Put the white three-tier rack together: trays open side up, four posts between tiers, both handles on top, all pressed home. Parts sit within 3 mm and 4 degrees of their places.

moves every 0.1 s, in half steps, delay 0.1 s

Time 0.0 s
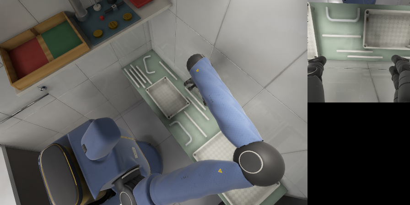C566 R544730365500600500445500583152t500408677i515590678m485590678e557624257

R496498501
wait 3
R497498499e507498502
Re508496503
Re509496505
Re509498505
R496498501e510494504
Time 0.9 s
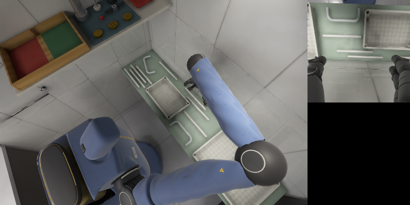C566 R544730365500600499445500583152t500408677i515590678m485590678e558622257

Re510492504
Re511492506
Re513492506
Re514492507
R498500501e514490507
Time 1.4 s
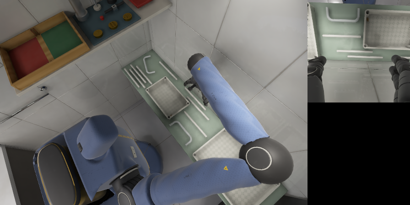C566 R544730365500600499445500583152t500408677i515590678m485590678e560619258

Re514488507
Re514486507
Re516486509
Re516486509
Re516486509
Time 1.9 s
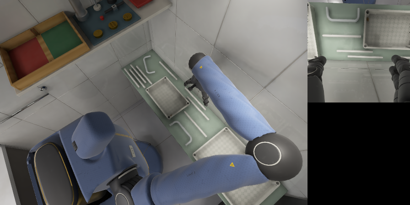C566 R544731365500600499445500583152t500408677i515590678m485590678e563615260

Re516486509
Re517484510
Re515484511
Re515484511
R496500500e515486511
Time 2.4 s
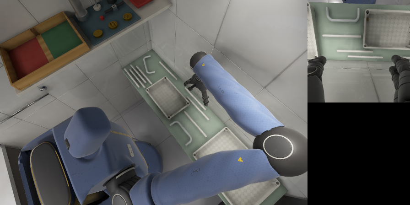C566 R544731365500600499445500583152t500408677i515590678m485590678e567610263

Re515484511
Re515484511
Re515484511
Re515486511
Re513486512
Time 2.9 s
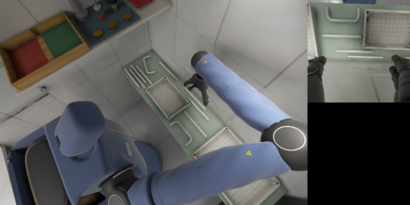C566 R544731365500600499445500583152t500408677i515590678m485590678e570605266

Re513486512
Re513486512
Re513486512
Re513486512
Re513486512
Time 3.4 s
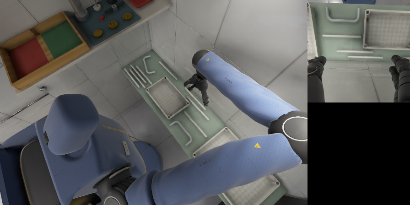C566 R544731365500600499445500583152t500408677i515590678m485590678e573600269

Re511486513
Re511486511
Re511488511
Re511490511
Re511488511
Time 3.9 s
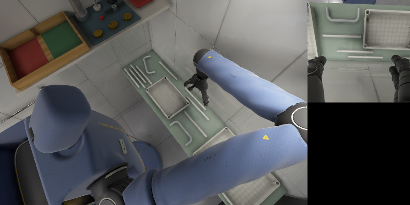C566 R544731365500600499445500583152t500408677i515590678m485590678e575595273

Re509488512
Re509488512
Re509490512
Re509488512
Re509488512
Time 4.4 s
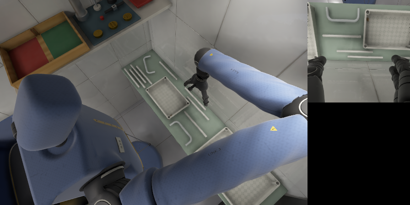C566 R544731365499600499445500583152t500408677i515590678m485590678e577591276

R497496499e509488512
Re508490510
Re506492509
Re505494507
Re505496507
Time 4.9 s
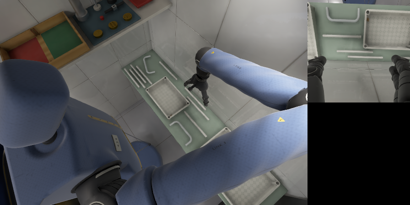C566 R544731365499600499445500583152t500408677i515590678m485590678e578587279

Re505496507
Re505496507
hold
R496496500e502498506
Re500496506
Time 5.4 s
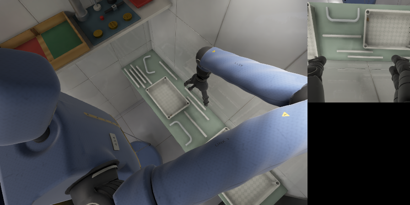C566 R544731365499600500445500583152t500408677i515590678m485590678e579585281

R496494501
Re503504503
hold
hold
hold
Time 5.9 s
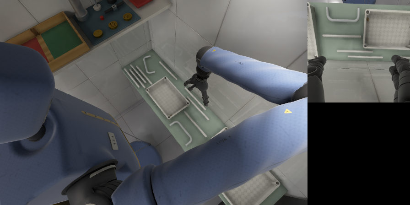C566 R544730365500600500445500583152t500408677i515590678m485590678e580584282

hold
hold
hold
R487508490504510499500t500508500i500492500m500492500
R479522478511522500500t500512500i500488500m500488500
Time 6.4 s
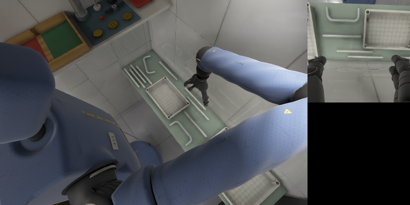C566 R544730365500600500445500584152t500408677i515590678m485590678e580584282

R464542458518538502500t500511500i500489500m500489500
R453556446525550503500t500509499i500490499m500490499e544572427
R445566438528558506500t500507500i500489500m500489500e546586415
R443568439530560510500t500506500i500489500m500489500e542598410
R443570439530558512500t500506500i500488500m500488500e537612404
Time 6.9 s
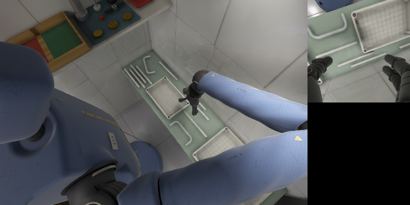C566 R534744353501598519483482597123t500425677i515571678m485571678e588598268

R443568439529558514500t500507500i500496500m500496500e532622395
R445568436531556518500t500507500i500496500m500496500e525628378
R446570435530554521500t500508500i500497500m500497500
R452570429527552519500t500499500i500497500m500497500
R463558424523552515500t500507501i500490500m500490500e491628353
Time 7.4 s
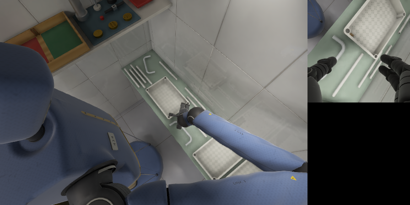C566 R520763338502591542536460584104t500435677i515562678m485562678e595629242

R479552416516548509500t500503500i500499500m500499500e482604363
R494544408507546502500i500498500m500498500e479584377
R511536399500544494500i500503500m500503500e481558398
R524530393495540487500i500502500m500502500
R530522398491536482500e475548420
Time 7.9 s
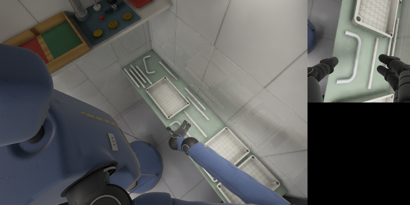C566 R519774314519587545568455558098t500438677i515558678m485558678e591654213

R529518405488534481500e473556438
R524514424490528485500e473556453
R518510448493518488500e467556455
R512506470494510491500e473548464
Re483526479
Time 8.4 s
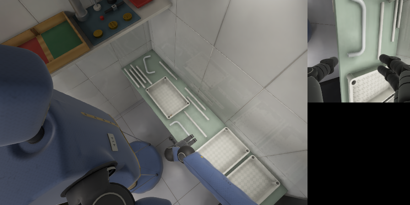C566 R526779294539586532574450544099t500438677i515560678m485560678e584667197

R499498498499502496500
hold
hold
R497496503
hold
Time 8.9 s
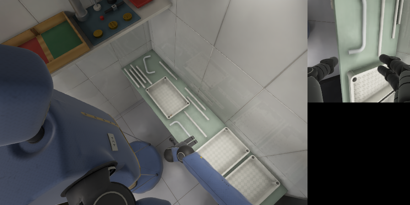C566 R527779292541586531574449544099t500438677i515560678m485560678e582671194

B499501501
B496506507
B491514518
B484524531
B476533542
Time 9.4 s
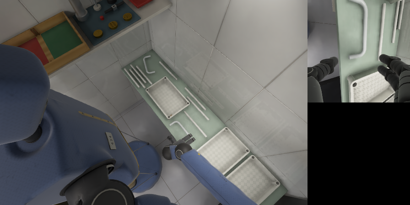C566 R522780298539586533573449546099t500438677i515560678m485560678e580671200

B470541552
R490490506 B466547560
R491490506 B463552566
Re505486502 B460554570
B459555571
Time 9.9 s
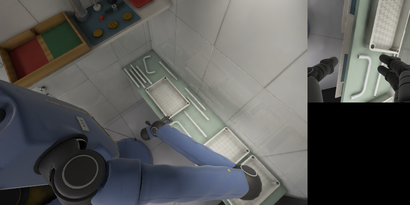C566 R484779330532586540561449560099t500438677i515560678m485560678e564673242

B460554569
R497496499 B463551565
B467546559
R500498500 B472540551
B478532540
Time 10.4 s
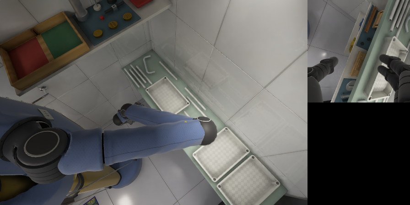C566 R436779356522586546546449573099t500438677i515560678m485560678e534671290

B484522528
B491512516
hold
B499501501
B499501501
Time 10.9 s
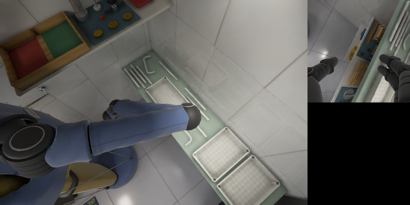C566 R421779361519586548540449576099t500438677i515560678m485560678e519670307

B499502502
B499503503
B498504504
R494494500 B497504505
Re502496495 B496505507
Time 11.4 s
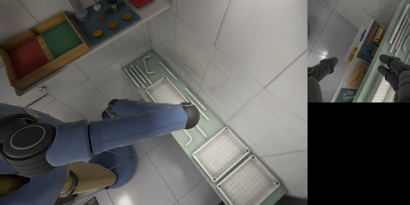C566 R418779362518586548539449577099t500438677i515560678m485560678e517671308

B496506508
B496506508
B495507508
B495508509
B495508510
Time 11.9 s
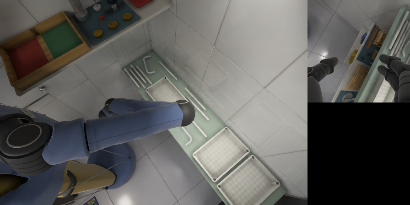C566 R412779363517586548537449578099t500438677i515560678m485560678e513672312

B494508511
B494509511
B494509511
B494509512
B494509512
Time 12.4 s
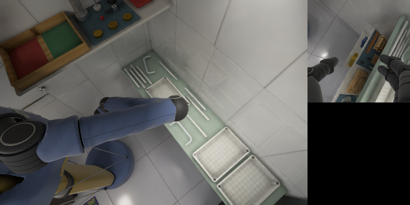C566 R403779366515586549534449579099t500438677i515560678m485560678e506672318

B494510512
B494510511
B494509511
B494509511
B494509511
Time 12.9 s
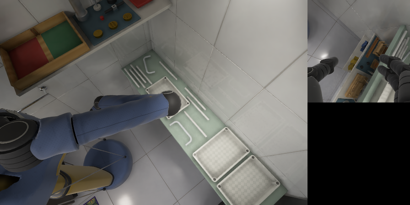C566 R393779368513586550531449580099t500438677i515560678m485560678e498672324

B494508511
B494508510
B495508510
B496507509
B496506508
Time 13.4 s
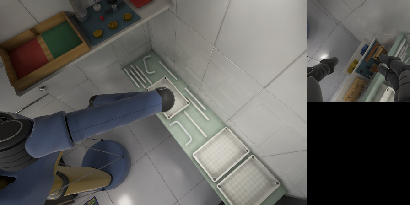C566 R385779369511586550528449581099t500438677i515560678m485560678e491672330

B496506507
B496506507
B497505506
B498504505
B498503503
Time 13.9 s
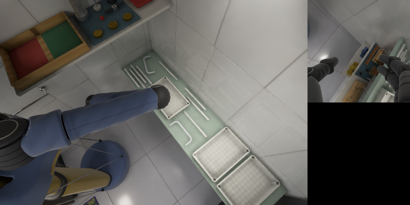C566 R379779370510586550526449582099t500438677i515560678m485560678e486672333

B498502502
B499501502
hold
hold
hold
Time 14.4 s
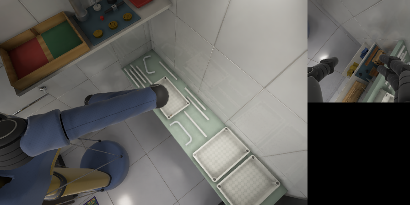C566 R378779370509586550525449582099t500438677i515560678m485560678e484671334

hold
hold
hold
hold
hold
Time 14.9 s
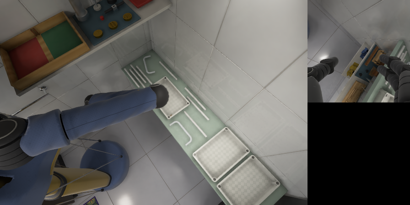C566 R378779370509586550525449582099t500438677i515560678m485560678e484672334

hold
hold
hold
hold
hold
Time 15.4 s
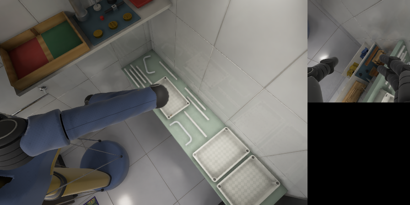C566 R378779370509586550525449582099t500438677i515560678m485560678e484672334

hold
hold
hold
hold
hold
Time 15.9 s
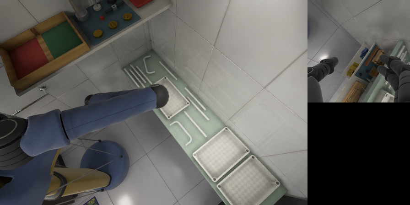C566 R378779370509586550525449582099t500438677i515560678m485560678e484672334

R494496500501500497500t500508500i500493500m500493500e499516487
R494496500500498496500t500513500i500489500m500489500e496540469
R496496501502498493500i500489500m500489500e495552459
R493496505503498492500i500488500m500488500e493558449
Rt500509500i500488500m500488500e491566435
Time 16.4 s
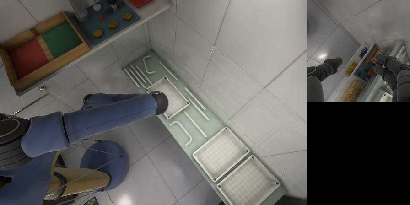C566 R378779370511585551522448582077t500450677i515549678m485549678e484679329

R498496501502500493500t500511500i500488500m500488500e494568425
R497494503503498490500t500512500i500488500m500488500e488578410
R500498500504498488500t500513500i500487500m500487500e484582401
R498494501505498485500t500513500i500487500m500487500
R497494503507496484500t500506499i500497499m500497499
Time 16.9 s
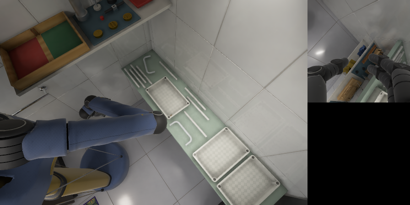C566 R379781371516584552518446582042t500466677i515531678m485531678e481697309

R497496508507496480500t500507498i500494499m500494499
R499496520509494473500t500504500i500497500m500497500
R507504512506494467500t500506499i500496499m500496499
R518496519507496463500t500513496i500490497m500490497
R537496522503502464500t500501500i500499500m500499500
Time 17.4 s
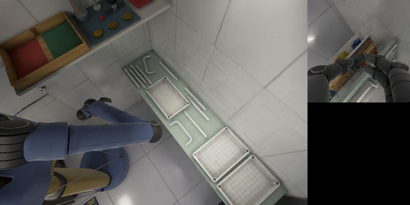C566 R381781374531576557501440580025t500476676i515524677m485524677e474709300

R560490526499510470500t500505498i500495499m500495499
R583478530499518481500t500494503i500503502m500503502
R601470533498526490500t500496502e518492431
R613462535499530496500
R617460535497534499500
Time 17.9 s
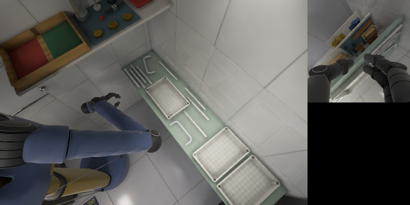C566 R402777382552570549502442581022t500477676i515522678m485522678e473713288

R620458536498534501500
R619460535500534500500
R621460534501532497500
R621464529502532499500
R620470526503530501500e477522468
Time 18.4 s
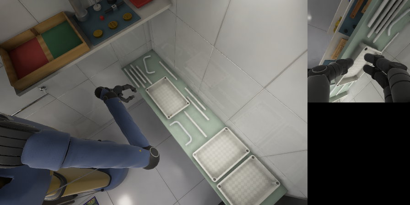C566 R435767390563572528528445579023t500476677i515522678m485522678e469718268

R621474517501528502500e471526471
R620478510501524504500e468526474
R620484504500522506500e460530475
R620490498501520508500e449540479
R619496491500518511500e435548487
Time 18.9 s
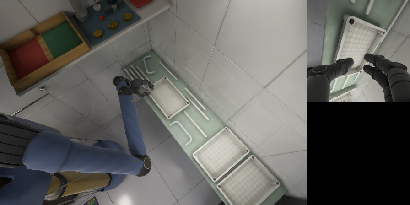C566 R468763393563577513549449570023t500476677i515522678m485522678e457728260

R620500483499516513500
R620506476500514517500e416554512
R621510469499512520500e414552532
R621516463500508522500e416548553
R622520456499506524500e423538576
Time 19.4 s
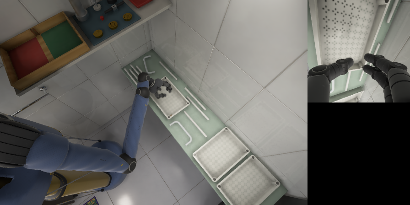C566 R500766386549587504566460564024t500476677i515522678m485522678e433744263

R623526451500506526500
R621528448498506529500
R621530448498506529500
R623528447498506529500
R619526447497504529500
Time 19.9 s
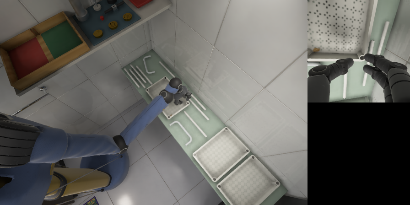C566 R532775372523597502577481561024t500476677i515522678m485522678e418750290

R615524448496504527500
R599520457498504522500
R569512468500504515500
R538504481499502509500
R514496492
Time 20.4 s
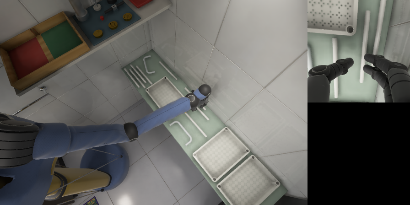C566 R556782361500600501581499559024t500476677i515522678m485522678e437738307

hold
hold
hold
hold
hold
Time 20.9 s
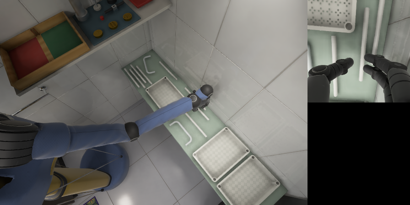C566 R557782361500600500581500559024t500476677i515522678m485522678e439736307

R499494498
R497492499
hold
hold
hold
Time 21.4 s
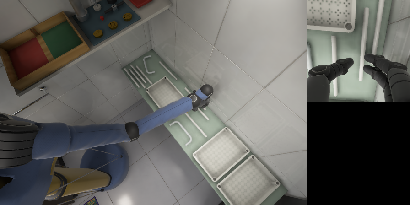C566 R557782361500600500581500559024t500476677i515522678m485522678e439736307

R502510499
R504526500
R505542502
R506548504
R503542503
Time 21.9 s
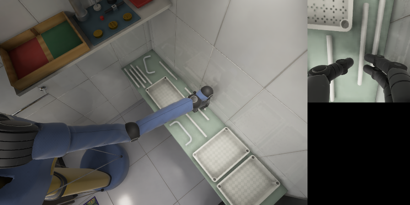C566 R558789362500600500581500559024t500476677i515522678m485522678e440736307

R500530500
R499516498
R497508499
R497506499
R497506499
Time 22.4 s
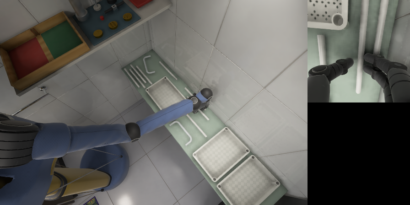C566 R559796362500600500581500559024t500476677i515522678m485522678e440736306

R497506499
R497504499
R497504499
R497504499
hold
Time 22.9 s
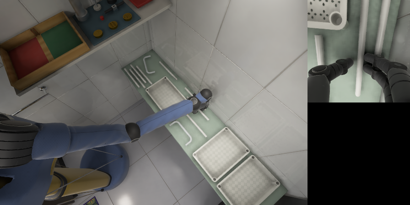C566 R559798362500600500581500559024t500476677i515522678m485522678e440736306

hold
Rt500505500i500495500m500495500
hold
R497504497i500495500m500495500
Rt500505500i500495500m500495500
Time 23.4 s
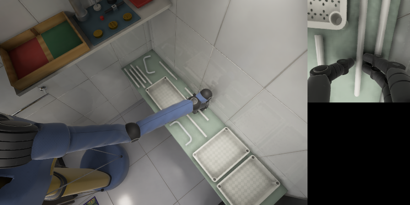C566 R559798362500600500581500559017t500479677i515519678m485518678e441736306

Rt500505500i500495500m500495500
Rt500505500i500495500m500495500
Rt500501500i500499500m500499500
R497506499t500509496i500494497m500494497
Rt500518492i500488494m500488494
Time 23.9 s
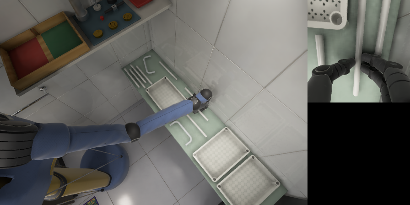C566 R559797362500600500581500559011t500481677i515515678m485515679e441736306

Rt500524488i500483492m500483492
R497500499t500522490i500484493
R497496499
R496488500
R496480500
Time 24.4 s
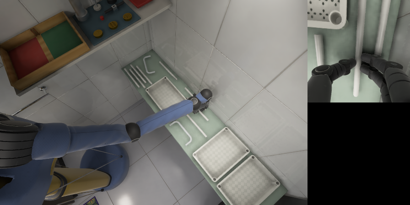C566 R559798362500600500581500559008t500483676i515514677m485514677e441736306

R497466499
R497454499
R497454499
R497464499
R499476498
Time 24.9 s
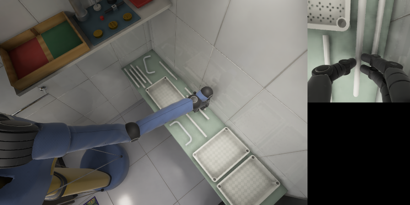C566 R559789362500600500581499559008t500483676i515514677m485514677e440736307

hold
R497494499
hold
hold
hold
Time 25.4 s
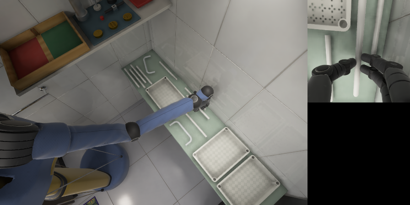C566 R559787362500600500581500559008t500483676i515514677m485514677e440736307

hold
hold
hold
R487486510500502496500
R474476521503504490500
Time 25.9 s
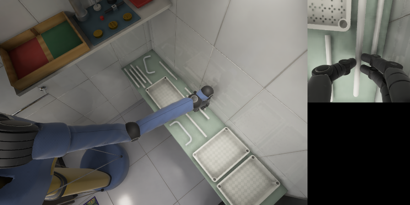C566 R559787362500600500581500558008t500483676i515514677m485514677e440736307

R456462541504506483500
R440448556504510477500
R427438570506512472500
R422436574507512469500
R423434578509512468500
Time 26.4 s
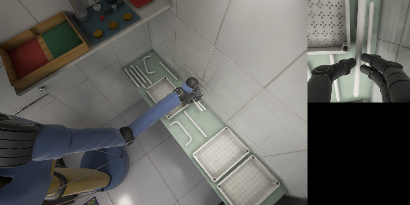C566 R545775376520598503584481551008t500483676i515514677m485514677e430743302

R425432577510514470500
R425434577512514470500
R423436578512512470500
R423438576514512471500
R421446577518512474500
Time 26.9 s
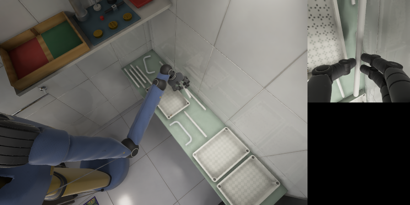C566 R526759397547588507580454539008t500483676i515514677m485514677e436742284

R417468574522514480500
R414492571527518487500
R416512565534520493500
R425520560542520496500
R444520548549520498500
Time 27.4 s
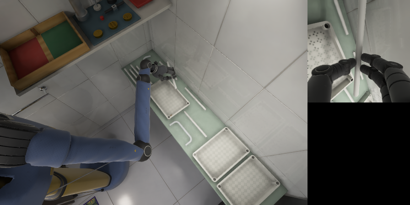C566 R506756416562577516576436513008t500483676i515514677m485514677e457729278

R465514536555522498500
R482508526559520498500
R488506524560518500500e477520470
R492504523561516502500e456538470
R494502524563516503500e436550469
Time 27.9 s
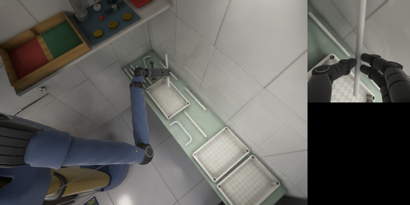C566 R499759426567563539574441467008t500483676i515514677m485514677e460727274

R492506523564514505500e420558467
R493506520563512507500e423552468
R495506519564508509500e429546468
R495506521564506509500e438538473
R495508519560502511500
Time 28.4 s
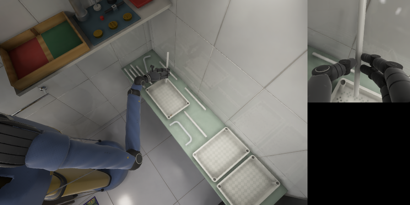C566 R498760432569540560572475435008t500483676i515514677m485514677e443739267

R496504517551500510500
R497504508531500507500
R499498503513500501500
hold
hold
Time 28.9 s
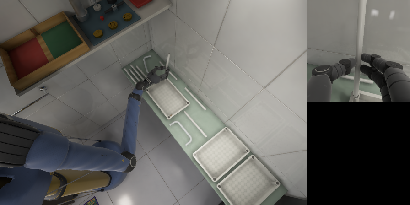C566 R497761436568524569572500430008t500483676i515514677m485514677e433744264

hold
hold
R498504501
R499512503502500499500
R501514502
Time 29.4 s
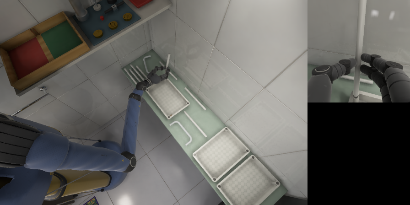C566 R497762436568524570572500430008t500483676i515514677m485514677e433744264

R501512502
R500508500501500497500
R495506498505500496500e503498501
R491504495508500493500e499500496
R490504491510500492500
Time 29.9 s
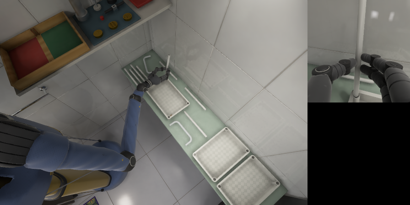C566 R497766436568521570572500430008t500483676i515514677m485514677e432745265

R489502489509500490500
R489502487509500490500
R487502488511500489500
R487504490511500489500
R489504489511500489500
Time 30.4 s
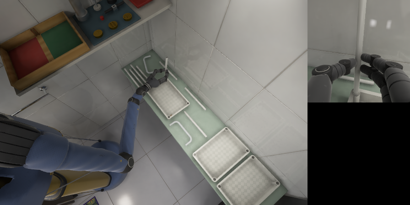C566 R495767434569509572572500430008t500483676i515514677m485514677e429746263

R489506489510500492500t500515494i500487495m500487495
R490510491508500493500t500505498i500496498m500496498
R493510492506500493500t500499500i500501500m500501500
R494508496t500498500i500502500m500502500
Rt500497500i500504500m500504500
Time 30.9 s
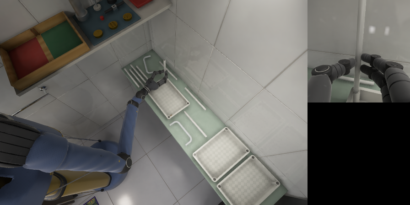C566 R493769432569499572572500431010t500482676i515514677m485514677e425748263

Rt500496500i500505500m500505500
Rt500494500i500508500m500508500
hold
R499492498i500505501m500505501
R497480499t500498501
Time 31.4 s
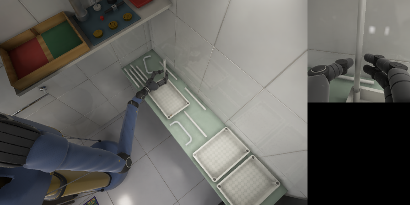C566 R493770432569499572572500431024t500475676i515522677m485523677e425748263

R497460499e515494494
R497424497e524488490
R497392497e530484488
R495374498e532482489
R495368498e535484495
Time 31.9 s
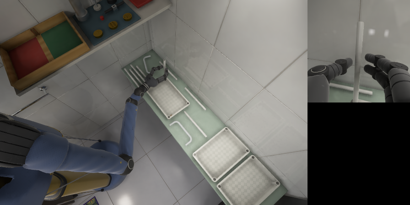C566 R493752432570499572572500430028t500474677i515524678m485524678e429746261

R495366498e532484500
R494376502e529486508
R485416517e512496525
R478462530e496506538
R480500532e487510533
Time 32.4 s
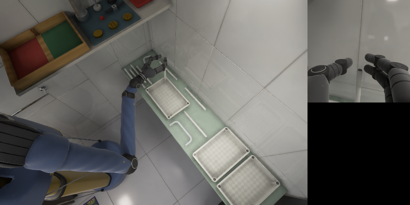C566 R491725434569500572572500431028t500474677i515524678m485524678e435743262

R485518521e487506522
R492524507
R496522500
R497524497
hold
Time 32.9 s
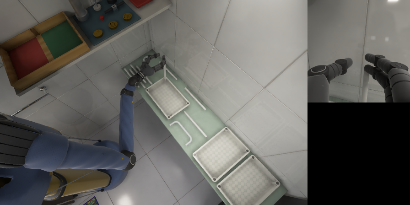C566 R489727437570498572572499430028t500474677i515524678m485525679e433744267

Rm500500499
hold
Rm500499499
hold
Rm500498500
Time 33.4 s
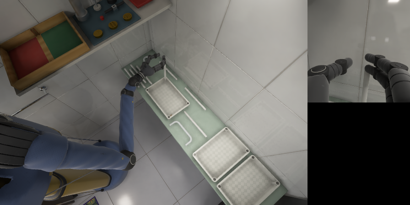C566 R489727438570498572572498430029t500474677i515524678m485526678e433744267

R498520501
R501522504m500497500
R499522498
R496522491
R492522490m500497499
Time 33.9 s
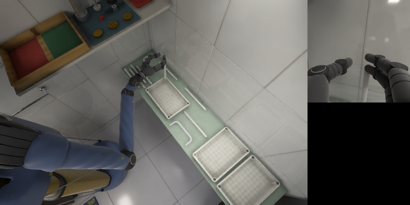C566 R490727438570498572572498430028t500474677i515524678m485525678e433744268

R488522496m500497499
R486522503
R492522507
R500522506
R503522503
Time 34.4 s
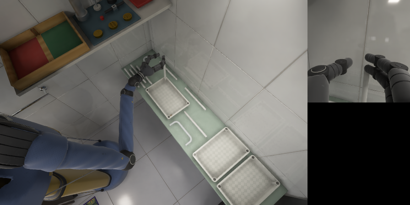C566 R489727438570497572572498430028t500474677i515524678m485525678e432745268

R499522498
R496522495
R494522496
hold
hold
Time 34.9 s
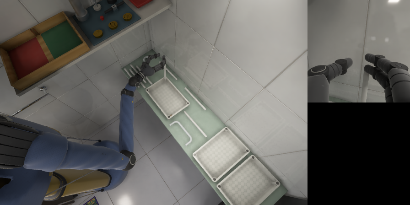C566 R489727438570498572572497430028t500474677i515524678m485525678e433745267

Rm500497500
R495522498
R495526498
R496532500m500497499
R496532500
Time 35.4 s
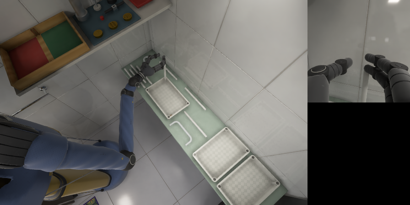C566 R489727438570497572572498430028t500474677i515524678m485524678e432745267

hold
hold
hold
R496516500e502500495
R496500500e505498496
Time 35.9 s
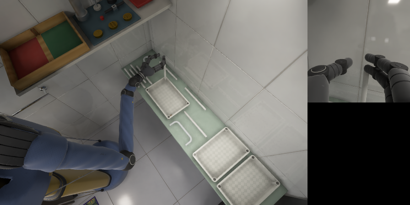C566 R489727438570497572572497430028t500474677i515524678m485524678e432745267

R500478496499502509500e506496498
R512462487500504511500t500497500i500504500m500502500e508494499
R540464465493510516500t500494500i500506500m500506500e515492494
R570482442485518523500i500506500m500507501e518490491
R586498429481522529500e519488493
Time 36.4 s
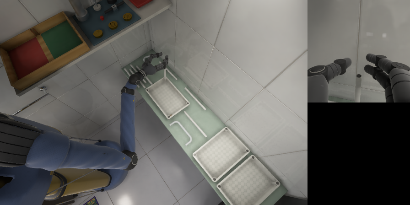C566 R496723433573507568568501427035t500470677i515528678m485526678e435744267

R592510429480524532500m500503500e521488498
R590520430480522536500e520490503
R589528430479522540500e512494508
R584536430479522545500
R580544432478520547500
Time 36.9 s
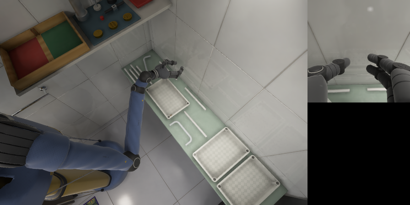C566 R520729414576542549552506415040t500468677i515531678m485530678e439741266

R577554433477518550500
R573562435478518552500
R565572442479510549500
R556580450482500546500
R543592462486486540500
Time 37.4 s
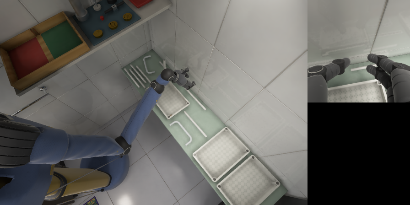C566 R539748397554579530538509408040t500468677i515531678m485530678e423748289

R534596472492474533500
R525600482498464529500
R519598488503460525500
R512576493505468517500
R509546494504478509500
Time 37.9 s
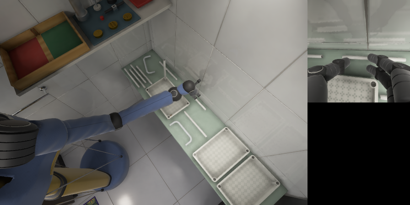C566 R546775391519591538558520421040t500468677i515531678m485530678e410743326

R503518497
R499504498
R497496499
R497494499500500500500
hold
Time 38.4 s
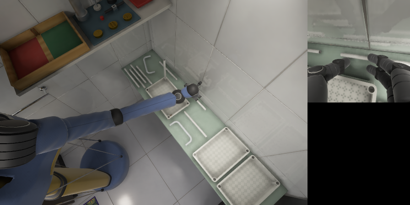C566 R546779391515591540563522426040t500468677i515531678m485530678e412740332

hold
R502512499
R503526501
R505540502
R505544502
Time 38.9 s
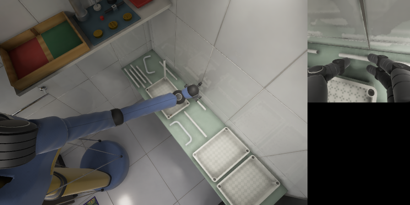C566 R547783392514591540563523426040t500468677i515531678m485530678e412739332

R503542501
R500538500
R499532498
R498526494
R501516480
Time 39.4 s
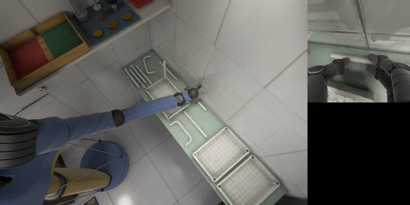C566 R548794392514591540563523426040t500468677i515531678m485530678e413740331

R503510464
R508508450m500504502
R510506444m500507503
R511504442m500510504
R511504442i500503501m500512504
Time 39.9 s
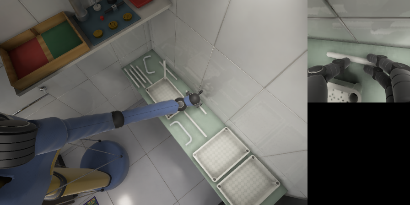C566 R551796382515591540563522426035t500468677i515528678m485522676e413741329

R511504442i500504501m500514504
R509504442m500516505
R509504442i500504501m500517505
R509504442i500504501m500519505
R508506450m500520504
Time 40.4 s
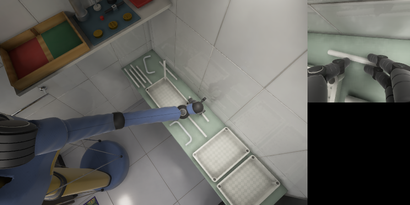C566 R554795367515591540563522426036t500468677i515530678m485524676e415741327

R506506461i500503500m500521504
R502506478m500522504
Rm500522505
R497508497i500501500m500523505
Ri500499500m500524505
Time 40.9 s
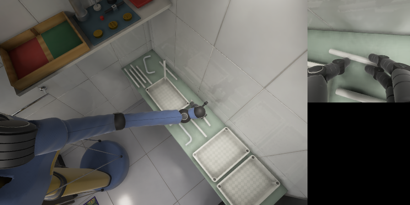C566 R555795361515591540563522426039t500468677i515533678m485526677e416741326

hold
Rm500526505
R499506496i500499500
R499492496i500498500m500527505
R497476497m500528504
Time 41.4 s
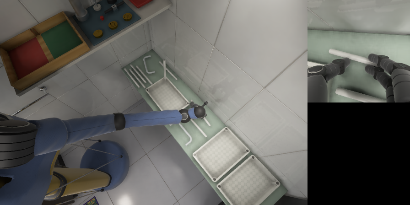C566 R555795361515591539563522426039t500468677i515532678m485528678e416741325

R497462497501508504500
R497452497500518511500t500505500i500496500m500498500
R499450496497532519500t500506500i500495500m500498497
R498462494492546524500t500506500i500495500m500497497
R500472494490554528500t500504500i500495500m500492498
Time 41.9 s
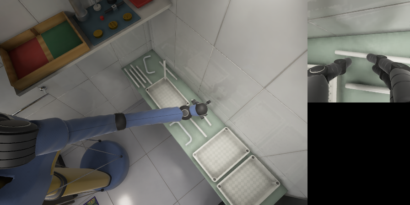C566 R556786360512593536547526416041t500472677i515527678m485546680e417741325

R500480494489556526500t500503500i500496500m500487499
R501484497488556524500
R500490500487558520500m500487500
R501494502485558517500m500487500
R500498500484558515500t500501500i500499500m500499500e547488466
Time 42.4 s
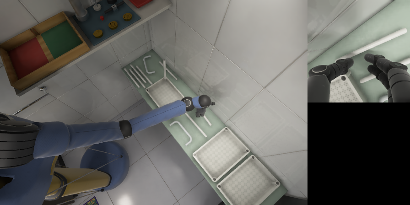C566 R556782359506598520492520402028t500476677i515523678m485532678e427741312

R503500501485560512500t500505498i500496499m500500499
R503498501487562511500t500499500i500501500m500495500
R503496503488562509500t500499500i500501500m500493500
R505496502490560508500t500497501
R503496501490558506500
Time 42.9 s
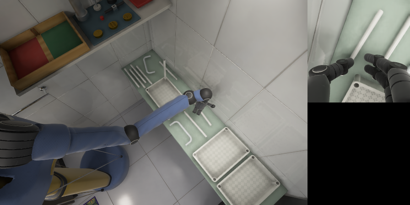C566 R557783360503600505440506420024t500477676i515522678m485524678e438738303

R503496501491554506500
R502494499494534502500
hold
hold
hold
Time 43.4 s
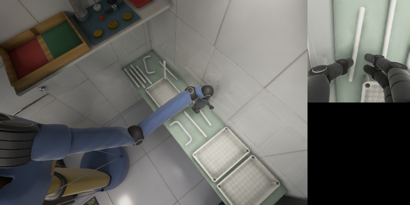C566 R558783360500600499418500442024t500476677i515522678m485523678e446734301

R501510502502504499500t500498500i500502500m500502500
R504526505502510499500
R506540509500512500500
R507542508500514500500
R504540505502510499500
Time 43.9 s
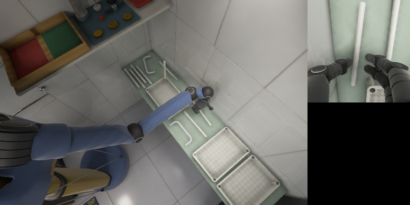C566 R559790361500600500415500448027t500474677i515524678m485524678e445733304

R501534502501506497500
R498526501
R497520499
R497510499
R497504497
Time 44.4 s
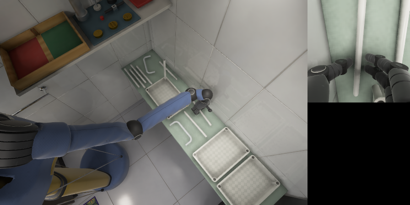C566 R560798362500600501413501451027t500474677i515524678m485525678e444733309

Rt500505500i500496500m500495500
hold
Ri500496500
Rt500505500i500496500m500495500
R497504497t500505500i500496500m500496500
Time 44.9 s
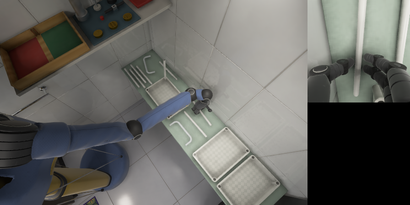C566 R560798362501600501413501451020t500478677i515520678m485520678e444733309

Rt500505500i500496500m500496500
Rt500505500i500496500m500496500
Rt500505500i500496500m500496500
R495504498499500503500t500501500i500495500m500500501
Rt500505498i500497499m500497499
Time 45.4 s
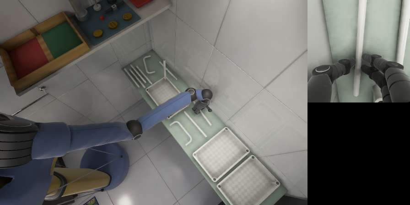C566 R561797362501600501413502451012t500481677i515516678m485516678e444733309

Rt500514494i500491496m500491496
Rt500523489i500486493m500484493
R495502498t500523489i500484493m500483493
R496498495
R496490495
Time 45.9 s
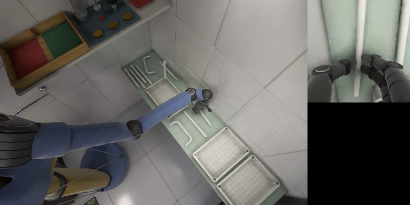C566 R560798362501600501413501452008t500483676i515514677m485514677e444733309

R497482497
R497468499
R497454499
R497452497
R497462499
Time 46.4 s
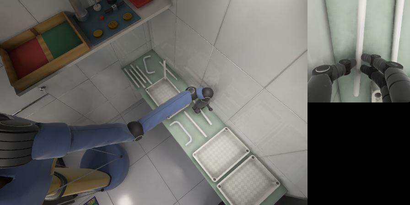C566 R560791362501600500413501451008t500484676i515514677m485514678e445733307

R497478499
R499488498
hold
hold
hold
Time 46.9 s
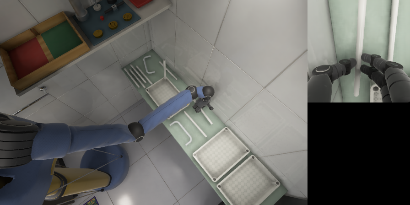C566 R560788362500600500413500451008t500484676i515514677m485514678e446732306

R502482493499490486500
R505470485497480471500
R506462476494470457500
R509456473491466450500
R509456473488464447500e454540411
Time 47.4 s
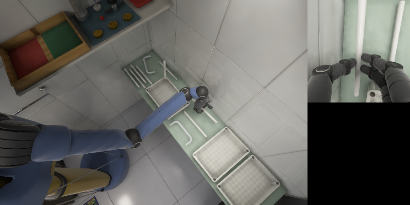C566 R562782359523597499423517438008t500484676i515514677m485514678e441738297

R506456478488464447500e460532404
R496458491488464447500e461526401
R480458508489464446500
R457458528494462446500
R440460545496460448500e455516408
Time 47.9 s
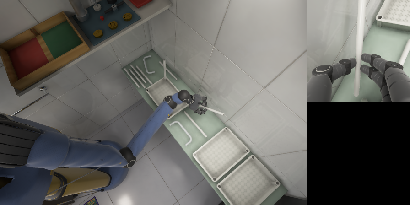C566 R562771357564577503460537416008t500484676i515514677m485514678e432745270

R427462559497458449500e465508411
R422466563497458449500e475500415
R430474556492458452500e491492422
R442482543484458455500e508480424
R460490524477460458500e528468424
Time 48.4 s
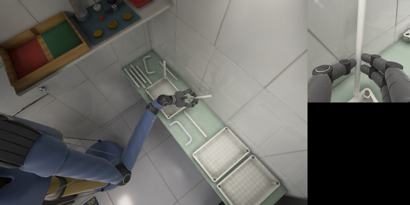C566 R546761372585545527510537408008t500484676i515514677m485514678e426746248

R472498511470462458500e542460427
R481500501467466459500e551454434
R486500497466470464500
R492500497478482477500
R496500500492492490500
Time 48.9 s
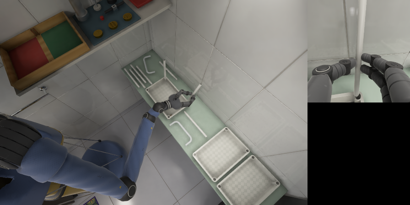C566 R540761375587526543544502410008t500484676i515514677m485514678e435736231

R496496501
R497494499
hold
Rt500521491i500484493m500483492
R497502497
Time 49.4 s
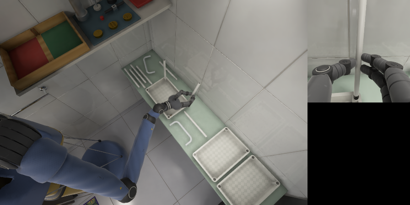C566 R540761375586524544546500411008t500484676i515514677m485514678e437735229

R494510496502500499500
R495514498
R497514499
R500510500501500497500
R499508498
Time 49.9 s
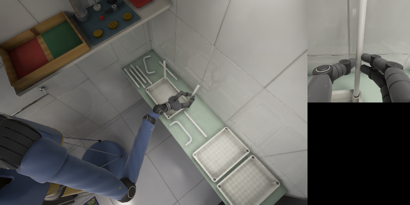C566 R540765375586524544546501411008t500483676i515514677m485514677e435736229

R497506497502500495500
R491504495504500490500
R486502493507500486500
R484502493507500486500e490508502
R484502493507500486500e491506504
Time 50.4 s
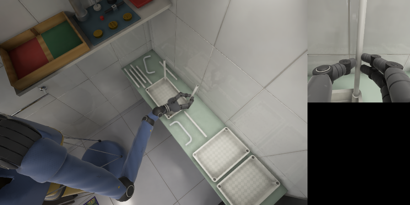C566 R539767374588516545546500411008t500483676i515514677m485514677e432737230

R486502493507500486500
R486504493506500487500
R486504493506502487500
R486504493506502489500t500511496i500492497m500491497
R489510494505500491500t500501500i500499500m500499500
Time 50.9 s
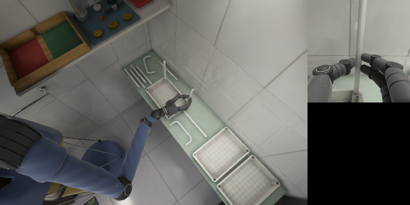C566 R536768372589503545545500411008t500483676i515514677m485514677e429739231

R491510495504500494500t500499500i500502500m500502500
Rt500498500i500503500m500503500
Rt500497499i500504499m500504499
Rt500493500i500507500m500507500
Rm500507500
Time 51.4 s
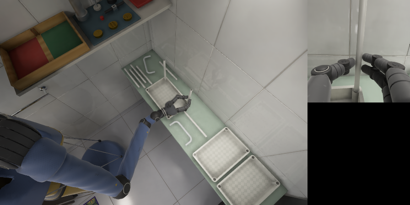C566 R534770372589499545545501411016t500480676i515518677m485518677e426741232

Ri500505501
R497488499
R497472499
R497442499e519486484
R496408500e529478476
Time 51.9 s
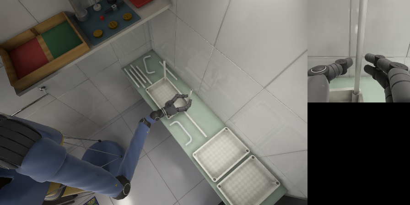C566 R534767372589500545545501411027t500474677i515524678m485524678e426741232

R495382498e533474474
R495370498e531474475
R495366498e533474480
R496366500e533476487
R496392510e527484502
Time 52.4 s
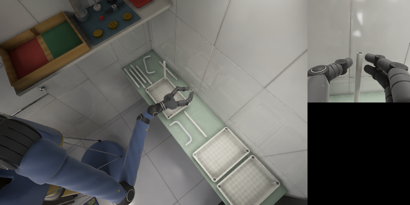C566 R534736371589500545545501411027t500474677i515524678m485524678e434735225

R491440527e516500524
R491484536e505512535
R493510531e497514529
R496520517
R495522504
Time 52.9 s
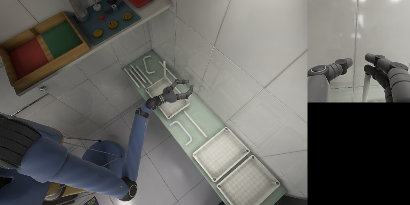C566 R533727378589499545545500411027t500474677i515524678m485524678e437735231

R495516498
Rm500501501
hold
hold
R499494498
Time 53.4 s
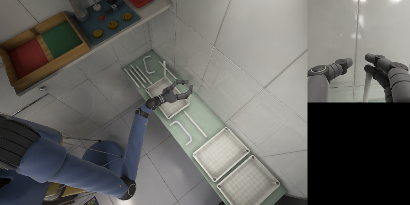C566 R532728378589498545545500411027t500474677i515524678m485525678e436736232

R497478499
R491460506501498502500
R481450518502496499500m500499500e517492506
R459460544502492499500e513500523
R441480573500488500500e504512542
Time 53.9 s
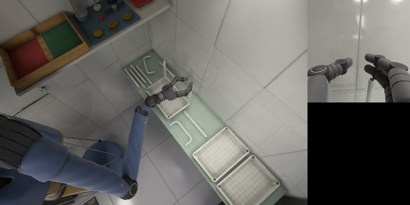C566 R531721381588499547547500412027t500474677i515524678m485525678e438735232

R430492590500486500500e497518553
R426498596500484500500e495516553
R426498596500484500500e495514553
R425496594500484500500e495514553
R425498594500482500500e496514555
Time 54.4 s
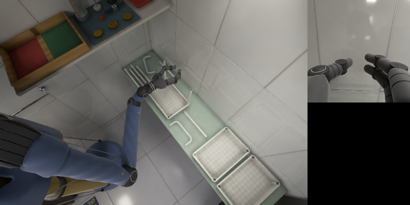C566 R513720406582499558558500418027t500474677i515524678m485524678e436740247

R425498594500482500500e496512555
R427498593499482498500e497508557
R429500593500484500500e497506557
R435506581500484500500
R450510563500488500500
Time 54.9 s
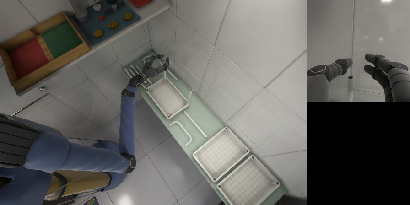C566 R494721432573499568568500427027t500474677i515524678m485524678e433744263

R470520533500492500500
R487528510
R498528494
R497520493
R492510490
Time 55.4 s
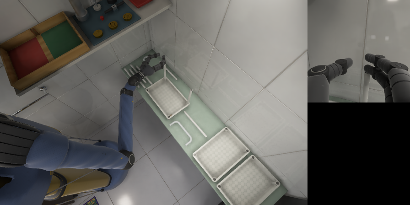C566 R489727438570499572572500430027t500474677i515524678m485524678e430746268

R487504488
R492502486e507496486
R501502487
R510502492m500500499
R513502499
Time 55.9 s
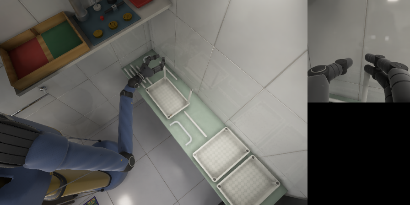C566 R489728435570499572572500430027t500474677i515524678m485524679e431745265

R513502506
R508504510m500501500
R501504514
R495504515m500502500
R490504513
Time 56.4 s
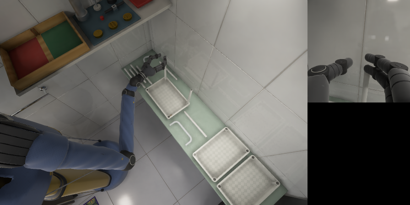C566 R491728438570499572572500430027t500474677i515524678m485524678e432745267

R484504508
R482504503
R480506497m500499501
R484506491
R486506486m500497500
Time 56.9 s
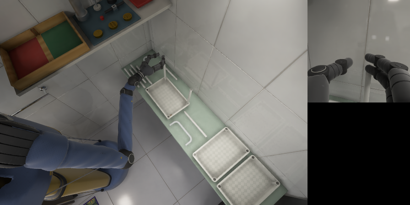C566 R488728439570499572572499430029t500474677i515524678m485528679e429746269

R493506483m500496499e506498483
R497506482m500495499
R504506483m500494499
R508506488m500495499
R506508500
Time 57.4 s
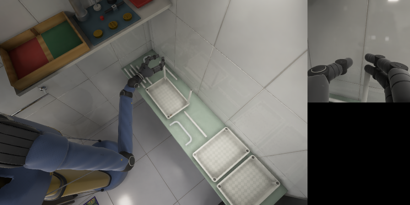C566 R488728436569499572572499431027t500474677i515524678m485524679e430746265

R502510510
R500512511
hold
Rm500500499
hold
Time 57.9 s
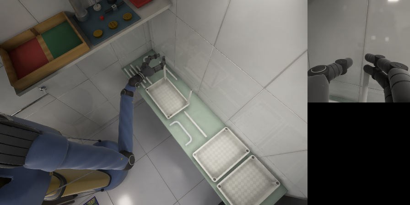C566 R489728437570498572572499430026t500474677i515524678m485523678e431746267

hold
hold
R496496500m500500501
R494480500499500503500
R484470508491498499500
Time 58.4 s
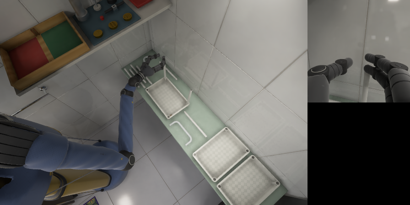C566 R489728438570499572572499430027t500474677i515524678m485524678e431746267

R468468517481496495500t500496500i500504500m500504500e519490516
R440490532465490488500t500494500i500507500m500507500e520490529
R417518546450486483500i500506500e514492542
R407532552443482482500e514492551
R405536555441478480500e517488558
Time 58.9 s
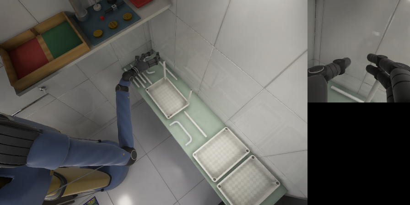C566 R476728446565514575575472440038t500469677i515530678m485530678e433745273

R407538554441476480500e521486558
R409536553443472482500e522482562
R409534553446468483500e522480562
R410534555448466482500e518480562
R418534554450464481500e508484559
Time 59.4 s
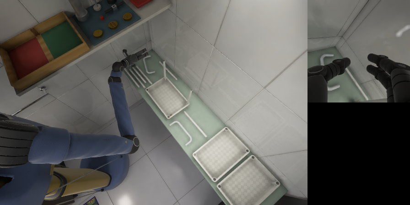C566 R452739461552542574576438482040t500468677i515531678m485531678e438741289

R431534553450462481500
R451534550451460479500
R471534546454458477500
R494534543456456476500
R509536539458458476500
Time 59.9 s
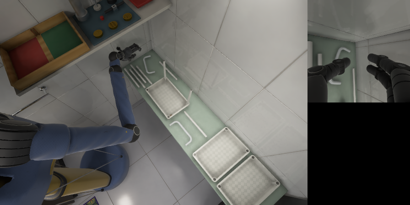C566 R439750474539563567558427536040t500468677i515531678m485531678e438737305

R532536537460458475500
R552536533460458475500
R569536527460458475500
R578532518460458475500
R582530506457460478500
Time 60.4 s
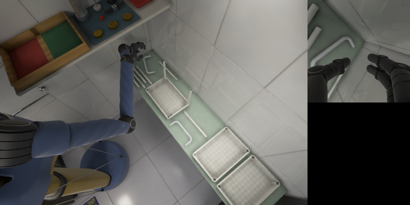C566 R451761483534577554519438577040t500468677i515531678m485531678e432736319

R584528495456460481500
R584526479455462484500
R587524465454464486500
R591524453451466491500
R593522442449466496500
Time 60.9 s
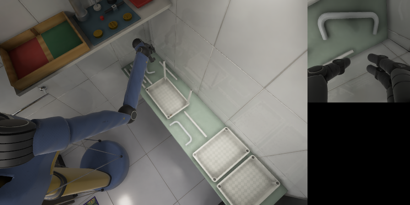C566 R474770478531589532480473594040t500468677i515531678m485531678e434729333

R593520431448468499500
R590518423447470502500
R590518423448472505500e533430567
R582516429454474508500e546422561
R562508445465482505500
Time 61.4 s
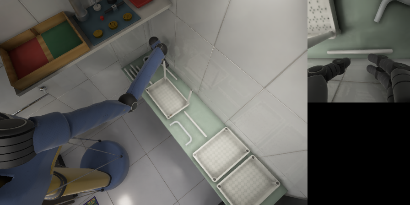C566 R498777459524597499452513587040t500468677i515531678m485531678e436718347

R537502464477488503500
R515496483487496501500
R503494492494500500500
hold
hold
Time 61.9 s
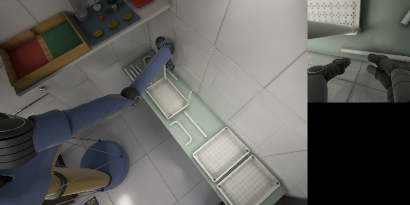C566 R506779453522597486445524580040t500468677i515531678m485531678e442709353

R497510499
R498526501
R498538501
R496542501
R497540499
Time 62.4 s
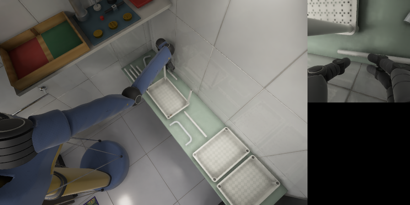C566 R506786453522596486445525580040t500468677i515531678m485531678e444708353

R499534498
R497530499
R490532497
R477532501
R463530510
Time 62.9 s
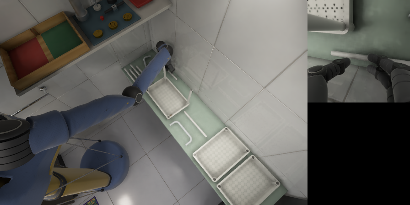C566 R505792455523596487445524580040t500468677i515531678m485531678e447705353

R451528517
R509504496500500500500
hold
hold
hold
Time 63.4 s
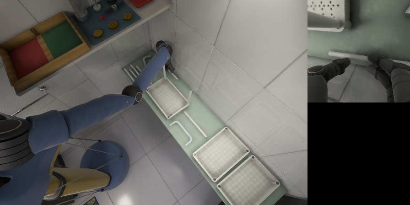C566 R505792458523597488445523580040t500468677i515531678m485531678e447704353

hold
R496490501500500500500
R500484504
R500480504
R496476500
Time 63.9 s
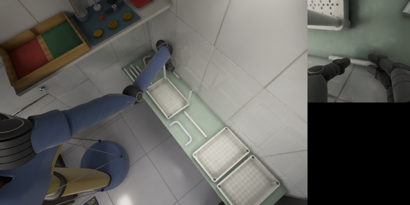C566 R506791458523597488445523580040t500468677i515531678m485531678e447704354

hold
R492488497
hold
hold
R499496496
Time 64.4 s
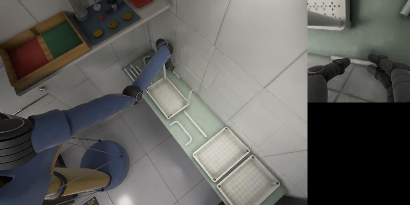C566 R505789458523597488445523580040t500468677i515531678m485531678e446705354

R497496499
R488496509501500497500
R478496521
R470496533503500497500
R467496541502500495500
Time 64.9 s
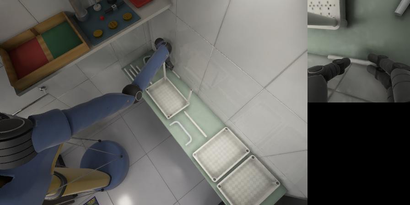C566 R503789462524596489446523581040t500468677i515531678m485531678e446704355

R465500542502500495500
R470500538502502495500
R478508526
R486514514
R493514505
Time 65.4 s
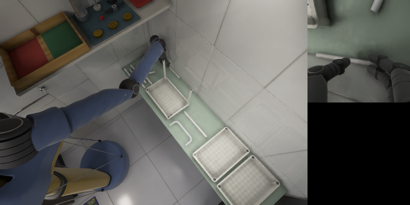C566 R497791471527596489447524581040t500468677i515531678m485531678e442700362

R497514499502498499500
hold
R495504493
R487506490
R481506486m500503501
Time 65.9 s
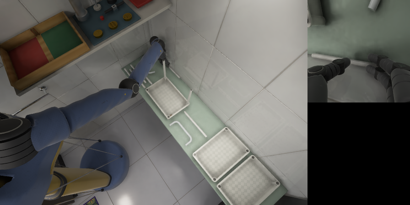C566 R497793472528596490447524581039t500468677i515531678m485528677e442700362

R477508481
R476506482m500505502
R476494482
R479480485m500506503
R487466490m500502501
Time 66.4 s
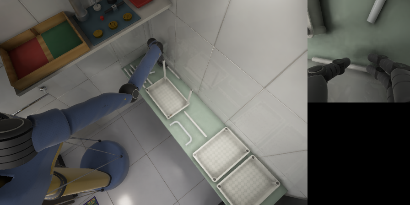C566 R492793468528596491447524581040t500468677i515531678m485531678e440706358

R493464494m500499500
R496476495m500498499
R495490498
hold
hold
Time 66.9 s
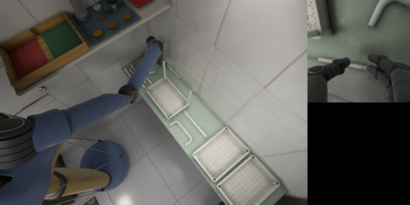C566 R491788468528596490447524581040t500468677i515531678m485531678e439708357

hold
hold
R495494498
hold
hold
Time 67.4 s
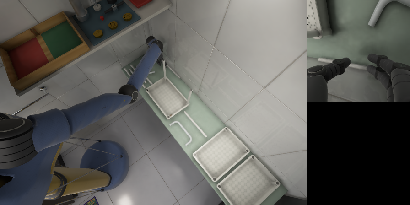C566 R491788468528596490447524581040t500468677i515531678m485531678e439708357

hold
R506498500503500497500
R519500503505500496500
R527504504506500493500
R528506506506500493500
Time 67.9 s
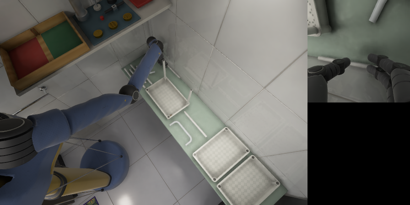C566 R494789469530595492447524582040t500468677i515531678m485531678e440708356

R519510505505500496500
R510510503
R501512497
R497512497
R497508497
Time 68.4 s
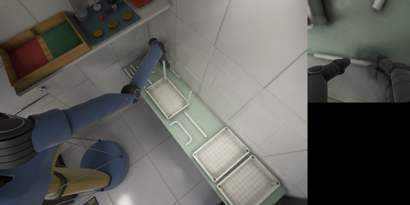C566 R498793470532594494448523582040t500468677i515531678m485530678e444705356

hold
R493502492
R489502489m500502501
R484504487499500498500m500503501
R485502489
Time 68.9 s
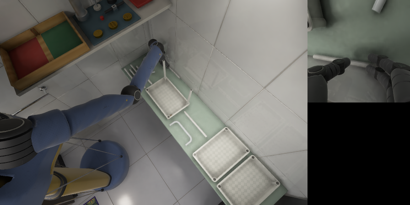C566 R497793469532594495448522582039t500468677i515531678m485529677e444706354

R490502491
Rm500504502
hold
Rm500505502
R496500495
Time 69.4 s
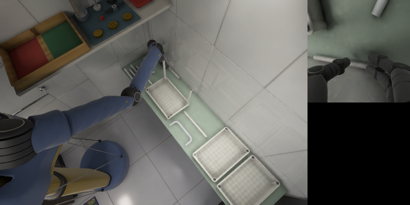C566 R496793468533594495448523582039t500468677i515531678m485529678e443708353

R493492494m500506502
R494482496
R498478501
R505480507m500500499
R508490510m500497499
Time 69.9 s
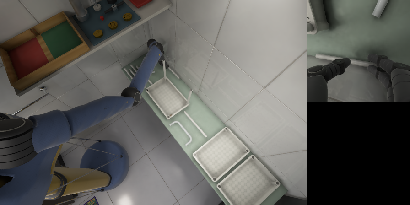C566 R496791468533594494448523582041t500468677i515531678m485534679e443709353

R507500508
R503508503
R500510500
R497506497
hold
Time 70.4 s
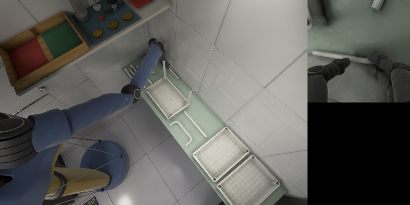C566 R498793470533594494448523582040t500468677i515531678m485531678e444705356

R491498493
R485496489
R479496485
R477494485
R480486487
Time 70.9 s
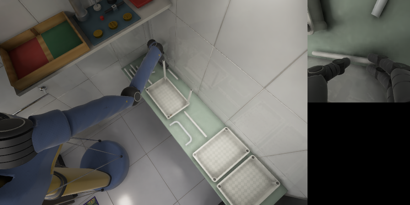C566 R495793468533594494448523582040t500468677i515531678m485531678e443708353

R486472491
R489468494
R491470495
R494478496
hold
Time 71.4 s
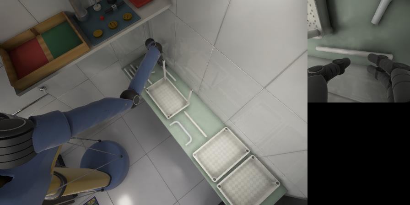C566 R492787466533594494448523582040t500468677i515531678m485531678e441712351

hold
R497496499500500500500
hold
hold
hold
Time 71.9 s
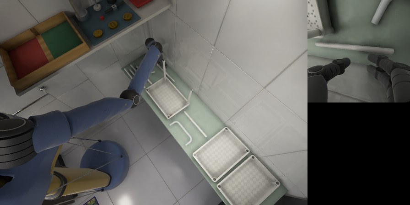C566 R492787466533594494448523582040t500468677i515531678m485531678e440712351

hold
hold
hold
hold
hold
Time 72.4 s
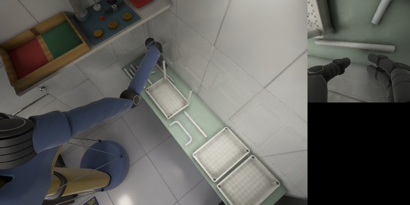C566 R492787466533594494448523582040t500468677i515531678m485531678e440712351

hold
hold
hold
R487500494492500512500
R478506489483498522500
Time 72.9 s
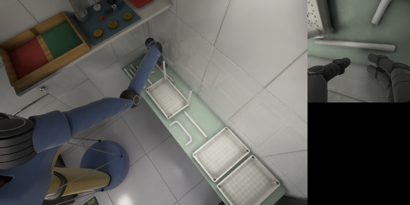C566 R492787466532594494448523582040t500468677i515531678m485531678e440712351

R470512488480498525500
R471516488481498523500
R481520490487498516500
R490522496
R488520503
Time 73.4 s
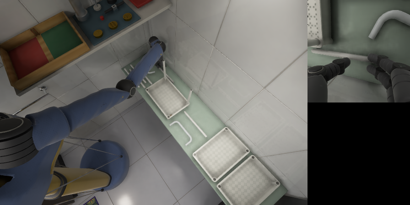C566 R487793464514597480442524578040t500468677i515531678m485531678e436704363

R481514512
R470508527
R462504539i500504501
R458502545i500506502m500506502
R457502543i500507502m500507502
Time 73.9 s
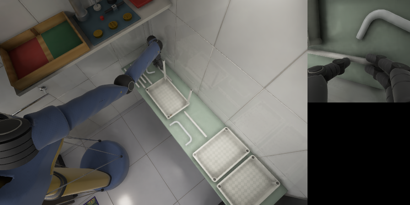C566 R481795471514597480442524578035t500468677i515526677m485526677e434699369

R457502543i500508502m500508502
R458500540i500509502m500510502
R464500534i500510502
R469500525m500510502
R479502513i500510503m500511503
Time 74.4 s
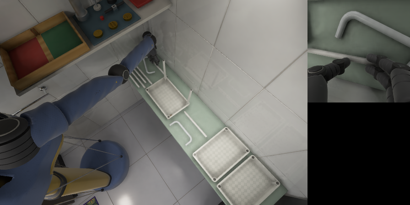C566 R473795482514597480442524578037t500468677i515528677m485528677e429689380

hold
R492502497
Ri500509503m500510502
Rm500510502
Ri500509502m500510502
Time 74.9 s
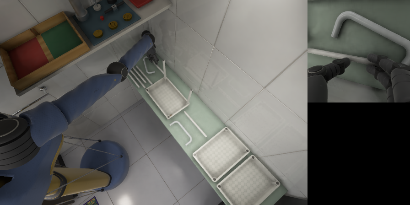C566 R471795484514597481442524578039t500468677i515530678m485530678e427686382

R493502494
R493490494
R491476495i500509502m500510502
R491464495500504500500
R495456493502510499500t500505500i500496500m500496500
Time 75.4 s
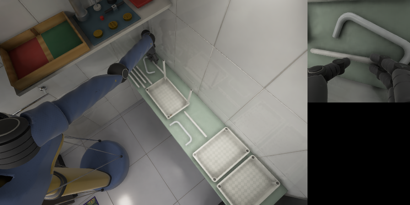C566 R471792484514597481442524578047t500468677i515538680m485538680e427688381

R497460488506520498500i500492499m500491499
R500468485509532496500t500505500i500491498m500491498
R502480482511548496500i500491499m500491499
R503486481514558497500t500502500i500496499m500496499
R503492481514562497500t500507498i500494498m500494498
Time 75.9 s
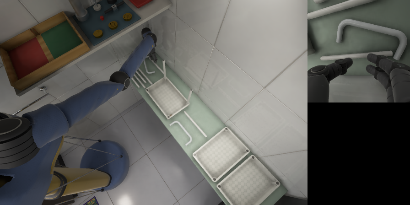C566 R472785481512598484467519593032t500474677i515528679m485528679e428698374

R505492479514564497500t500499500i500497500m500497500
R503492481514566497500t500498500i500498500m500498500
R503492481513566499500
R503492481513564499500
R505492481513564499500
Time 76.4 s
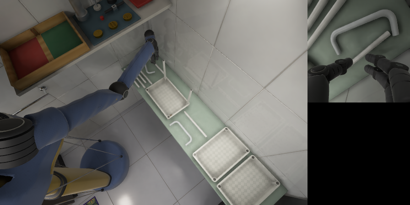C566 R474784477505600491525507597028t500474676i515525678m485525678e422712365

R505494481511564500500
R506492483509564501500
R506492483507562502500
R506492483507556502500
R502494488505534502500
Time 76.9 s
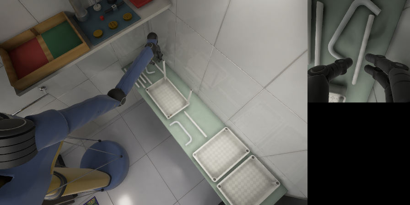C566 R477783472500600498574501567028t500474676i515525678m485525678e417720358

hold
hold
hold
hold
hold
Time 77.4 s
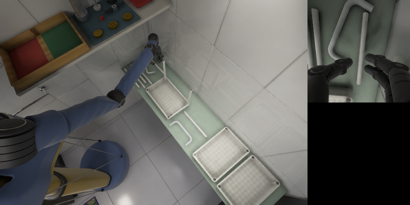C566 R477783472499600500580501560028t500474676i515525678m485525678e415722357

hold
R499498498
hold
hold
hold
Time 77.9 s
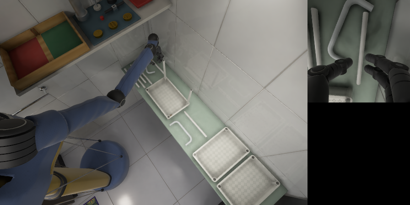C566 R477783472499600500580501560028t500474676i515525678m485525678e416722357

R498508501t500502500i500499500m500499500
R500524504502502499500t500505499i500496499m500496499
R501538508502504499500t500501500i500499500m500499500
R503544507
R501540504
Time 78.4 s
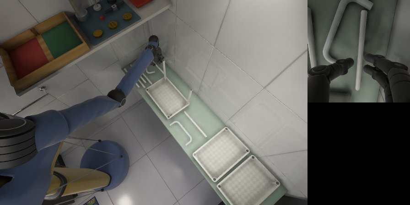C566 R477789473499600500581500559024t500477676i515523678m485523678e417721357

R501534502502502499500
R498526501
R497520497
R497510497
hold
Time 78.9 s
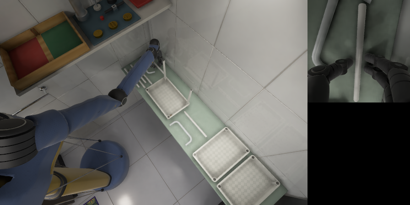C566 R478797474500600501582500558025t500475676i515523678m485523678e419720358

hold
Rt500503500i500497500m500497500
Rt500504500i500496500m500496500
Ri500496500
Rt500504500i500496500m500496500
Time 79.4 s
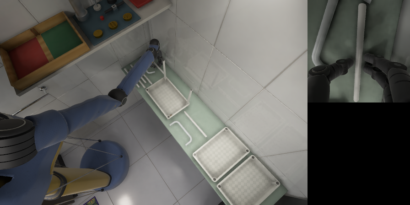C566 R478797474499600501582500558021t500477676i515521678m485521678e419720358

Rt500504500i500496500m500496500
Ri500496500m500496500
Rt500504500i500496500m500496500
Rt500504500i500496500m500496500
Ri500496500m500496500
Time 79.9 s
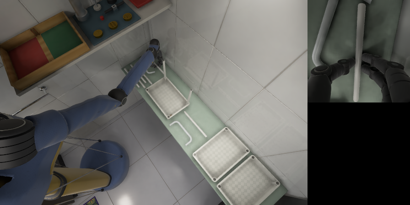C566 R478797474499600501582500558013t500481676i515516678m485516678e419720358

Rt500503499i500498499m500498499
Rt500512496i500492497m500492497
Rt500520491i500486494m500486494
Rt500522490i500484493m500484493
R497498497t500522490i500483493m500484493
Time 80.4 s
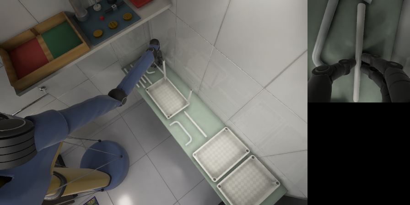C566 R478797474499600501582500558008t500483676i515514677m485514677e419720358

R497494497
R497486497m500484493
R497474499t500520491
R496460500
R497450499
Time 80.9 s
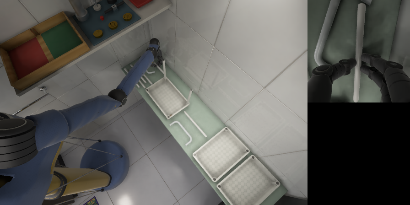C566 R478794474500600501582500558008t500483676i515514678m485514677e418721357

R497458497
R497470499
R497484499
hold
hold
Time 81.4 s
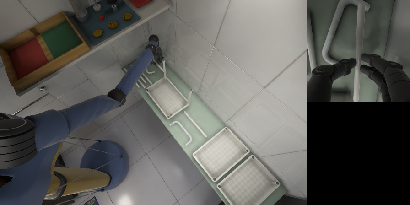C566 R478787474500600501582500558008t500483676i515514678m485514677e417721358

hold
R485484500504514494500
R473472498510528487500
R461464494519542482500
R458458491524550480500
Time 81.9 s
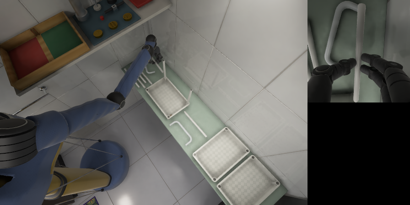C566 R475784474506600505588493546008t500483676i515514678m485514677e414725354

R460454481531550481500
R472452466538548481500
R482452449544544480500
R488450438548538479500e541550355
R492450432551534482500e557536346
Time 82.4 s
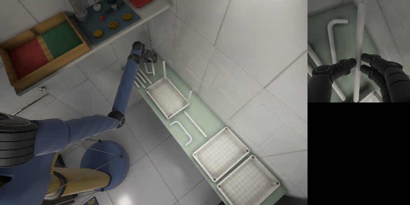C566 R468771466530591529595469499008t500483676i515514678m485514677e413741329

R494450429554532483500e571518347
R494450429557530486500e573504353
R490454426558526488500e574492361
R487462417557522492500e551494362
R483472408554516496500e522498360
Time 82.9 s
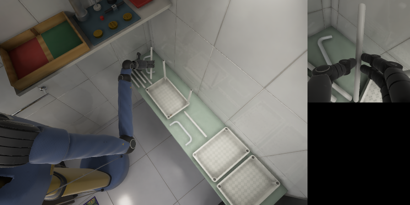C566 R467758449551565557585469458008t500483676i515514678m485514677e431744290

R480482400551510497500e513494353
R478490397548506496500e502492353
R479498392544504498500e490488351
R476502391543500500500e487482353
R479500409537498500500e490478377
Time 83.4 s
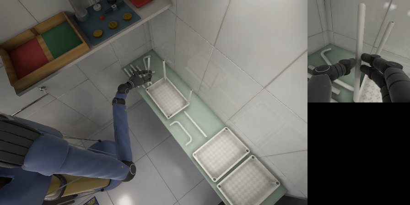C566 R462755423556537574582490443008t500483676i515514678m485514677e433743253

R485502435526498500500e492482415
R492500464514500499500e496488457
hold
R497498497
hold
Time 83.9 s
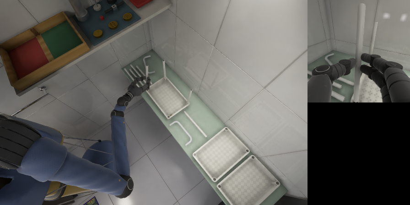C566 R460755412555524580582500443008t500483676i515514678m485514677e431739234

hold
hold
R497506499501500502500
R498514501
R499516503
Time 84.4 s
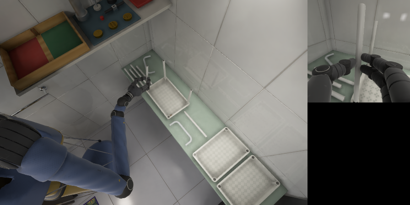C566 R460756411555525580582501443008t500483676i515514678m485514677e431740233

R499512503
R498508501502500499500
R497506497504500499500
R494506491507500495500
R491504488509500494500
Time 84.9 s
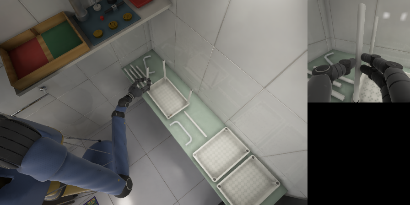C566 R460760412555523580582501443008t500483676i515514678m485514677e429740234

R490502487509500494500
R489500487510500492500
R489502487510500492500
R490502487510500492500
R491502488510500494500
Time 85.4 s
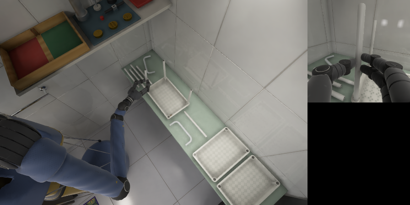C566 R458761409556513582582501443008t500483676i515514678m485514677e426741231

R489502489510500494500
R491502488510500494500i500482492
R490504487510500492500t500515493i500487494m500487495
R491508488509500494500t500505498i500495498m500496498e497500497
R493510492505500496500t500499500i500501500m500501500
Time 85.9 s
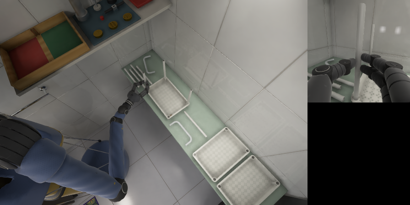C566 R456762406557502582582501443008t500483676i515514678m485514677e422742229

R496506495t500498500i500502500m500502500
Rt500497500i500503500m500503500
R497498499t500496500i500504500m500504500
Rt500493500i500508500m500507500
Rt500495500m500507500
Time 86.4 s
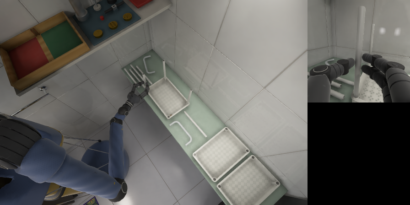C566 R456764405557501582582501443017t500478676i515518678m485518677e422742229

R497494499
R497482499502500499500
R497464499
R497432497
R497404497e526484490
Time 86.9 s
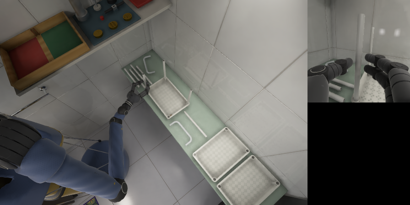C566 R456759405557500582582501443027t500474676i515524678m485524677e422742228

R497384497e532482494
R497378497e532484498
R495378498500500500500e525490503
R491390504e520496512
R480432519e502508527
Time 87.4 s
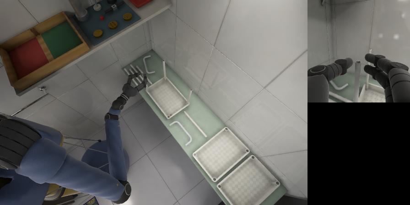C566 R455729405557501582582501443027t500474676i515524678m485524678e428739227

R473478530
R476510527
R484522515
R491522504
R497518499
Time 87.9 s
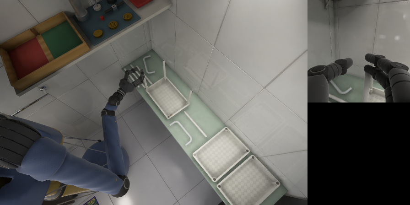C566 R451727411557500582582501443027t500474676i515524678m485524678e425742234

R499512496t500500501m500500501
R497510499
hold
hold
Rm500501500
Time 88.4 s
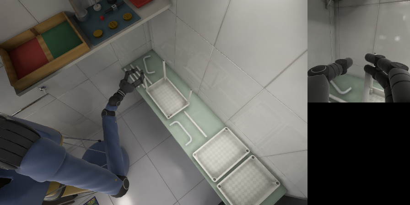C566 R451728411557499582582500443027t500474677i515524678m485524678e424743234

hold
R497506499
R497492499
R496478500499500503500
R481468506491496499500
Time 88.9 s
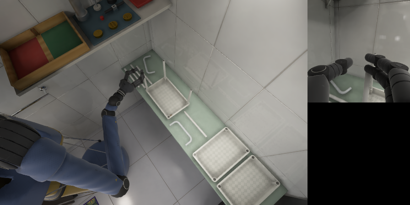C566 R451727411557500582582500443028t500474677i515524678m485525678e425743234

R458468514483492494500t500503500i500497500m500496500e514498520
R425490528466486485500t500505499m500496499e511504534
R401516539452480482500t500503500m500497500e502512549
R404536546445478481500t500505498i500497499m500496499e498516561
R424548547444478483500t500499500i500499500m500499500e498516572
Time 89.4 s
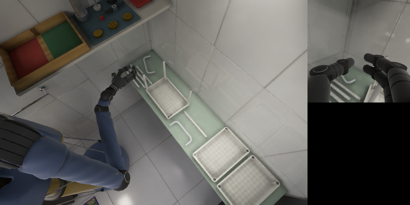C566 R434727418548518586587477456021t500478677i515521678m485522678e425745241

R454564546444482488500t500499500e501514584
R482576548441488493500e502512598
R509590550439494498500e509506615
R524596551436498502500
R533598550435498504500
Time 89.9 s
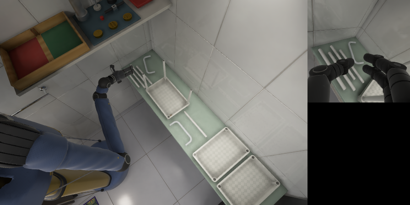C566 R429748431542556571588454484020t500478676i515521678m485520678e423749265

R529594547436494506500
R517582538439488509500
R502568532441484513500
R485554521445476518500
R474542517448470521500
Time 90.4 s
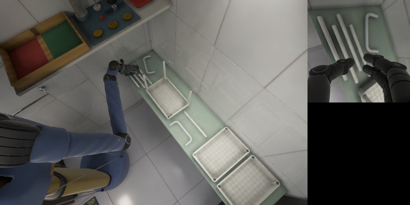C566 R434772441532588534590460518020t500478676i515521678m485521678e422748295

R460536507454466525500
R457526504459464527500
R460520501466466528500
R468512500473472524500
R480506499484484515500
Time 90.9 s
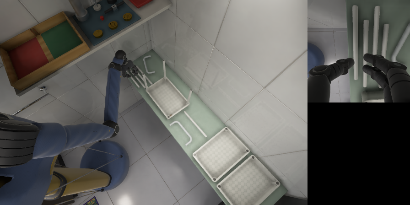C566 R424781442504600504584495554020t500478676i515521678m485521678e401750316

R493500498
hold
hold
hold
hold
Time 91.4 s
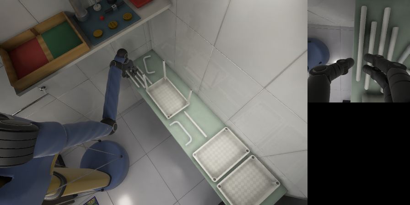C566 R422782442499600500581501558020t500478676i515521678m485521678e397749320

R498498501
hold
hold
R499498498
hold
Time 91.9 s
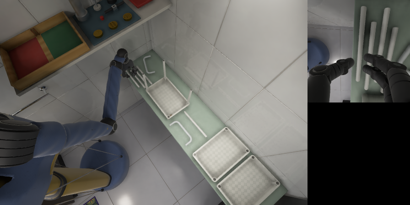C566 R422782442499600500581500558020t500478676i515521678m485521678e397749320

hold
R496510500
R495524498
R494540496
R494546496501502497500
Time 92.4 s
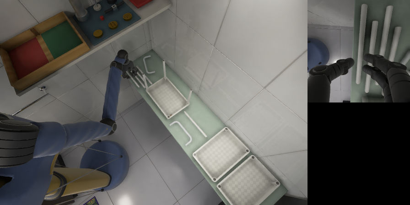C566 R422786442499600500581501558020t500478676i515521678m485521678e396749320

R495540498
R497526499502500499500
R499512498
R497508499
R497506499
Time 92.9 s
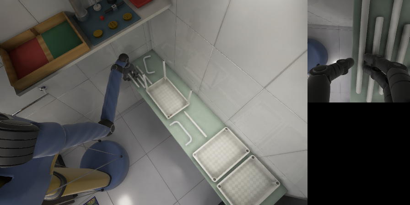C566 R422795442500600500582500558020t500478676i515521678m485521678e393751318

R497506499
R499506498
R497506499
R497506499
R497504499
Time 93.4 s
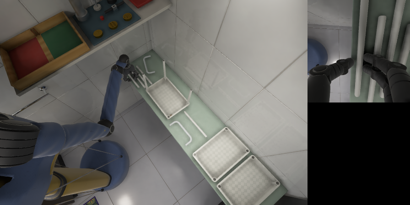C566 R422797442500600501582500558020t500478676i515520678m485520678e392751318

Ri500501501
R497504497m500501501
Rt500503500i500498501m500498501
Rt500504501i500497501m500497501
Rt500504500i500496500m500496500
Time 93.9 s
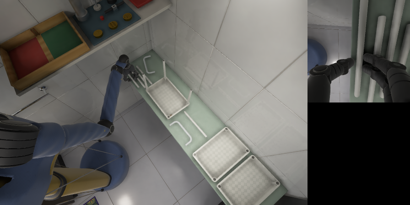C566 R422797442500600501582499558018t500479676i515519678m485519678e392751318

Rt500500501i500495500m500495500
Rt500500499i500495500m500495500
Ri500496500
Ri500496500m500496500
Ri500501500m500495500
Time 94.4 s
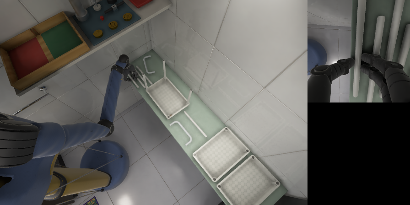C566 R422797442500600501582499558013t500479677i515515678m485515678e392751318

Rt500504498i500498499m500498499
Rt500513495i500492497m500493497
Rt500521491i500485494m500487494
Rt500523490i500483493m500485493
Rm500485494
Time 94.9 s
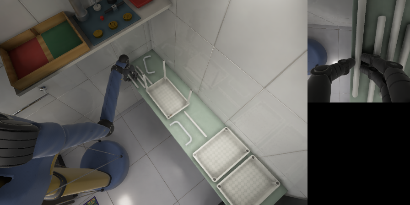C566 R422797442500600501582499558009t500481676i515513677m485513677e391751318

R499498498i500485494
R499494498
R499486498
R499476498
R497462499
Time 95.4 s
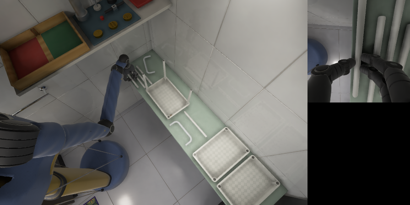C566 R422796442500600501582500558008t500482676i515513677m485513677e392751318

R497454499
R497458499
R497470499
R497484499
hold
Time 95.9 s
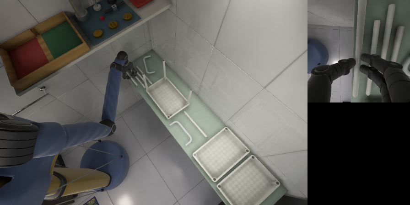C566 R422788442500600501582500558008t500482676i515513677m485513677e395750318

hold
R499496498
hold
hold
R497496499
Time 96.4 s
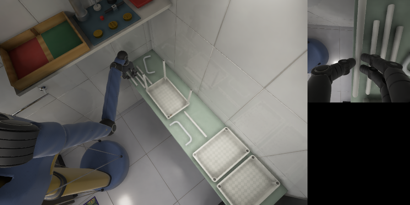C566 R422787442500600501582500558008t500482676i515513677m485513677e395750319

hold
hold
R507482502504508499500
R517464506508516499500
R535434512517530500500
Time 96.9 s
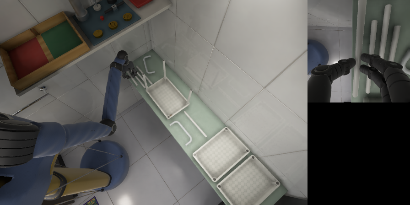C566 R423785442500600502584498554008t500482676i515513677m485513677e396750318

R550412517522542500500
R560394521527550502500
R561390523527554504500
R562390521528554506500
R564392520529552508500e525484525
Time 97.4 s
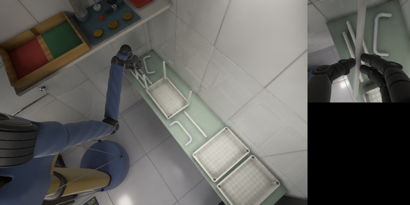C566 R438761448503597523599493515008t500482676i515513677m485513677e401748321

R563400512529550508500
R561410502528550506500
R562422488527548502500
R562434478526544500500
R561450465525542497500
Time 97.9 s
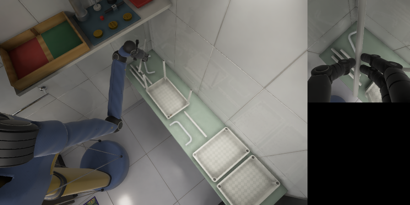C566 R455738449513589544595501470008t500482676i515513677m485513677e407745323

R559462453523540493500
R560474440522538489500
R562486428522538485500
R561500416520536481500
R559512404518534476500
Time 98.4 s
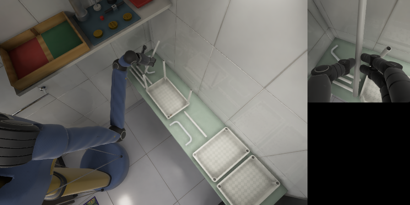C566 R473731434536576553579505439008t500482676i515513677m485513677e413748308

R558520395518534474500
R556526392517534472500
R553532391516532470500e415532389
R553534389516530470500e432520372
R549536386517524472500e449510355
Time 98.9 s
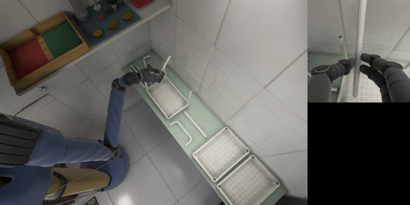C566 R489736407566557549559500419008t500482676i515513677m485513677e401756281

R542540384516516474500e452500347
R533546382515508477500e412500360
R524548381513502480500e400492367
R516550382512496482500e389486378
R512552383510492483500e417472372
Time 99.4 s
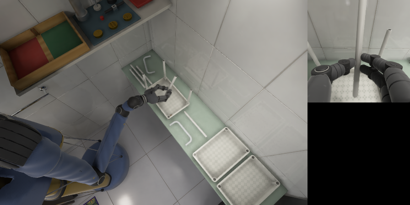C566 R500747377580537547551500414008t500482676i515513677m485513677e382757246

R510554384507490486500e457456358
R510552389506490487500e490446355
R507542413505490491500e498454391
R501526444504494494500e499470432
R498512473503496497500e502486467
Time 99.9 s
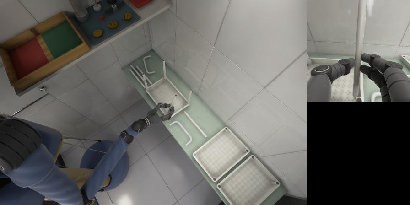C566 R502759351579526555557500418008t500482676i515513677m485513677e370747214

R499504492501498497500e504494488
Re504500500
hold
hold
hold
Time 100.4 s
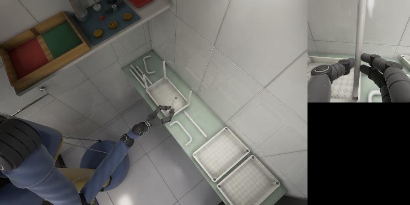C566 R502760349579524556558500419008t500482676i515513677m485513677e370745210

hold
R496498501
hold
hold
hold
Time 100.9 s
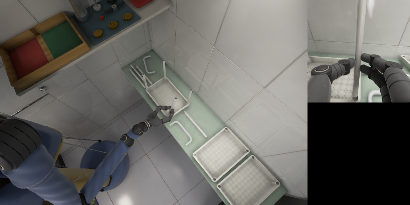C566 R502760349579524556558500419008t500482676i515513677m485513677e370745210

R495506498
R494514496499500498500t500520491i500484493m500484493
R497518497
R500514500499500498500
R501512502501500497500
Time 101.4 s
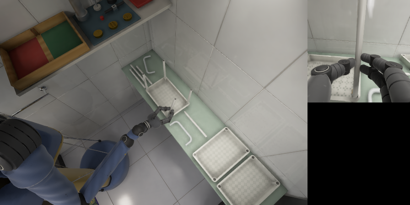C566 R502763348579524556558499419008t500482676i515513677m485513677e369745210

R498510501
R492506497504500494500
R489504494506500489500
R486504491508500488500
R486504491508500488500
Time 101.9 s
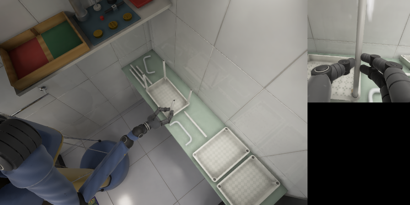C566 R501765348580517557558499419008t500482676i515513677m485513677e366745210

R486502493508500488500
R488504492508500488500
R488506492508500488500
R486506493508500488500t500515494i500488495m500488495e491500499
R487508494507500491500t500505498i500496498m500496498e494500502
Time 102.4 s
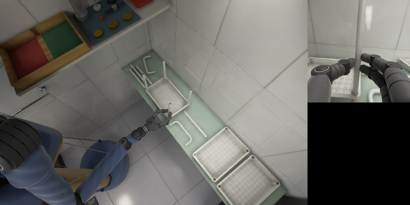C566 R498767345581505558558499419008t500482676i515513677m485513677e361745210

R491510495506500493500t500499500i500501500m500501500e495500504
R494508496t500498500i500502500m500502500e498502505
Rt500497500i500503500m500503500e501502502
Rt500496500i500504500m500504500
Rt500494500i500508500m500509500
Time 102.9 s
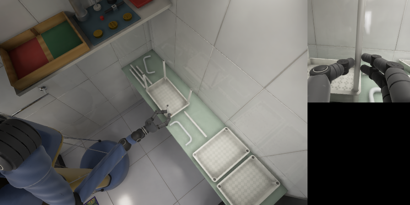C566 R496769344582500558558499418015t500478676i515516677m485516677e359745211

R500498500t500497500
R500496500i500506500
R498480501i500503501m500503501
R496460501
R496426500
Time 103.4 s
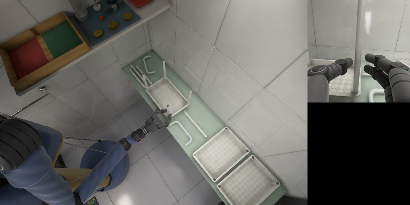C566 R497766345582500558558499418027t500474676i515524678m485524678e359745210

R496396500e509490479
R496376500e515488477
R496370500e519490482
R496368500e521494487
R494378502e524498495
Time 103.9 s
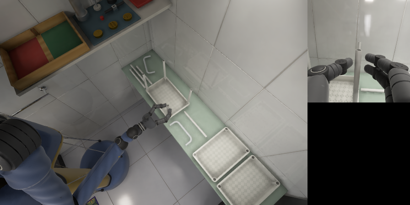C566 R496738344582500558558499418028t500474676i515524678m485525678e361743206

R488420520e517508515
R485468538e506518532
R485504538e497518536
R490518528e494512524
R494524511e496504510
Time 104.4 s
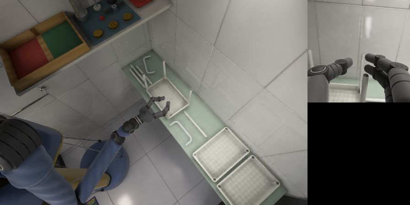C566 R494726350582500558558499418027t500474676i515524678m485525678e363745210

R497522503e499500503
R497514499e502500499
Re502500499
hold
hold
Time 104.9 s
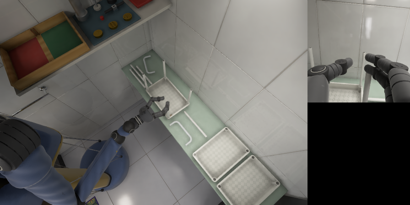C566 R493728351582499558558498418028t500474676i515524678m485525678e362746211

hold
Rm500499499
R498508501
R498496501
R499480498
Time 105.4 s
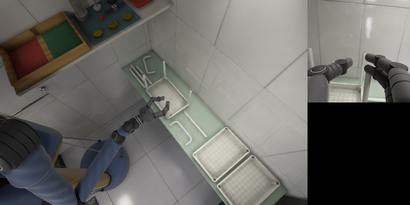C566 R493728351582499558558498418027t500474676i515524678m485525678e363746211

R510462492499504503500
R526452483497508503500t500497501i500503500m500503501
R553458466493512509500
R581470449488518513500t500497500e558504511
R595480441484522513500e569506516
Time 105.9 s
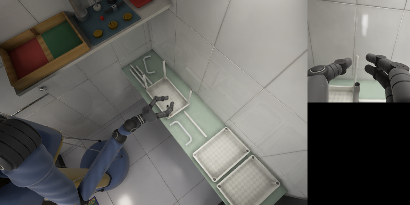C566 R502720346585505552553498415032t500472677i515527678m485526678e366747213

R597490440479522513500m500501500
R593508442471518514500
R584522447465512514500
R565524459468506511500
R543518472475504508500e556486491
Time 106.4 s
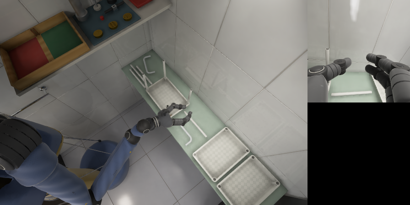C566 R526723331590526536541482411034t500471676i515527678m485527678e385746215

R518510486486502503500
R503500497
hold
hold
B499500500
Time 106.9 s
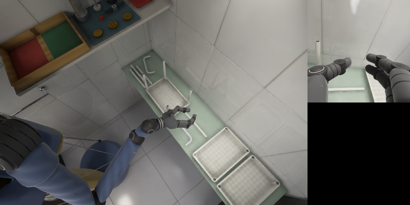C566 R530725328589530533541476412034t500471676i515527678m485527678e392745213

B492497504
B480492510
B466487516
B454483521
B447480525
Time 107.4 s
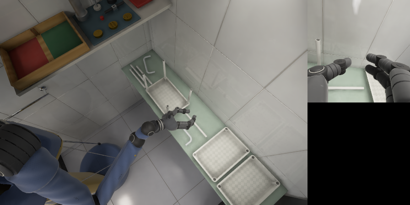C566 R530725325588531536543475413034t500471676i515527678m485527678e394744207

R497496497500500500500 B445479526
B448480524
B455482521
B466487515
B480493509
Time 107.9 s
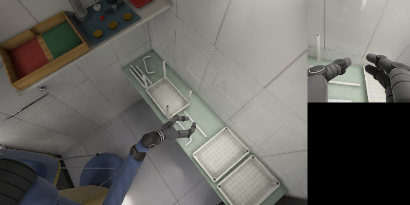C566 R528725315585531543551476417034t500471676i515527678m485527678e403745187

hold
hold
hold
hold
hold
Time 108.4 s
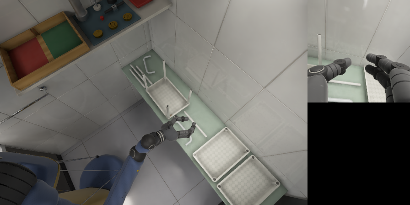C566 R528725315585531544551475418034t500471676i515527678m485527678e405745184

hold
hold
hold
hold
hold
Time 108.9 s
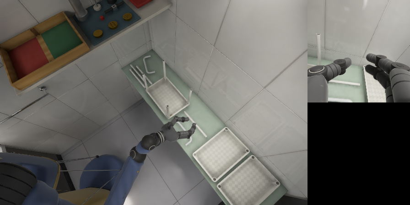C566 R528725314584531544551476418034t500471676i515527678m485527678e405745183

R507510497495502504500
R521526494489504511500
R543548489480508521500
R559570487471512529500
R570586487464514534500e584496559
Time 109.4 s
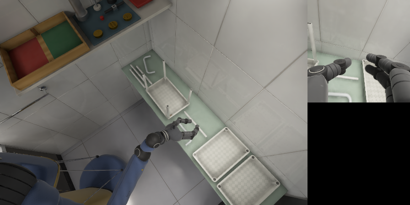C566 R535733313582543537551473418034t500471676i515527678m485527678e410745186

R575590488461516537500e589496577
R577590487458518540500e598492590
R574592490455520544500
R572592491453520544500
R567590491454522542500
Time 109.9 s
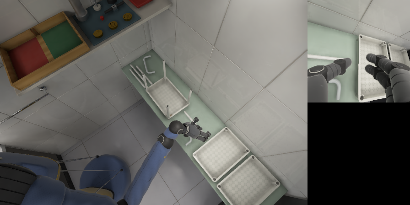C566 R555760309564577503550461423034t500471676i515527678m485527678e435741203

R562580484453524540500
R555568476455526539500
R541548477465522531500
R526530483476514520500
R511510489487506511500
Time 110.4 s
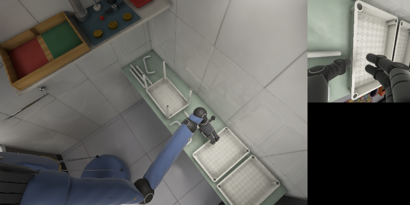C566 R569780303534586462550449430034t500471676i515527678m485527678e460731228

R502500493
R499494496500500500500
R497496499
hold
R497500499
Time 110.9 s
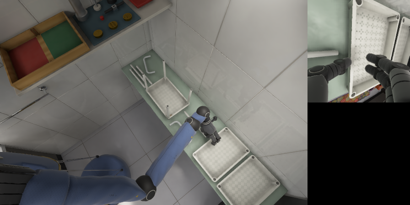C566 R569781302530586458550448431034t500471676i515527678m485527678e463729232

R499508496
R499518496
R500528496502500499500
R500534496
R498538494
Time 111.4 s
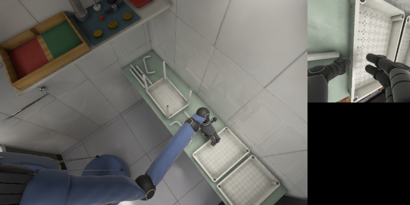C566 R570786302530586459550449430034t500471676i515527678m485527678e462730232

R497536497t500504500i500495500m500495500
R496528500i500494500m500494500
R497520499t500504500
R497508499i500498499m500498499
Rt500506498i500495498m500495498
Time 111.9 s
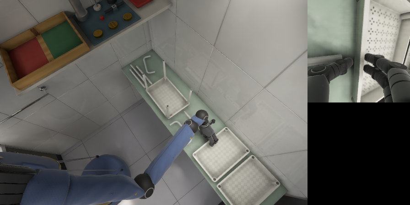C566 R570795302530586459550449430024t500475676i515522678m485522678e460731234

Rt500501500i500498500m500498500
Rt500506498i500495499m500494499
Rt500502501i500497501m500497501
Ri500496500m500496500
Rt500502502i500497501m500497501
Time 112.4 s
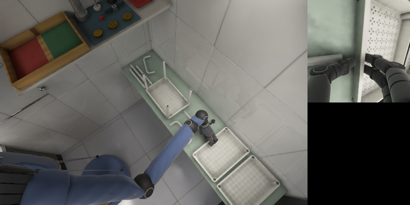C566 R569795302530586459550449430014t500480676i515517678m485517678e460731234

Rt500503500i500496500m500495500
Rt500505500i500495500m500495500
Rt500505500i500495500m500494500
Rt500504500i500495500m500500499
Rt500505500i500495500m500501500
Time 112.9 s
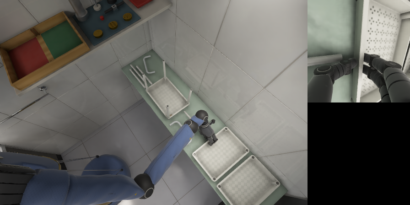C566 R570795302530586459550449430004t500485677i515512678m485512679e460731234

Rt500506498i500495498m500494498
Rt500514493i500489494m500487495
Rt500521488i500482491m500481492
R497488497
R494472496t500521490
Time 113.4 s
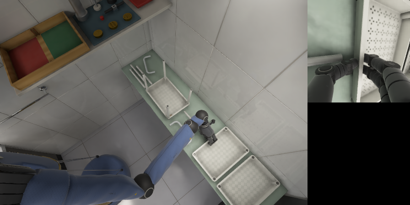C566 R569795302530586459551449430000t500488676i515510678m485510678e460731234

R491456493t500520490i500483492m500483493
R488446492
R489444494
R491450493
R493466494
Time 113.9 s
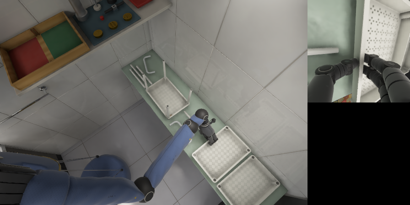C566 R568784300530586460551449430000t500488676i515510678m485510678e460731230

R495482498
hold
hold
hold
hold
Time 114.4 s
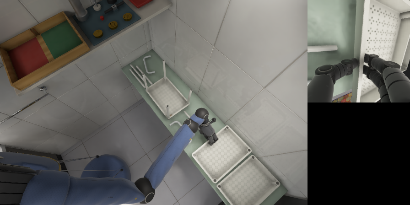C566 R567781300530586459551449430000t500488676i515510678m485510678e461730229

hold
R499494496
hold
hold
hold
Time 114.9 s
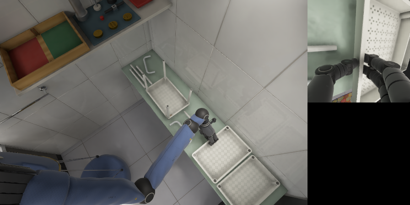C566 R567781300530586459551449430000t500488676i515510678m485510678e461730229

R485482495499496496500
R472466490500488496500
R451440481502478493500
R433418477503472490500e460514421
R422406488502466488500m500482492e459512424
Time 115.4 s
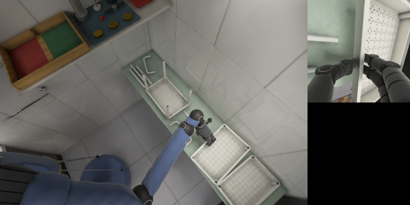C566 R560772297537585464556448435000t500488676i515510678m485510678e458731220

R418404505500464489500e467508438
R418406526501464491500e478506461
R418408543500464494500e483508483
R420410553500464494500e487508499
R420410553500464494500e490508506
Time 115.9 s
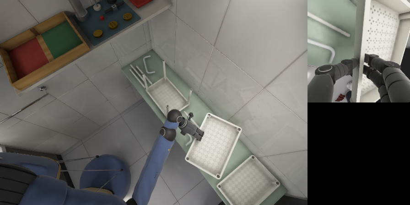C566 R540748303554582481570444455000t500488676i515510678m485510678e449734205

R418410554499464492500e494506511
R417412557499464492500e498506516
R416418559496464491500
R417428561496464491500
R417440567497464493500
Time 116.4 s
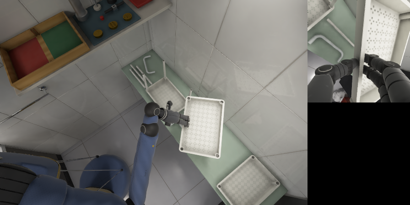C566 R519727319563578499576438480000t500488676i515510678m485510678e449735207

R417450574495464493500
R414462577495464493500
R414470581495464493500
R411484585494464496500
R411494591492462497500
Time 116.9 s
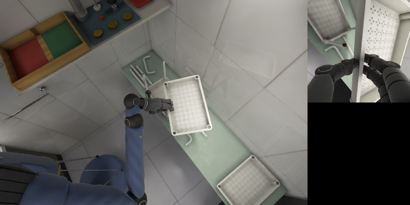C566 R497717339565574516575434507000t500488676i515510678m485510678e450736217

R410504594493462498500
R413506595494462496500
R414508592496464495500
R419508584496466495500
R439506563497474497500
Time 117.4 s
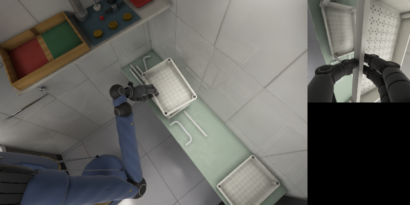C566 R475719363560574531566433534000t500488676i515510678m485510678e449739233

R460502541499482498500
R480500521502490499500
hold
Rt500519491m500481491
hold
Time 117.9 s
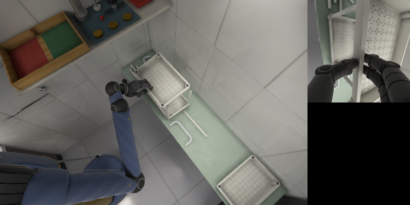C566 R468720371557574536561433542000t500488676i515510678m485510678e446740239

hold
R504504505503500497500
R512514508504500494500
R520522512505500491500
R522524513505498491500
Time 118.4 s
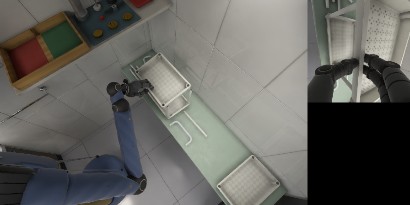C566 R470722373558572537559431541000t500488676i515510678m485510678e450738237

R517518510504498494500
R509512507
R504506505
R504502505
R506498504
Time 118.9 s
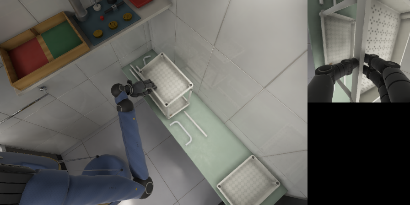C566 R474727376560570539557428540000t500488676i515510678m485510678e459732233

R506498504
R506498504499500503500
R503498501495500509500
R498496501492500512500
R496494500490500513500e393558562
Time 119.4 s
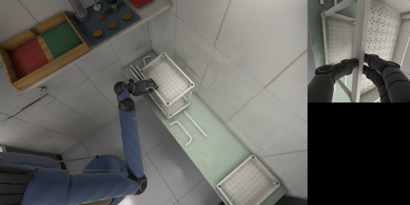C566 R476728377556574537560432542000t500488676i515510678m485509678e450738237

R498494501490502513500
R499496498490502513500
R501494497490502513500
R499494498490500513500
hold
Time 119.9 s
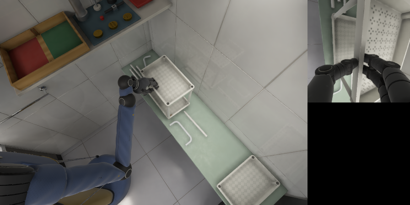C566 R476728377545584530569446548000t500488676i515510678m485509678e425750254

hold
hold
R499494498498502501500t500517492i500485493m500484492
R501496502497502503500t500514494i500488495m500486493
Rt500511496i500490496m500488495
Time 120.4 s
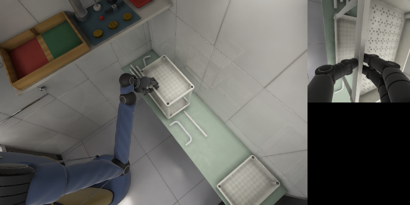C566 R476728377543586527571449549000t500488676i515510678m485509678e422750259

R498496501t500509496i500491496m500490495
Rt500508497i500492497m500491496
R495494498t500508497i500493497m500492496
R494496496t500507497i500494497
R494496496m500493496
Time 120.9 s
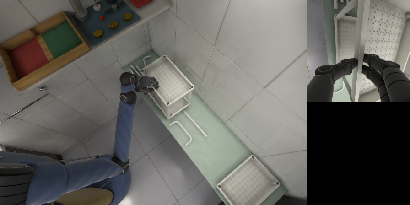C566 R476728378542586527571450549000t500487676i515510678m485509678e421750261

R496496495i500494498
R498496494t500506498m500493497
R500496496i500494498
R502496495
R503496497
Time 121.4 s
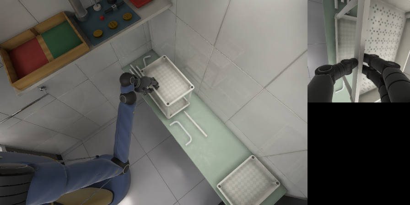C566 R477728377543586527571450549001t500487676i515510678m485510678e421751260

R503496501
R500496504
R497496503
R495496504
R494496502
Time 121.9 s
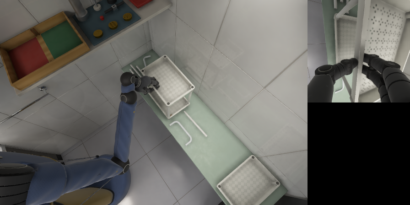C566 R477728378542586527571450549001t500487676i515510678m485510678e421750261

R492494501
R490494497
R491496495
R493496492
R496496489
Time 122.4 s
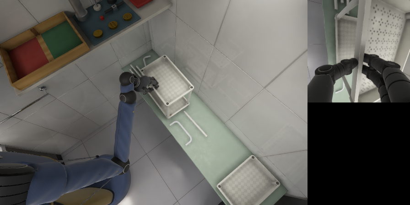C566 R476728378543586527571450549001t500487676i515510678m485510678e422750261

R500496489
R503496492
R505496496
R506496500
R507496502
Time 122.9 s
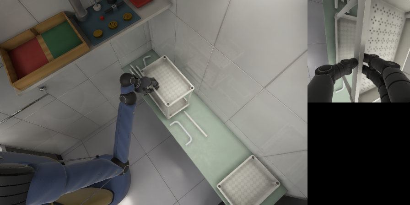C566 R477728377542586527571450549001t500487676i515510678m485510678e421751260

R504496505499500498500
R498496507
R493496509
R490496506
R488496503
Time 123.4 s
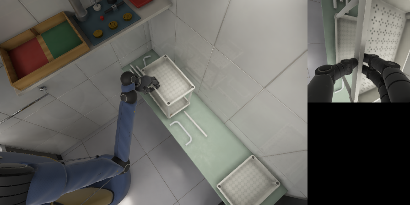C566 R477728379543586526571450549001t500487676i515510678m485510678e422750261

R486496497
R486494493
R491494488
R501496491
R507498495
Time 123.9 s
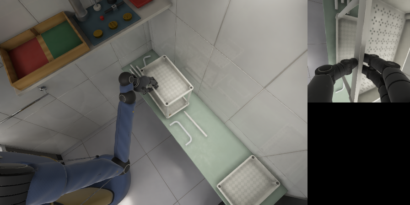C566 R475728378543586527571450549001t500487676i515510678m485510678e422750260

R506496498
hold
hold
hold
R492494497503500492500t500512495i500491496m500489495
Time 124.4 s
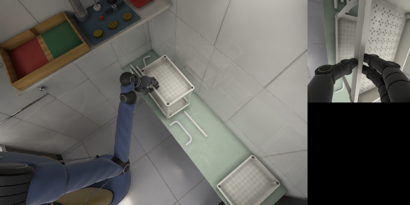C566 R477728378543586527571450549001t500487677i515510678m485510678e422750261

R488492496507500484500t500519491i500485493m500483492
R487490494509500479500t500521489i500483492m500482491
R488490496510500477500m500481491
R486490497511500478500t500520490i500482492
R484492498512500480500e602444447
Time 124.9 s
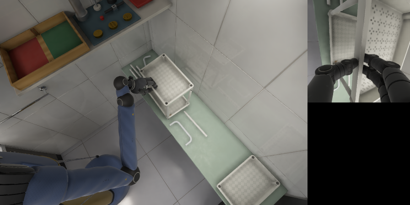C566 R475727377556577531563437545000t500488676i515510678m485509678e439744248

R487494499509500484500
R492498501506498489500
R499500503504498494500
R504500500
R509498501
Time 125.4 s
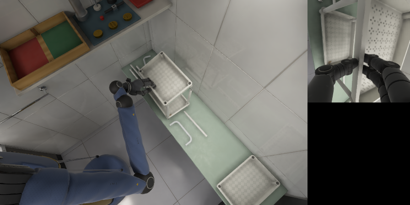C566 R473727378563569535555428542000t500488676i515510678m485509678e460731239

R509500501
R508500503
R508500503500500500500
R507500502499500503500
R504500500497500508500
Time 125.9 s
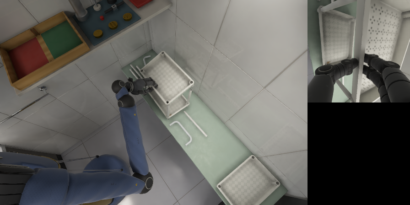C566 R476727379562570535556429542000t500488676i515510678m485510678e459732239

R500500500492500512500
R498500501488502513500
R496500501489502515500
R496500500489502515500
R496500500491502514500
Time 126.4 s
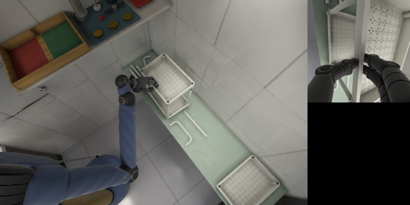C566 R476727379552580529565440548000t500489675i515510678m485510678e437745251

R497498499490500513500
hold
hold
hold
R495498493506502493500
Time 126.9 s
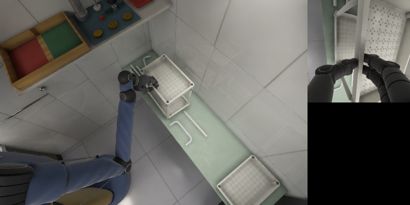C566 R476727379546585525569448551000t500489675i515510678m485509678e425749261

R490496491512502487500
R489494487515500483500
R491492488517500483500
R489490489517500483500t500519491i500482491m500480490
R489492489517498483500
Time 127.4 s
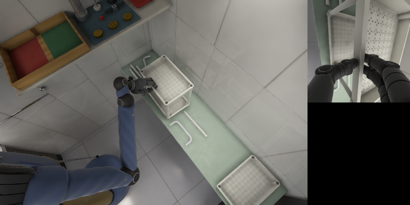C566 R475727377556576532563436544000t500489675i515510678m485510678e438745247

R491494493513498489500
R497498497508498493500
R500500504
R503500507504500499500
R503498507
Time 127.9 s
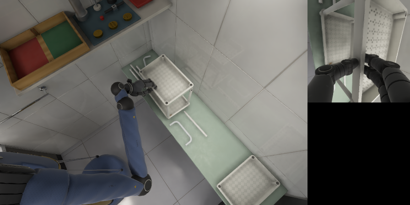C566 R474727377561570537557429540000t500489675i515510679m485511679e457734237

R505496507
R505496507
R505498507
R504498505501500502500
R503496501498500507500t500518492i500481490m500478488
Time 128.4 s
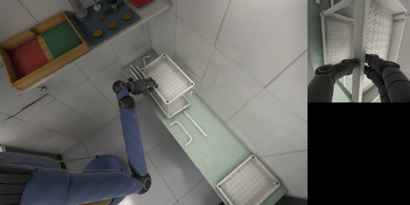C566 R476728379561570537558429540000t500489675i515511679m485511679e456734238

R497496499494500511500
R497498497492500512500e393556555
R497498499491500514500e398546562
R497498497491500514500
R499498496491502514500
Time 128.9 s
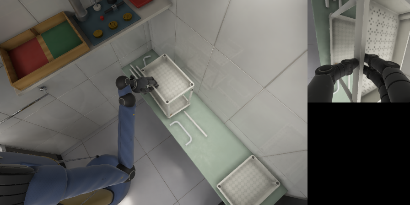C566 R476728379551580532566440546000t500489675i515510678m485510678e431748251

R500498496490502513500
R499498496
hold
hold
hold
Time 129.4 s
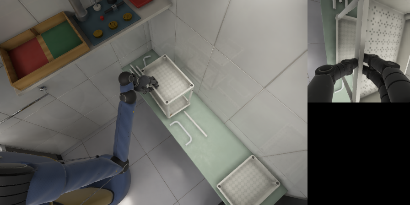C566 R476728379545585527570448548000t500489675i515510678m485509677e420750262

R497496497506500493500
R494494496512500487500
R491492495517500483500m500480491
R491490493519500482500
R491488493519498482500
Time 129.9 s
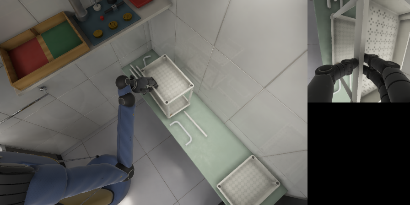C566 R475727378552579532566439544000t500488676i515510678m485510678e429748252

R491490495517498483500e598450431
R493496498513498489500e571460452
R496500500509498494500
R503500501506498498500
R507498502t500517492i500480490m500477488
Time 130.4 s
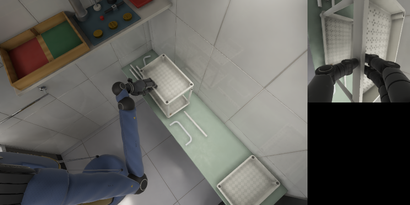C566 R475727378559570539559429539000t500489675i515511679m485511679e450738238

R508498499
R510498498
R513498499
R511498500
R506496500501500502500
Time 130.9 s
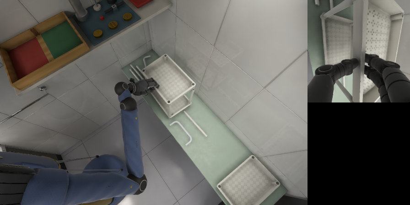C566 R478728379559570540559429539000t500489675i515511679m485511679e450738237

R502496499498500507500
R498496501496500510500
R494496500493500514500
R494496500491502514500
R494496500491502514500
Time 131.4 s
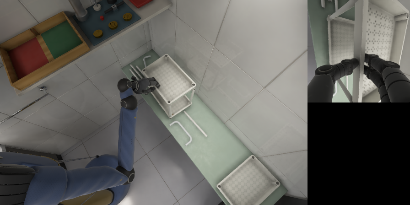C566 R478728379551578536565437543000t500489675i515510679m485510678e430748248

R497496499491502514500
R496496500493500514500
R496498500495500509500
hold
R497498497
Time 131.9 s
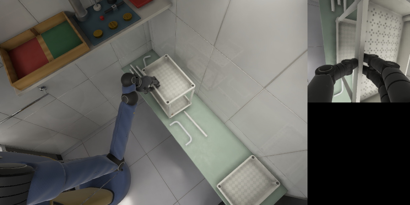C566 R478728379542586530572448547000t500489675i515510678m485509677e412752265

hold
hold
R496496495506500493500
R495494493512500487500t500516493i500480489m500480490
R498492490517498483500
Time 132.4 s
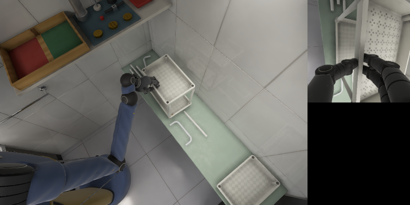C566 R477728379545584531570445546000t500489675i515510678m485509677e414752264

R498490490517498483500
R496488491519498482500
R495490493518496484500
R496494495515496488500
R497498499510498492500
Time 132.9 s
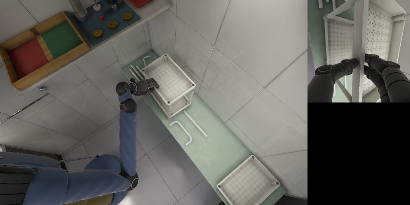C566 R478727377555572542561431539000t500489675i515510679m485510678e436746241

R501500502507498495500
R504500505
R508498503
R508498503
R508500503
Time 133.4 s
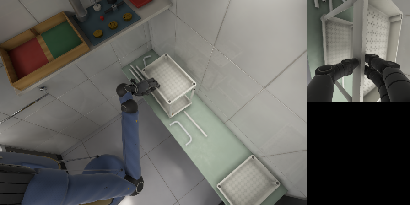C566 R479727379557570544559429538000t500489675i515511679m485511678e445741236

R508498503
R506496504501500502500
R503496501497500508500
R497496499494500513500t500515494i500478488m500477488
R495494498493500516500
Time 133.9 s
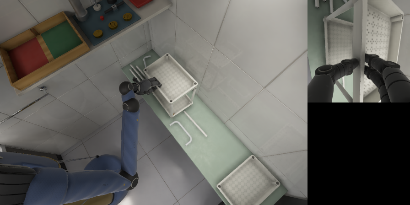C566 R481728380553574542562432540000t500489675i515511679m485510678e436746242

R495496498493502516500
R497496497491502514500
R499496496491502514500e438504578
R499498496493500514500
hold
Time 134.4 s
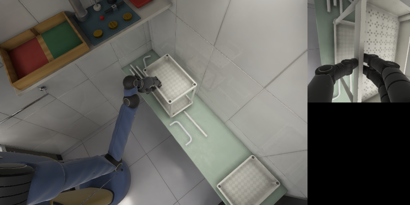C566 R481728379542584535571446545000t500489675i515509678m485509677e409753265

R497498497498502501500m500480490
hold
hold
R496496495507500495500
R494494496513500489500
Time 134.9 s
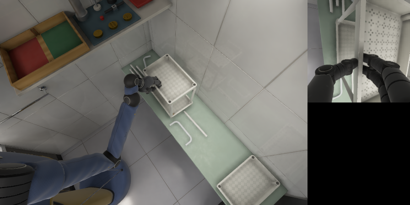C566 R480728379540585533572448546000t500489676i515509678m485509677e406753269

R493492494517500483500
R494490491519498482500
R494488491519498482500
R493490494519498484500e602468404
R495494498515498488500e588466424
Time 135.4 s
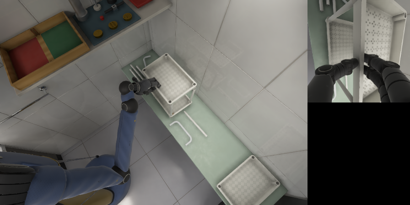C566 R480727378552574543563433538000t500488676i515510678m485510678e423751248

R496500500510498494500
R501500502
R507500502
R508500503
R510498503t500515494i500477487m500478488
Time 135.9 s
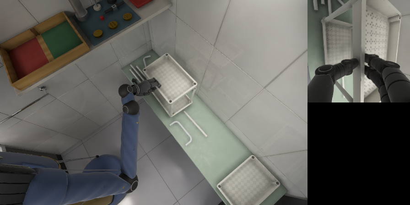C566 R481728379554570546561429536000t500489675i515511679m485511678e436746238

R511498500
R511498500
R507496502501500502500
R503496501498500507500
R496496501496500512500e383540581
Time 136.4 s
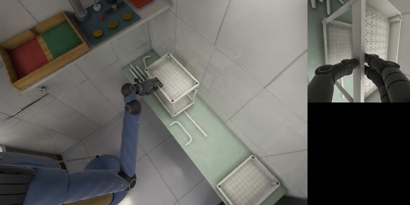C566 R484728380553572545562431537000t500489675i515510679m485510678e433747241

R494496500493500514500e386530592
R494496500493500514500e406516593
R497496497491500514500e429504586
R499498496491502514500
R495498498493502514500
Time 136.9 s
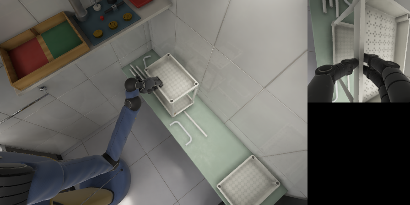C566 R483728380542582539570443543000t500489675i515510678m485509677e404754266

R495498498495500509500
hold
hold
hold
R496498495509502494500
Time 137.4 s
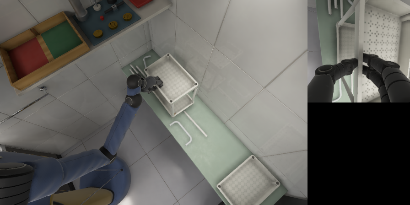C566 R483728380538585536573448545000t500489676i515509678m485509677e399753275

R497496493515500488500
R498492490517500483500m500480490
R497490488519500482500
R497490488519498482500
R496490491519498484500
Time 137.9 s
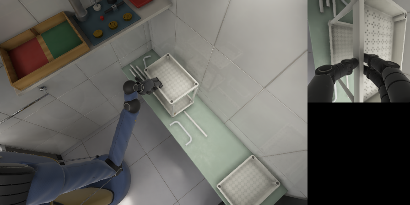C566 R483727379548576544567436538000t500488676i515510678m485510677e409755258

R496494495515498488500
R497500499510498492500
R500502504507498497500
R503500507i500476486
R503498507
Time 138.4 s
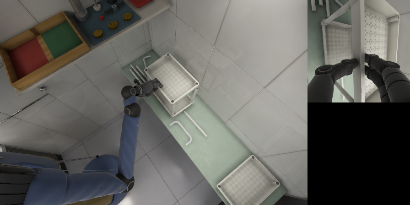C566 R483727379553569549562429534000t500489675i515511679m485511678e430749238

R505498507
R507498506506500498500
R507498506
R506496504503498501500
R501496502498498507500
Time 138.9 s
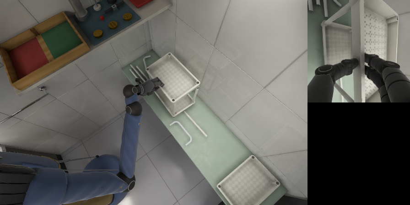C566 R485728381553569549562429534000t500489675i515511679m485511678e432748239

R496496501496500512500
R495496498493500516500
R496496495491500516500
R496496495491500514500
R500496496491502514500
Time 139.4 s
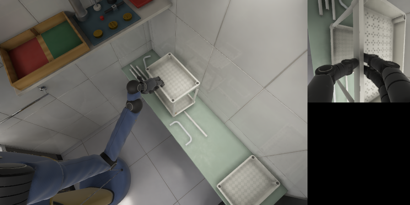C566 R485728381542579545570440539000t500489675i515510678m485510677e400755267

R500498494493502514500
R498498494495502509500
hold
R499498496500500500500
hold
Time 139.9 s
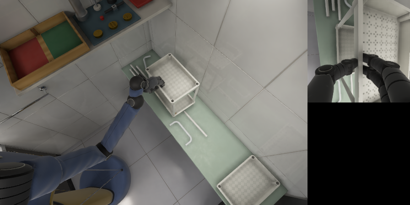C566 R485728380536584540575448542000t500489675i515509678m485509677e393753281

hold
R495498498508500493500
R494496496514500486500
R493494494518500484500
R493490494519500484500
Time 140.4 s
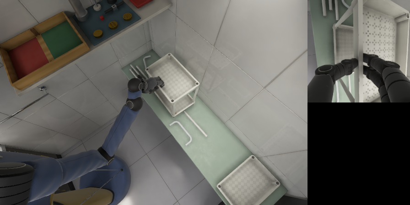C566 R484728380541580543571442540000t500488676i515509678m485509677e395754274

R492490497519500484500
R494490496519500484500
R495494498516498487500
R497500499512498491500
R499502503i500475485
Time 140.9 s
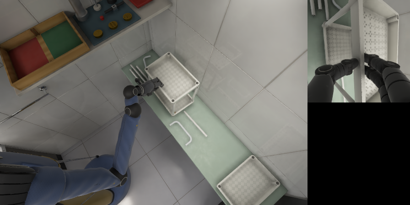C566 R484727380550569552564430532000t500489675i515510679m485510678e418753245

R504500500
R507498502
R511498500
R513498499
R512498497
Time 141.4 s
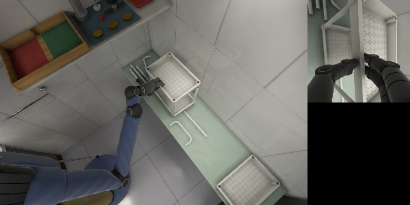C566 R486728381551568553563429531000t500489675i515511679m485511678e421752242

R510496498503500501500
R506496498500500506500
R498496501498500512500e381518624
R493496503494500513500e382504641
R494496500491500514500e403490631
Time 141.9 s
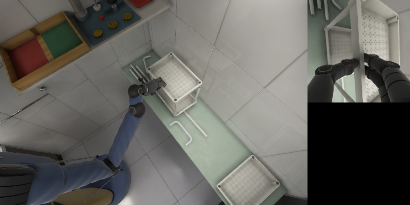C566 R488728381546573551567434533000t500489675i515510679m485510678e405755258

R493496498490500517500e427482615
R497496497491502516500
R497498499491502516500
R496498500
R496498500497500503500
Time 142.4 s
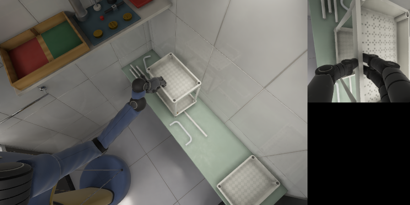C566 R487728381534583544576448539000t500489675i515509678m485509677e385751288

R499498496500500500500
hold
hold
R499494498506500498500
R499488498510500494500
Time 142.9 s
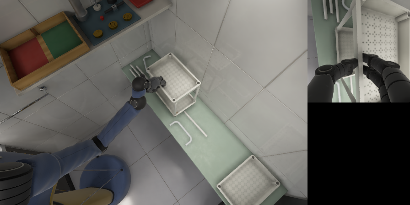C566 R487728381534584543576448540000t500489675i515509678m485509677e385750291

R499482496514502492500
R496476495516502492500
R487476488515500490500
R473478481514500486500
R466482475512500487500
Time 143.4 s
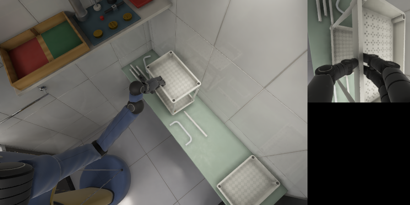C566 R486725380540576551572440533000t500488676i515510678m485509677e384752284

R471482475512500487500
R481488484
R491494493
hold
hold
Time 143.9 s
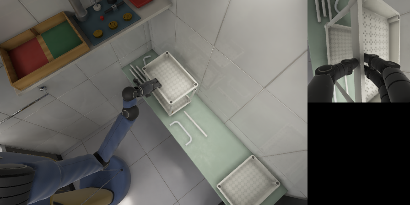C566 R481722377545571554569434530000t500488676i515510678m485510678e388757267

hold
R498492494
R498492494502500495500
Ri500474484
R500496496501500497500
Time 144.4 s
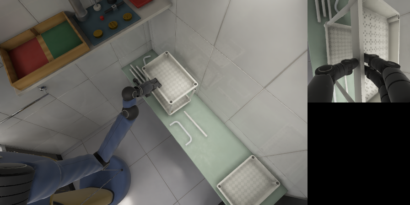C566 R481722377546571554568433530000t500488676i515510678m485510678e388757267

hold
hold
hold
hold
hold
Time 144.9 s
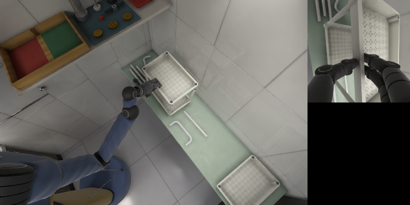C566 R481723377545571554568434530000t500488676i515510678m485510678e388757267

hold
hold
R497492497
hold
R495496498500500496500
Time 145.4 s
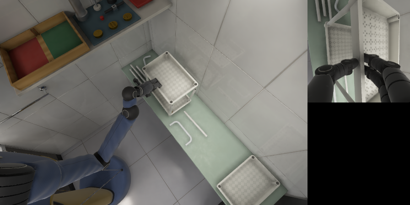C566 R481722377545571554568434530000t500488676i515510678m485510678e388757267

R491502504
R488506507498500494500
R484510508498498494500
R484512508496498495500
R480514510496498495500
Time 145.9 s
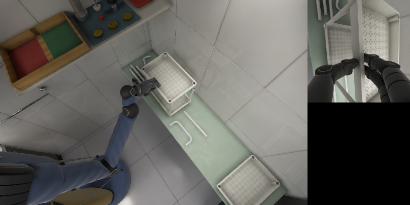C566 R479725379547572551567433533000t500488676i515510678m485510678e400756257

R485508510497500497500
R491504506496498501500
R496498501496498506500
R496492501497498510500
R499490498497500510500
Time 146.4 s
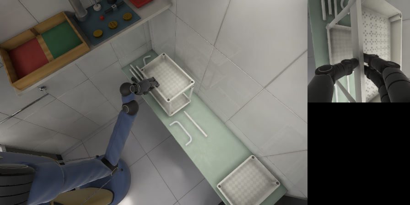C566 R477728381544576548568437537000t500488676i515510678m485510678e402756259

R501492497496500510500
R504492494496500510500
R503492497496500510500
R501492497497500508500
hold
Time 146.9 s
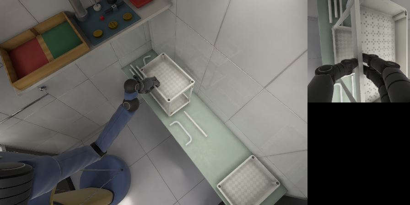C566 R478727381535582545574446541000t500488676i515509677m485509678e383753282

hold
R497494497502502499500i500476486
R497496497
hold
R497496499
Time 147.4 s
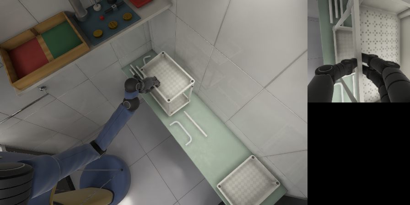C566 R478727380535583544575447540000t500488676i515508677m485509677e382752284

R497492497505500496500
R496488495507500495500
R493488494508502493500
R489490494510502492500
R488494492511500489500e515512455
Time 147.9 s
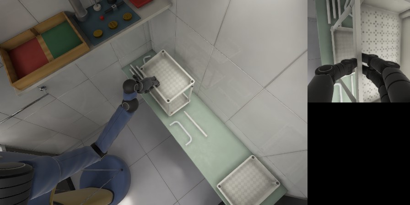C566 R477726380538580547573443538000t500488676i515508677m485509677e383753281

R486494493509500490500e511508463
Re512506476
Ri500478487e505502491
Re498500501
Re500498500
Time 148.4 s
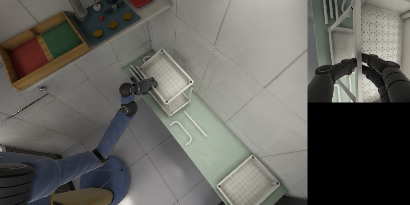C566 R476725379542576550570438535000t500488676i515508677m485509677e386756272

Re503500497
R497496497500500500500e505502496
Re507502495
R499496498e500496511
R500498500494498500500e491492532
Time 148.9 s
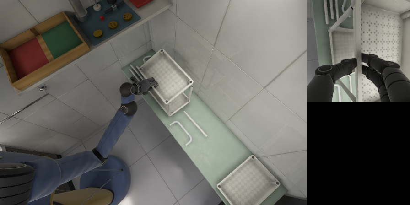C566 R475725379541576550571439535000t500488676i515508677m485509677e385756273

R499502503490496502500e489490539
R501502504
R503502501
R504500500
R507498502
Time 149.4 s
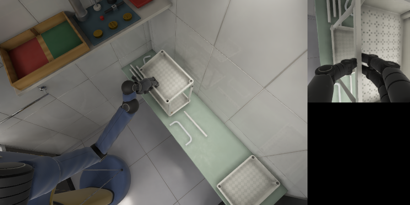C566 R476727380539579547571442540000t500488676i515508677m485508677e383754279

R509498505
R507498506500500500500
R503496503496500506500
R503494501493500509500
R501494502492500512500
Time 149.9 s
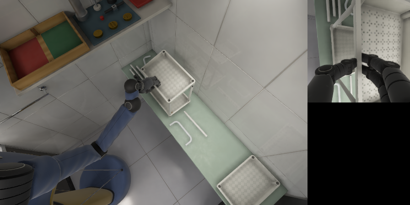C566 R479728382537581545573445541000t500488676i515508677m485508677e383753283

R499494498490500513500
R499492498489500515500
R499494498488500513500
R500494500488500513500t500516493i500479488
R501492497491502510500
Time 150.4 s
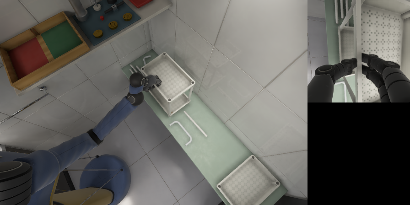C566 R479728382525589537579459546000t500488676i515508677m485508677e378746301

hold
R497494497498500501500
hold
hold
hold
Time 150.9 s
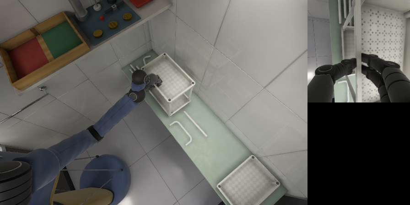C566 R479727382521592534581464547000t500488676i515508676m485508677e379743306

R498496501
R497496503
R497496503
R497498503
R495498504
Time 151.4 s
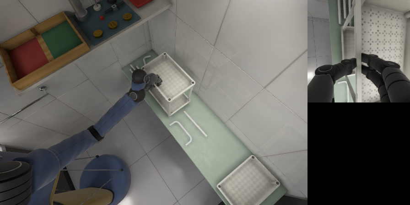C566 R479727383521592534581464547000t500488676i515508676m485508677e379743306

R495498504
R496496501
hold
hold
R496494500
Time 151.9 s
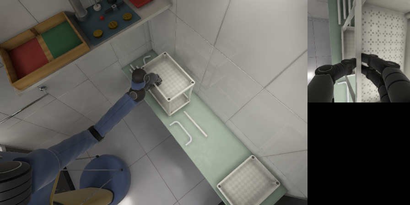C566 R479728384521592534581464547000t500488676i515508676m485508677e380743305

R496494500502498499500
R493494498502496499500
hold
Rt500517493i500480489
R497496499500498500500
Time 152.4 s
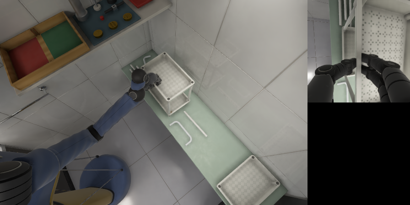C566 R478728384521591535580464548000t500488676i515508677m485508677e378743306

hold
hold
R497494499501500497500
R497494499499500496500
hold
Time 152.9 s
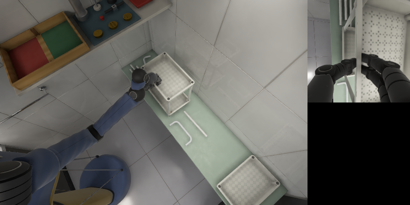C566 R478728384520592534580464549000t500488676i515508677m485508677e378743307

R497496497499500496500
hold
hold
hold
R497496499500500500500
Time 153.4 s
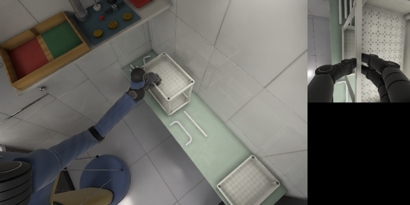C566 R478728384522592533579464549000t500488676i515508677m485508677e380743305

R497496499501502502500
R499498496503502503500
R499498496503502503500
hold
hold
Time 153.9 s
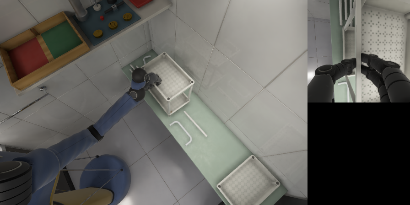C566 R478728384520592534581465548000t500488676i515508677m485508677e379743307

hold
R499496496499502498500
R500496496
R500496494502504499500
R498494494502504499500t500518492i500481490
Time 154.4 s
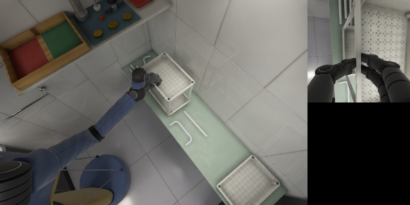C566 R478728384520592533581465547000t500488676i515508676m485508677e380743306

hold
hold
hold
R499500498500500500500
R499502498498500501500
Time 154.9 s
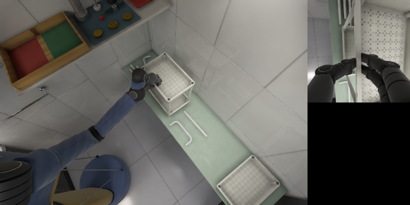C566 R478728384521592533582465546000t500488676i515508677m485508677e380743305

R497502499498500501500
R497502497498500501500
R497502497
R499502496498502501500
hold
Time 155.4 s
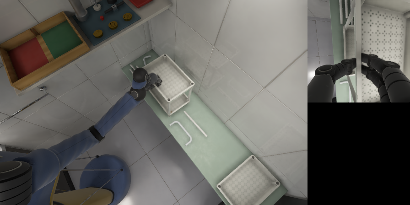C566 R478730384519593531582468547000t500488676i515508677m485508677e381743306

R497496499500500500500
R497496499
hold
hold
R497500497i500482491
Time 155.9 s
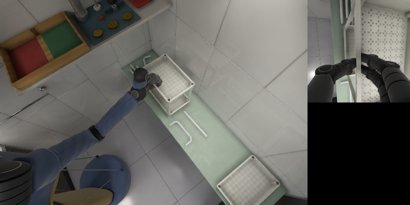C566 R479730384518593530582468547000t500488676i515508677m485508677e381743306

R497506497502500499500
R497510497
R497512497
R499510498501502497500
hold
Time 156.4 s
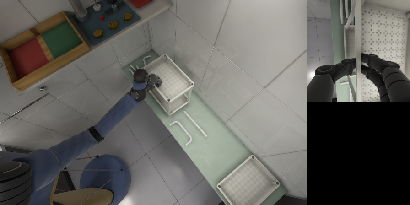C566 R478732383519593531582468547000t500488676i515508677m485508677e380743305

R500510500500500500500
hold
hold
hold
R497504497
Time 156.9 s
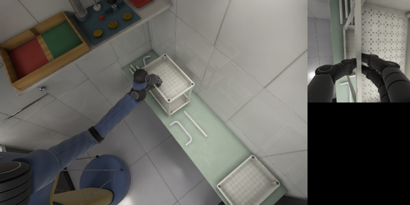C566 R479732384519593532582467547000t500488676i515508677m485508677e380744305

R497500497t500513494i500486493m500484492
R499498498t500505498i500495498m500494498
Rt500499500i500501500m500501500
R497500497t500498500i500502500m500502500
Rt500497500i500503500m500503500
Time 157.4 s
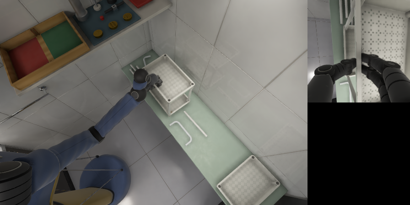C566 R479731383519593531582468547000t500487676i515510677m485510678e380744305

Rt500496500i500504500m500504500
Rt500487500i500514500m500514500
Rt500487501i500515501m500515501
R497496499
Ri500507501m500506500
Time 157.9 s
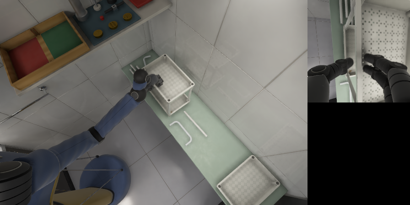C566 R479732383519593531582468547027t500474676i515523677m485524678e380744304

Rt500498500
hold
hold
hold
hold
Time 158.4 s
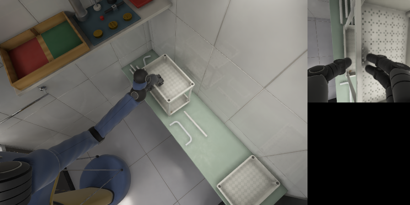C566 R479732383519593531582468547034t500471677i515527678m485527678e380744304

hold
R497494497502500499500
R494482496507500495500
R491466493513498489500e484504491
R487448490521498483500e474510482
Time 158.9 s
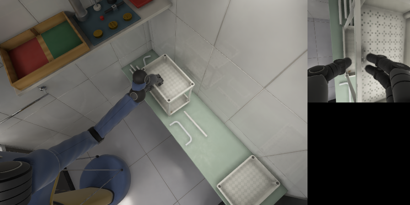C566 R478730383521592534581464546034t500471677i515527678m485527678e379744304

R486438491524498480500e476512477
R490438508518494480500e497506488
R499440535508488482500t500504500i500496500m500496500e524494512
R511446575493480488500t500505500i500495500
R515452604480472493500t500505500i500495500m500496500
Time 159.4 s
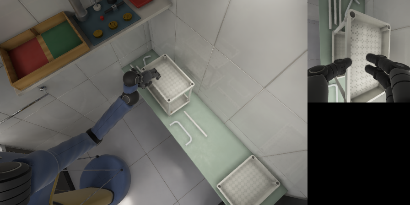C566 R477715388532582547571446545030t500473676i515526678m485526678e377745302

R513458615480472497500t500501500i500499500m500499500
R503466611485476500500t500505498i500496499m500496499e551438585
R484480601497484503500t500502500i500498500m500498500
R463496592507492508500t500504499i500497499m500498499
R443518585520502512500t500507498i500494498m500495498
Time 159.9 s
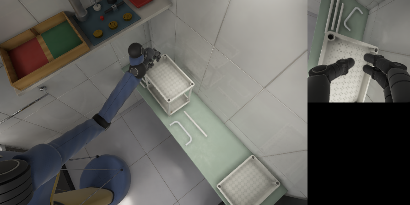C566 R478708417524587542560453565020t500478676i515521678m485521677e392732322

R430536579527508515500t500500501i500499500m500499500
R425558566526512518500t500502500i500497500m500498500
R425568555521514520500t500495502i500503502m500502502
R430582541507512519500
R436592528496508517500
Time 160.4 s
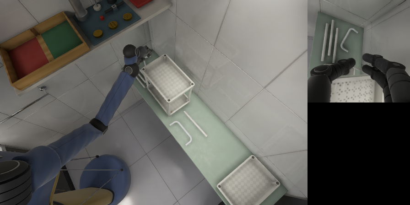C566 R461721436516582555572452551017t500480676i515519678m485520678e386736316

R443604514484506513500
R448612505472506511500i500501500
R452614499466504511500
R452614499465502510500
R452614498465502510500
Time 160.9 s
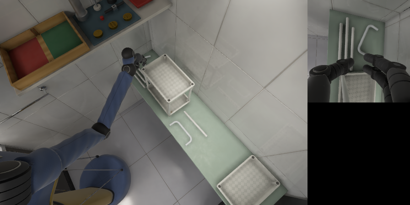C566 R447750439508593535579472555021t500478677i515521678m485521678e390740310

R454612497463504510500
R456608498465504510500
R461596500469502508500
R471572498476502505500
R480544497486502503500
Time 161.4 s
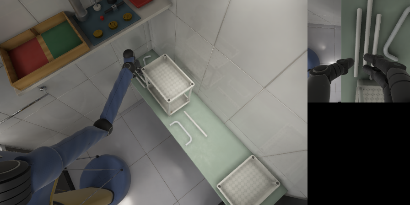C566 R436779439501600504582497558021t500478677i515521678m485521678e394737314

R488516498494500502500
hold
hold
R499498496
hold
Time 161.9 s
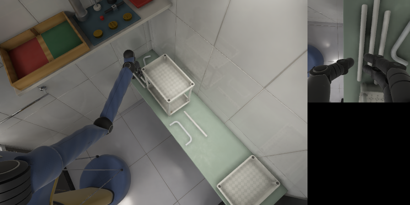C566 R434783439500600500582500558021t500478677i515521678m485521678e395735316

hold
R498496501
hold
hold
hold
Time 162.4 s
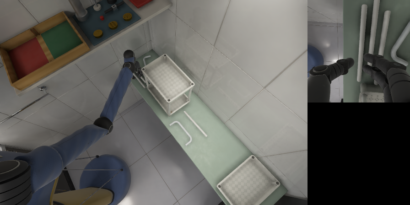C566 R434783439500600500582500558021t500478677i515521678m485521678e395735316

R497512499
R498526501
R498540501
R496542501
R496534500
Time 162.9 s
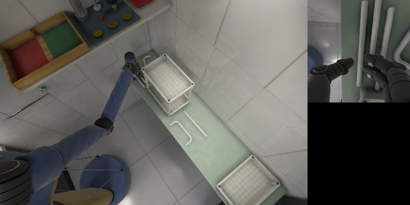C566 R434790439500600500582500558021t500478677i515521678m485521678e396735316

R497520499
R499510498
R499506498
R497504497
R497504497
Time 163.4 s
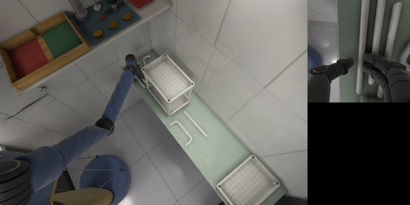C566 R434795439500600500582500558021t500478677i515521678m485521678e397735315

R495504498
R497504497
R497506497
R497506497
R497506497
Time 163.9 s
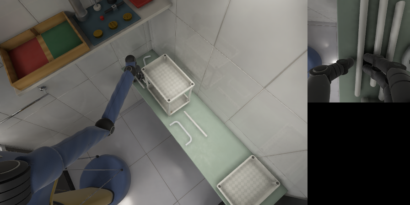C566 R434797439500600500582500558021t500477677i515521678m485521678e397736314

hold
Rt500505500i500495500m500495500
hold
Ri500495500m500495500
Rt500505500i500495500m500495500
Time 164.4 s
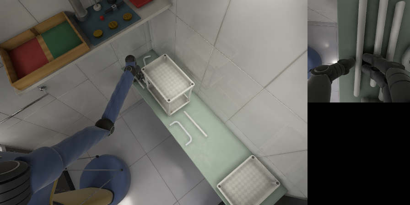C566 R434797439500600500582500558014t500481677i515517678m485517678e397736315

Rt500505500i500495500m500495500
Rt500501500i500499500m500499500
Rt500509496i500494497m500494497
Rt500517492i500488494m500487494
Rt500523488i500483492m500483492
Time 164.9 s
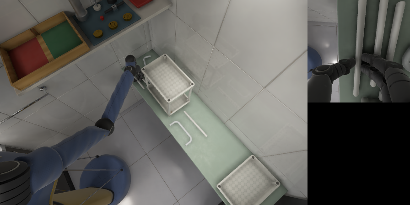C566 R434797439499600500582500558010t500482676i515515678m485515678e397736315

Rt500522490
R499502496
R499498496
R499492496
R499482496
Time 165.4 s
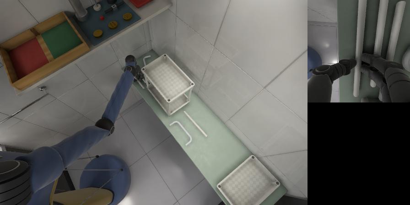C566 R434797439500600500582500558008t500484676i515514677m485514677e397736315

R497468497
R497454499
R497454499
R497464499
R497478497
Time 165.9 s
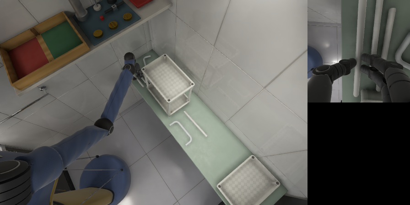C566 R434789439500600500582500558008t500484676i515514677m485514677e396736315

R497488499
hold
hold
hold
R501480502507508497500
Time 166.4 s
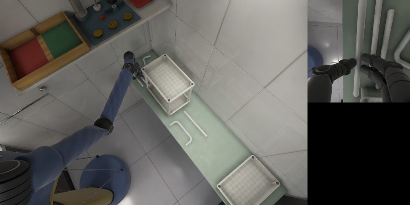C566 R434787439500600500582500558008t500484676i515514677m485514677e395736315

R505460507513518495500
R509434512522532491500
R513412516530544490500
R516400518537550490500
R519394520540550493500
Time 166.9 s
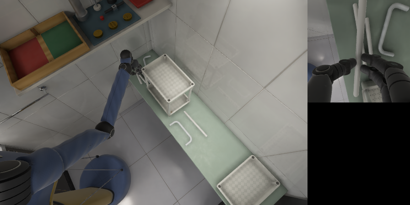C566 R437772443508598517593486533008t500484676i515514677m485514677e397739310

R519398520543550496500
R520396522544550498500
R520400518546548501500
R524398516546544503500e562498471
R527402509546540503500e567496469
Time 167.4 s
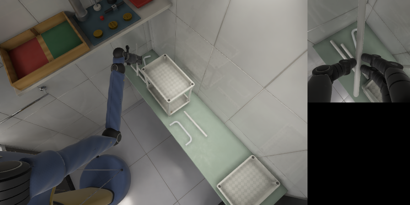C566 R443746449524586546597482483008t500484676i515514677m485514677e408741301

R533404502545536504500e571492468
R536410494543532505500
R543412489542530503500
R547416483540526503500
R553420477539524502500
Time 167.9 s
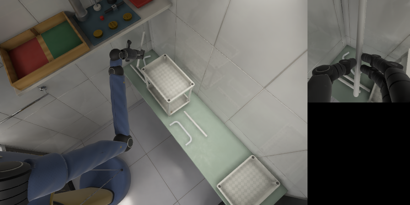C566 R453722449539565565587498450008t500484676i515514677m485514677e428739292

R558422468536520499500e577480455
R564424460535518495500e583474450
R571428452531516492500
R574434447527516492500
R578436441524516490500
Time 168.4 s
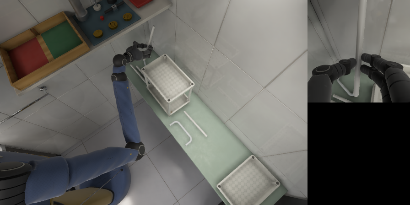C566 R470702440552543574577514438008t500484676i515514677m485514677e447733279

R582440435523514487500e559476438
R587440431522514485500e559476431
R590440428520514486500e553476432
R590442428520514486500e544480433
R590440428519514484500e538480433
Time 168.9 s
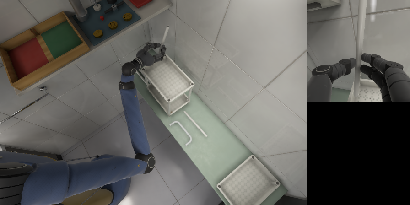C566 R494686422564522574571519432008t500484676i515514677m485514677e462727263

R588442429519512484500e534480435
R588440429519512484500e533478435
R588442429520512486500e531478438
R588444429520514486500e528476441
R583456433516512487500e524478445
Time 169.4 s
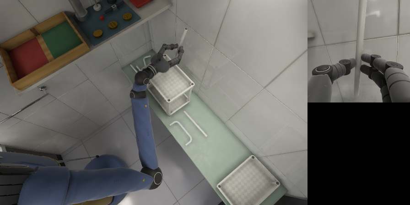C566 R518671403573501569567522429008t500484676i515514677m485514677e472721245

R574472436508512488500e518480448
R563502443500512494500e515484451
R553530449489510500500
R539564457478510504500
R528586463469508508500e506490461
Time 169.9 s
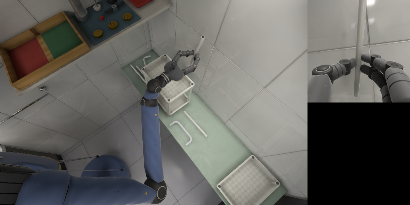C566 R536671388579497562561518423008t500484676i515514677m485514677e477716231

R520600468464506512500e507488463
R517598472463504515500e505490468
R509578479470502512500e498500479
R505546485481502507500e496504489
R499518492491500504500e494506496
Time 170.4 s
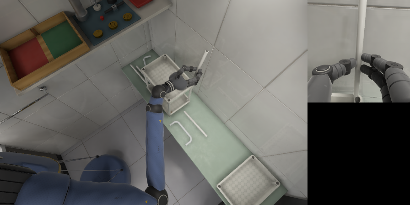C566 R541696382580521556557501418008t500484676i515514677m485514677e478713222

R497502497e493506498
Re494506500
hold
hold
hold
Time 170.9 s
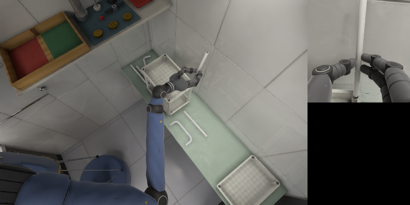C566 R541698381580524556557500418008t500484676i515514677m485514677e478714221

hold
R495496498
hold
hold
hold
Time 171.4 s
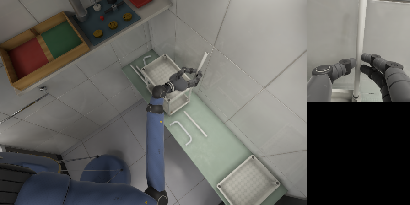C566 R541698381580524556557500418008t500484676i515514677m485514677e478714221

R497504499
R498512501
R498514501
R498510501e498502501
R497506499501500497500
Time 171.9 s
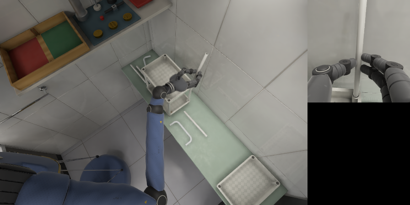C566 R541700382580524556557500418008t500484676i515514677m485514677e477715222

R497504497504500494500
R491504495505500491500
R488504492507500491500
R486502491508500488500
R486502491508500488500e495504493
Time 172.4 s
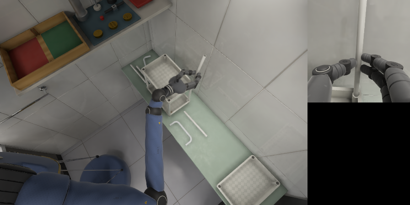C566 R540702381581517557558500418008t500484676i515514677m485514677e477714220

R486502491508502488500e494504496
R487502490508502488500e490508497
R486504491508500488500e488512496
R486504491508500488500t500516493i500488495m500487495e488512496
R488506492507500491500t500505498i500496498m500496498e488512498
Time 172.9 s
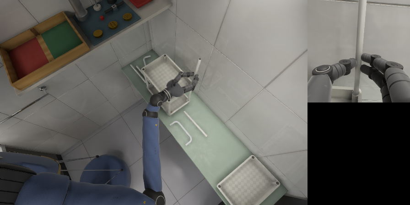C566 R537704379582505557557500418008t500484676i515514677m485514677e475716219

R491510493506500493500t500499500i500501500m500501500e490510497
R494508496t500498500i500502500m500502500e496506500
Rt500497500i500503500m500503500e498500501
Rt500496500i500504500m500504500
Rt500493500i500507500m500507500
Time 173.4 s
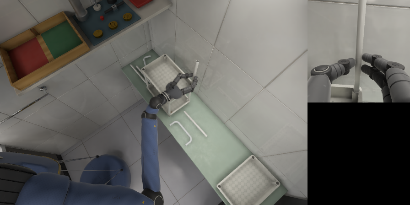C566 R536706378582500557557500418014t500480676i515517677m485517678e472719218

Rt500495500
R497494497
R497480497m500502500
R497460497
R497424497i500501500e524478506
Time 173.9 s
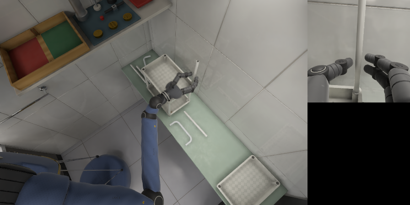C566 R536704378582500557557500418026t500475676i515524677m485524678e472718218

R495394498e534468510
R495372498e538462515
R495368498e537460518
R495364498e539458521
R492374501e536462526
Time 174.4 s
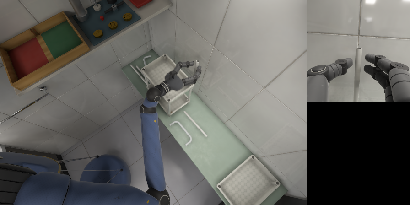C566 R536675378582500557557500418027t500475676i515524678m485524678e480711221

R487416516e524476538
R485462532e510494546
R487500533e497508536
R490518523e490512519
R492522507e490510502
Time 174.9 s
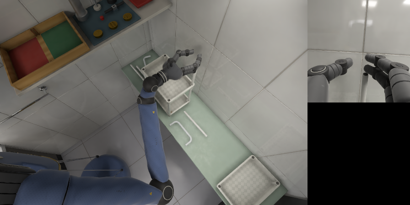C566 R534663384582500557557500418027t500475676i515524678m485524678e485707231

R493518498e493506494
R494512496m500501500
R497508499500500500500t500499501
R498508501
hold
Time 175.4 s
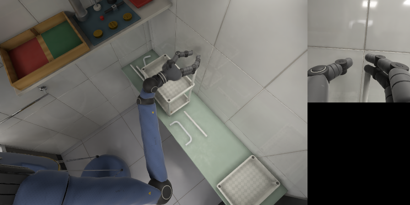C566 R533665384582499557557500418028t500474676i515524678m485525678e484708232

hold
hold
R497490497
R494476500499500503500m500499501
R481468507491498499500e514482509
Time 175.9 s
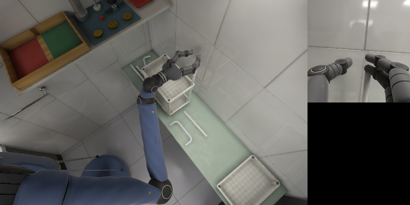C566 R533664384582499557557499418028t500474677i515524678m485525678e484708232

R462472517481494495500t500504499i500497500m500496500e523470510
R433500533465488488500i500499500m500497499e528464510
R411528548450482483500t500509497i500495499m500494498e528464517
R402544556445478481500t500501500i500500501m500498499e525464520
R401546559445476481500t500505499i500496499m500495499e520470522
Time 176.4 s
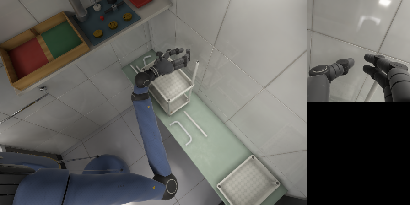C566 R519666393577510564563471428018t500480675i515522677m485520677e489701237

R403550560447476480500t500497502i500500501m500501501e508484527
R406554561449476479500e496506534
R408560567452476482500t500497501e479528540
R411562570457476483500
R415564573461478483500
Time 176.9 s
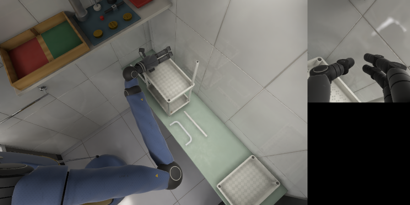C566 R497681410567527569565434463020t500478677i515521678m485521678e495692248

R417572574464478484500
R423576576467480487500
R426580574468484489500
R429582571467486494500
R431584566467486498500e411594559
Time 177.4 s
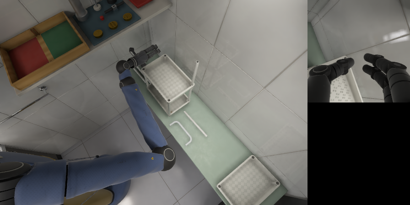C566 R479702429561540568558419496021t500478677i515521678m485521678e489697266

R435586554467486504500e394608548
R442582544469488508500e380612545
R447580534470490512500e363616546
R451576528473492513500e361602546
R456570524474494515500e367580549
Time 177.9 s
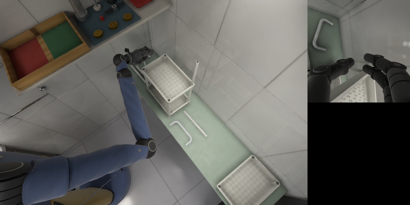C566 R465725442552562559561425525021t500478677i515521678m485521678e465719281

R457570521472496517500
R459570516471498520500
R458574514470498523500
R455582516469498525500
R450592515464500527500
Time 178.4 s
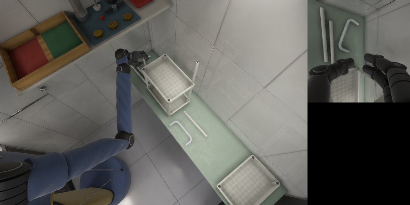C566 R454746447536583542572446544021t500478677i515521678m485521678e431736295

R448598516461500531500
R446602517461498531500
R446600517461498531500
R452590515464498529500
R465564510474498521500
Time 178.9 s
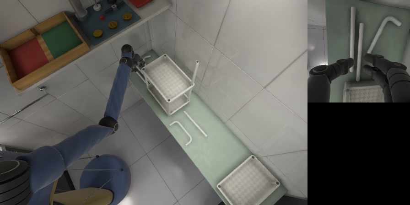C566 R440774451509599510580487558021t500478677i515521678m485521678e404733316

R475540503484500513500
R489514500493500505500
hold
hold
hold
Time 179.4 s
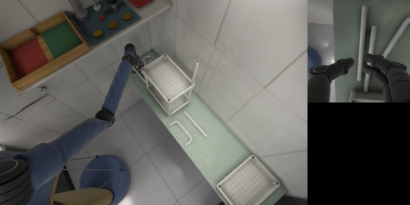C566 R436782452500600500581500559021t500478677i515521678m485521678e400727326

hold
hold
R500498500
hold
R499496498
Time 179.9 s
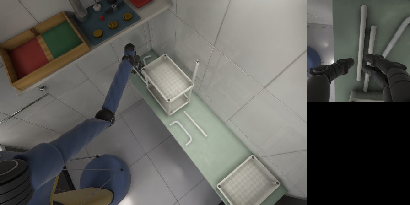C566 R436783452500600500581500559021t500478677i515521678m485521678e400727326

hold
hold
R497510499
R497526499
R497542499501500502500
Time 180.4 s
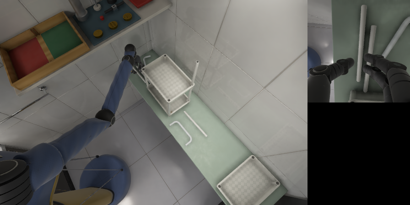C566 R436784452500600500581500559021t500478677i515521678m485521678e400727326

R497546499
R497538499
R497524497
R497512497
R497508497
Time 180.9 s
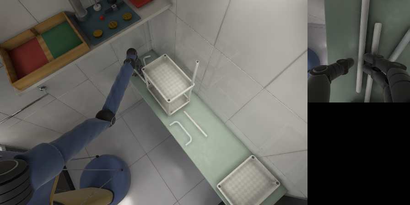C566 R436794452499600500581501559021t500478677i515521678m485521678e401727326

R497504497
R496504495
R494504496
R495504498
R497504497
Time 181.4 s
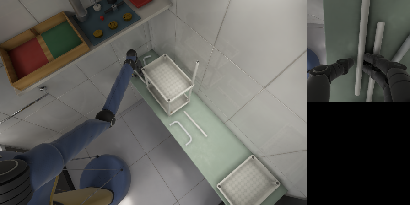C566 R435797452499600501581500559021t500478677i515521678m485521678e400728325

R497506497
Rt500504500i500496500m500496500
Rt500505500i500495500m500495500
Ri500495500
Rt500505500i500495500m500495500
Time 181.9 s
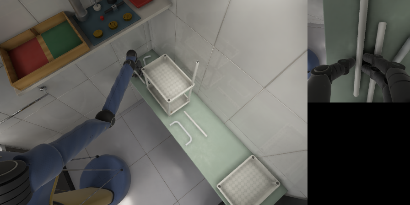C566 R435797452499600501581500559014t500481676i515518678m485517678e400728325

Rt500505500i500495500m500495500
Rt500501500i500499500m500499500
R499506496t500508496i500494497m500494497
Rt500517492i500488494m500488494
Rt500523489i500483493m500483493
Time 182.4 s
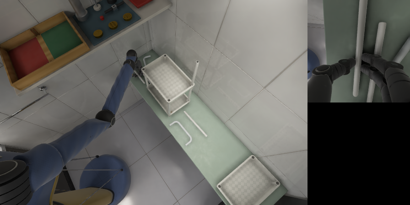C566 R435797452499600501581500559010t500482676i515515678m485515678e400727325

R499500496
R499494496
R499486496i500484493
R497476497t500518492i500486494m500486494
R497462499
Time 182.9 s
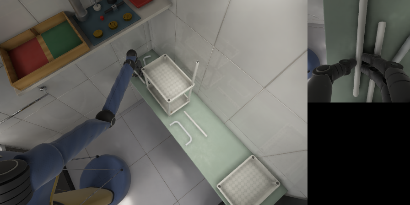C566 R435796452499600500581500559008t500484676i515515678m485514678e400728325

R497452499
R497456499
R497470499
R497484499
hold
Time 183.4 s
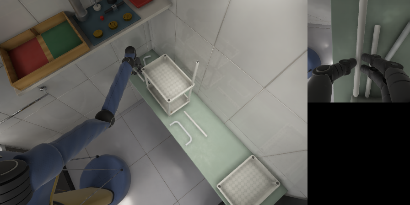C566 R435787452499600501581500559008t500484676i515515678m485514678e399728325

hold
hold
hold
hold
hold
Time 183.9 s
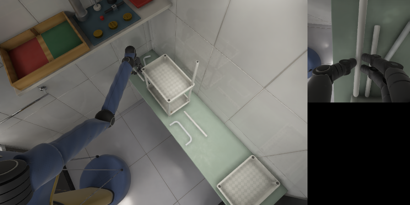C566 R435787452499600500581500559008t500484676i515515678m485514678e399728325

R497496497
hold
hold
hold
R503480501505506496500
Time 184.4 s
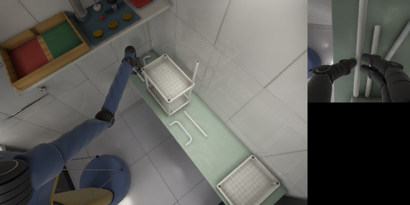C566 R435787451499600501581500559008t500484676i515515678m485514678e399728325

R510458503508516493500
R518426508517530489500
R527402513525540486500
R532384515531544486500
R536376516535546486500
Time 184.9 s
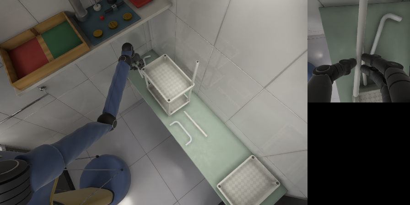C566 R440771454510599514592486538008t500484676i515515678m485514678e402730321

R538378515541542488500
R545378515545534489500
R549378515551526488500
R550382512556518489500e534518454
R554384511558512490500e518524452
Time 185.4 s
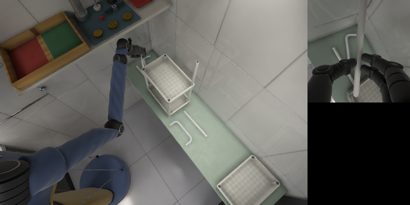C566 R452739459528585545595470498008t500484676i515515678m485514678e414733312

R556384512561506491500e499528455
R556386512563504490500e479528463
R559392509563504490500e464528469
R565404496558504494500e453526478
R574420479550504502500e451522485
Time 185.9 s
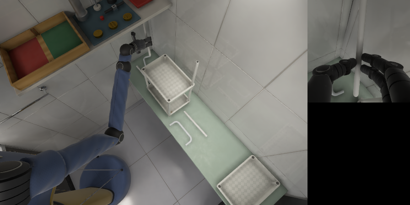C566 R468709463536549579592470476008t500484676i515515678m485514678e412739302

R583440461542506509500e455516490
R591460442536506516500e465512492
R593478431530504521500e476508494
R590488428521504522500
R568492443515504516500
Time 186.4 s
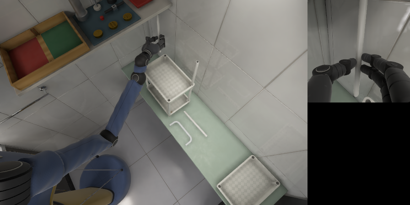C566 R491698450536527590593491465008t500484676i515515678m485514678e402744299

R544494463509502512500
R517494483
hold
R497496497t500517493i500485494m500485494
hold
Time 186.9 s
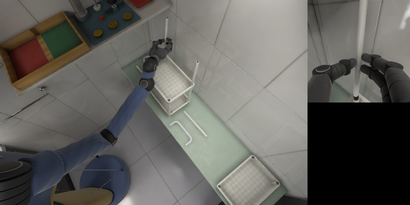C566 R499697444535524591593500464008t500484676i515515678m485514678e401743300

hold
R497504497
R496512495501500497500
R497516497
R497514499
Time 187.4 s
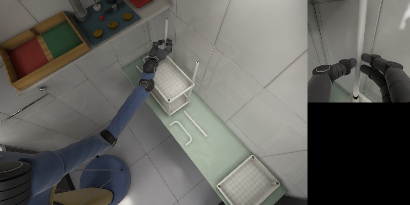C566 R499699443535524591593499464008t500484676i515515678m485514678e401744299

R498510501
R498510501502500499500
R497506497506500498500
R494504491509500496500
R493502488511500496500
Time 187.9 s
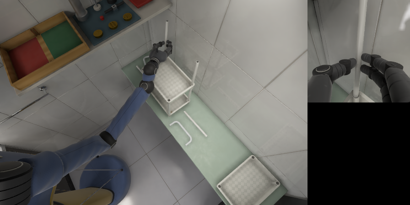C566 R499703444535521591593499464008t500484676i515514678m485514678e400745297

R493502488511500496500
R493502488513500495500
R493502488513500495500
R493504488513500495500
R494506485513500495500
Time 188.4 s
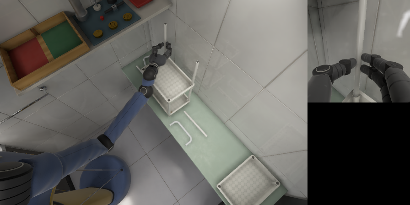C566 R498703441536510593593499464008t500484676i515514678m485514678e396748292

R494506485511500496500
R495508487511500496500t500513495i500489496m500488495
R494510490509500496500t500505499i500496499m500496499
R494512491507500497500t500499500i500501500m500501500
R496510495t500498500i500502500m500502500
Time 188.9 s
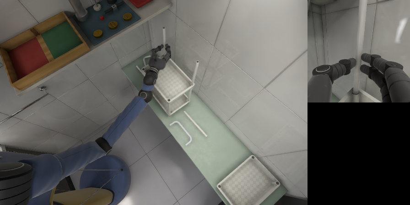C566 R497705438536500593593499464009t500483677i515515678m485514678e392750288

Rt500497500i500504500m500504500
Rt500496500i500505500m500505500
Rt500493500i500507500m500508500
Ri500506500
R495492498
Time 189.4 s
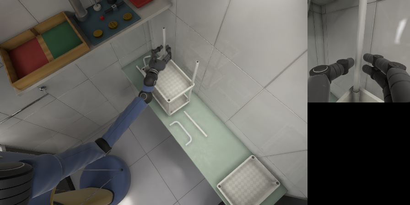C566 R497707438536499593593499464022t500477676i515521678m485521678e391751287

R497480497499500496500
R497460497499500492500i500501500
R497426497499500486500
R497398497498500479500
R498376494499502475500
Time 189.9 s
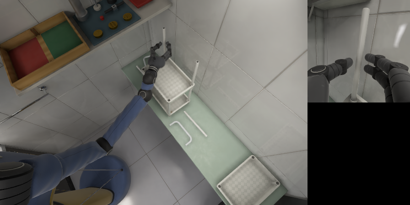C566 R496696438536497593593492464027t500474676i515524678m485524678e393750288

R496372495499502475500
R494370496498502473500
R491380499499502475500
R476426510500500483500
R463472521499500492500
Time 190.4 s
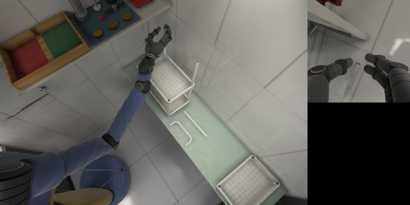C566 R495665438537491593588470462027t500474676i515524678m485524678e404745294

R465508520
R475518514
R489522504502500499500
R496524500
R499522498
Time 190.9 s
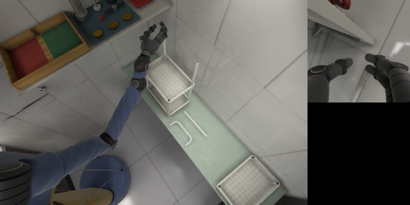C566 R490667441536490593587468462030t500474676i515524678m485529679e401745295

Rm500493498
Rm500490498
Rm500488497
R498514501m500486497
Rm500484496
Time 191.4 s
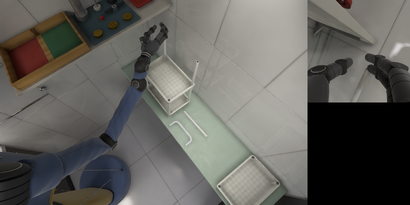C566 R490667442536489593586466462031t500474676i515524678m485533680e401746295

R497512499m500483496
R497498499
R497492499m500487497
R497486497502498510500m500489497
R497480497504498516500
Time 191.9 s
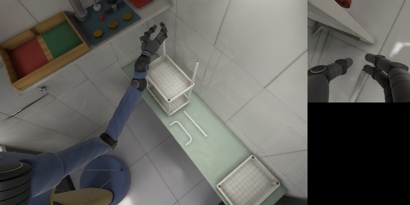C566 R490667442536490593587468462026t500474676i515524678m485521678e401746295

R497480497506498526500m500496498
R498480494506498532500m500502500
R498482494508498536500m500507502
R500486494509498533500m500508502
R500498496506498521500m500506502
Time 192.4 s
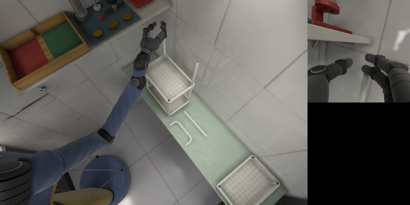C566 R490664441536494593593493463025t500474676i515524678m485520677e397743302

R499506496
R493506494501500502500
R490500491m500501500e502504493
R493498488
R500498489m500501500
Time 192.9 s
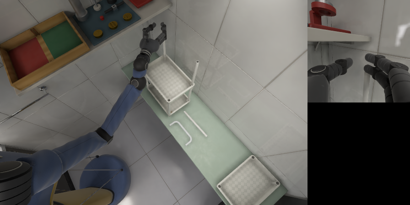C566 R489665440536494593593500464027t500474676i515524678m485524678e394743303

R508498493
R510498498
R510498504
R506498509
R500498511
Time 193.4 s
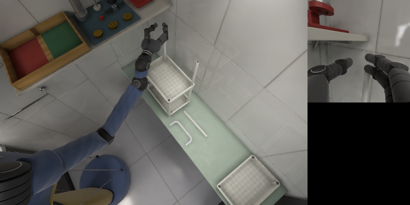C566 R492665440536494593593500464027t500474676i515524678m485525678e396743302

R496500510
R491500510
R486500508
R482502503
R482502498
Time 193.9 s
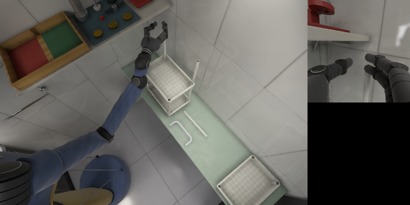C566 R491665443536494593593500464028t500474676i515524678m485525678e396742304

R484502493
R487502490
R492502486
R497502486m500498500
R504502488
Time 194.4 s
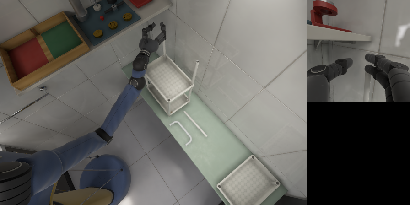C566 R489665441536494593593499464028t500474676i515524678m485526678e394743303

R507502491
R506506500m500498500
R501508508
R499508509
R497508503499500503500
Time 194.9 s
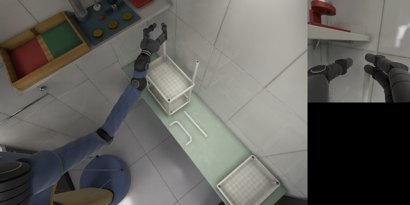C566 R490665441536494593593499464027t500474676i515524678m485524679e395743302

hold
Rm500499499
hold
hold
R498492501
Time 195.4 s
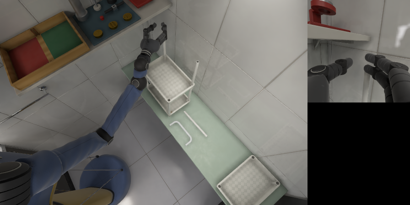C566 R490665441536494593593499464027t500474676i515524678m485524678e395743302

R495478498498500501500
R477480490493498488500t500503499i500498499m500498499
R453494480485498474500t500507498i500495499m500495499
R431518472479496457500t500511497i500492498m500492498
R418538466475494448500t500500501i500500501m500501500
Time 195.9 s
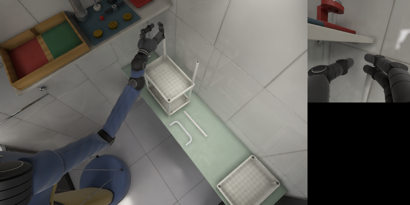C566 R485664439535497594592485465020t500479675i515521677m485521677e397744300

R413552466473492442500t500495502m500503501
R415556471473492442500t500494502m500504502
R425560478472494446500
R434564485472494451500
R446568494470496458500
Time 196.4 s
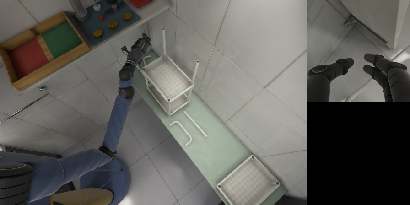C566 R464679432530505595573435480023t500477676i515522678m485522678e399752277

R458570502469498465500
R472574516466502473500
R484578526466504479500
R500584537464508486500
R512590547460512492500
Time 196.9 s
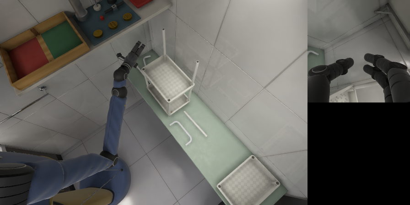C566 R457700436534524591553415503023t500476676i515522678m485522678e402754270

R522594556460516497500e555470564
R529596562460518501500e573458576
R534598564458520504500
R534594564458520504500
R532594560459520505500
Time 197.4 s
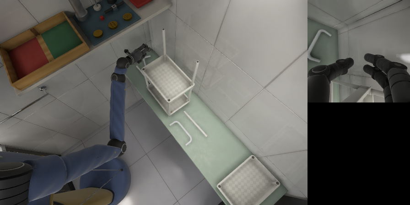C566 R465727452546553571554419525023t500476676i515522678m485522678e416746286

R530592555458518508500
R520590539458514512500
R504588522458512519500
R487584499460508524500
R475580480461504531500
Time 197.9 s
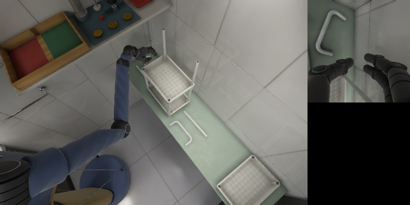C566 R470754462546579541566439544023t500476676i515522678m485522678e425731310

R463580456462502539500
R452580444462500545500
R447578437463498547500
R448568439468498543500
R462550453474500532500
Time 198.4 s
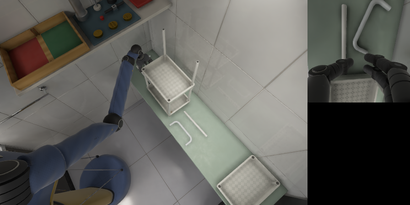C566 R459776449513599511580483557023t500476676i515522678m485522678e413729320

R475532469482500520500
R490512485491500510500
hold
hold
hold
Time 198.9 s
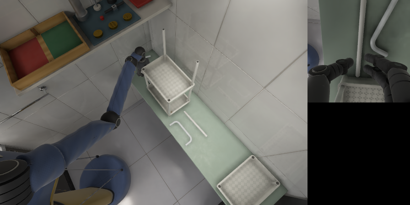C566 R454783443500600500581500558023t500476676i515522678m485522678e409728323

R497510499
R497524499
R497538499
R498544501502502499500
R497542499
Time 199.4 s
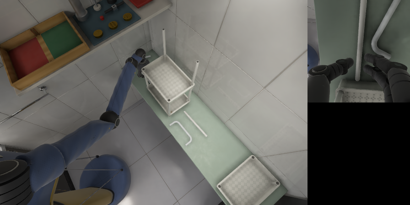C566 R454789444500600500581500558023t500476676i515522678m485522678e407728323

R499534498
R499526498
R499520496
R499510498
hold
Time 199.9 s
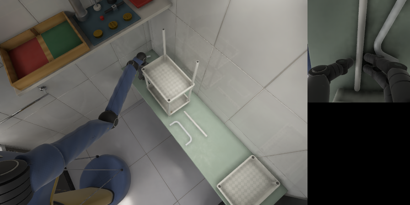C566 R454797444500600501582500558023t500476676i515522678m485522678e405728324

Rm500501500
Rt500504500i500495500m500495500
hold
hold
Rt500504500i500495500m500495500
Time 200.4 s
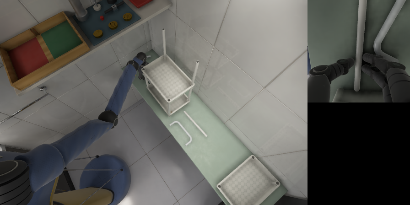C566 R454797444500600501582500558017t500479676i515518678m485518678e405728324

Rt500504500i500495500m500495500
Rt500504500
Rt500499500i500499500m500499500
Rt500508497i500495498m500495498
Rt500516493i500488495m500488495
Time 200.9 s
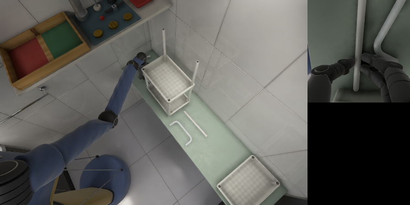C566 R454797444500600501582500558012t500480677i515515678m485514678e405728324

Rt500523490i500483493m500484493
R496500495m500484493
R496496495m500484493
R497490497t500516493i500486494m500486494
R497482497t500513495i500489496m500489496
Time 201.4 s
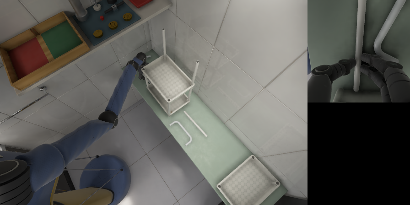C566 R454797444500600501582500558008t500483675i515514678m485513677e405728324

R497468497
R499454498
R499452498
R499462498
R499478496
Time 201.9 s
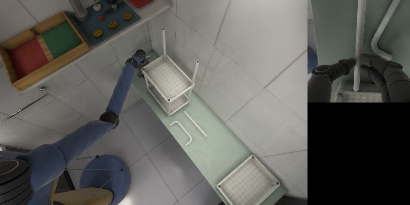C566 R454789444500600501582499558009t500482676i515514678m485514678e406728323

hold
hold
hold
R499480503502504495500
R500462506506512489500
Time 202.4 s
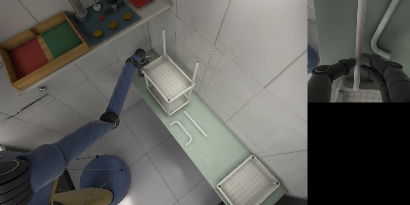C566 R454787444500600501582499558009t500482676i515514678m485514678e407728323

R504432511515522479500
R507406517523530471500
R509386522530536467500
R508380525534538467500
R509380522538536470500
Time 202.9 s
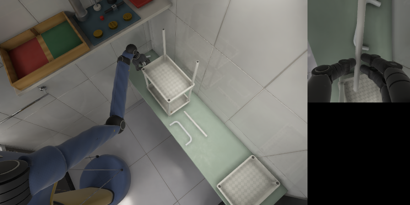C566 R456765449525596516590471533008t500482676i515514678m485514678e417729316

R509380522540534471500
R508378516546532475500
R506376510550530480500
R504378500554524485500
R504378494556520491500
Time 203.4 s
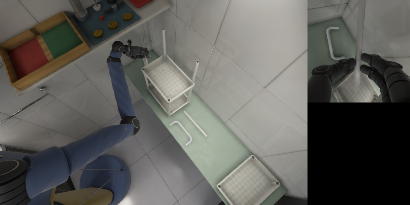C566 R459734454552575539584447489008t500482676i515514678m485514678e442720312

R502382484559514496500
R499390475559512498500
R498412456559510502500
R501430437556510506500e470574409
R501456416549508511500e485568386
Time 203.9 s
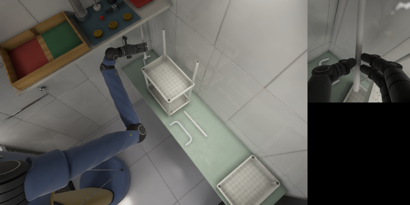C566 R460708447559548565581462455008t500482676i515514678m485514678e451720301

R501470405546506512500e497558374
R501486400542506514500e496556364
R501494399538504515500e497546361
R500496412533502513500e503530376
R498498436524502508500e504518406
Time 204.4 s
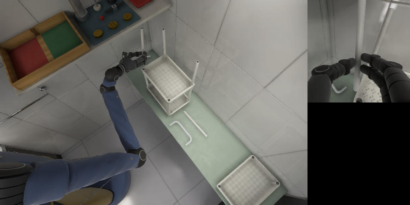C566 R461702423557530577581492442008t500482676i515514678m485514678e449735270

R500496463515502505500
R499498486
hold
hold
R499494496
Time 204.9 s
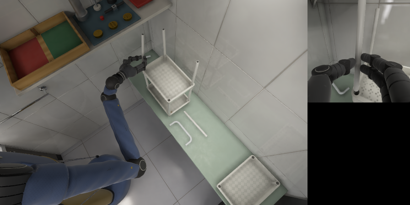C566 R461702417557525579581500441008t500482676i515514678m485514678e449737257

hold
hold
R496496495
hold
hold
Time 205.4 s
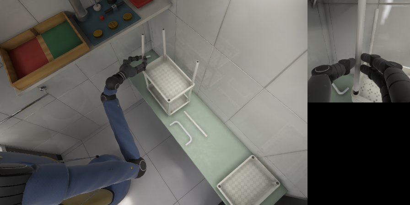C566 R461702416557524579581500441008t500482676i515514678m485514678e449737257

hold
R496502495501500497500
R493510494503500497500
R494514496
R497512499
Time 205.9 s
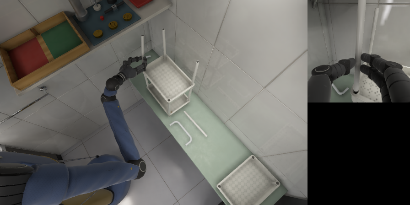C566 R460704416557523579581500441008t500482676i515514678m485514678e449738255

R500508500502500499500
R497506499504500499500
R494504496507500495500
R492504490510500492500
R491504488512500491500
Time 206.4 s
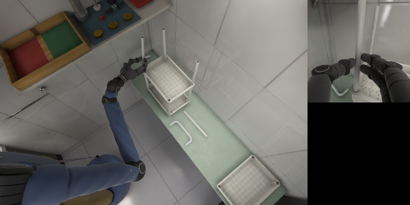C566 R460707416558519580581500441008t500482676i515514678m485514678e448739253

R489504487513500490500e509498473
R489504489513500490500e508498477
R491504488513500490500e504500477
R491504488512500491500
R489504489512500491500t500510496i500491496m500492496
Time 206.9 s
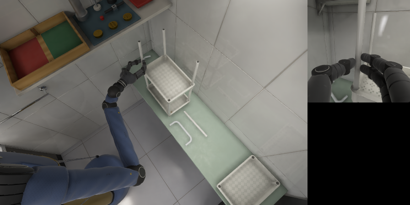C566 R459708413559506581581500441008t500482676i515514678m485513678e448739247

R490508491510500494500t500503499i500497499m500497499
R493510492507500495500t500499500i500501500m500501500
R496506495t500498500i500502500m500502500
Rt500497500i500504500m500503500
Rt500496500i500504500m500504500
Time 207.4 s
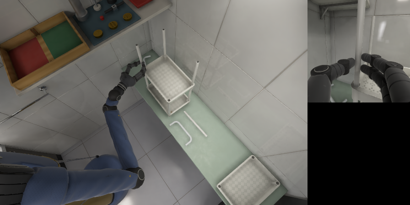C566 R457710412559498581581500441013t500480676i515515678m485515678e446740244

Rt500494500i500508500m500508500
R497498497t500496500i500507500
R499496496m500506500
R497484497
R497464499502500499500
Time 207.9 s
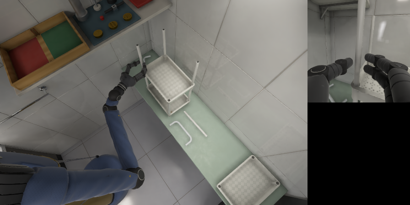C566 R458710412559499581581500441027t500474676i515524678m485524678e446740244

R497434497504500499500e515492516
R497408497503500497500e518488525
R497388497505500496500e518486534
R495378498505500496500e514488542
R494376496505500496500e512488547
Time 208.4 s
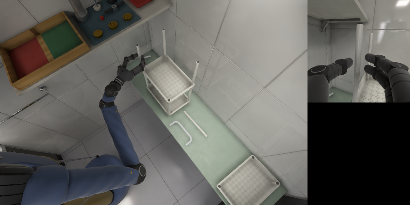C566 R458690412558495581581500441027t500474676i515524678m485525678e448739249

R494378496505500496500e510488552
R493384498505500496500e507486555
R489398504506500498500e501488558
R479440517
R471484529
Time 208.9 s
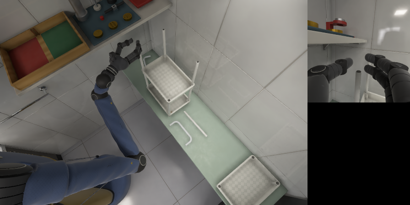C566 R456661412558490581581500442027t500474676i515524678m485525678e449736264

R474514526501500497500
R483520511
R494520500
R497518497
hold
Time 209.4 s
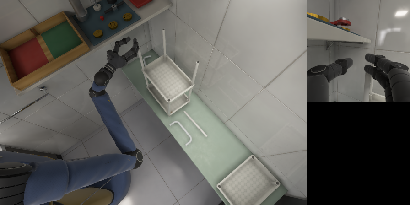C566 R452665417558489581581500441027t500474676i515524678m485525678e444738268

R496508500
hold
Rm500499500
hold
hold
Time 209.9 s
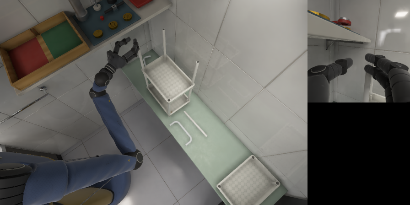C566 R452665417558489581581499442028t500474676i515524678m485525678e444738267

R497490497
R499476496e505494513
R513466489502502506500m500499500e513490510
R531468475503504507500e520488496
R561492454504508509500t500503499i500498499m500497499e534488461
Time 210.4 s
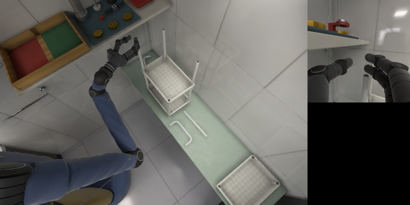C566 R455661416559490580581501441027t500474676i515524678m485524678e445738269

R585518438507512512500t500502500i500498500m500498500e547486430
R598532433508512514500t500503499i500497499m500497499e552482413
R601536434508514514500t500507498i500494499m500495499e550480414
R600538437506514515500t500501500i500499500m500499500
R598536438506514515500t500498501i500502501m500502501
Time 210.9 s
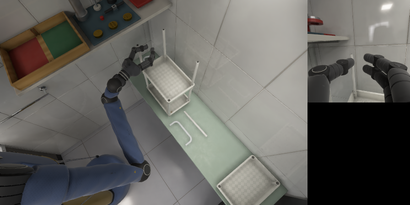C566 R479668400567493574574514434017t500480675i515520677m485520677e455734253

R595538436506514515500t500496502i500503501m500503501e535476420
R591542436506514519500e532476423
R586548436505514524500e524478430
R583554439504516526500e515484436
R580560440503516529500e509488442
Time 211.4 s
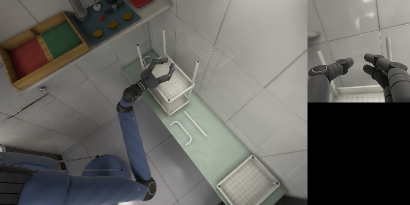C566 R504680384576502565562529427023t500476677i515522678m485522678e464728232

R574564443502516533500e505492447
R568570443502518538500e497498454
R564574445499518541500e485504461
R558580447498520544500e466522473
R557584447499522546500e434550496
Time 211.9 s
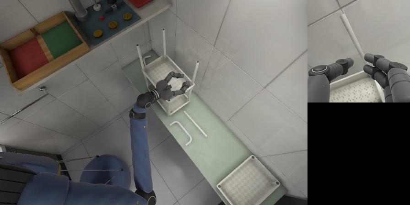C566 R523700369580527554538547421023t500476677i515522678m485522678e463727219

R549586450498524548500e403574528
R545588452496526549500
R542590453496528549500
R544598454496530549500
R542600455494532550500
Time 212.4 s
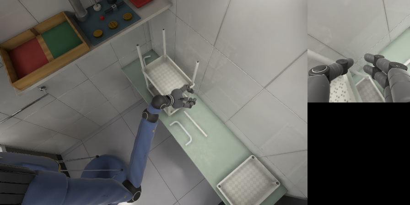C566 R537726356571561536496554416023t500476677i515522678m485522678e441743228

R541600456494534550500
R536600460492536550500
R531600464492536550500
R521600470493536552500e521484574
R509600475493534552500e516482580
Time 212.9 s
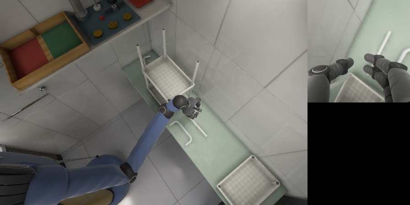C566 R546755345543589514450537422023t500476677i515522678m485522678e435746249

R503598480491534553500e524476577
R502596482490532551500
R500576485490526540500
R499550487493518526500
R497522493496510512500
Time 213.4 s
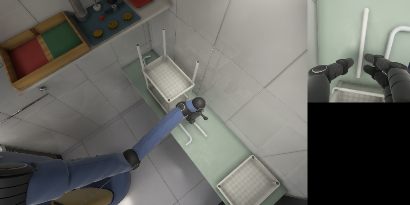C566 R546780340504600501421504438023t500476677i515522678m485522678e440741267

hold
R497494499
hold
hold
hold
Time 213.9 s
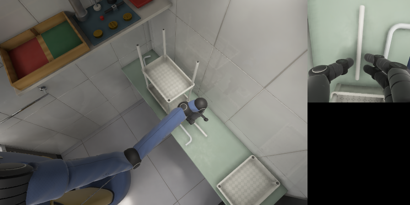C566 R546782340500600500420500441023t500476677i515522678m485522678e441740268

R500498500
R500498500
hold
hold
R499510498
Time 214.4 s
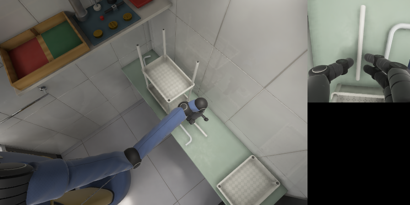C566 R546782340500600500420500441023t500476677i515522678m485522678e441740269

R499526496
R499542496
R498548494
R499546496
R499536496
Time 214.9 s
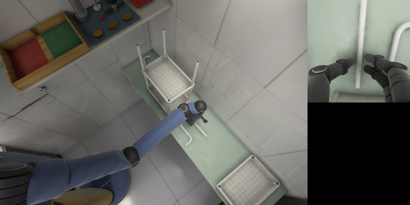C566 R546792340500600500420500441023t500476677i515522678m485522678e439740271

R499528496
R497522497
R497510499
hold
Rt500504500i500496500m500496500
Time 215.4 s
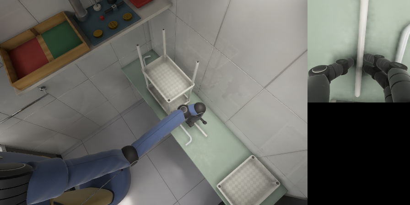C566 R547798339501600500420501441023t500477676i515522678m485522678e437741272

hold
Rt500505500i500496500m500496500
R495506498t500505500i500496500m500496500
Ri500496500m500496500
Rt500505500i500496500m500496500
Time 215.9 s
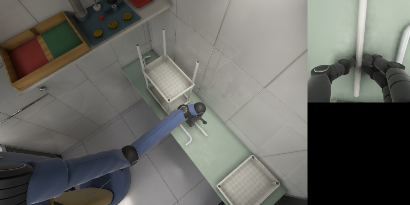C566 R547798340501600501420501441014t500481676i515517678m485518678e437741272

Rt500505500i500496500m500496500
Rt500501500i500500501m500501500
Rt500508497i500494498m500494498
Rt500517492i500488495m500488495
Rt500523489i500483493m500483493
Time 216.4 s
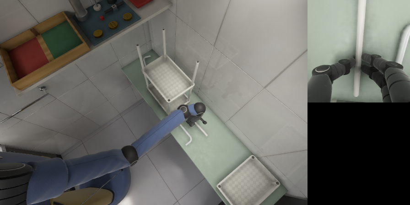C566 R547798340501600501420501441010t500482677i515515678m485515678e437741272

Ri500484493
R497502497i500483493m500484493
R497498497t500518492i500486494m500486494
R497492497t500514494i500489496m500489496
R496484500t500510496i500492497m500492497
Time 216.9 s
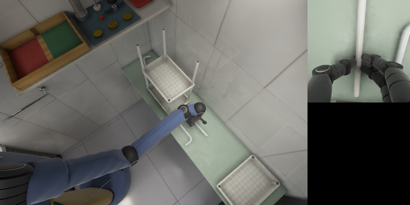C566 R547798339500600500420500441008t500484676i515514677m485514677e437741272

R496468500t500509497i500493498m500493498
R497454497
R499452496
R499462498i500492497
R500476500
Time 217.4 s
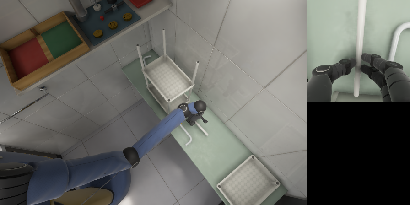C566 R546790339501600500420501441009t500483676i515515678m485515678e439741270

hold
hold
hold
hold
hold
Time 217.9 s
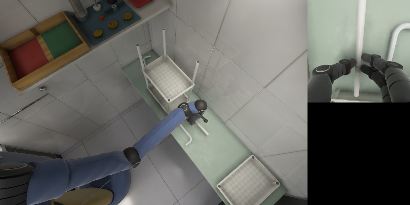C566 R547788340500600500420500441009t500483676i515515678m485515678e440740270

R497496497
hold
R497496497
hold
hold
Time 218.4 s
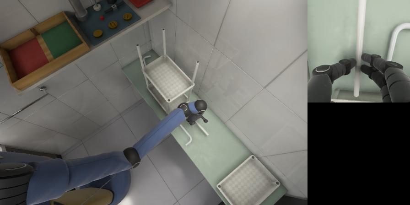C566 R546788339500600500420500441009t500483676i515515678m485515678e440740269

R497496499
R497492499502498499500
R493474498503492492500
R490450496507488484500
R478420489511486478500
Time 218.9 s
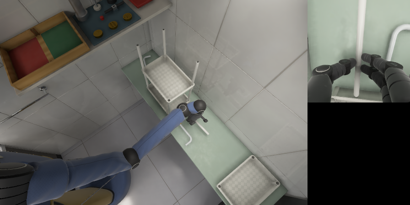C566 R546785339504600502422504438009t500483676i515515678m485515678e439741268

R471402481516490476500e454528466
R466412479518504484500e457524478
R468434478516518496500e471514492
R480466487510516503500e489504500
R491488495
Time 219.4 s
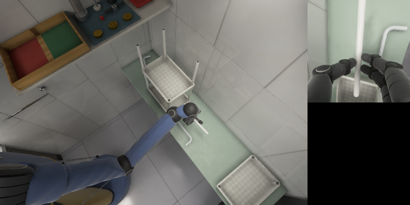C566 R539765335517597514422523441009t500483676i515515678m485515678e429747260

hold
R499496498
hold
hold
R497494497
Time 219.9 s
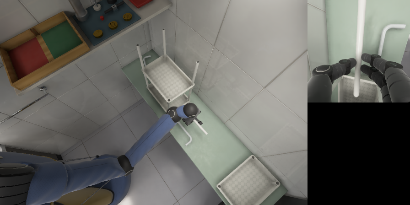C566 R539765335517598515421522442009t500483676i515515678m485515678e429747260

hold
hold
hold
B498498499
B493492494
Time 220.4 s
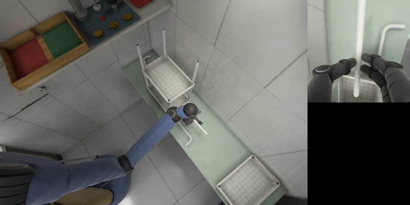C566 R539765335517598515421522442009t500483676i515515678m485515678e429747259

B486484488
B478475483
B472468478
B467463473
B464460470
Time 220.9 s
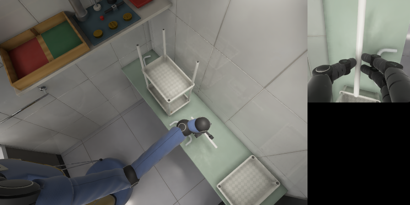C566 R555765310517598514418522447009t500483676i515515678m485515678e439747244

B462459470
B463460471
B466462472
Rt500508497m500492497 B470467475
B476473481
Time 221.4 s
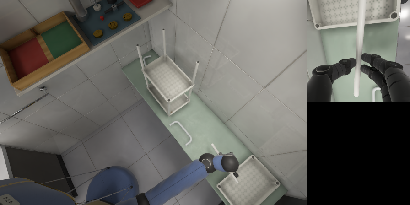C566 R580765263519598512413522456009t500483676i515515678m485515678e458747209

B483481487
R494494502 B491490493
hold
hold
hold
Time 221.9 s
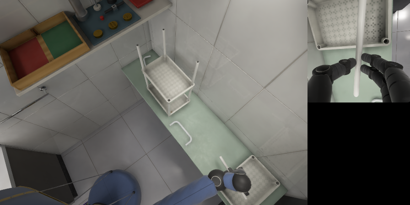C566 R586765248519598511412522459009t500483676i515515678m485515678e464747195

hold
hold
hold
hold
hold
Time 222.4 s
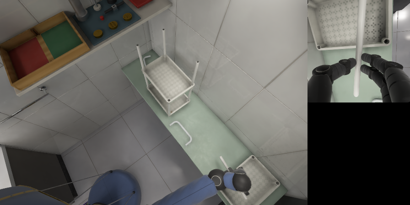C566 R586765248519598511412522459009t500483676i515515678m485515678e464747195

R492488512500496496500
R485480527501490491500
R471466552502482484500
R460456574504474477500
R452446590503470471500
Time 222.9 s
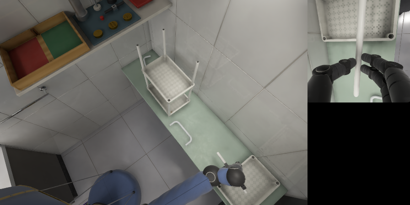C566 R583760256526596514418529451009t500483676i515515678m485515678e461748196

R450442597502468467500
R451442599502468467500
R452442596502468467500
R452442596499468466500
R450440595499468464500
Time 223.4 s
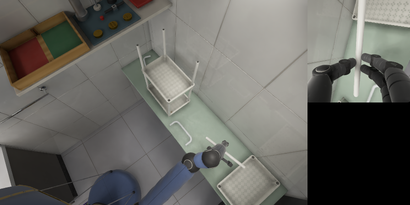C566 R571746282547585525447549431009t500483676i515515678m485515678e452752197

R448434592499468464500
R446430586501466465500
R444428582501464465500
R443424579501464465500e468510517
R441418573502462462500e462512517
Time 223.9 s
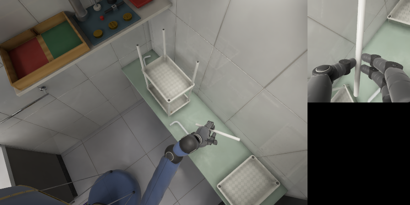C566 R558729306562568539487558420009t500483676i515515678m485515678e455751191

R439418569502462462500e443518531
R435422569502462462500e444518533
R430426568500462461500
R426436568497464460500
R420446568495464459500e520492486
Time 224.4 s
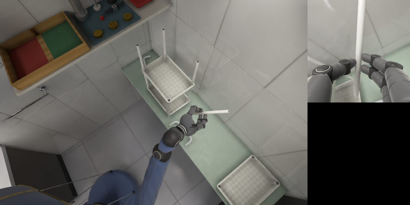C566 R542709325565547560532554422009t500483676i515515678m485515678e453752190

R414456571492466458500e541484479
R410466570488466459500i500491496e547480488
R404474572486466458500e549478498
R402482573486468458500e546480508
R403486571486472458500e537482518
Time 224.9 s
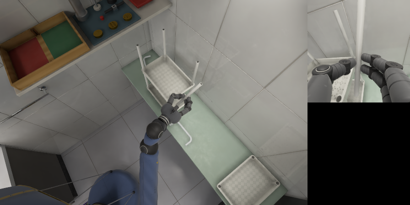C566 R520700344559532574570526433009t500483676i515514678m485515678e466747187

R413486562487474462500e530484522
R433490544491480471500e522488517
R456492526495488483500e514492509
R478494511499494492500e509494501
hold
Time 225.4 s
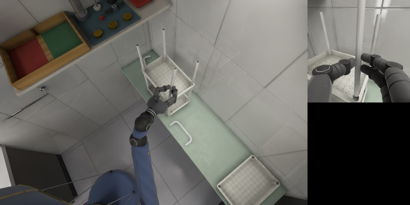C566 R503697357554524581583501445009t500483676i515514677m485515678e472744193

hold
hold
R496496500
hold
R496498500
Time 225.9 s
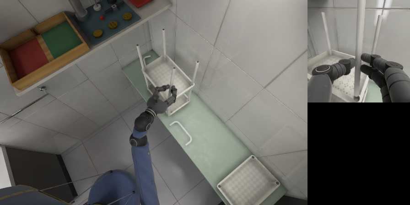C566 R503697358553524581584500445009t500483676i515514677m485515678e473743193

hold
hold
hold
R495502493
R495510487
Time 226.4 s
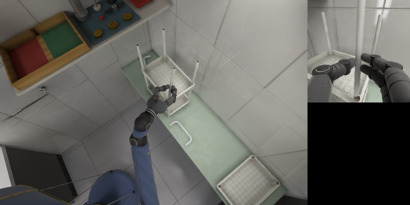C566 R503698358553524581584500445009t500483676i515514677m485515678e472743193

R497514488
R498512494
R498510501502500499500
R496508500504500499500
R494506496507500495500
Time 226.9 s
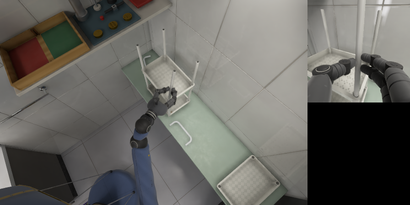C566 R503702356553523581584501445009t500483676i515514677m485515678e471744189

R491504488510500494500
R490504487512500493500
R490502485514500492500i500493497m500491496
R489502487513500490500
R489504487513500490500e497502471
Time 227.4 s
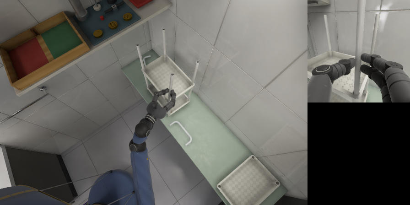C566 R501703354554512583584501445009t500483676i515514677m485514678e468746183

R489504489512500491500e499500475
R489506489512500493500t500506498i500495498m500494498e494500474
R491508488510500494500t500502499i500498499m500498499
R492510490507500495500t500499500i500501500m500501500
R493508494t500498500i500502500m500502500
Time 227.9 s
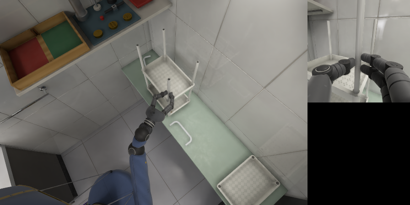C566 R499705351554501584584501446010t500482677i515514677m485515678e466746177

R497502497502500499500t500497500i500504500m500503500
R497498499t500496500i500505500m500504500
Rt500494499i500508500m500508500
Rt500496500i500506501
R497494499t500497500i500505501
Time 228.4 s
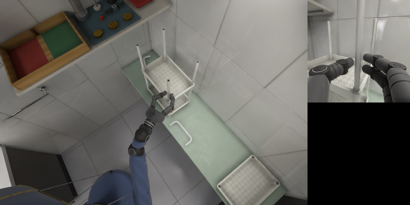C566 R499706351554500584584501446022t500476676i515521677m485521678e465747176

R497480499
R496458500
R495424498e519494527
R495394498e524492540
R495374498e528488554
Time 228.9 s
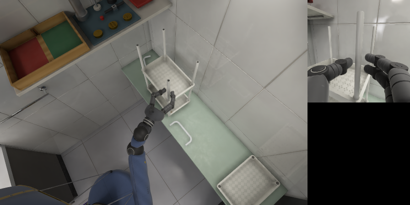C566 R499695351554500584584501446027t500474677i515524678m485524678e466746179

R495368498e528486564
R495366498e527484573
R493374498e523484579
R481414512e503492574
R472462526
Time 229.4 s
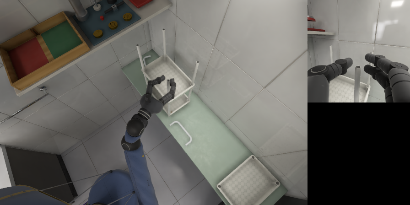C566 R498663351554500584584501446027t500474677i515524678m485524678e472744197

R472500528
R480516519
R487524505
R495520498
R497512497m500501501
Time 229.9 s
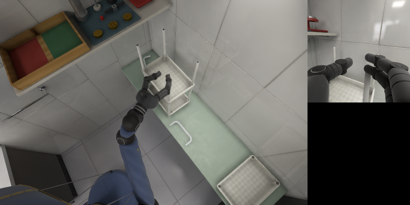C566 R494665356555499584584501445027t500474677i515524678m485524678e466745205

R498510501
hold
hold
hold
hold
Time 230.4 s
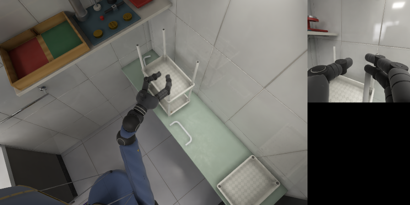C566 R494665356554499584584500446028t500474677i515524678m485525678e466745204

R497494499
R499478498m500499500
R513462495503502512500e512490525
R532454487506506521500t500497500i500503500m500502500e514486531
R561466476510510537500m500503500e514486525
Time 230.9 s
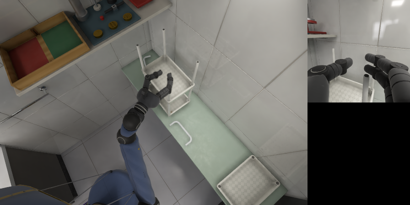C566 R497660355555501583583505445028t500474677i515524678m485524678e467745207

R589484465512514547500i500503500e513490512
R602506459508516546500e514494497
R598522459500516537500e508498488
R574534464491510521500e504502477
R547536471487504505500e497506471
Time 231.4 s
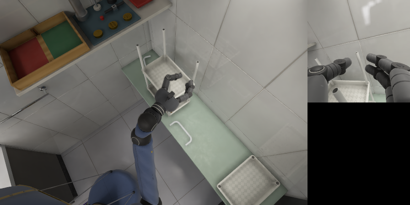C566 R521662346562518577569535437034t500471677i515528678m485527678e470743210

R520522481489502500500e496506480
Re494504496
hold
R494498500499500498500
hold
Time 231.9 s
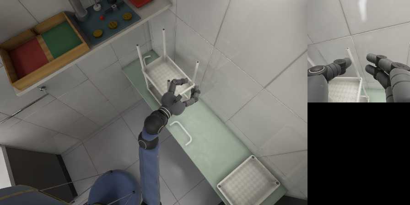C566 R525666343562523575568532434034t500471677i515528678m485527678e470743206

B499499500
B497495499
B492489497
B486481496
B480473494
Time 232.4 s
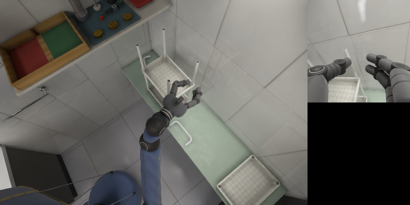C566 R528667340563523574568531433034t500471677i515528678m485527678e472743202

B476465493
B472460492
B468456491
R494496502 B466453489
B465452489
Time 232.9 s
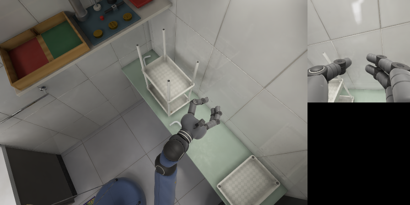C566 R547667314565523573566532432034t500471677i515528678m485527678e485743181

B465452490
B467454490
B470458490
B474463492
B478469494
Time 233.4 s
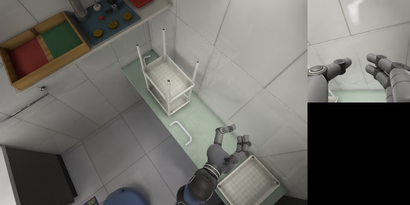C566 R569667283567523570563532429034t500471677i515528678m485527678e503743152

B483477495
B489486496
B496494498
hold
hold
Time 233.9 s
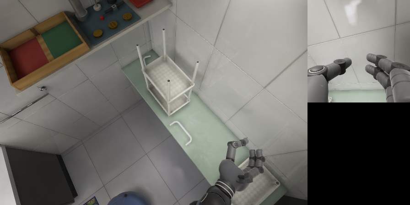C566 R576666272568523570562532429034t500471677i515528678m485527678e510743139

hold
hold
hold
hold
hold
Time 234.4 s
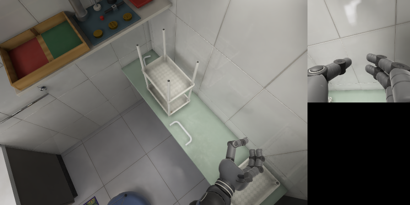C566 R576667272568523569562532428034t500471677i515528678m485527678e510743139

hold
R497510499497502503500
R505528496493502509500
R514556492485504517500
R520580492479506523500
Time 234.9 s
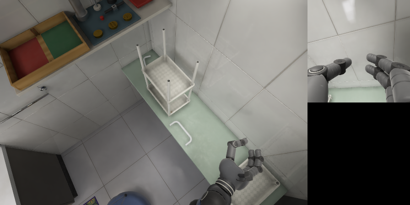C566 R577671272568528568560532427034t500471677i515528678m485527678e509744140

R525596492474508527500
R529606493471510531500
R532608489469510531500
R530608490470510533500
R530606490469510531500
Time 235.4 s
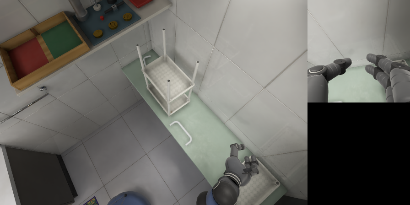C566 R585700269561559553547527416034t500471677i515528678m485527678e505745145

R530608490467510530500e513488532
R532608489464508527500e521484531
R530608488461506526500e529478529
R529608486458502523500
R526608485455500522500
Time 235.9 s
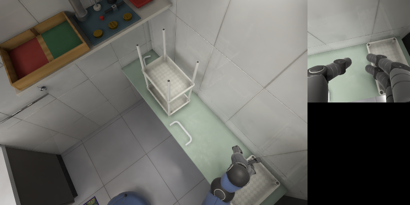C566 R594730266545586526535509407034t500471677i515528678m485527678e509741151

R526610483452496521500
R523610482450494520500
R519610477448492514500
R518608474447488508500
R512604471448486505500
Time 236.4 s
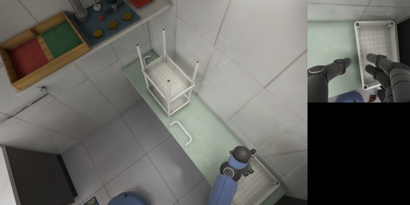C566 R600761261530594485541473413034t500471677i515528678m485527678e521733158

R508594471452486504500
R504568477465490503500
R500540485480494504500
R499516492492496501500
hold
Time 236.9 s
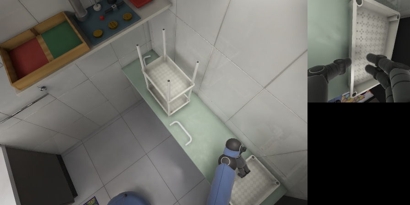C566 R602781255530586458550448430034t500471677i515528678m485527678e528726163

hold
hold
hold
hold
hold
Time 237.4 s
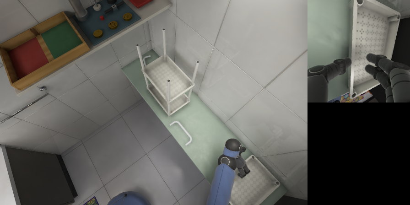C566 R602781255530585458550448431034t500471677i515528678m485527678e528725163

R498496501
hold
hold
hold
R499506496
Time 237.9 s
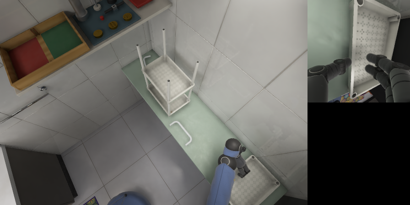C566 R602781255530586458550448431034t500471677i515528678m485527678e528725163

R500518494503500501500
R501530491
R500534494
R499536496
R497534497t500504500i500495500m500495500
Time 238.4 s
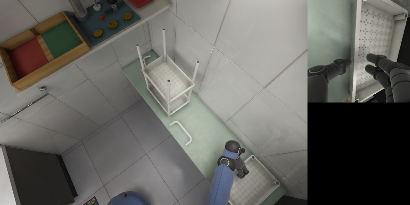C566 R603788254530586459550449430034t500471677i515528678m485527678e527727163

R497526499t500505500m500494500
R497518499t500505500i500495500
R497508499t500503499i500497499m500497499
Rt500507498i500494498m500494498
Rt500501500i500499500m500500499
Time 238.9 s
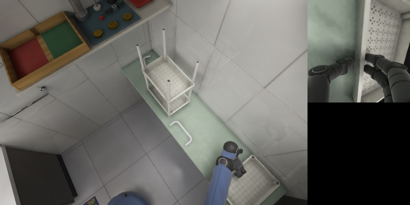C566 R603794254530586459550449430022t500477676i515522678m485521678e526727164

Rt500502501i500497501m500497501
Rt500502501i500497501m500497501
Rt500504500i500496500
Rt500505500i500495500m500494500
Rt500504500i500495500m500495500
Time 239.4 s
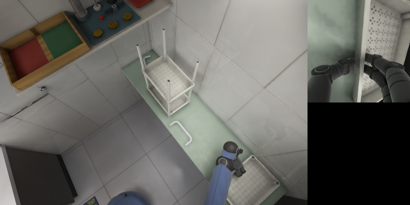C566 R603794254530586459550449430012t500482676i515517678m485517678e525728163

Rt500504500i500495500m500495500
Rt500504501i500495500m500500499
Rt500504501i500494500
Rt500500499i500499500m500499500
Rt500508496i500493497m500492498
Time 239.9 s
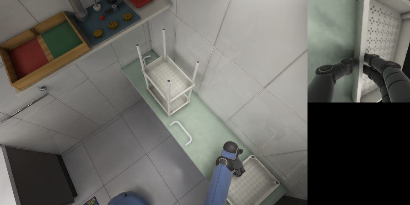C566 R603794254530586459550449430004t500487677i515512679m485514678e525728163

Rt500516492i500487493m500485495
Rt500521489i500482491m500482492
R497492499
R494478496t500520490i500483492m500483493
R491464495
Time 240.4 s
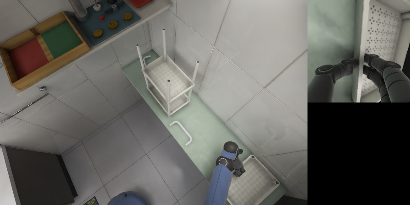C566 R603794254530586459550450430000t500489675i515511678m485511677e525728163

R491452493
R489444494
R489446494
R490456496
R494472496
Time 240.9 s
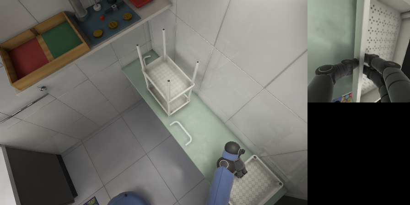C566 R601782252530587460550450430000t500489675i515511678m485511678e527728159

hold
hold
hold
hold
hold
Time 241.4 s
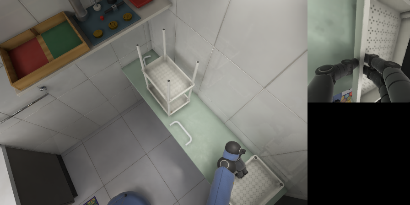C566 R600780252530586459550450430000t500489675i515511678m485511678e528727159

hold
R497494497
hold
hold
hold
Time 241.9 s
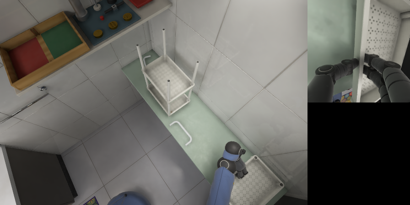C566 R600780252530586459550450430000t500489675i515511678m485511678e528727159

R483490507500494500500
R463480515502486499500e484514498
R431468527504474499500
R406458535504464500500
R390450543506458500500
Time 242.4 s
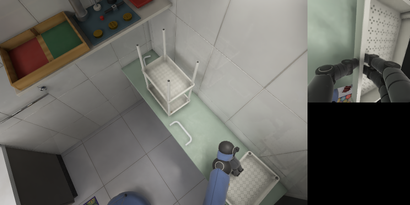C566 R591776256535587466559451436000t500489675i515511678m485511678e525730156

R387448547506456498500
R390444548505454496500
R397438549503454497500m500482492
R408430549503456497500
R419422549505458496500
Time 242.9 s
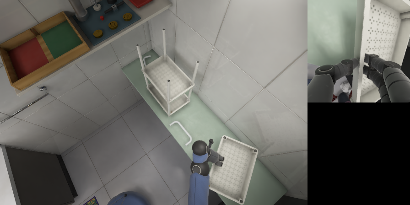C566 R564762269546588487579452462000t500489675i515511678m485510678e519736152

R430414547505460496500
R441404547505460496500e478506530
R453394549507462495500e474504538
R462386550507464495500
R472380550506464493500
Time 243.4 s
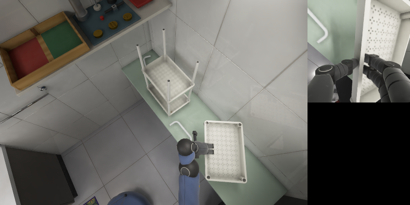C566 R548738283550586510586451490000t500489675i515511678m485510678e513737157

R476378548506464493500
R478376547508466493500
R476376548508466493500
R479374549509466490500
R479376549508466488500e462484577
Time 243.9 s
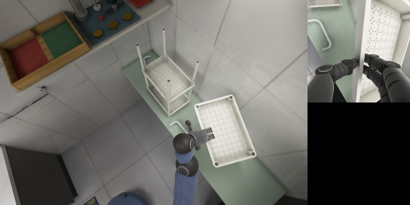C566 R543706296548582531583446514000t500489675i515511678m485510678e506736174

R478378547507466486500e460480578
R474380549507468486500e464474579
R470386550509472486500e476468574
R466396554507474486500e480464570
R458408557506478487500e491460564
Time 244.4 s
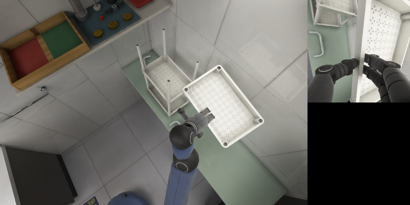C566 R537676310544575550570437533000t500489675i515511678m485510678e496729196

R453416560504482488500
R445430563502486488500
R438438566502490488500
R428452569501494491500
R423460571497498493500
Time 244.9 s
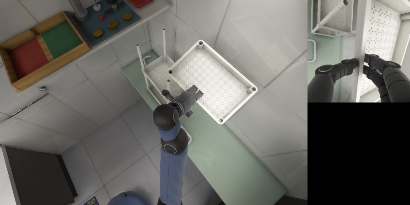C566 R524658328544570556559430541000t500489675i515511678m485510678e495717213

R414472577495500493500t500519491m500482491
R407482580496504495500
R401494582494508496500
R398500584492510497500
R394502585491510499500
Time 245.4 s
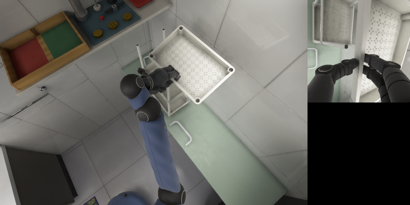C566 R502654349550571549557430543000t500489675i515511678m485510678e497700227

R394504585491510499500
R398502584493510498500
R407502575495510498500
R430500556497508497500
R453500534497504499500
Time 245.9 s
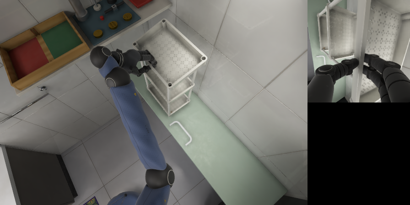C566 R477655370556574537560433543000t500489675i515511678m485510678e486679245

R475498514
hold
hold
hold
R496498500502500499500
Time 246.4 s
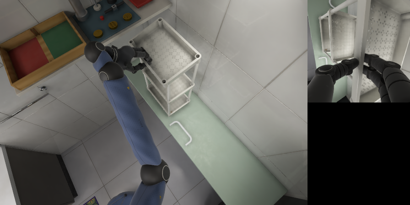C566 R473656374556574536561433543000t500489675i515511678m485510678e482675249

hold
R497498503
R500502511
R504506520502498499500
R504508526500498500500
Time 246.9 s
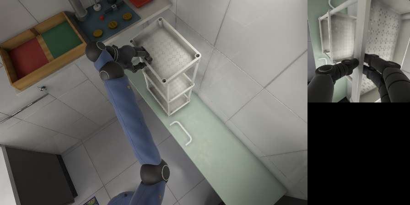C566 R474657376556574536561433543000t500489675i515511678m485510678e482674249

R505510528500498500500
R504510526500498500500
R504510520
R504510511
R501506504502498499500
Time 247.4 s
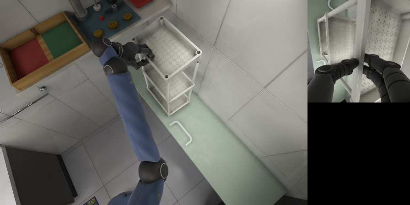C566 R476661383555575536561434544000t500489675i515511678m485510678e480672251

R500502500
hold
hold
hold
hold
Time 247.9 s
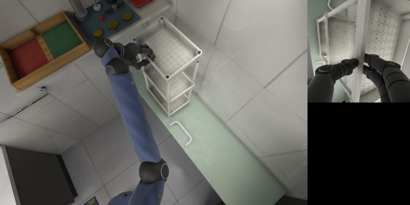C566 R476662383554575537561434544000t500489675i515511678m485510678e481672250

R496500500
R496504500
R496504500499500498500
R498502501
R500500500500500500500
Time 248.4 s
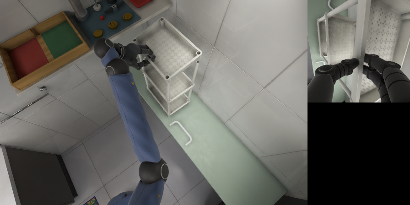C566 R476663383554576536561435545000t500489675i515511678m485510678e481672250

R500500500499500503500
R500498500496500506500
R497496499494500507500
R495494498494500507500
R494494496494500507500
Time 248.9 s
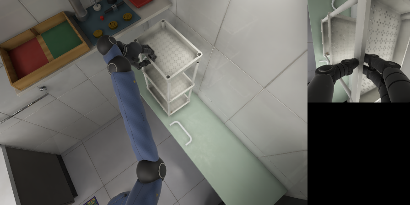C566 R477664384550580533564440547000t500489675i515511678m485510678e478672251

R494494496498500505500
hold
hold
hold
R497496497498500501500
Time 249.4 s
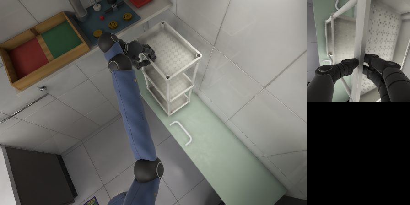C566 R477664383547582532566443548000t500489675i515511678m485510678e476672252

R497496497497500503500
R497496499498500505500
R497498499498500505500
R497498499496500506500
R497498499
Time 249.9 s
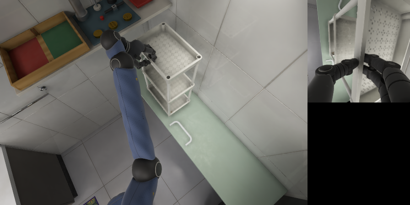C566 R477664383543585529569448550000t500489675i515510678m485510678e474671252

R497496499498500501500
hold
hold
hold
R495502498t500518492i500482492
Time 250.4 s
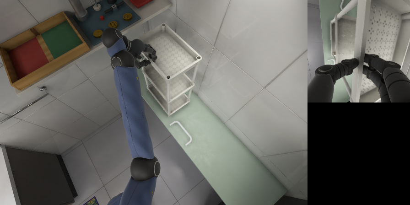C566 R477664384542586528570450551000t500489675i515511678m485510678e472670253

R495506498
R495510498503498497500
R495510498
R497510497
R495506498
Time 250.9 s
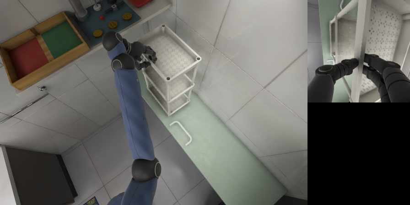C566 R477667384543586529569448551000t500489676i515510678m485510678e473673252

R495510498
R496512500
hold
hold
hold
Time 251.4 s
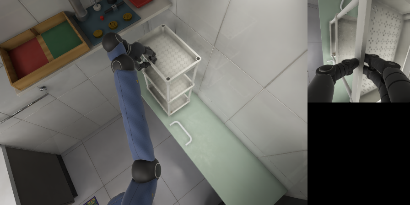C566 R477668383543585530569448551000t500490675i515511678m485510678e473673252

R498504501497500503500
R498500501496500506500
R498500501
R500500500
hold
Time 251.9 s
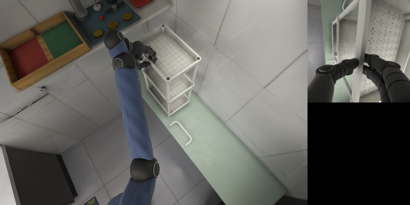C566 R477668384540587528570451552000t500490675i515511678m485510678e472672253

R500500496
R498500494
R496500495
hold
hold
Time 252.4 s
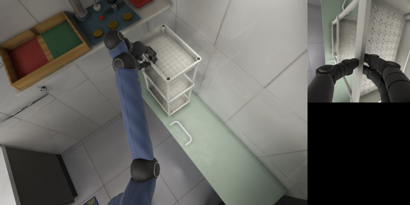C566 R477667384540587528570451552000t500490675i515511678m485510678e472672252

R497500499
hold
hold
R497498497
R497496497498500501500t500513494i500486493m500486493
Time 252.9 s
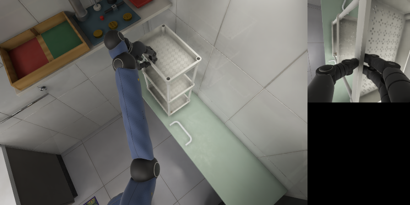C566 R477667384540587528570451552000t500490675i515511678m485510678e472672252

Rt500504498i500495498m500495498
Rt500499500i500501500m500501500
Rt500498500i500502500m500502500
Rt500497500i500503500m500503500
Rt500496500i500504500m500504500
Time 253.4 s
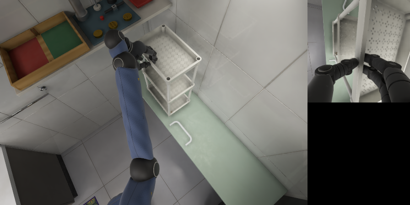C566 R477667383540588527571452552003t500487676i515513678m485513678e471672253

Rt500486501i500512500m500512500
Rt500485501i500513500m500514500
Rm500511500
Rt500495500
hold
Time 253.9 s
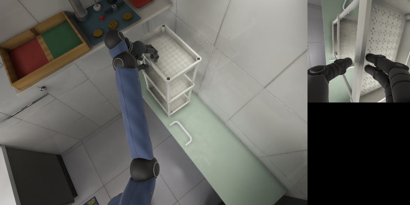C566 R477667383540588527570452552032t500472677i515526678m485526678e471672253

hold
hold
hold
hold
hold
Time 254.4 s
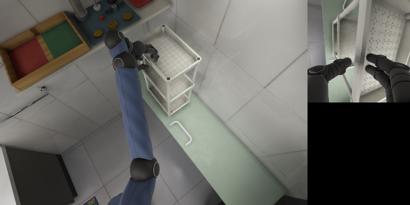C566 R477667383540588527570452552034t500471677i515527678m485527678e471672253

R496496500502500499500
R492482497504500494500
R491464493507500491500
R487444490509500486500
R483436485512498482500t500504500i500495500m500496500
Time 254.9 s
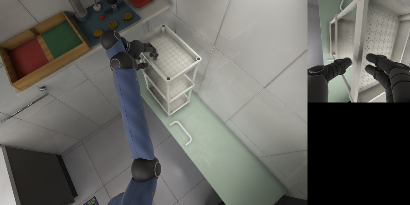C566 R476663383544585530568447550034t500471677i515527678m485527678e473672252

R472448468513486480500t500503499i500497499m500498499e523516489
R466472447511472478500t500510497i500491498m500492498
R458500422509460475500t500502500i500498500m500498500
R459520407507454474500t500507498i500493498m500494499
R472542403504460477500t500498502i500502501m500500501
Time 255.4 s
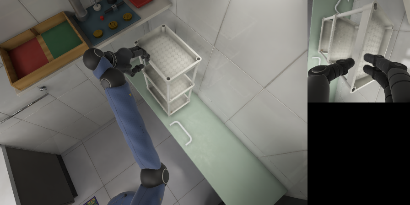C566 R469655370551570550544429555021t500478675i515521678m485522677e481681246

R490556409500472485500t500503500i500497500m500498500
R513572418t500497502i500503501m500502501
R529584422494498500500e518582426
R539592424493506503500t500497501e515578425
R541596424491508506500e517574422
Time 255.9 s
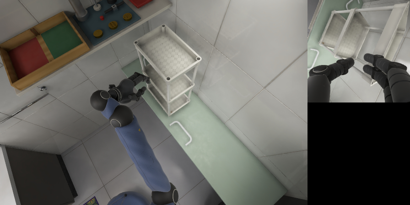C566 R471672348547566558527426561022t500477677i515522678m485522678e490707225

R544596422491510506500e521568418
R546594421491510506500e520564415
R544594422493510505500e521558412
R541594424493508505500e522556409
R543594423493508505500e522552409
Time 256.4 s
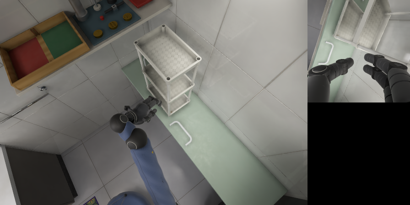C566 R483697328548571551536431563023t500476677i515522678m485522678e495725203

R543592423493510505500
R543592425493510505500
R543592425493508505500
R543592423493508505500
R543590423493510505500
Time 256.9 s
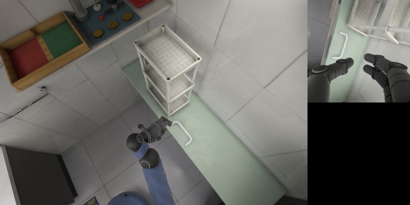C566 R495722308548576544544436564023t500476677i515522678m485522678e501737178

R541588425493510503500
R538582433494508502500
R528560450497506503500
R515536468
R505514485498502501500
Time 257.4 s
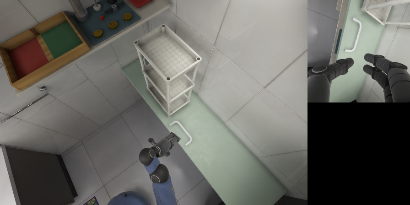C566 R505743291548580537550440563023t500476677i515522678m485522678e507742155

hold
R497498499
R497498499
hold
hold
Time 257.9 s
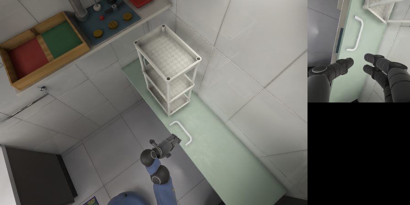C566 R505744290548580536550441563023t500476677i515522678m485522678e507742152

B501501501
B505505502
B511510505
B518516507
B524522510
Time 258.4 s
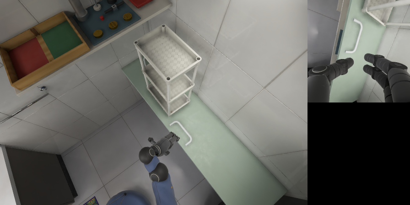C566 R503744295547580537550441563023t500476677i515522678m485522678e506742156

B529527513
B534531515
B539536517
B544540519
B547544520
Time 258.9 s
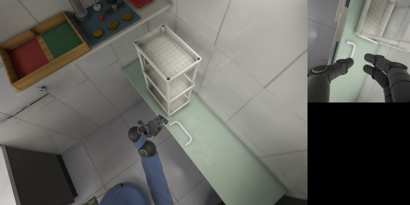C566 R486744323546580539546441566023t500476677i515522678m485522678e497742183

B550547521
B552549522
B553550523
B553550524
B554550524
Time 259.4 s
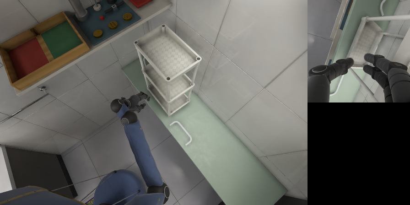C566 R456744365542580543541441570023t500476677i515522678m485522678e480742224

B553550523
B552549523
B550546522
B547543520
B543540518
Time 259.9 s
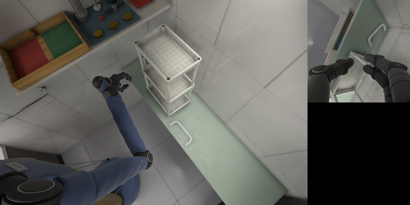C566 R424744405539580546535441573023t500476677i515522678m485522678e458742267

B539536517
B534532515
B529527513
B523522510
B517516508
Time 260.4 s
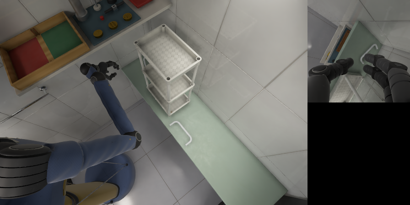C566 R400744429536580548531441574023t500476677i515522678m485522678e441742295

B511510505
B506505502
hold
hold
hold
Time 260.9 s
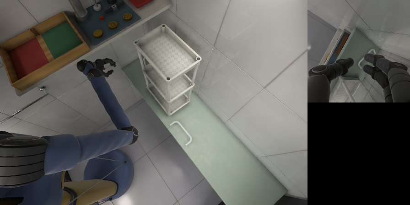C566 R394744435536580549530441575023t500476677i515522678m485522678e436742303

hold
R504504509498504501500
R517512521495510504500
R536524542492522507500
R553534558489530511500
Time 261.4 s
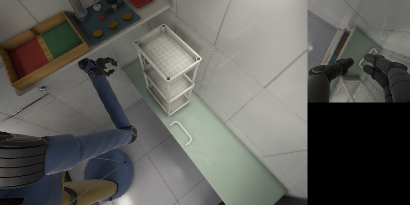C566 R397746438536582545535444575023t500476677i515522678m485522678e433743304

R565540573487536511500
R571544575485538512500
R576546573486538514500
R580548567485536517500
R586550560487536520500
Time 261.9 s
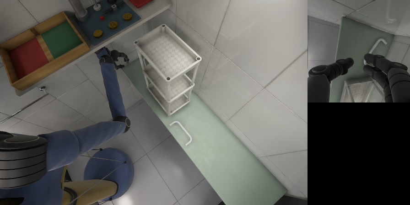C566 R416759456536591521565460565023t500476677i515522678m485522678e422740320

R589550557489534522500
R590552555490534523500
R589552555491534525500
R574552563497536529500
R558550570501538530500
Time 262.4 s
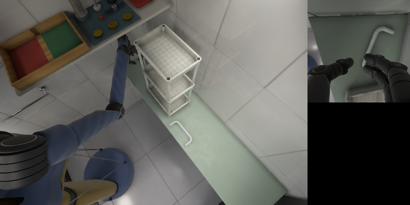C566 R439775471517599500589485544023t500476677i515522678m485522678e413731339

R536538559503532525500
R523522541504524516500
R510506520
R504496505
hold
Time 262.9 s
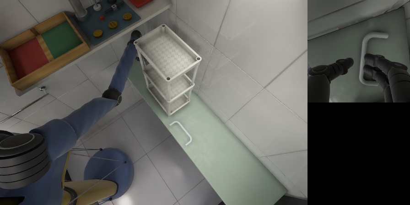C566 R445783483500600499597501524023t500476677i515522678m485522678e411717356

R499496496502500499500
hold
hold
hold
hold
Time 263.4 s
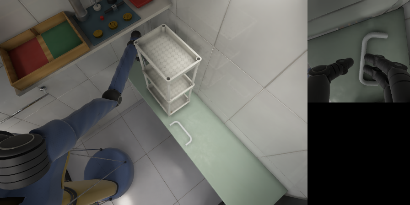C566 R446783482500600500597500524023t500476677i515522678m485522678e411718355

R497496499
R496496500
hold
R497496499
hold
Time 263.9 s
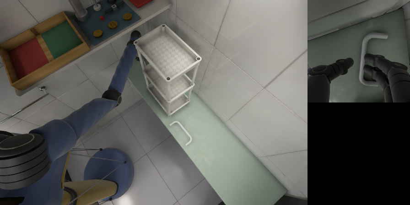C566 R445783483500600500597500524023t500476677i515522678m485522678e411718356

hold
R504510499500502500500
R510524498
R514536497500502500500
R516542498
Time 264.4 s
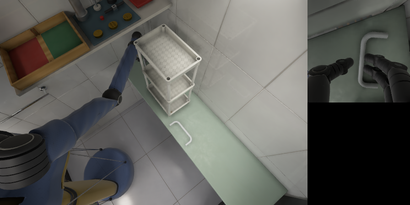C566 R447787483500600500597500523023t500476677i515522678m485522678e412717356

R512542497
R506534498502502499500
R499526498
R497520497
R497510499
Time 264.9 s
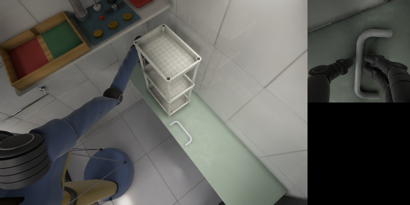C566 R449797483500600500598500522023t500476677i515522678m485522678e413716357

hold
Rt500504500i500496500m500495500
hold
Rt500505500i500496500
Rt500505500i500496500m500495500
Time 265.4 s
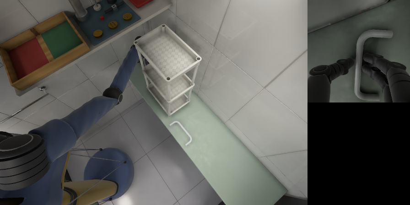C566 R449797483499600500598500522018t500479676i515519678m485519678e413715358

Ri500496500m500495500
Rt500504500i500496500
Rt500499500i500496500m500501500
Rt500499500i500499500m500501500
Rt500509497i500495498m500493498
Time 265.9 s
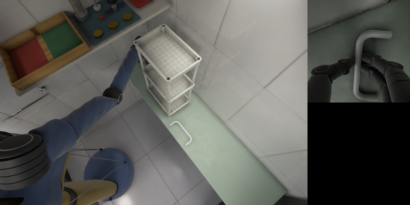C566 R449797483499600500598501522012t500480677i515515678m485515678e413715358

Rt500518493i500490495m500487495
Rt500524489i500484493m500482492
Rt500522490m500483493
R498502494
R498498494
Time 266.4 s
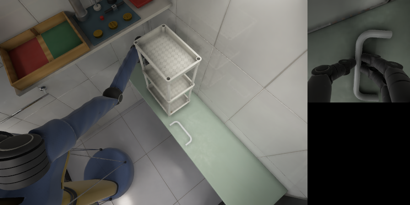C566 R449797483500600500598500522008t500483675i515514677m485513677e413715358

R499492496
R499482496
R497468497t500519492i500486495m500485494
R497454497
R497454497
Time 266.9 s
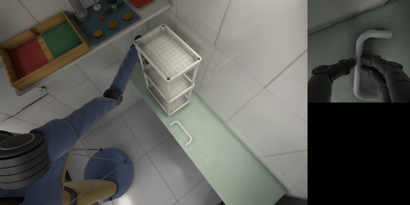C566 R449793483500600500598500522008t500483676i515514677m485514678e413716357

R497462499
R497478499
hold
R499496496
hold
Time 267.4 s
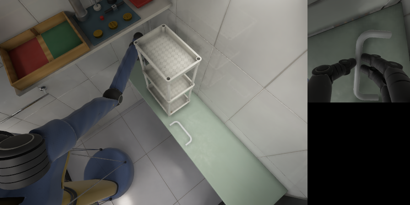C566 R449788483500600500598500522008t500483676i515514678m485514678e413717356

hold
R489492487507482497500
R482490475516464492500
R474492463523452487500
R474488461528446483500
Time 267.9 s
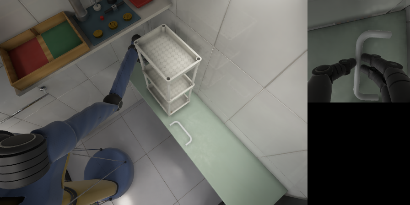C566 R447786480503600508593494537008t500483676i515514678m485514678e411723350

R473490459526444479500e504568402
R476492460525444475500e517558403
R476492460524444473500e530550402
R476492460523444471500e545542401
R475488458521446470500e564530401
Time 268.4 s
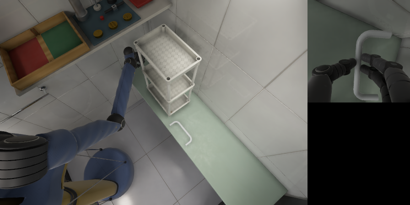C566 R441784470515593534560464572008t500483676i515514678m485514678e413741323

R477484458520448468500t500518492i500485493m500484493
R478478455518450469500
R482472454516450470500
R485466450516452470500
R486460448515454473500
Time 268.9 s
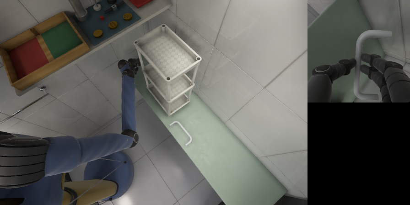C566 R435779460520580556510442580008t500483676i515514677m485514678e435744298

R489452444513454473500
R491444444511456474500
R494436440512458476500
R495432438512458480500
R498424434510460483500
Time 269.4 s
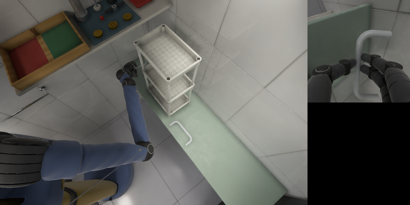C566 R433765445513569571466436569008t500483676i515514677m485514678e460736278

R501416433510460483500e583442437
R504410429509460486500e592428440
R508404428508460488500
R509398425508460493500
R509392425509460494500
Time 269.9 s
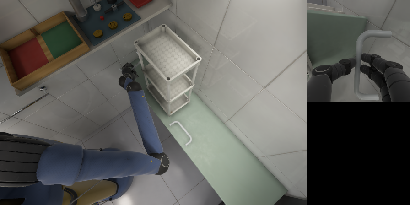C566 R434743428496562579437437546008t500483676i515514677m485514678e481720261

R511390425509462494500
R511390425510462494500
R509394425510462494500
R506396429513462495500e533432427
R507396431513464495500e507468426
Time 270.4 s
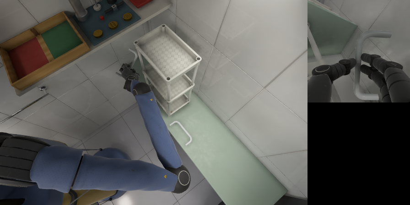C566 R437716408474556579423439518008t500483676i515514677m485514678e503692245

R509398430515466494500
R510392427517466493500
R509394425517464495500
R506422446514474497500
R501462476
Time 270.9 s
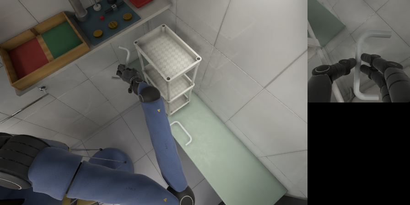C566 R439690389453547575419443485008t500483676i515514677m485514678e505683226

R497488497502496499500
hold
R497498499
hold
hold
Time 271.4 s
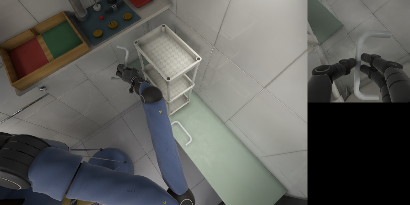C566 R439688388451546574419444482008t500483676i515514677m485514678e504682224

R496498495
hold
hold
hold
R503454469508486499500
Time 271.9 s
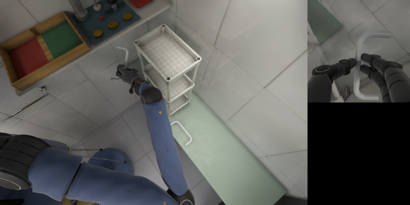C566 R439688388451546574419444482008t500483676i515514677m485514678e504683224

R507410437518472497500
R510390421522468496500
R508390422522468496500
R509392425525468497500
R509392430527468498500
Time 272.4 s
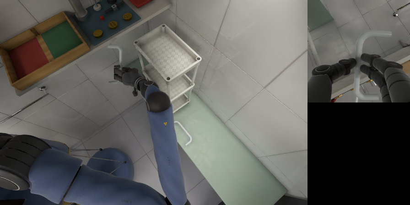C566 R441666371437536568425451456008t500483676i515514677m485514678e501684217

R510396434527468498500
R512402439528470495500e502492493
R515410451529474493500
R515418462531476492500
R516428476532478489500
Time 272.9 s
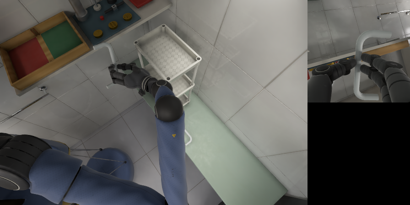C566 R445641356423525559436470429008t500483676i515514677m485514678e500684214

R522436489535482486500
R522446502536486483500
R524456512538488481500
R527466526539490478500
R532474537538492476500
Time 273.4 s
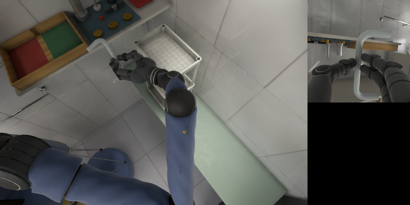C566 R452627356418519555445504417008t500483676i515514677m485514678e504679219

R533484551539496474500e524454512
R535490561541498469500
R538502573542502464500
R540510585541504462500
R541518598540504460500
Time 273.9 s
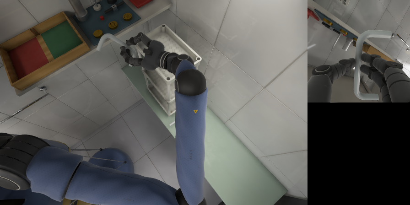C566 R462626372422521559455547424008t500483676i515514677m485514678e512665224

R544524605541506456500e528432532
R546528611539506452500e526426533
R546530611539506452500e526422537
R544528612538504450500
R543530610536504449500
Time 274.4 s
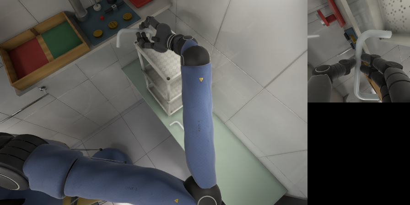C566 R475633401432528568482584448008t500483676i515514677m485514678e520645234

R545526607532504451500
R541526598529504454500
R529518573522504463500
R518510545514504475500
R507502517t500517493i500485493
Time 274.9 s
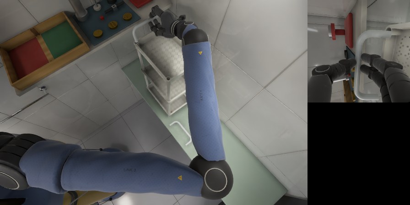C566 R486640426444534576517594470008t500483676i515514677m485514678e524625248

R499498503503502497500
R497496497
R497496497500502500500
hold
hold
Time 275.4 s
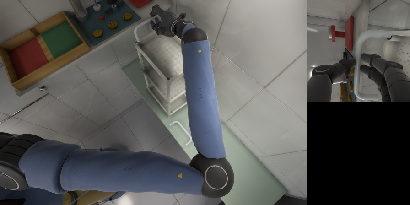C566 R487641427446534577520594472008t500483676i515513677m485514678e524623250

hold
hold
R492504501503500501500
R486512508508500503500
R482520509509500507500
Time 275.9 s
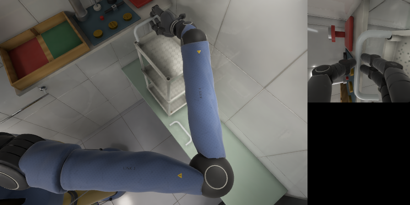C566 R486642428446533578519594473008t500483676i515513677m485514678e524623250

R482522509509500507500
R484516508509500505500
R487512505
R491508504
R494508502
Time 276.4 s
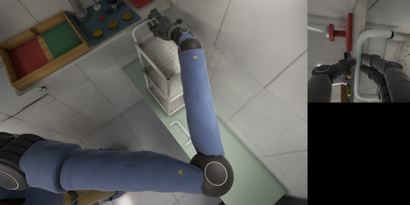C566 R483647431445526579515597479008t500483676i515513677m485513678e524623250

R497506497505500502500
R499506492509500507500
R502504488513500510500
R504504488514500509500
R504504488514500509500
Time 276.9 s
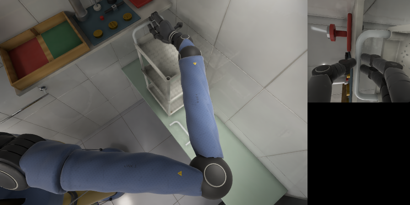C566 R483649430444518581510598485008t500483676i515513677m485513678e524626248

R502504488512500508500
R500500494509500505500
R499496496
R497496497
hold
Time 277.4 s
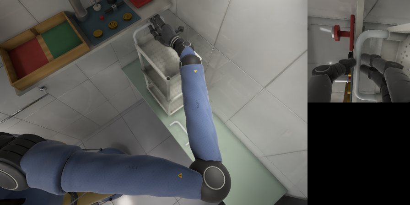C566 R484650429443510582506600492008t500483676i515513677m485513678e523629246

Rt500513495i500489496m500488495
Rt500505498i500496498m500496498
Rt500499500i500501500m500501500
Rt500498500i500502500m500502500
Rt500497500i500503500m500503500
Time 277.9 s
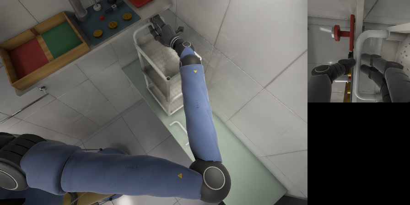C566 R484650429443509582506600493011t500481676i515515677m485515678e523629246

Rt500496500i500504500m500504500
Rt500493500i500508500m500508500
Rt500496500
Rm500505500
Rt500499500m500503500
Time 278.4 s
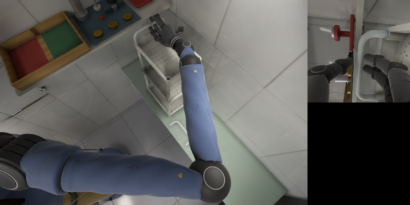C566 R484650429443510582506600493025t500475676i515523677m485523678e523629246

Ri500501500
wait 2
R497498497
R498498494
R506494483e498510490
R516490470497500503500e495522472
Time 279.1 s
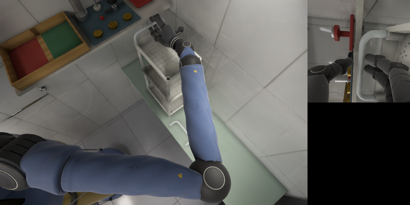C566 R484650429443510582506600492028t500474676i515524678m485525678e523630246

R522486468489502515500
R521482472479504528500
R519478482471508540500
R513478489463508549500
R512476493461510554500
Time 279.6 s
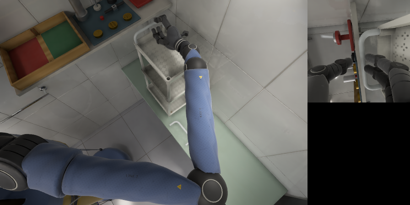C566 R490647423444510582487597479028t500474676i515524678m485525678e522636239

R512476493461510554500
R513476490461510554500
R513476490463510553500
R513478490463510553500e499506496
R512478491463510553500
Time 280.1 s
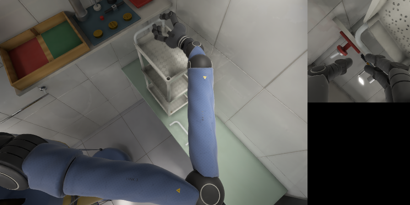C566 R494642421446512583442566453028t500474676i515524678m485525678e521641238

R510478492464510555500
R509478494465512557500
R506480493465510557500
R503482492466510556500
R503484492469508557500
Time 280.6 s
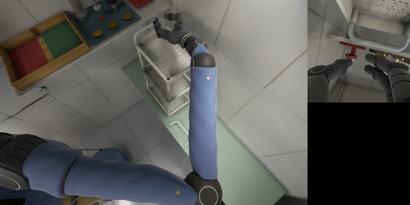C566 R498638420448512584416511446028t500474676i515524678m485525678e520645237

R500486494472508559500
R498488494472506560500e493528498
R496488495472506560500e491534499
R493490494475504562500e489542500
R491492495477504561500e487548501
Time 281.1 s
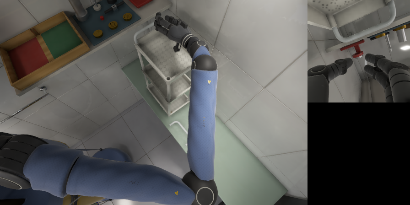C566 R498635419448506585423453457028t500474676i515524678m485525678e519652237

R490494496478502563500
R486494497478500563500
R484496498476496563500
R484498498475496562500
R481498497474494560500
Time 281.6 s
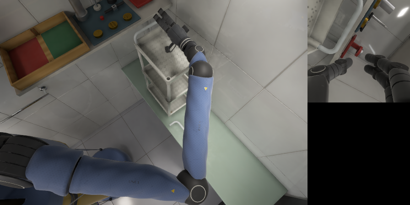C566 R496634418448495585463411473028t500474676i515524678m485525678e514667239

R480498497473492558500e482548516
R478498500471490557500e486540519
R477500501468490556500e485538521
R475500501466488556500e485534523
R473500502464488555500e488528524
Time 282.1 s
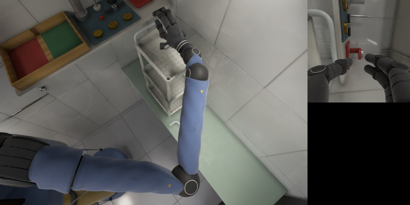C566 R491634419446489584516401498028t500474676i515524678m485525678e510679244

R470504501460486552500
R468502502459486549500
R469502504458486547500
R467504504456486547500
R465506503454488546500
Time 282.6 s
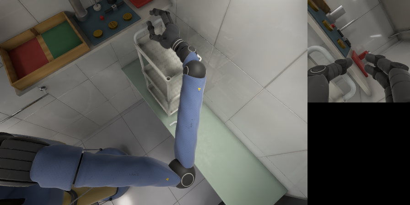C566 R484636420441492580557425534028t500474676i515524678m485525678e508685250

R465504503451488545500
R465502505450488543500
R465504505450490543500e507488529
R467504504453492540500
R471504503459494533500
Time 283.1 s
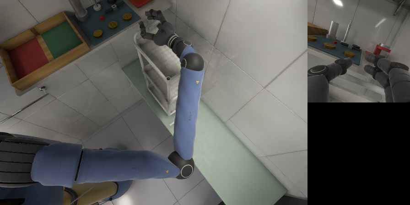C566 R476638422435500576573475563028t500474676i515524678m485525678e508685259

R483498500475496518500
hold
R497496497
R497496497500500500500
R497496497
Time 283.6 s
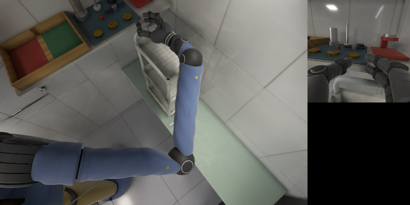C566 R472639423432504573573500568028t500474676i515524678m485525678e508684262

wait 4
R495496498
hold
hold
R497496499
hold
R497502497
R494514496
R494522496
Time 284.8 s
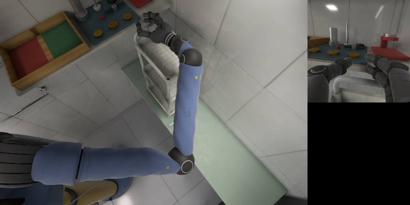C566 R472640423432504573573500568028t500474676i515524678m485525678e508684262

R495524498
R495524498
R495522498
R495522498
R495526498
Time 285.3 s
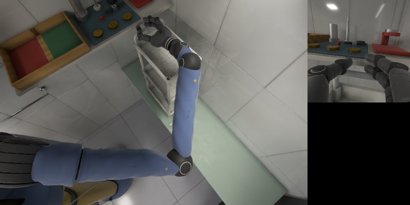C566 R472645423432503573573499568028t500474676i515524678m485525678e507687261

R495530498m500499500
R496536500m500498500
R496536501
R496536501i500501501m500496500
hold
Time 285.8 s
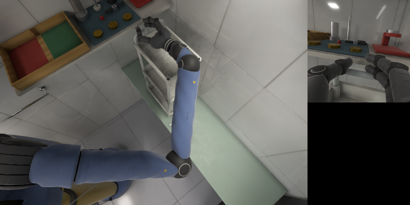C566 R471646422432503573573494568029t500474676i515524678m485527679e506688260

Rm500495499
Rm500494499
hold
Rm500493498
R495526504
R495510504m500493498
R496488501
R496462500m500494499
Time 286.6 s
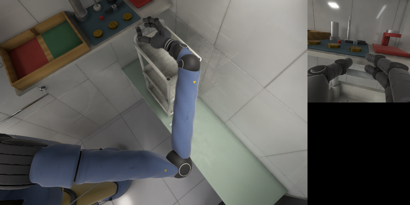C566 R471646422432503573573495568029t500474676i515525678m485525678e506688260

R504450477498502505500t500502500i500498500m500498500e497504497
R520458436506508500500t500506499i500494499m500499500e483530462
R534480402510512498500t500510497i500491497m500496498
R542492389511514496500t500500501i500499500m500502501
R546498389513514495500t500497501
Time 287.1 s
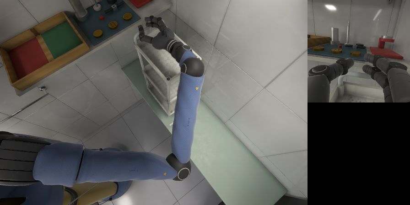C566 R476639412436502577577495564018t500479675i515520677m485520677e504693253

R551502389512514493500
R552504387512514493500
R551504385514514492500
R551504385514514492500e445538416
R550508388510514492500
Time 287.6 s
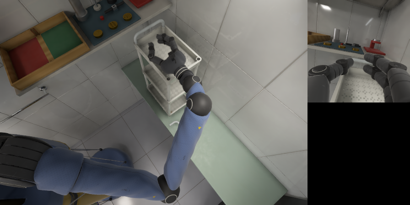C566 R490640383448496585585484551023t500476676i515522678m485522678e490707232

R549514395506514489500
R548522404504514488500
R545530413501514487500
R542538421497514488500
R539548431494514485500
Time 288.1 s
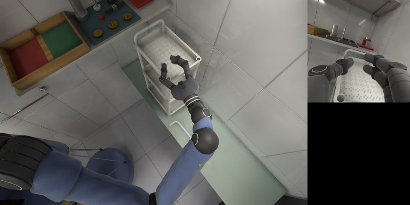C566 R504645356460496592589473538023t500476676i515522678m485522678e477713212

R538556440490512485500
R536564449487512484500
R532572457483512483500
R530580467480512482500
R529588476475510480500
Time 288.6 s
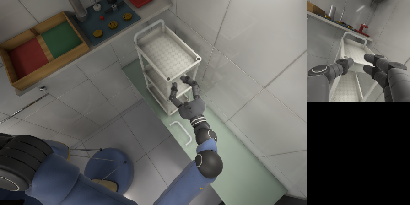C566 R515661341471509595589465530023t500476676i515522678m485522678e470710196

R526596483470510479500
R523604493468510480500e512454461
R520612501466508479500
R517618506464508480500
R519620510461508479500
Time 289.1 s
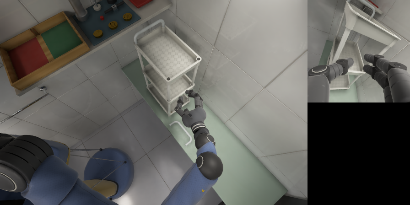C566 R522688337483536592584457533023t500476676i515522678m485522678e470701185

R519620510460508479500
R519620510460508481500
R520620512460506481500
R516620509458506482500e553454524
R513618506457506485500e560448532
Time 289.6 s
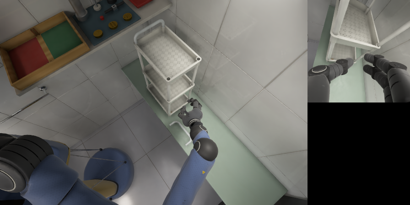C566 R528722339496566575579456543023t500476676i515522678m485522678e479692185

R506618500456506487500
R499616492454504492500
R492616484452504498500
R485614478449506501500
R480610471448506504500e582430605
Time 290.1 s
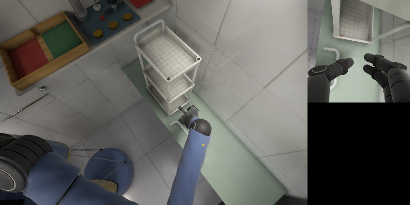C566 R530754338504590544578470555023t500476676i515522678m485522678e495679197

R477600470450506505500e577430614
R480586471457506506500e565438614
R485562478467506504500e552438600
R491538482477504503500e542438578
Re524460544
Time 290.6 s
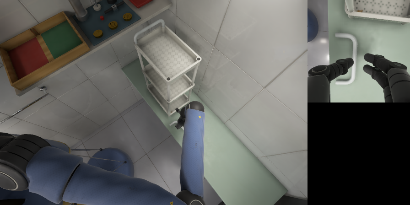C566 R525780330501600505581496558023t500476676i515522678m485522678e512663223

R498500494
R496496495
hold
hold
hold
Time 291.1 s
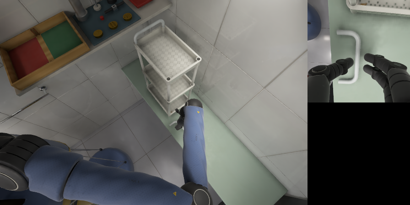C566 R525783329500600500582500558023t500476676i515522678m485522678e515657228

R498498501
R498498501
R498496501
hold
hold
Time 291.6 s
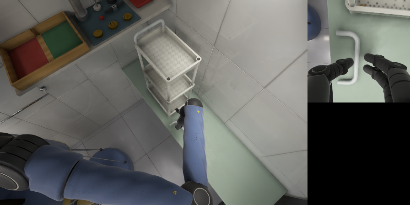C566 R525783329500600500582500558023t500476676i515522678m485522678e515657229

R499500496
R498510494
R495524493
R494538491
R494544491501498502500
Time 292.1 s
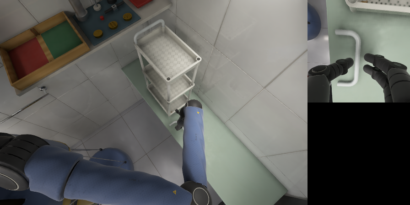C566 R525787329500600500582500558023t500476676i515522678m485522678e515659229

R495542493
R497534497500500500500
R497528497
R497522497
R497510499
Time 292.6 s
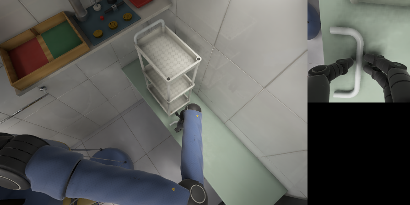C566 R524797328499600500581501558023t500476676i515522678m485522678e513665230

Rt500504500i500496500m500496500
R499504496
Rt500504500i500495500m500495500
Rt500504500i500496500m500495500
Rt500504500i500496500m500495500
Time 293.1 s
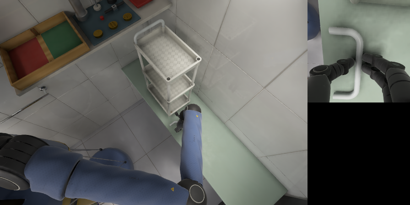C566 R524797328499600500581501558016t500479676i515518678m485518678e513666230

Rt500504500i500496500
Rt500505500i500496500m500495500
Rt500501500i500501500m500499500
R499506496t500509497i500494498m500494498
Rt500517493i500488495m500488495
Rt500523489i500483492m500483492
R499500496i500484493
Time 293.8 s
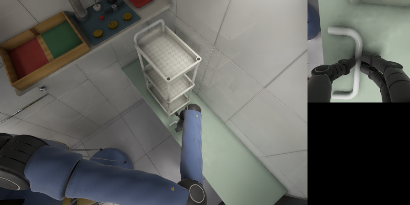C566 R524797328499600500581501558009t500482676i515514678m485513678e513666230

R499496496i500484493m500483493
R499486496t500518492i500486494m500486494
R499476496t500514494i500489496m500489496
R497462499
R497452499
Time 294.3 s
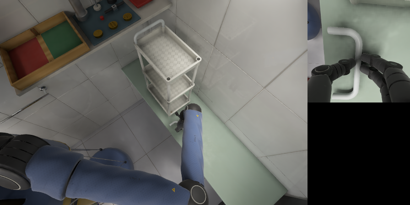C566 R524795328499600500581501558008t500482676i515514677m485513678e513664229

R497456499
R497470499e506480500
R499484498
R499492498
hold
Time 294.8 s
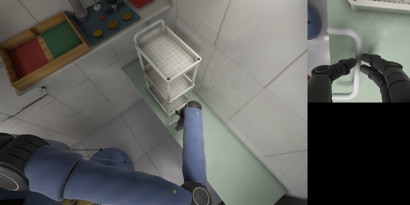C566 R524787328499600500581501558008t500482676i515514678m485514678e515659229

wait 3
R499496496
hold
hold
R497496497
hold
R497494499
R501482502506496500500
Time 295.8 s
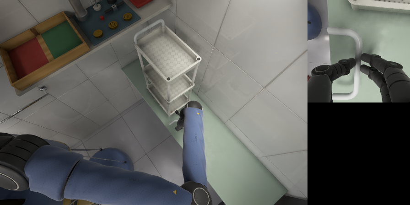C566 R524787327499600500581501558008t500482676i515514678m485514678e515658228

R504466505512492497500
R506446509518486497500e470538436
R510428515524484495500e458556420
R516414518530480495500e455546413
R521396522537476490500e454530411
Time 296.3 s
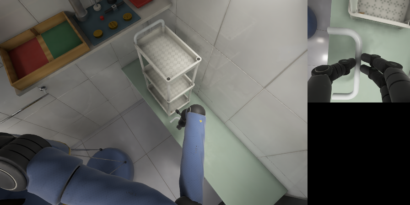C566 R527775331501599515575489565008t500482676i515514678m485514678e510664216

R523384525541474488500
R523380525542474486500t500514495i500488495m500487495
R520380524542474488500
R516380519541472488500e449538441
R513380516541472490500e452534450
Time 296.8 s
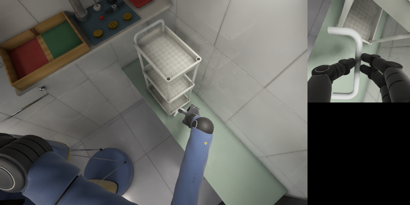C566 R533745337504587549556457571008t500482676i515514678m485513678e496673194

R510378513542474492500e458530459
R504378511543474496500
R500378506542472498500
R497376503543472500500
R494376500541472501500
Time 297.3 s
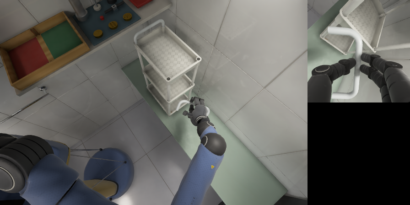C566 R535713340493564576537430562008t500482676i515513678m485513678e486680184

R491376499542470503500
R491376499543470505500e501514513
R489378500545472504500e505512517
R486378503541472501500
R481380512538472498500
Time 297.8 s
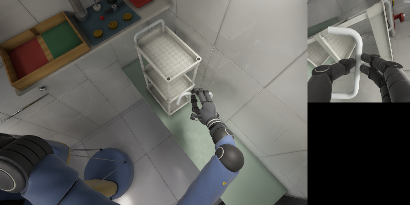C566 R533681339472533590525412540008t500482676i515513678m485513678e484685185

R476384527531474492500
R469392542523474487500
R459398559515474479500
R454404568509474473500
R453412570505474470500
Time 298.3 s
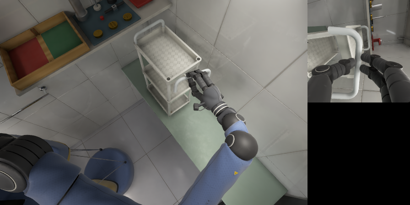C566 R526653349455520587505403524008t500482676i515513678m485513678e493680196

R459426559503478475500e564412552
R469448542502484482500
R481470523503492490500
hold
R497494497
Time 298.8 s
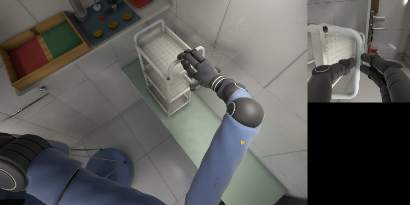C566 R518640361446526580485404522008t500482676i515513678m485513678e507663207

R497496497500500500500
hold
R494500500
R491510504502498499500
R488518507504498500500
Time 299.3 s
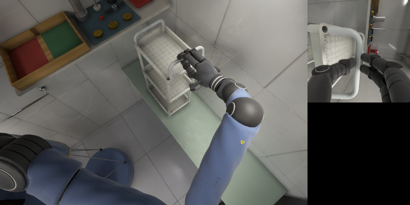C566 R518640361446526580485404522008t500482676i515513678m485513678e507663207

R486522508505498502500
R486522508505500502500
R487516505
R489512504
R491508504
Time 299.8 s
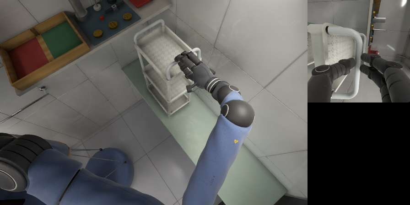C566 R516646363445523580486403518008t500482676i515513678m485513678e505667207

R494508500503500501500
R499506496506500504500
R503504492511500506500
R504504488514500509500
R504506488514500509500
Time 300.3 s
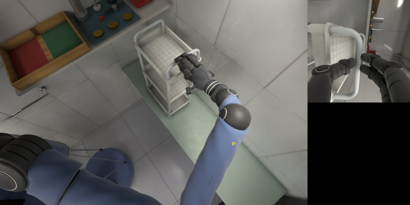C566 R516648363444517581489401513008t500482676i515513677m485513678e503671206

R504504488513500510500
R503502490509500507500
hold
hold
hold
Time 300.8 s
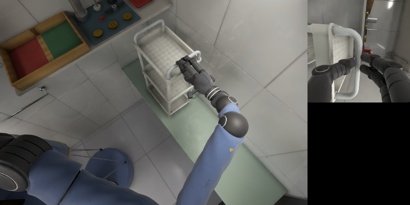C566 R517649361444507582495400505008t500482676i515513677m485513678e499679205

Rt500508497i500494498m500493498
Rt500501500i500499500m500499500
Rt500499500i500501500m500501500
Rt500497500i500503500m500503500
Rt500497499i500504499m500504499
Rt500493500i500508500m500509500
Ri500508500
Rt500497500m500506500
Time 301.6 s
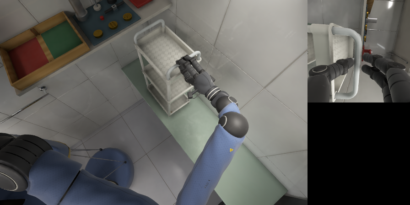C566 R517649361444507582495400505022t500476677i515520677m485520678e499679205

Rm500503500
hold
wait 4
R502496493
R509496479
R521494470495502504500
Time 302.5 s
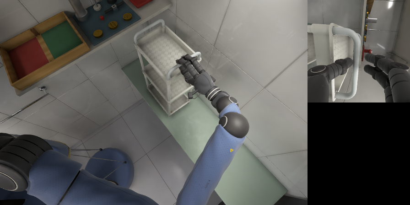C566 R518649360444507582495400505027t500474676i515524678m485524678e499678205

R534490467486508514500
R545484472477516524500e503486490
R550484480468522534500
R551482488463526538500
R550478495462528541500
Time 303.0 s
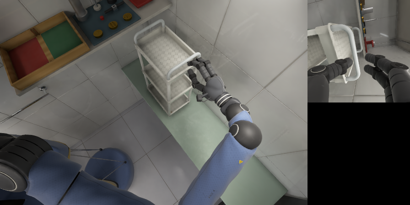C566 R529647354452512587517404523027t500474676i515524678m485524678e498677202

R535472506469526540500
R513464523474524538500
R486452542482522535500
R461442559487518533500
R446446560491514536500e512508536
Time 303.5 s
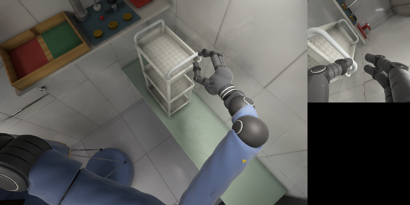C566 R534639360466519592555424536027t500474676i515524678m485524678e501677207

R443462546492510540500
R446486521491506549500
R452506498492504557500
R454518482491502559500
R454524477490498562500
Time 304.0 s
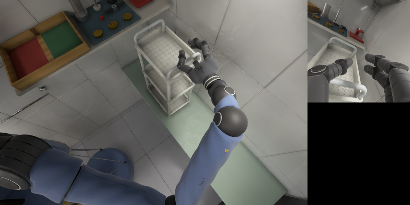C566 R521634367465513593583458537027t500474676i515524678m485524678e500684214

R457522478489496558500e462558502
R463520482490496551500e466548501
R471512488492496535500
R484506493
R494498496500498504500
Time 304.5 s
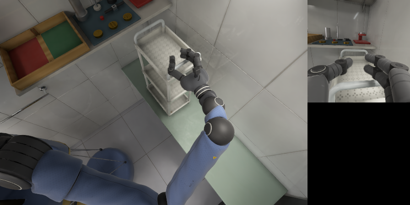C566 R512639363459504591591500541027t500474676i515524678m485524678e491699215

hold
hold
R497508499
R496518500
R496524500
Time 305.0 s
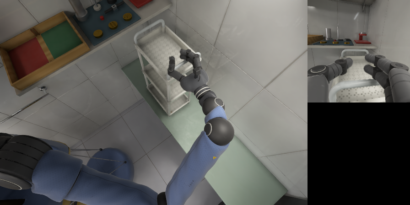C566 R512641363459504591591500541027t500474676i515524678m485524678e490700215

R497524499
R497522497
R495518498
R495520498
R495526498
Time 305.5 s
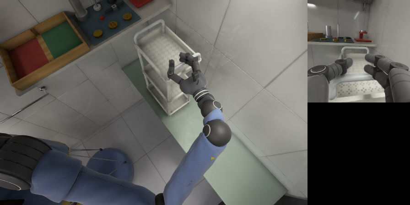C566 R512646363459503591591499541028t500474676i515524678m485525678e488702214

R496530500
R496534501
R499534503
Rm500496499
hold
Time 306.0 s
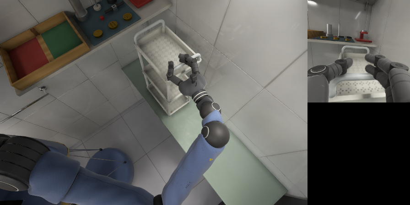C566 R511646362459503591591494541029t500474676i515524678m485528679e487703213

R500532504m500495499
Rm500495499
Rm500494499
R497528503
R497514503m500493499
R497496503
R497472503496502512500
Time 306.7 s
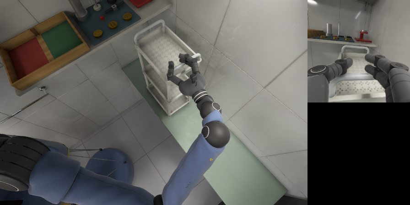C566 R511646362459503591591494541028t500474676i515524678m485526678e487703213

R495452498503504512500t500495500i500505500m500500499e500502504
R492448484516514513500t500487500i500513500m500513500e464538491
R490462470530524516500t500484500i500517500m500519500e416588490
R491478461540530521500m500516500e378612480
R493488460545532521500i500507500e366602465
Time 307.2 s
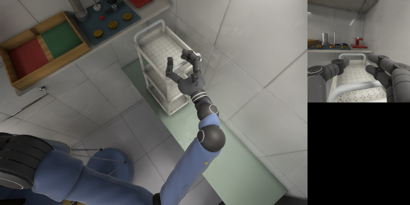C566 R512638361468492594595500532047t500463677i515535678m485532678e480711213

R496498452542530520500m500504500e363594470
R501504442536526516500
R502510428526516511500
R504518417515508505500
R503526400501498497500
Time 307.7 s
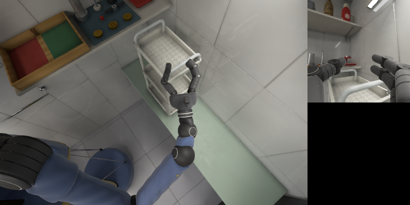C566 R512636347493459591599507511061t500457676i515541678m485541678e449733208

R505534388488488492500
R507534392478482487500e517432401
R511530408471480486500e542430427
R511520442462482485500e573420450
R512512476453484484500e600390443
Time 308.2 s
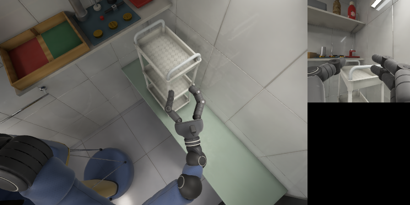C566 R514645321483471594598503519061t500457676i515541678m485541678e444724188

R511502511446488483500
R511496534443492482500
R510492546446494483500
R510492546451496485500
R506494536463498489500
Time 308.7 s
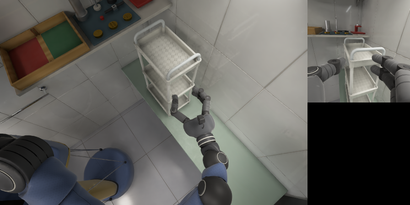C566 R518648322473517595596500527061t500457676i515541678m485541678e472691176

R502496521480500493500
hold
hold
hold
R494490524507494502500t500507500i500493500m500493500
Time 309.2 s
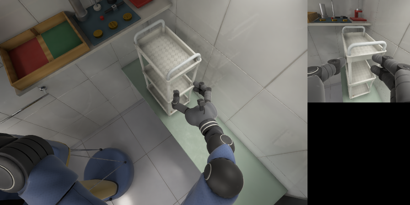C566 R519648327474534590596500528061t500457676i515541678m485541678e483677177

R491482553514486503500t500512500i500488500m500489500
R489470582517480506500t500512500i500488500m500488500e545498560
R486464596518476512500t500511500i500489500m500489500e555490573
R481464604517474515500t500505499i500497500m500496500e558488582
R478468601519474516500t500502500i500498500m500498500e551494585
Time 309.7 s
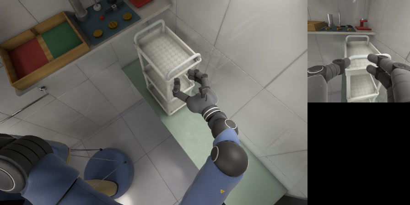C566 R517642341460523589591501541036t500470676i515529678m485529678e491677189

R476484587522478513500t500504499i500497499m500498499e534506570
R477500567524482508500t500511497i500491498m500492498
R484506536517490504500t500502500i500499500m500499500
Rt500506498i500495499m500494499
Rt500495502i500502501m500502501
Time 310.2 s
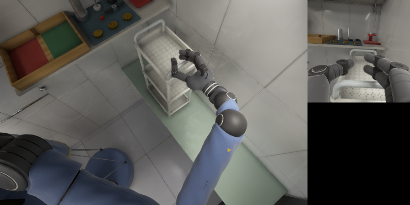C566 R513639362443504582582500557021t500479674i515522677m485523677e500677205

R496496495
hold
Rm500501501
hold
R497498499
R496498500
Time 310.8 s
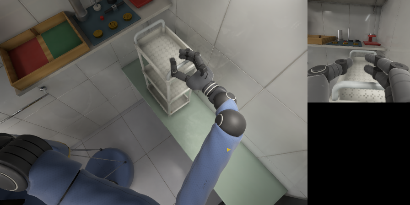C566 R512639362443503582582500557027t500475676i515524678m485525678e499678205

hold
hold
hold
R499510498
R501524497
R499530498
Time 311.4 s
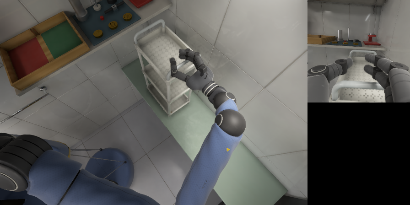C566 R512640362443503582582500557027t500475676i515524678m485524678e499678205

R497526499
R496522501
R495518504
R495520504
R497524503
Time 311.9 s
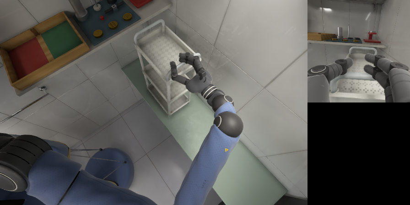C566 R513646362443503582582499557027t500475676i515524678m485524678e498680204

R498524505
R500524504
hold
hold
hold
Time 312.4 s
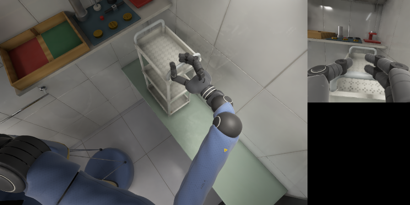C566 R512646362443503582582495557027t500475676i515524678m485525678e498680204

R498522507
R499522509
Rm500498499
hold
hold
R498508505
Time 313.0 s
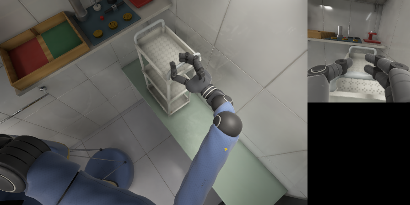C566 R512646363443503582582495557027t500475676i515524678m485525678e498680204

R498492505
R499470503m500499500e506490504
R501450491495504504500t500495501i500505501m500504501
R514452458496514495500t500486500i500514500m500514501
R527470421494526491500t500483500i500517500m500517500
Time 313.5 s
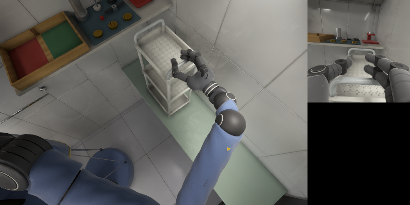C566 R514640362445505583583499555031t500472677i515526678m485526678e499678205

R529492394492530497500i500513500e443526421
R522512386487530501500t500494500m500507500e436524415
R511530392475524497500e451492414
R501538405466518490500e472472434
R494532431468510489500e489478468
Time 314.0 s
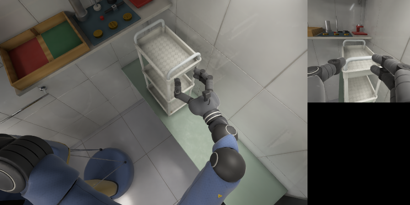C566 R520643335468520593594501533061t500457677i515541678m485541678e486683186

R493524455477506490500e499484486
R495512483
R497502497495498498500
hold
hold
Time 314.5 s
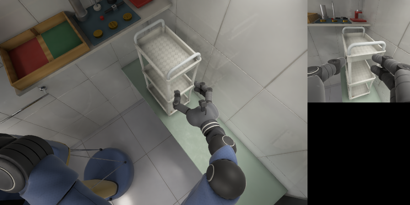C566 R520648327473533590596500529061t500457677i515541678m485541678e483680180

hold
hold
R494498502
hold
hold
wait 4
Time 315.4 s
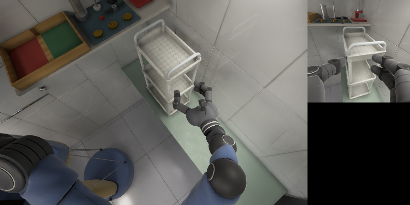C566 R520648327473534590596500529061t500457677i515541678m485541678e484680181

R497498503
hold
hold
hold
hold
hold
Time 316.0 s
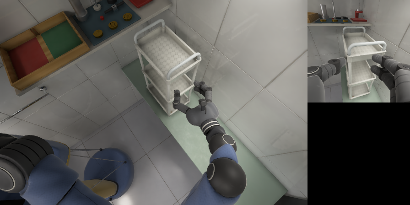C566 R520648327473534590596500529061t500457677i515541678m485541678e484680181

hold
hold
hold
hold
hold
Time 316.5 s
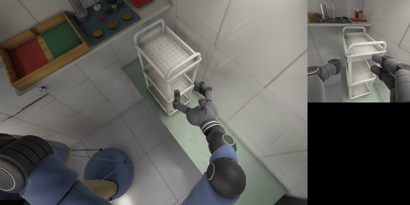C566 R520648327473534590596500529061t500457677i515541678m485541678e484680181

done
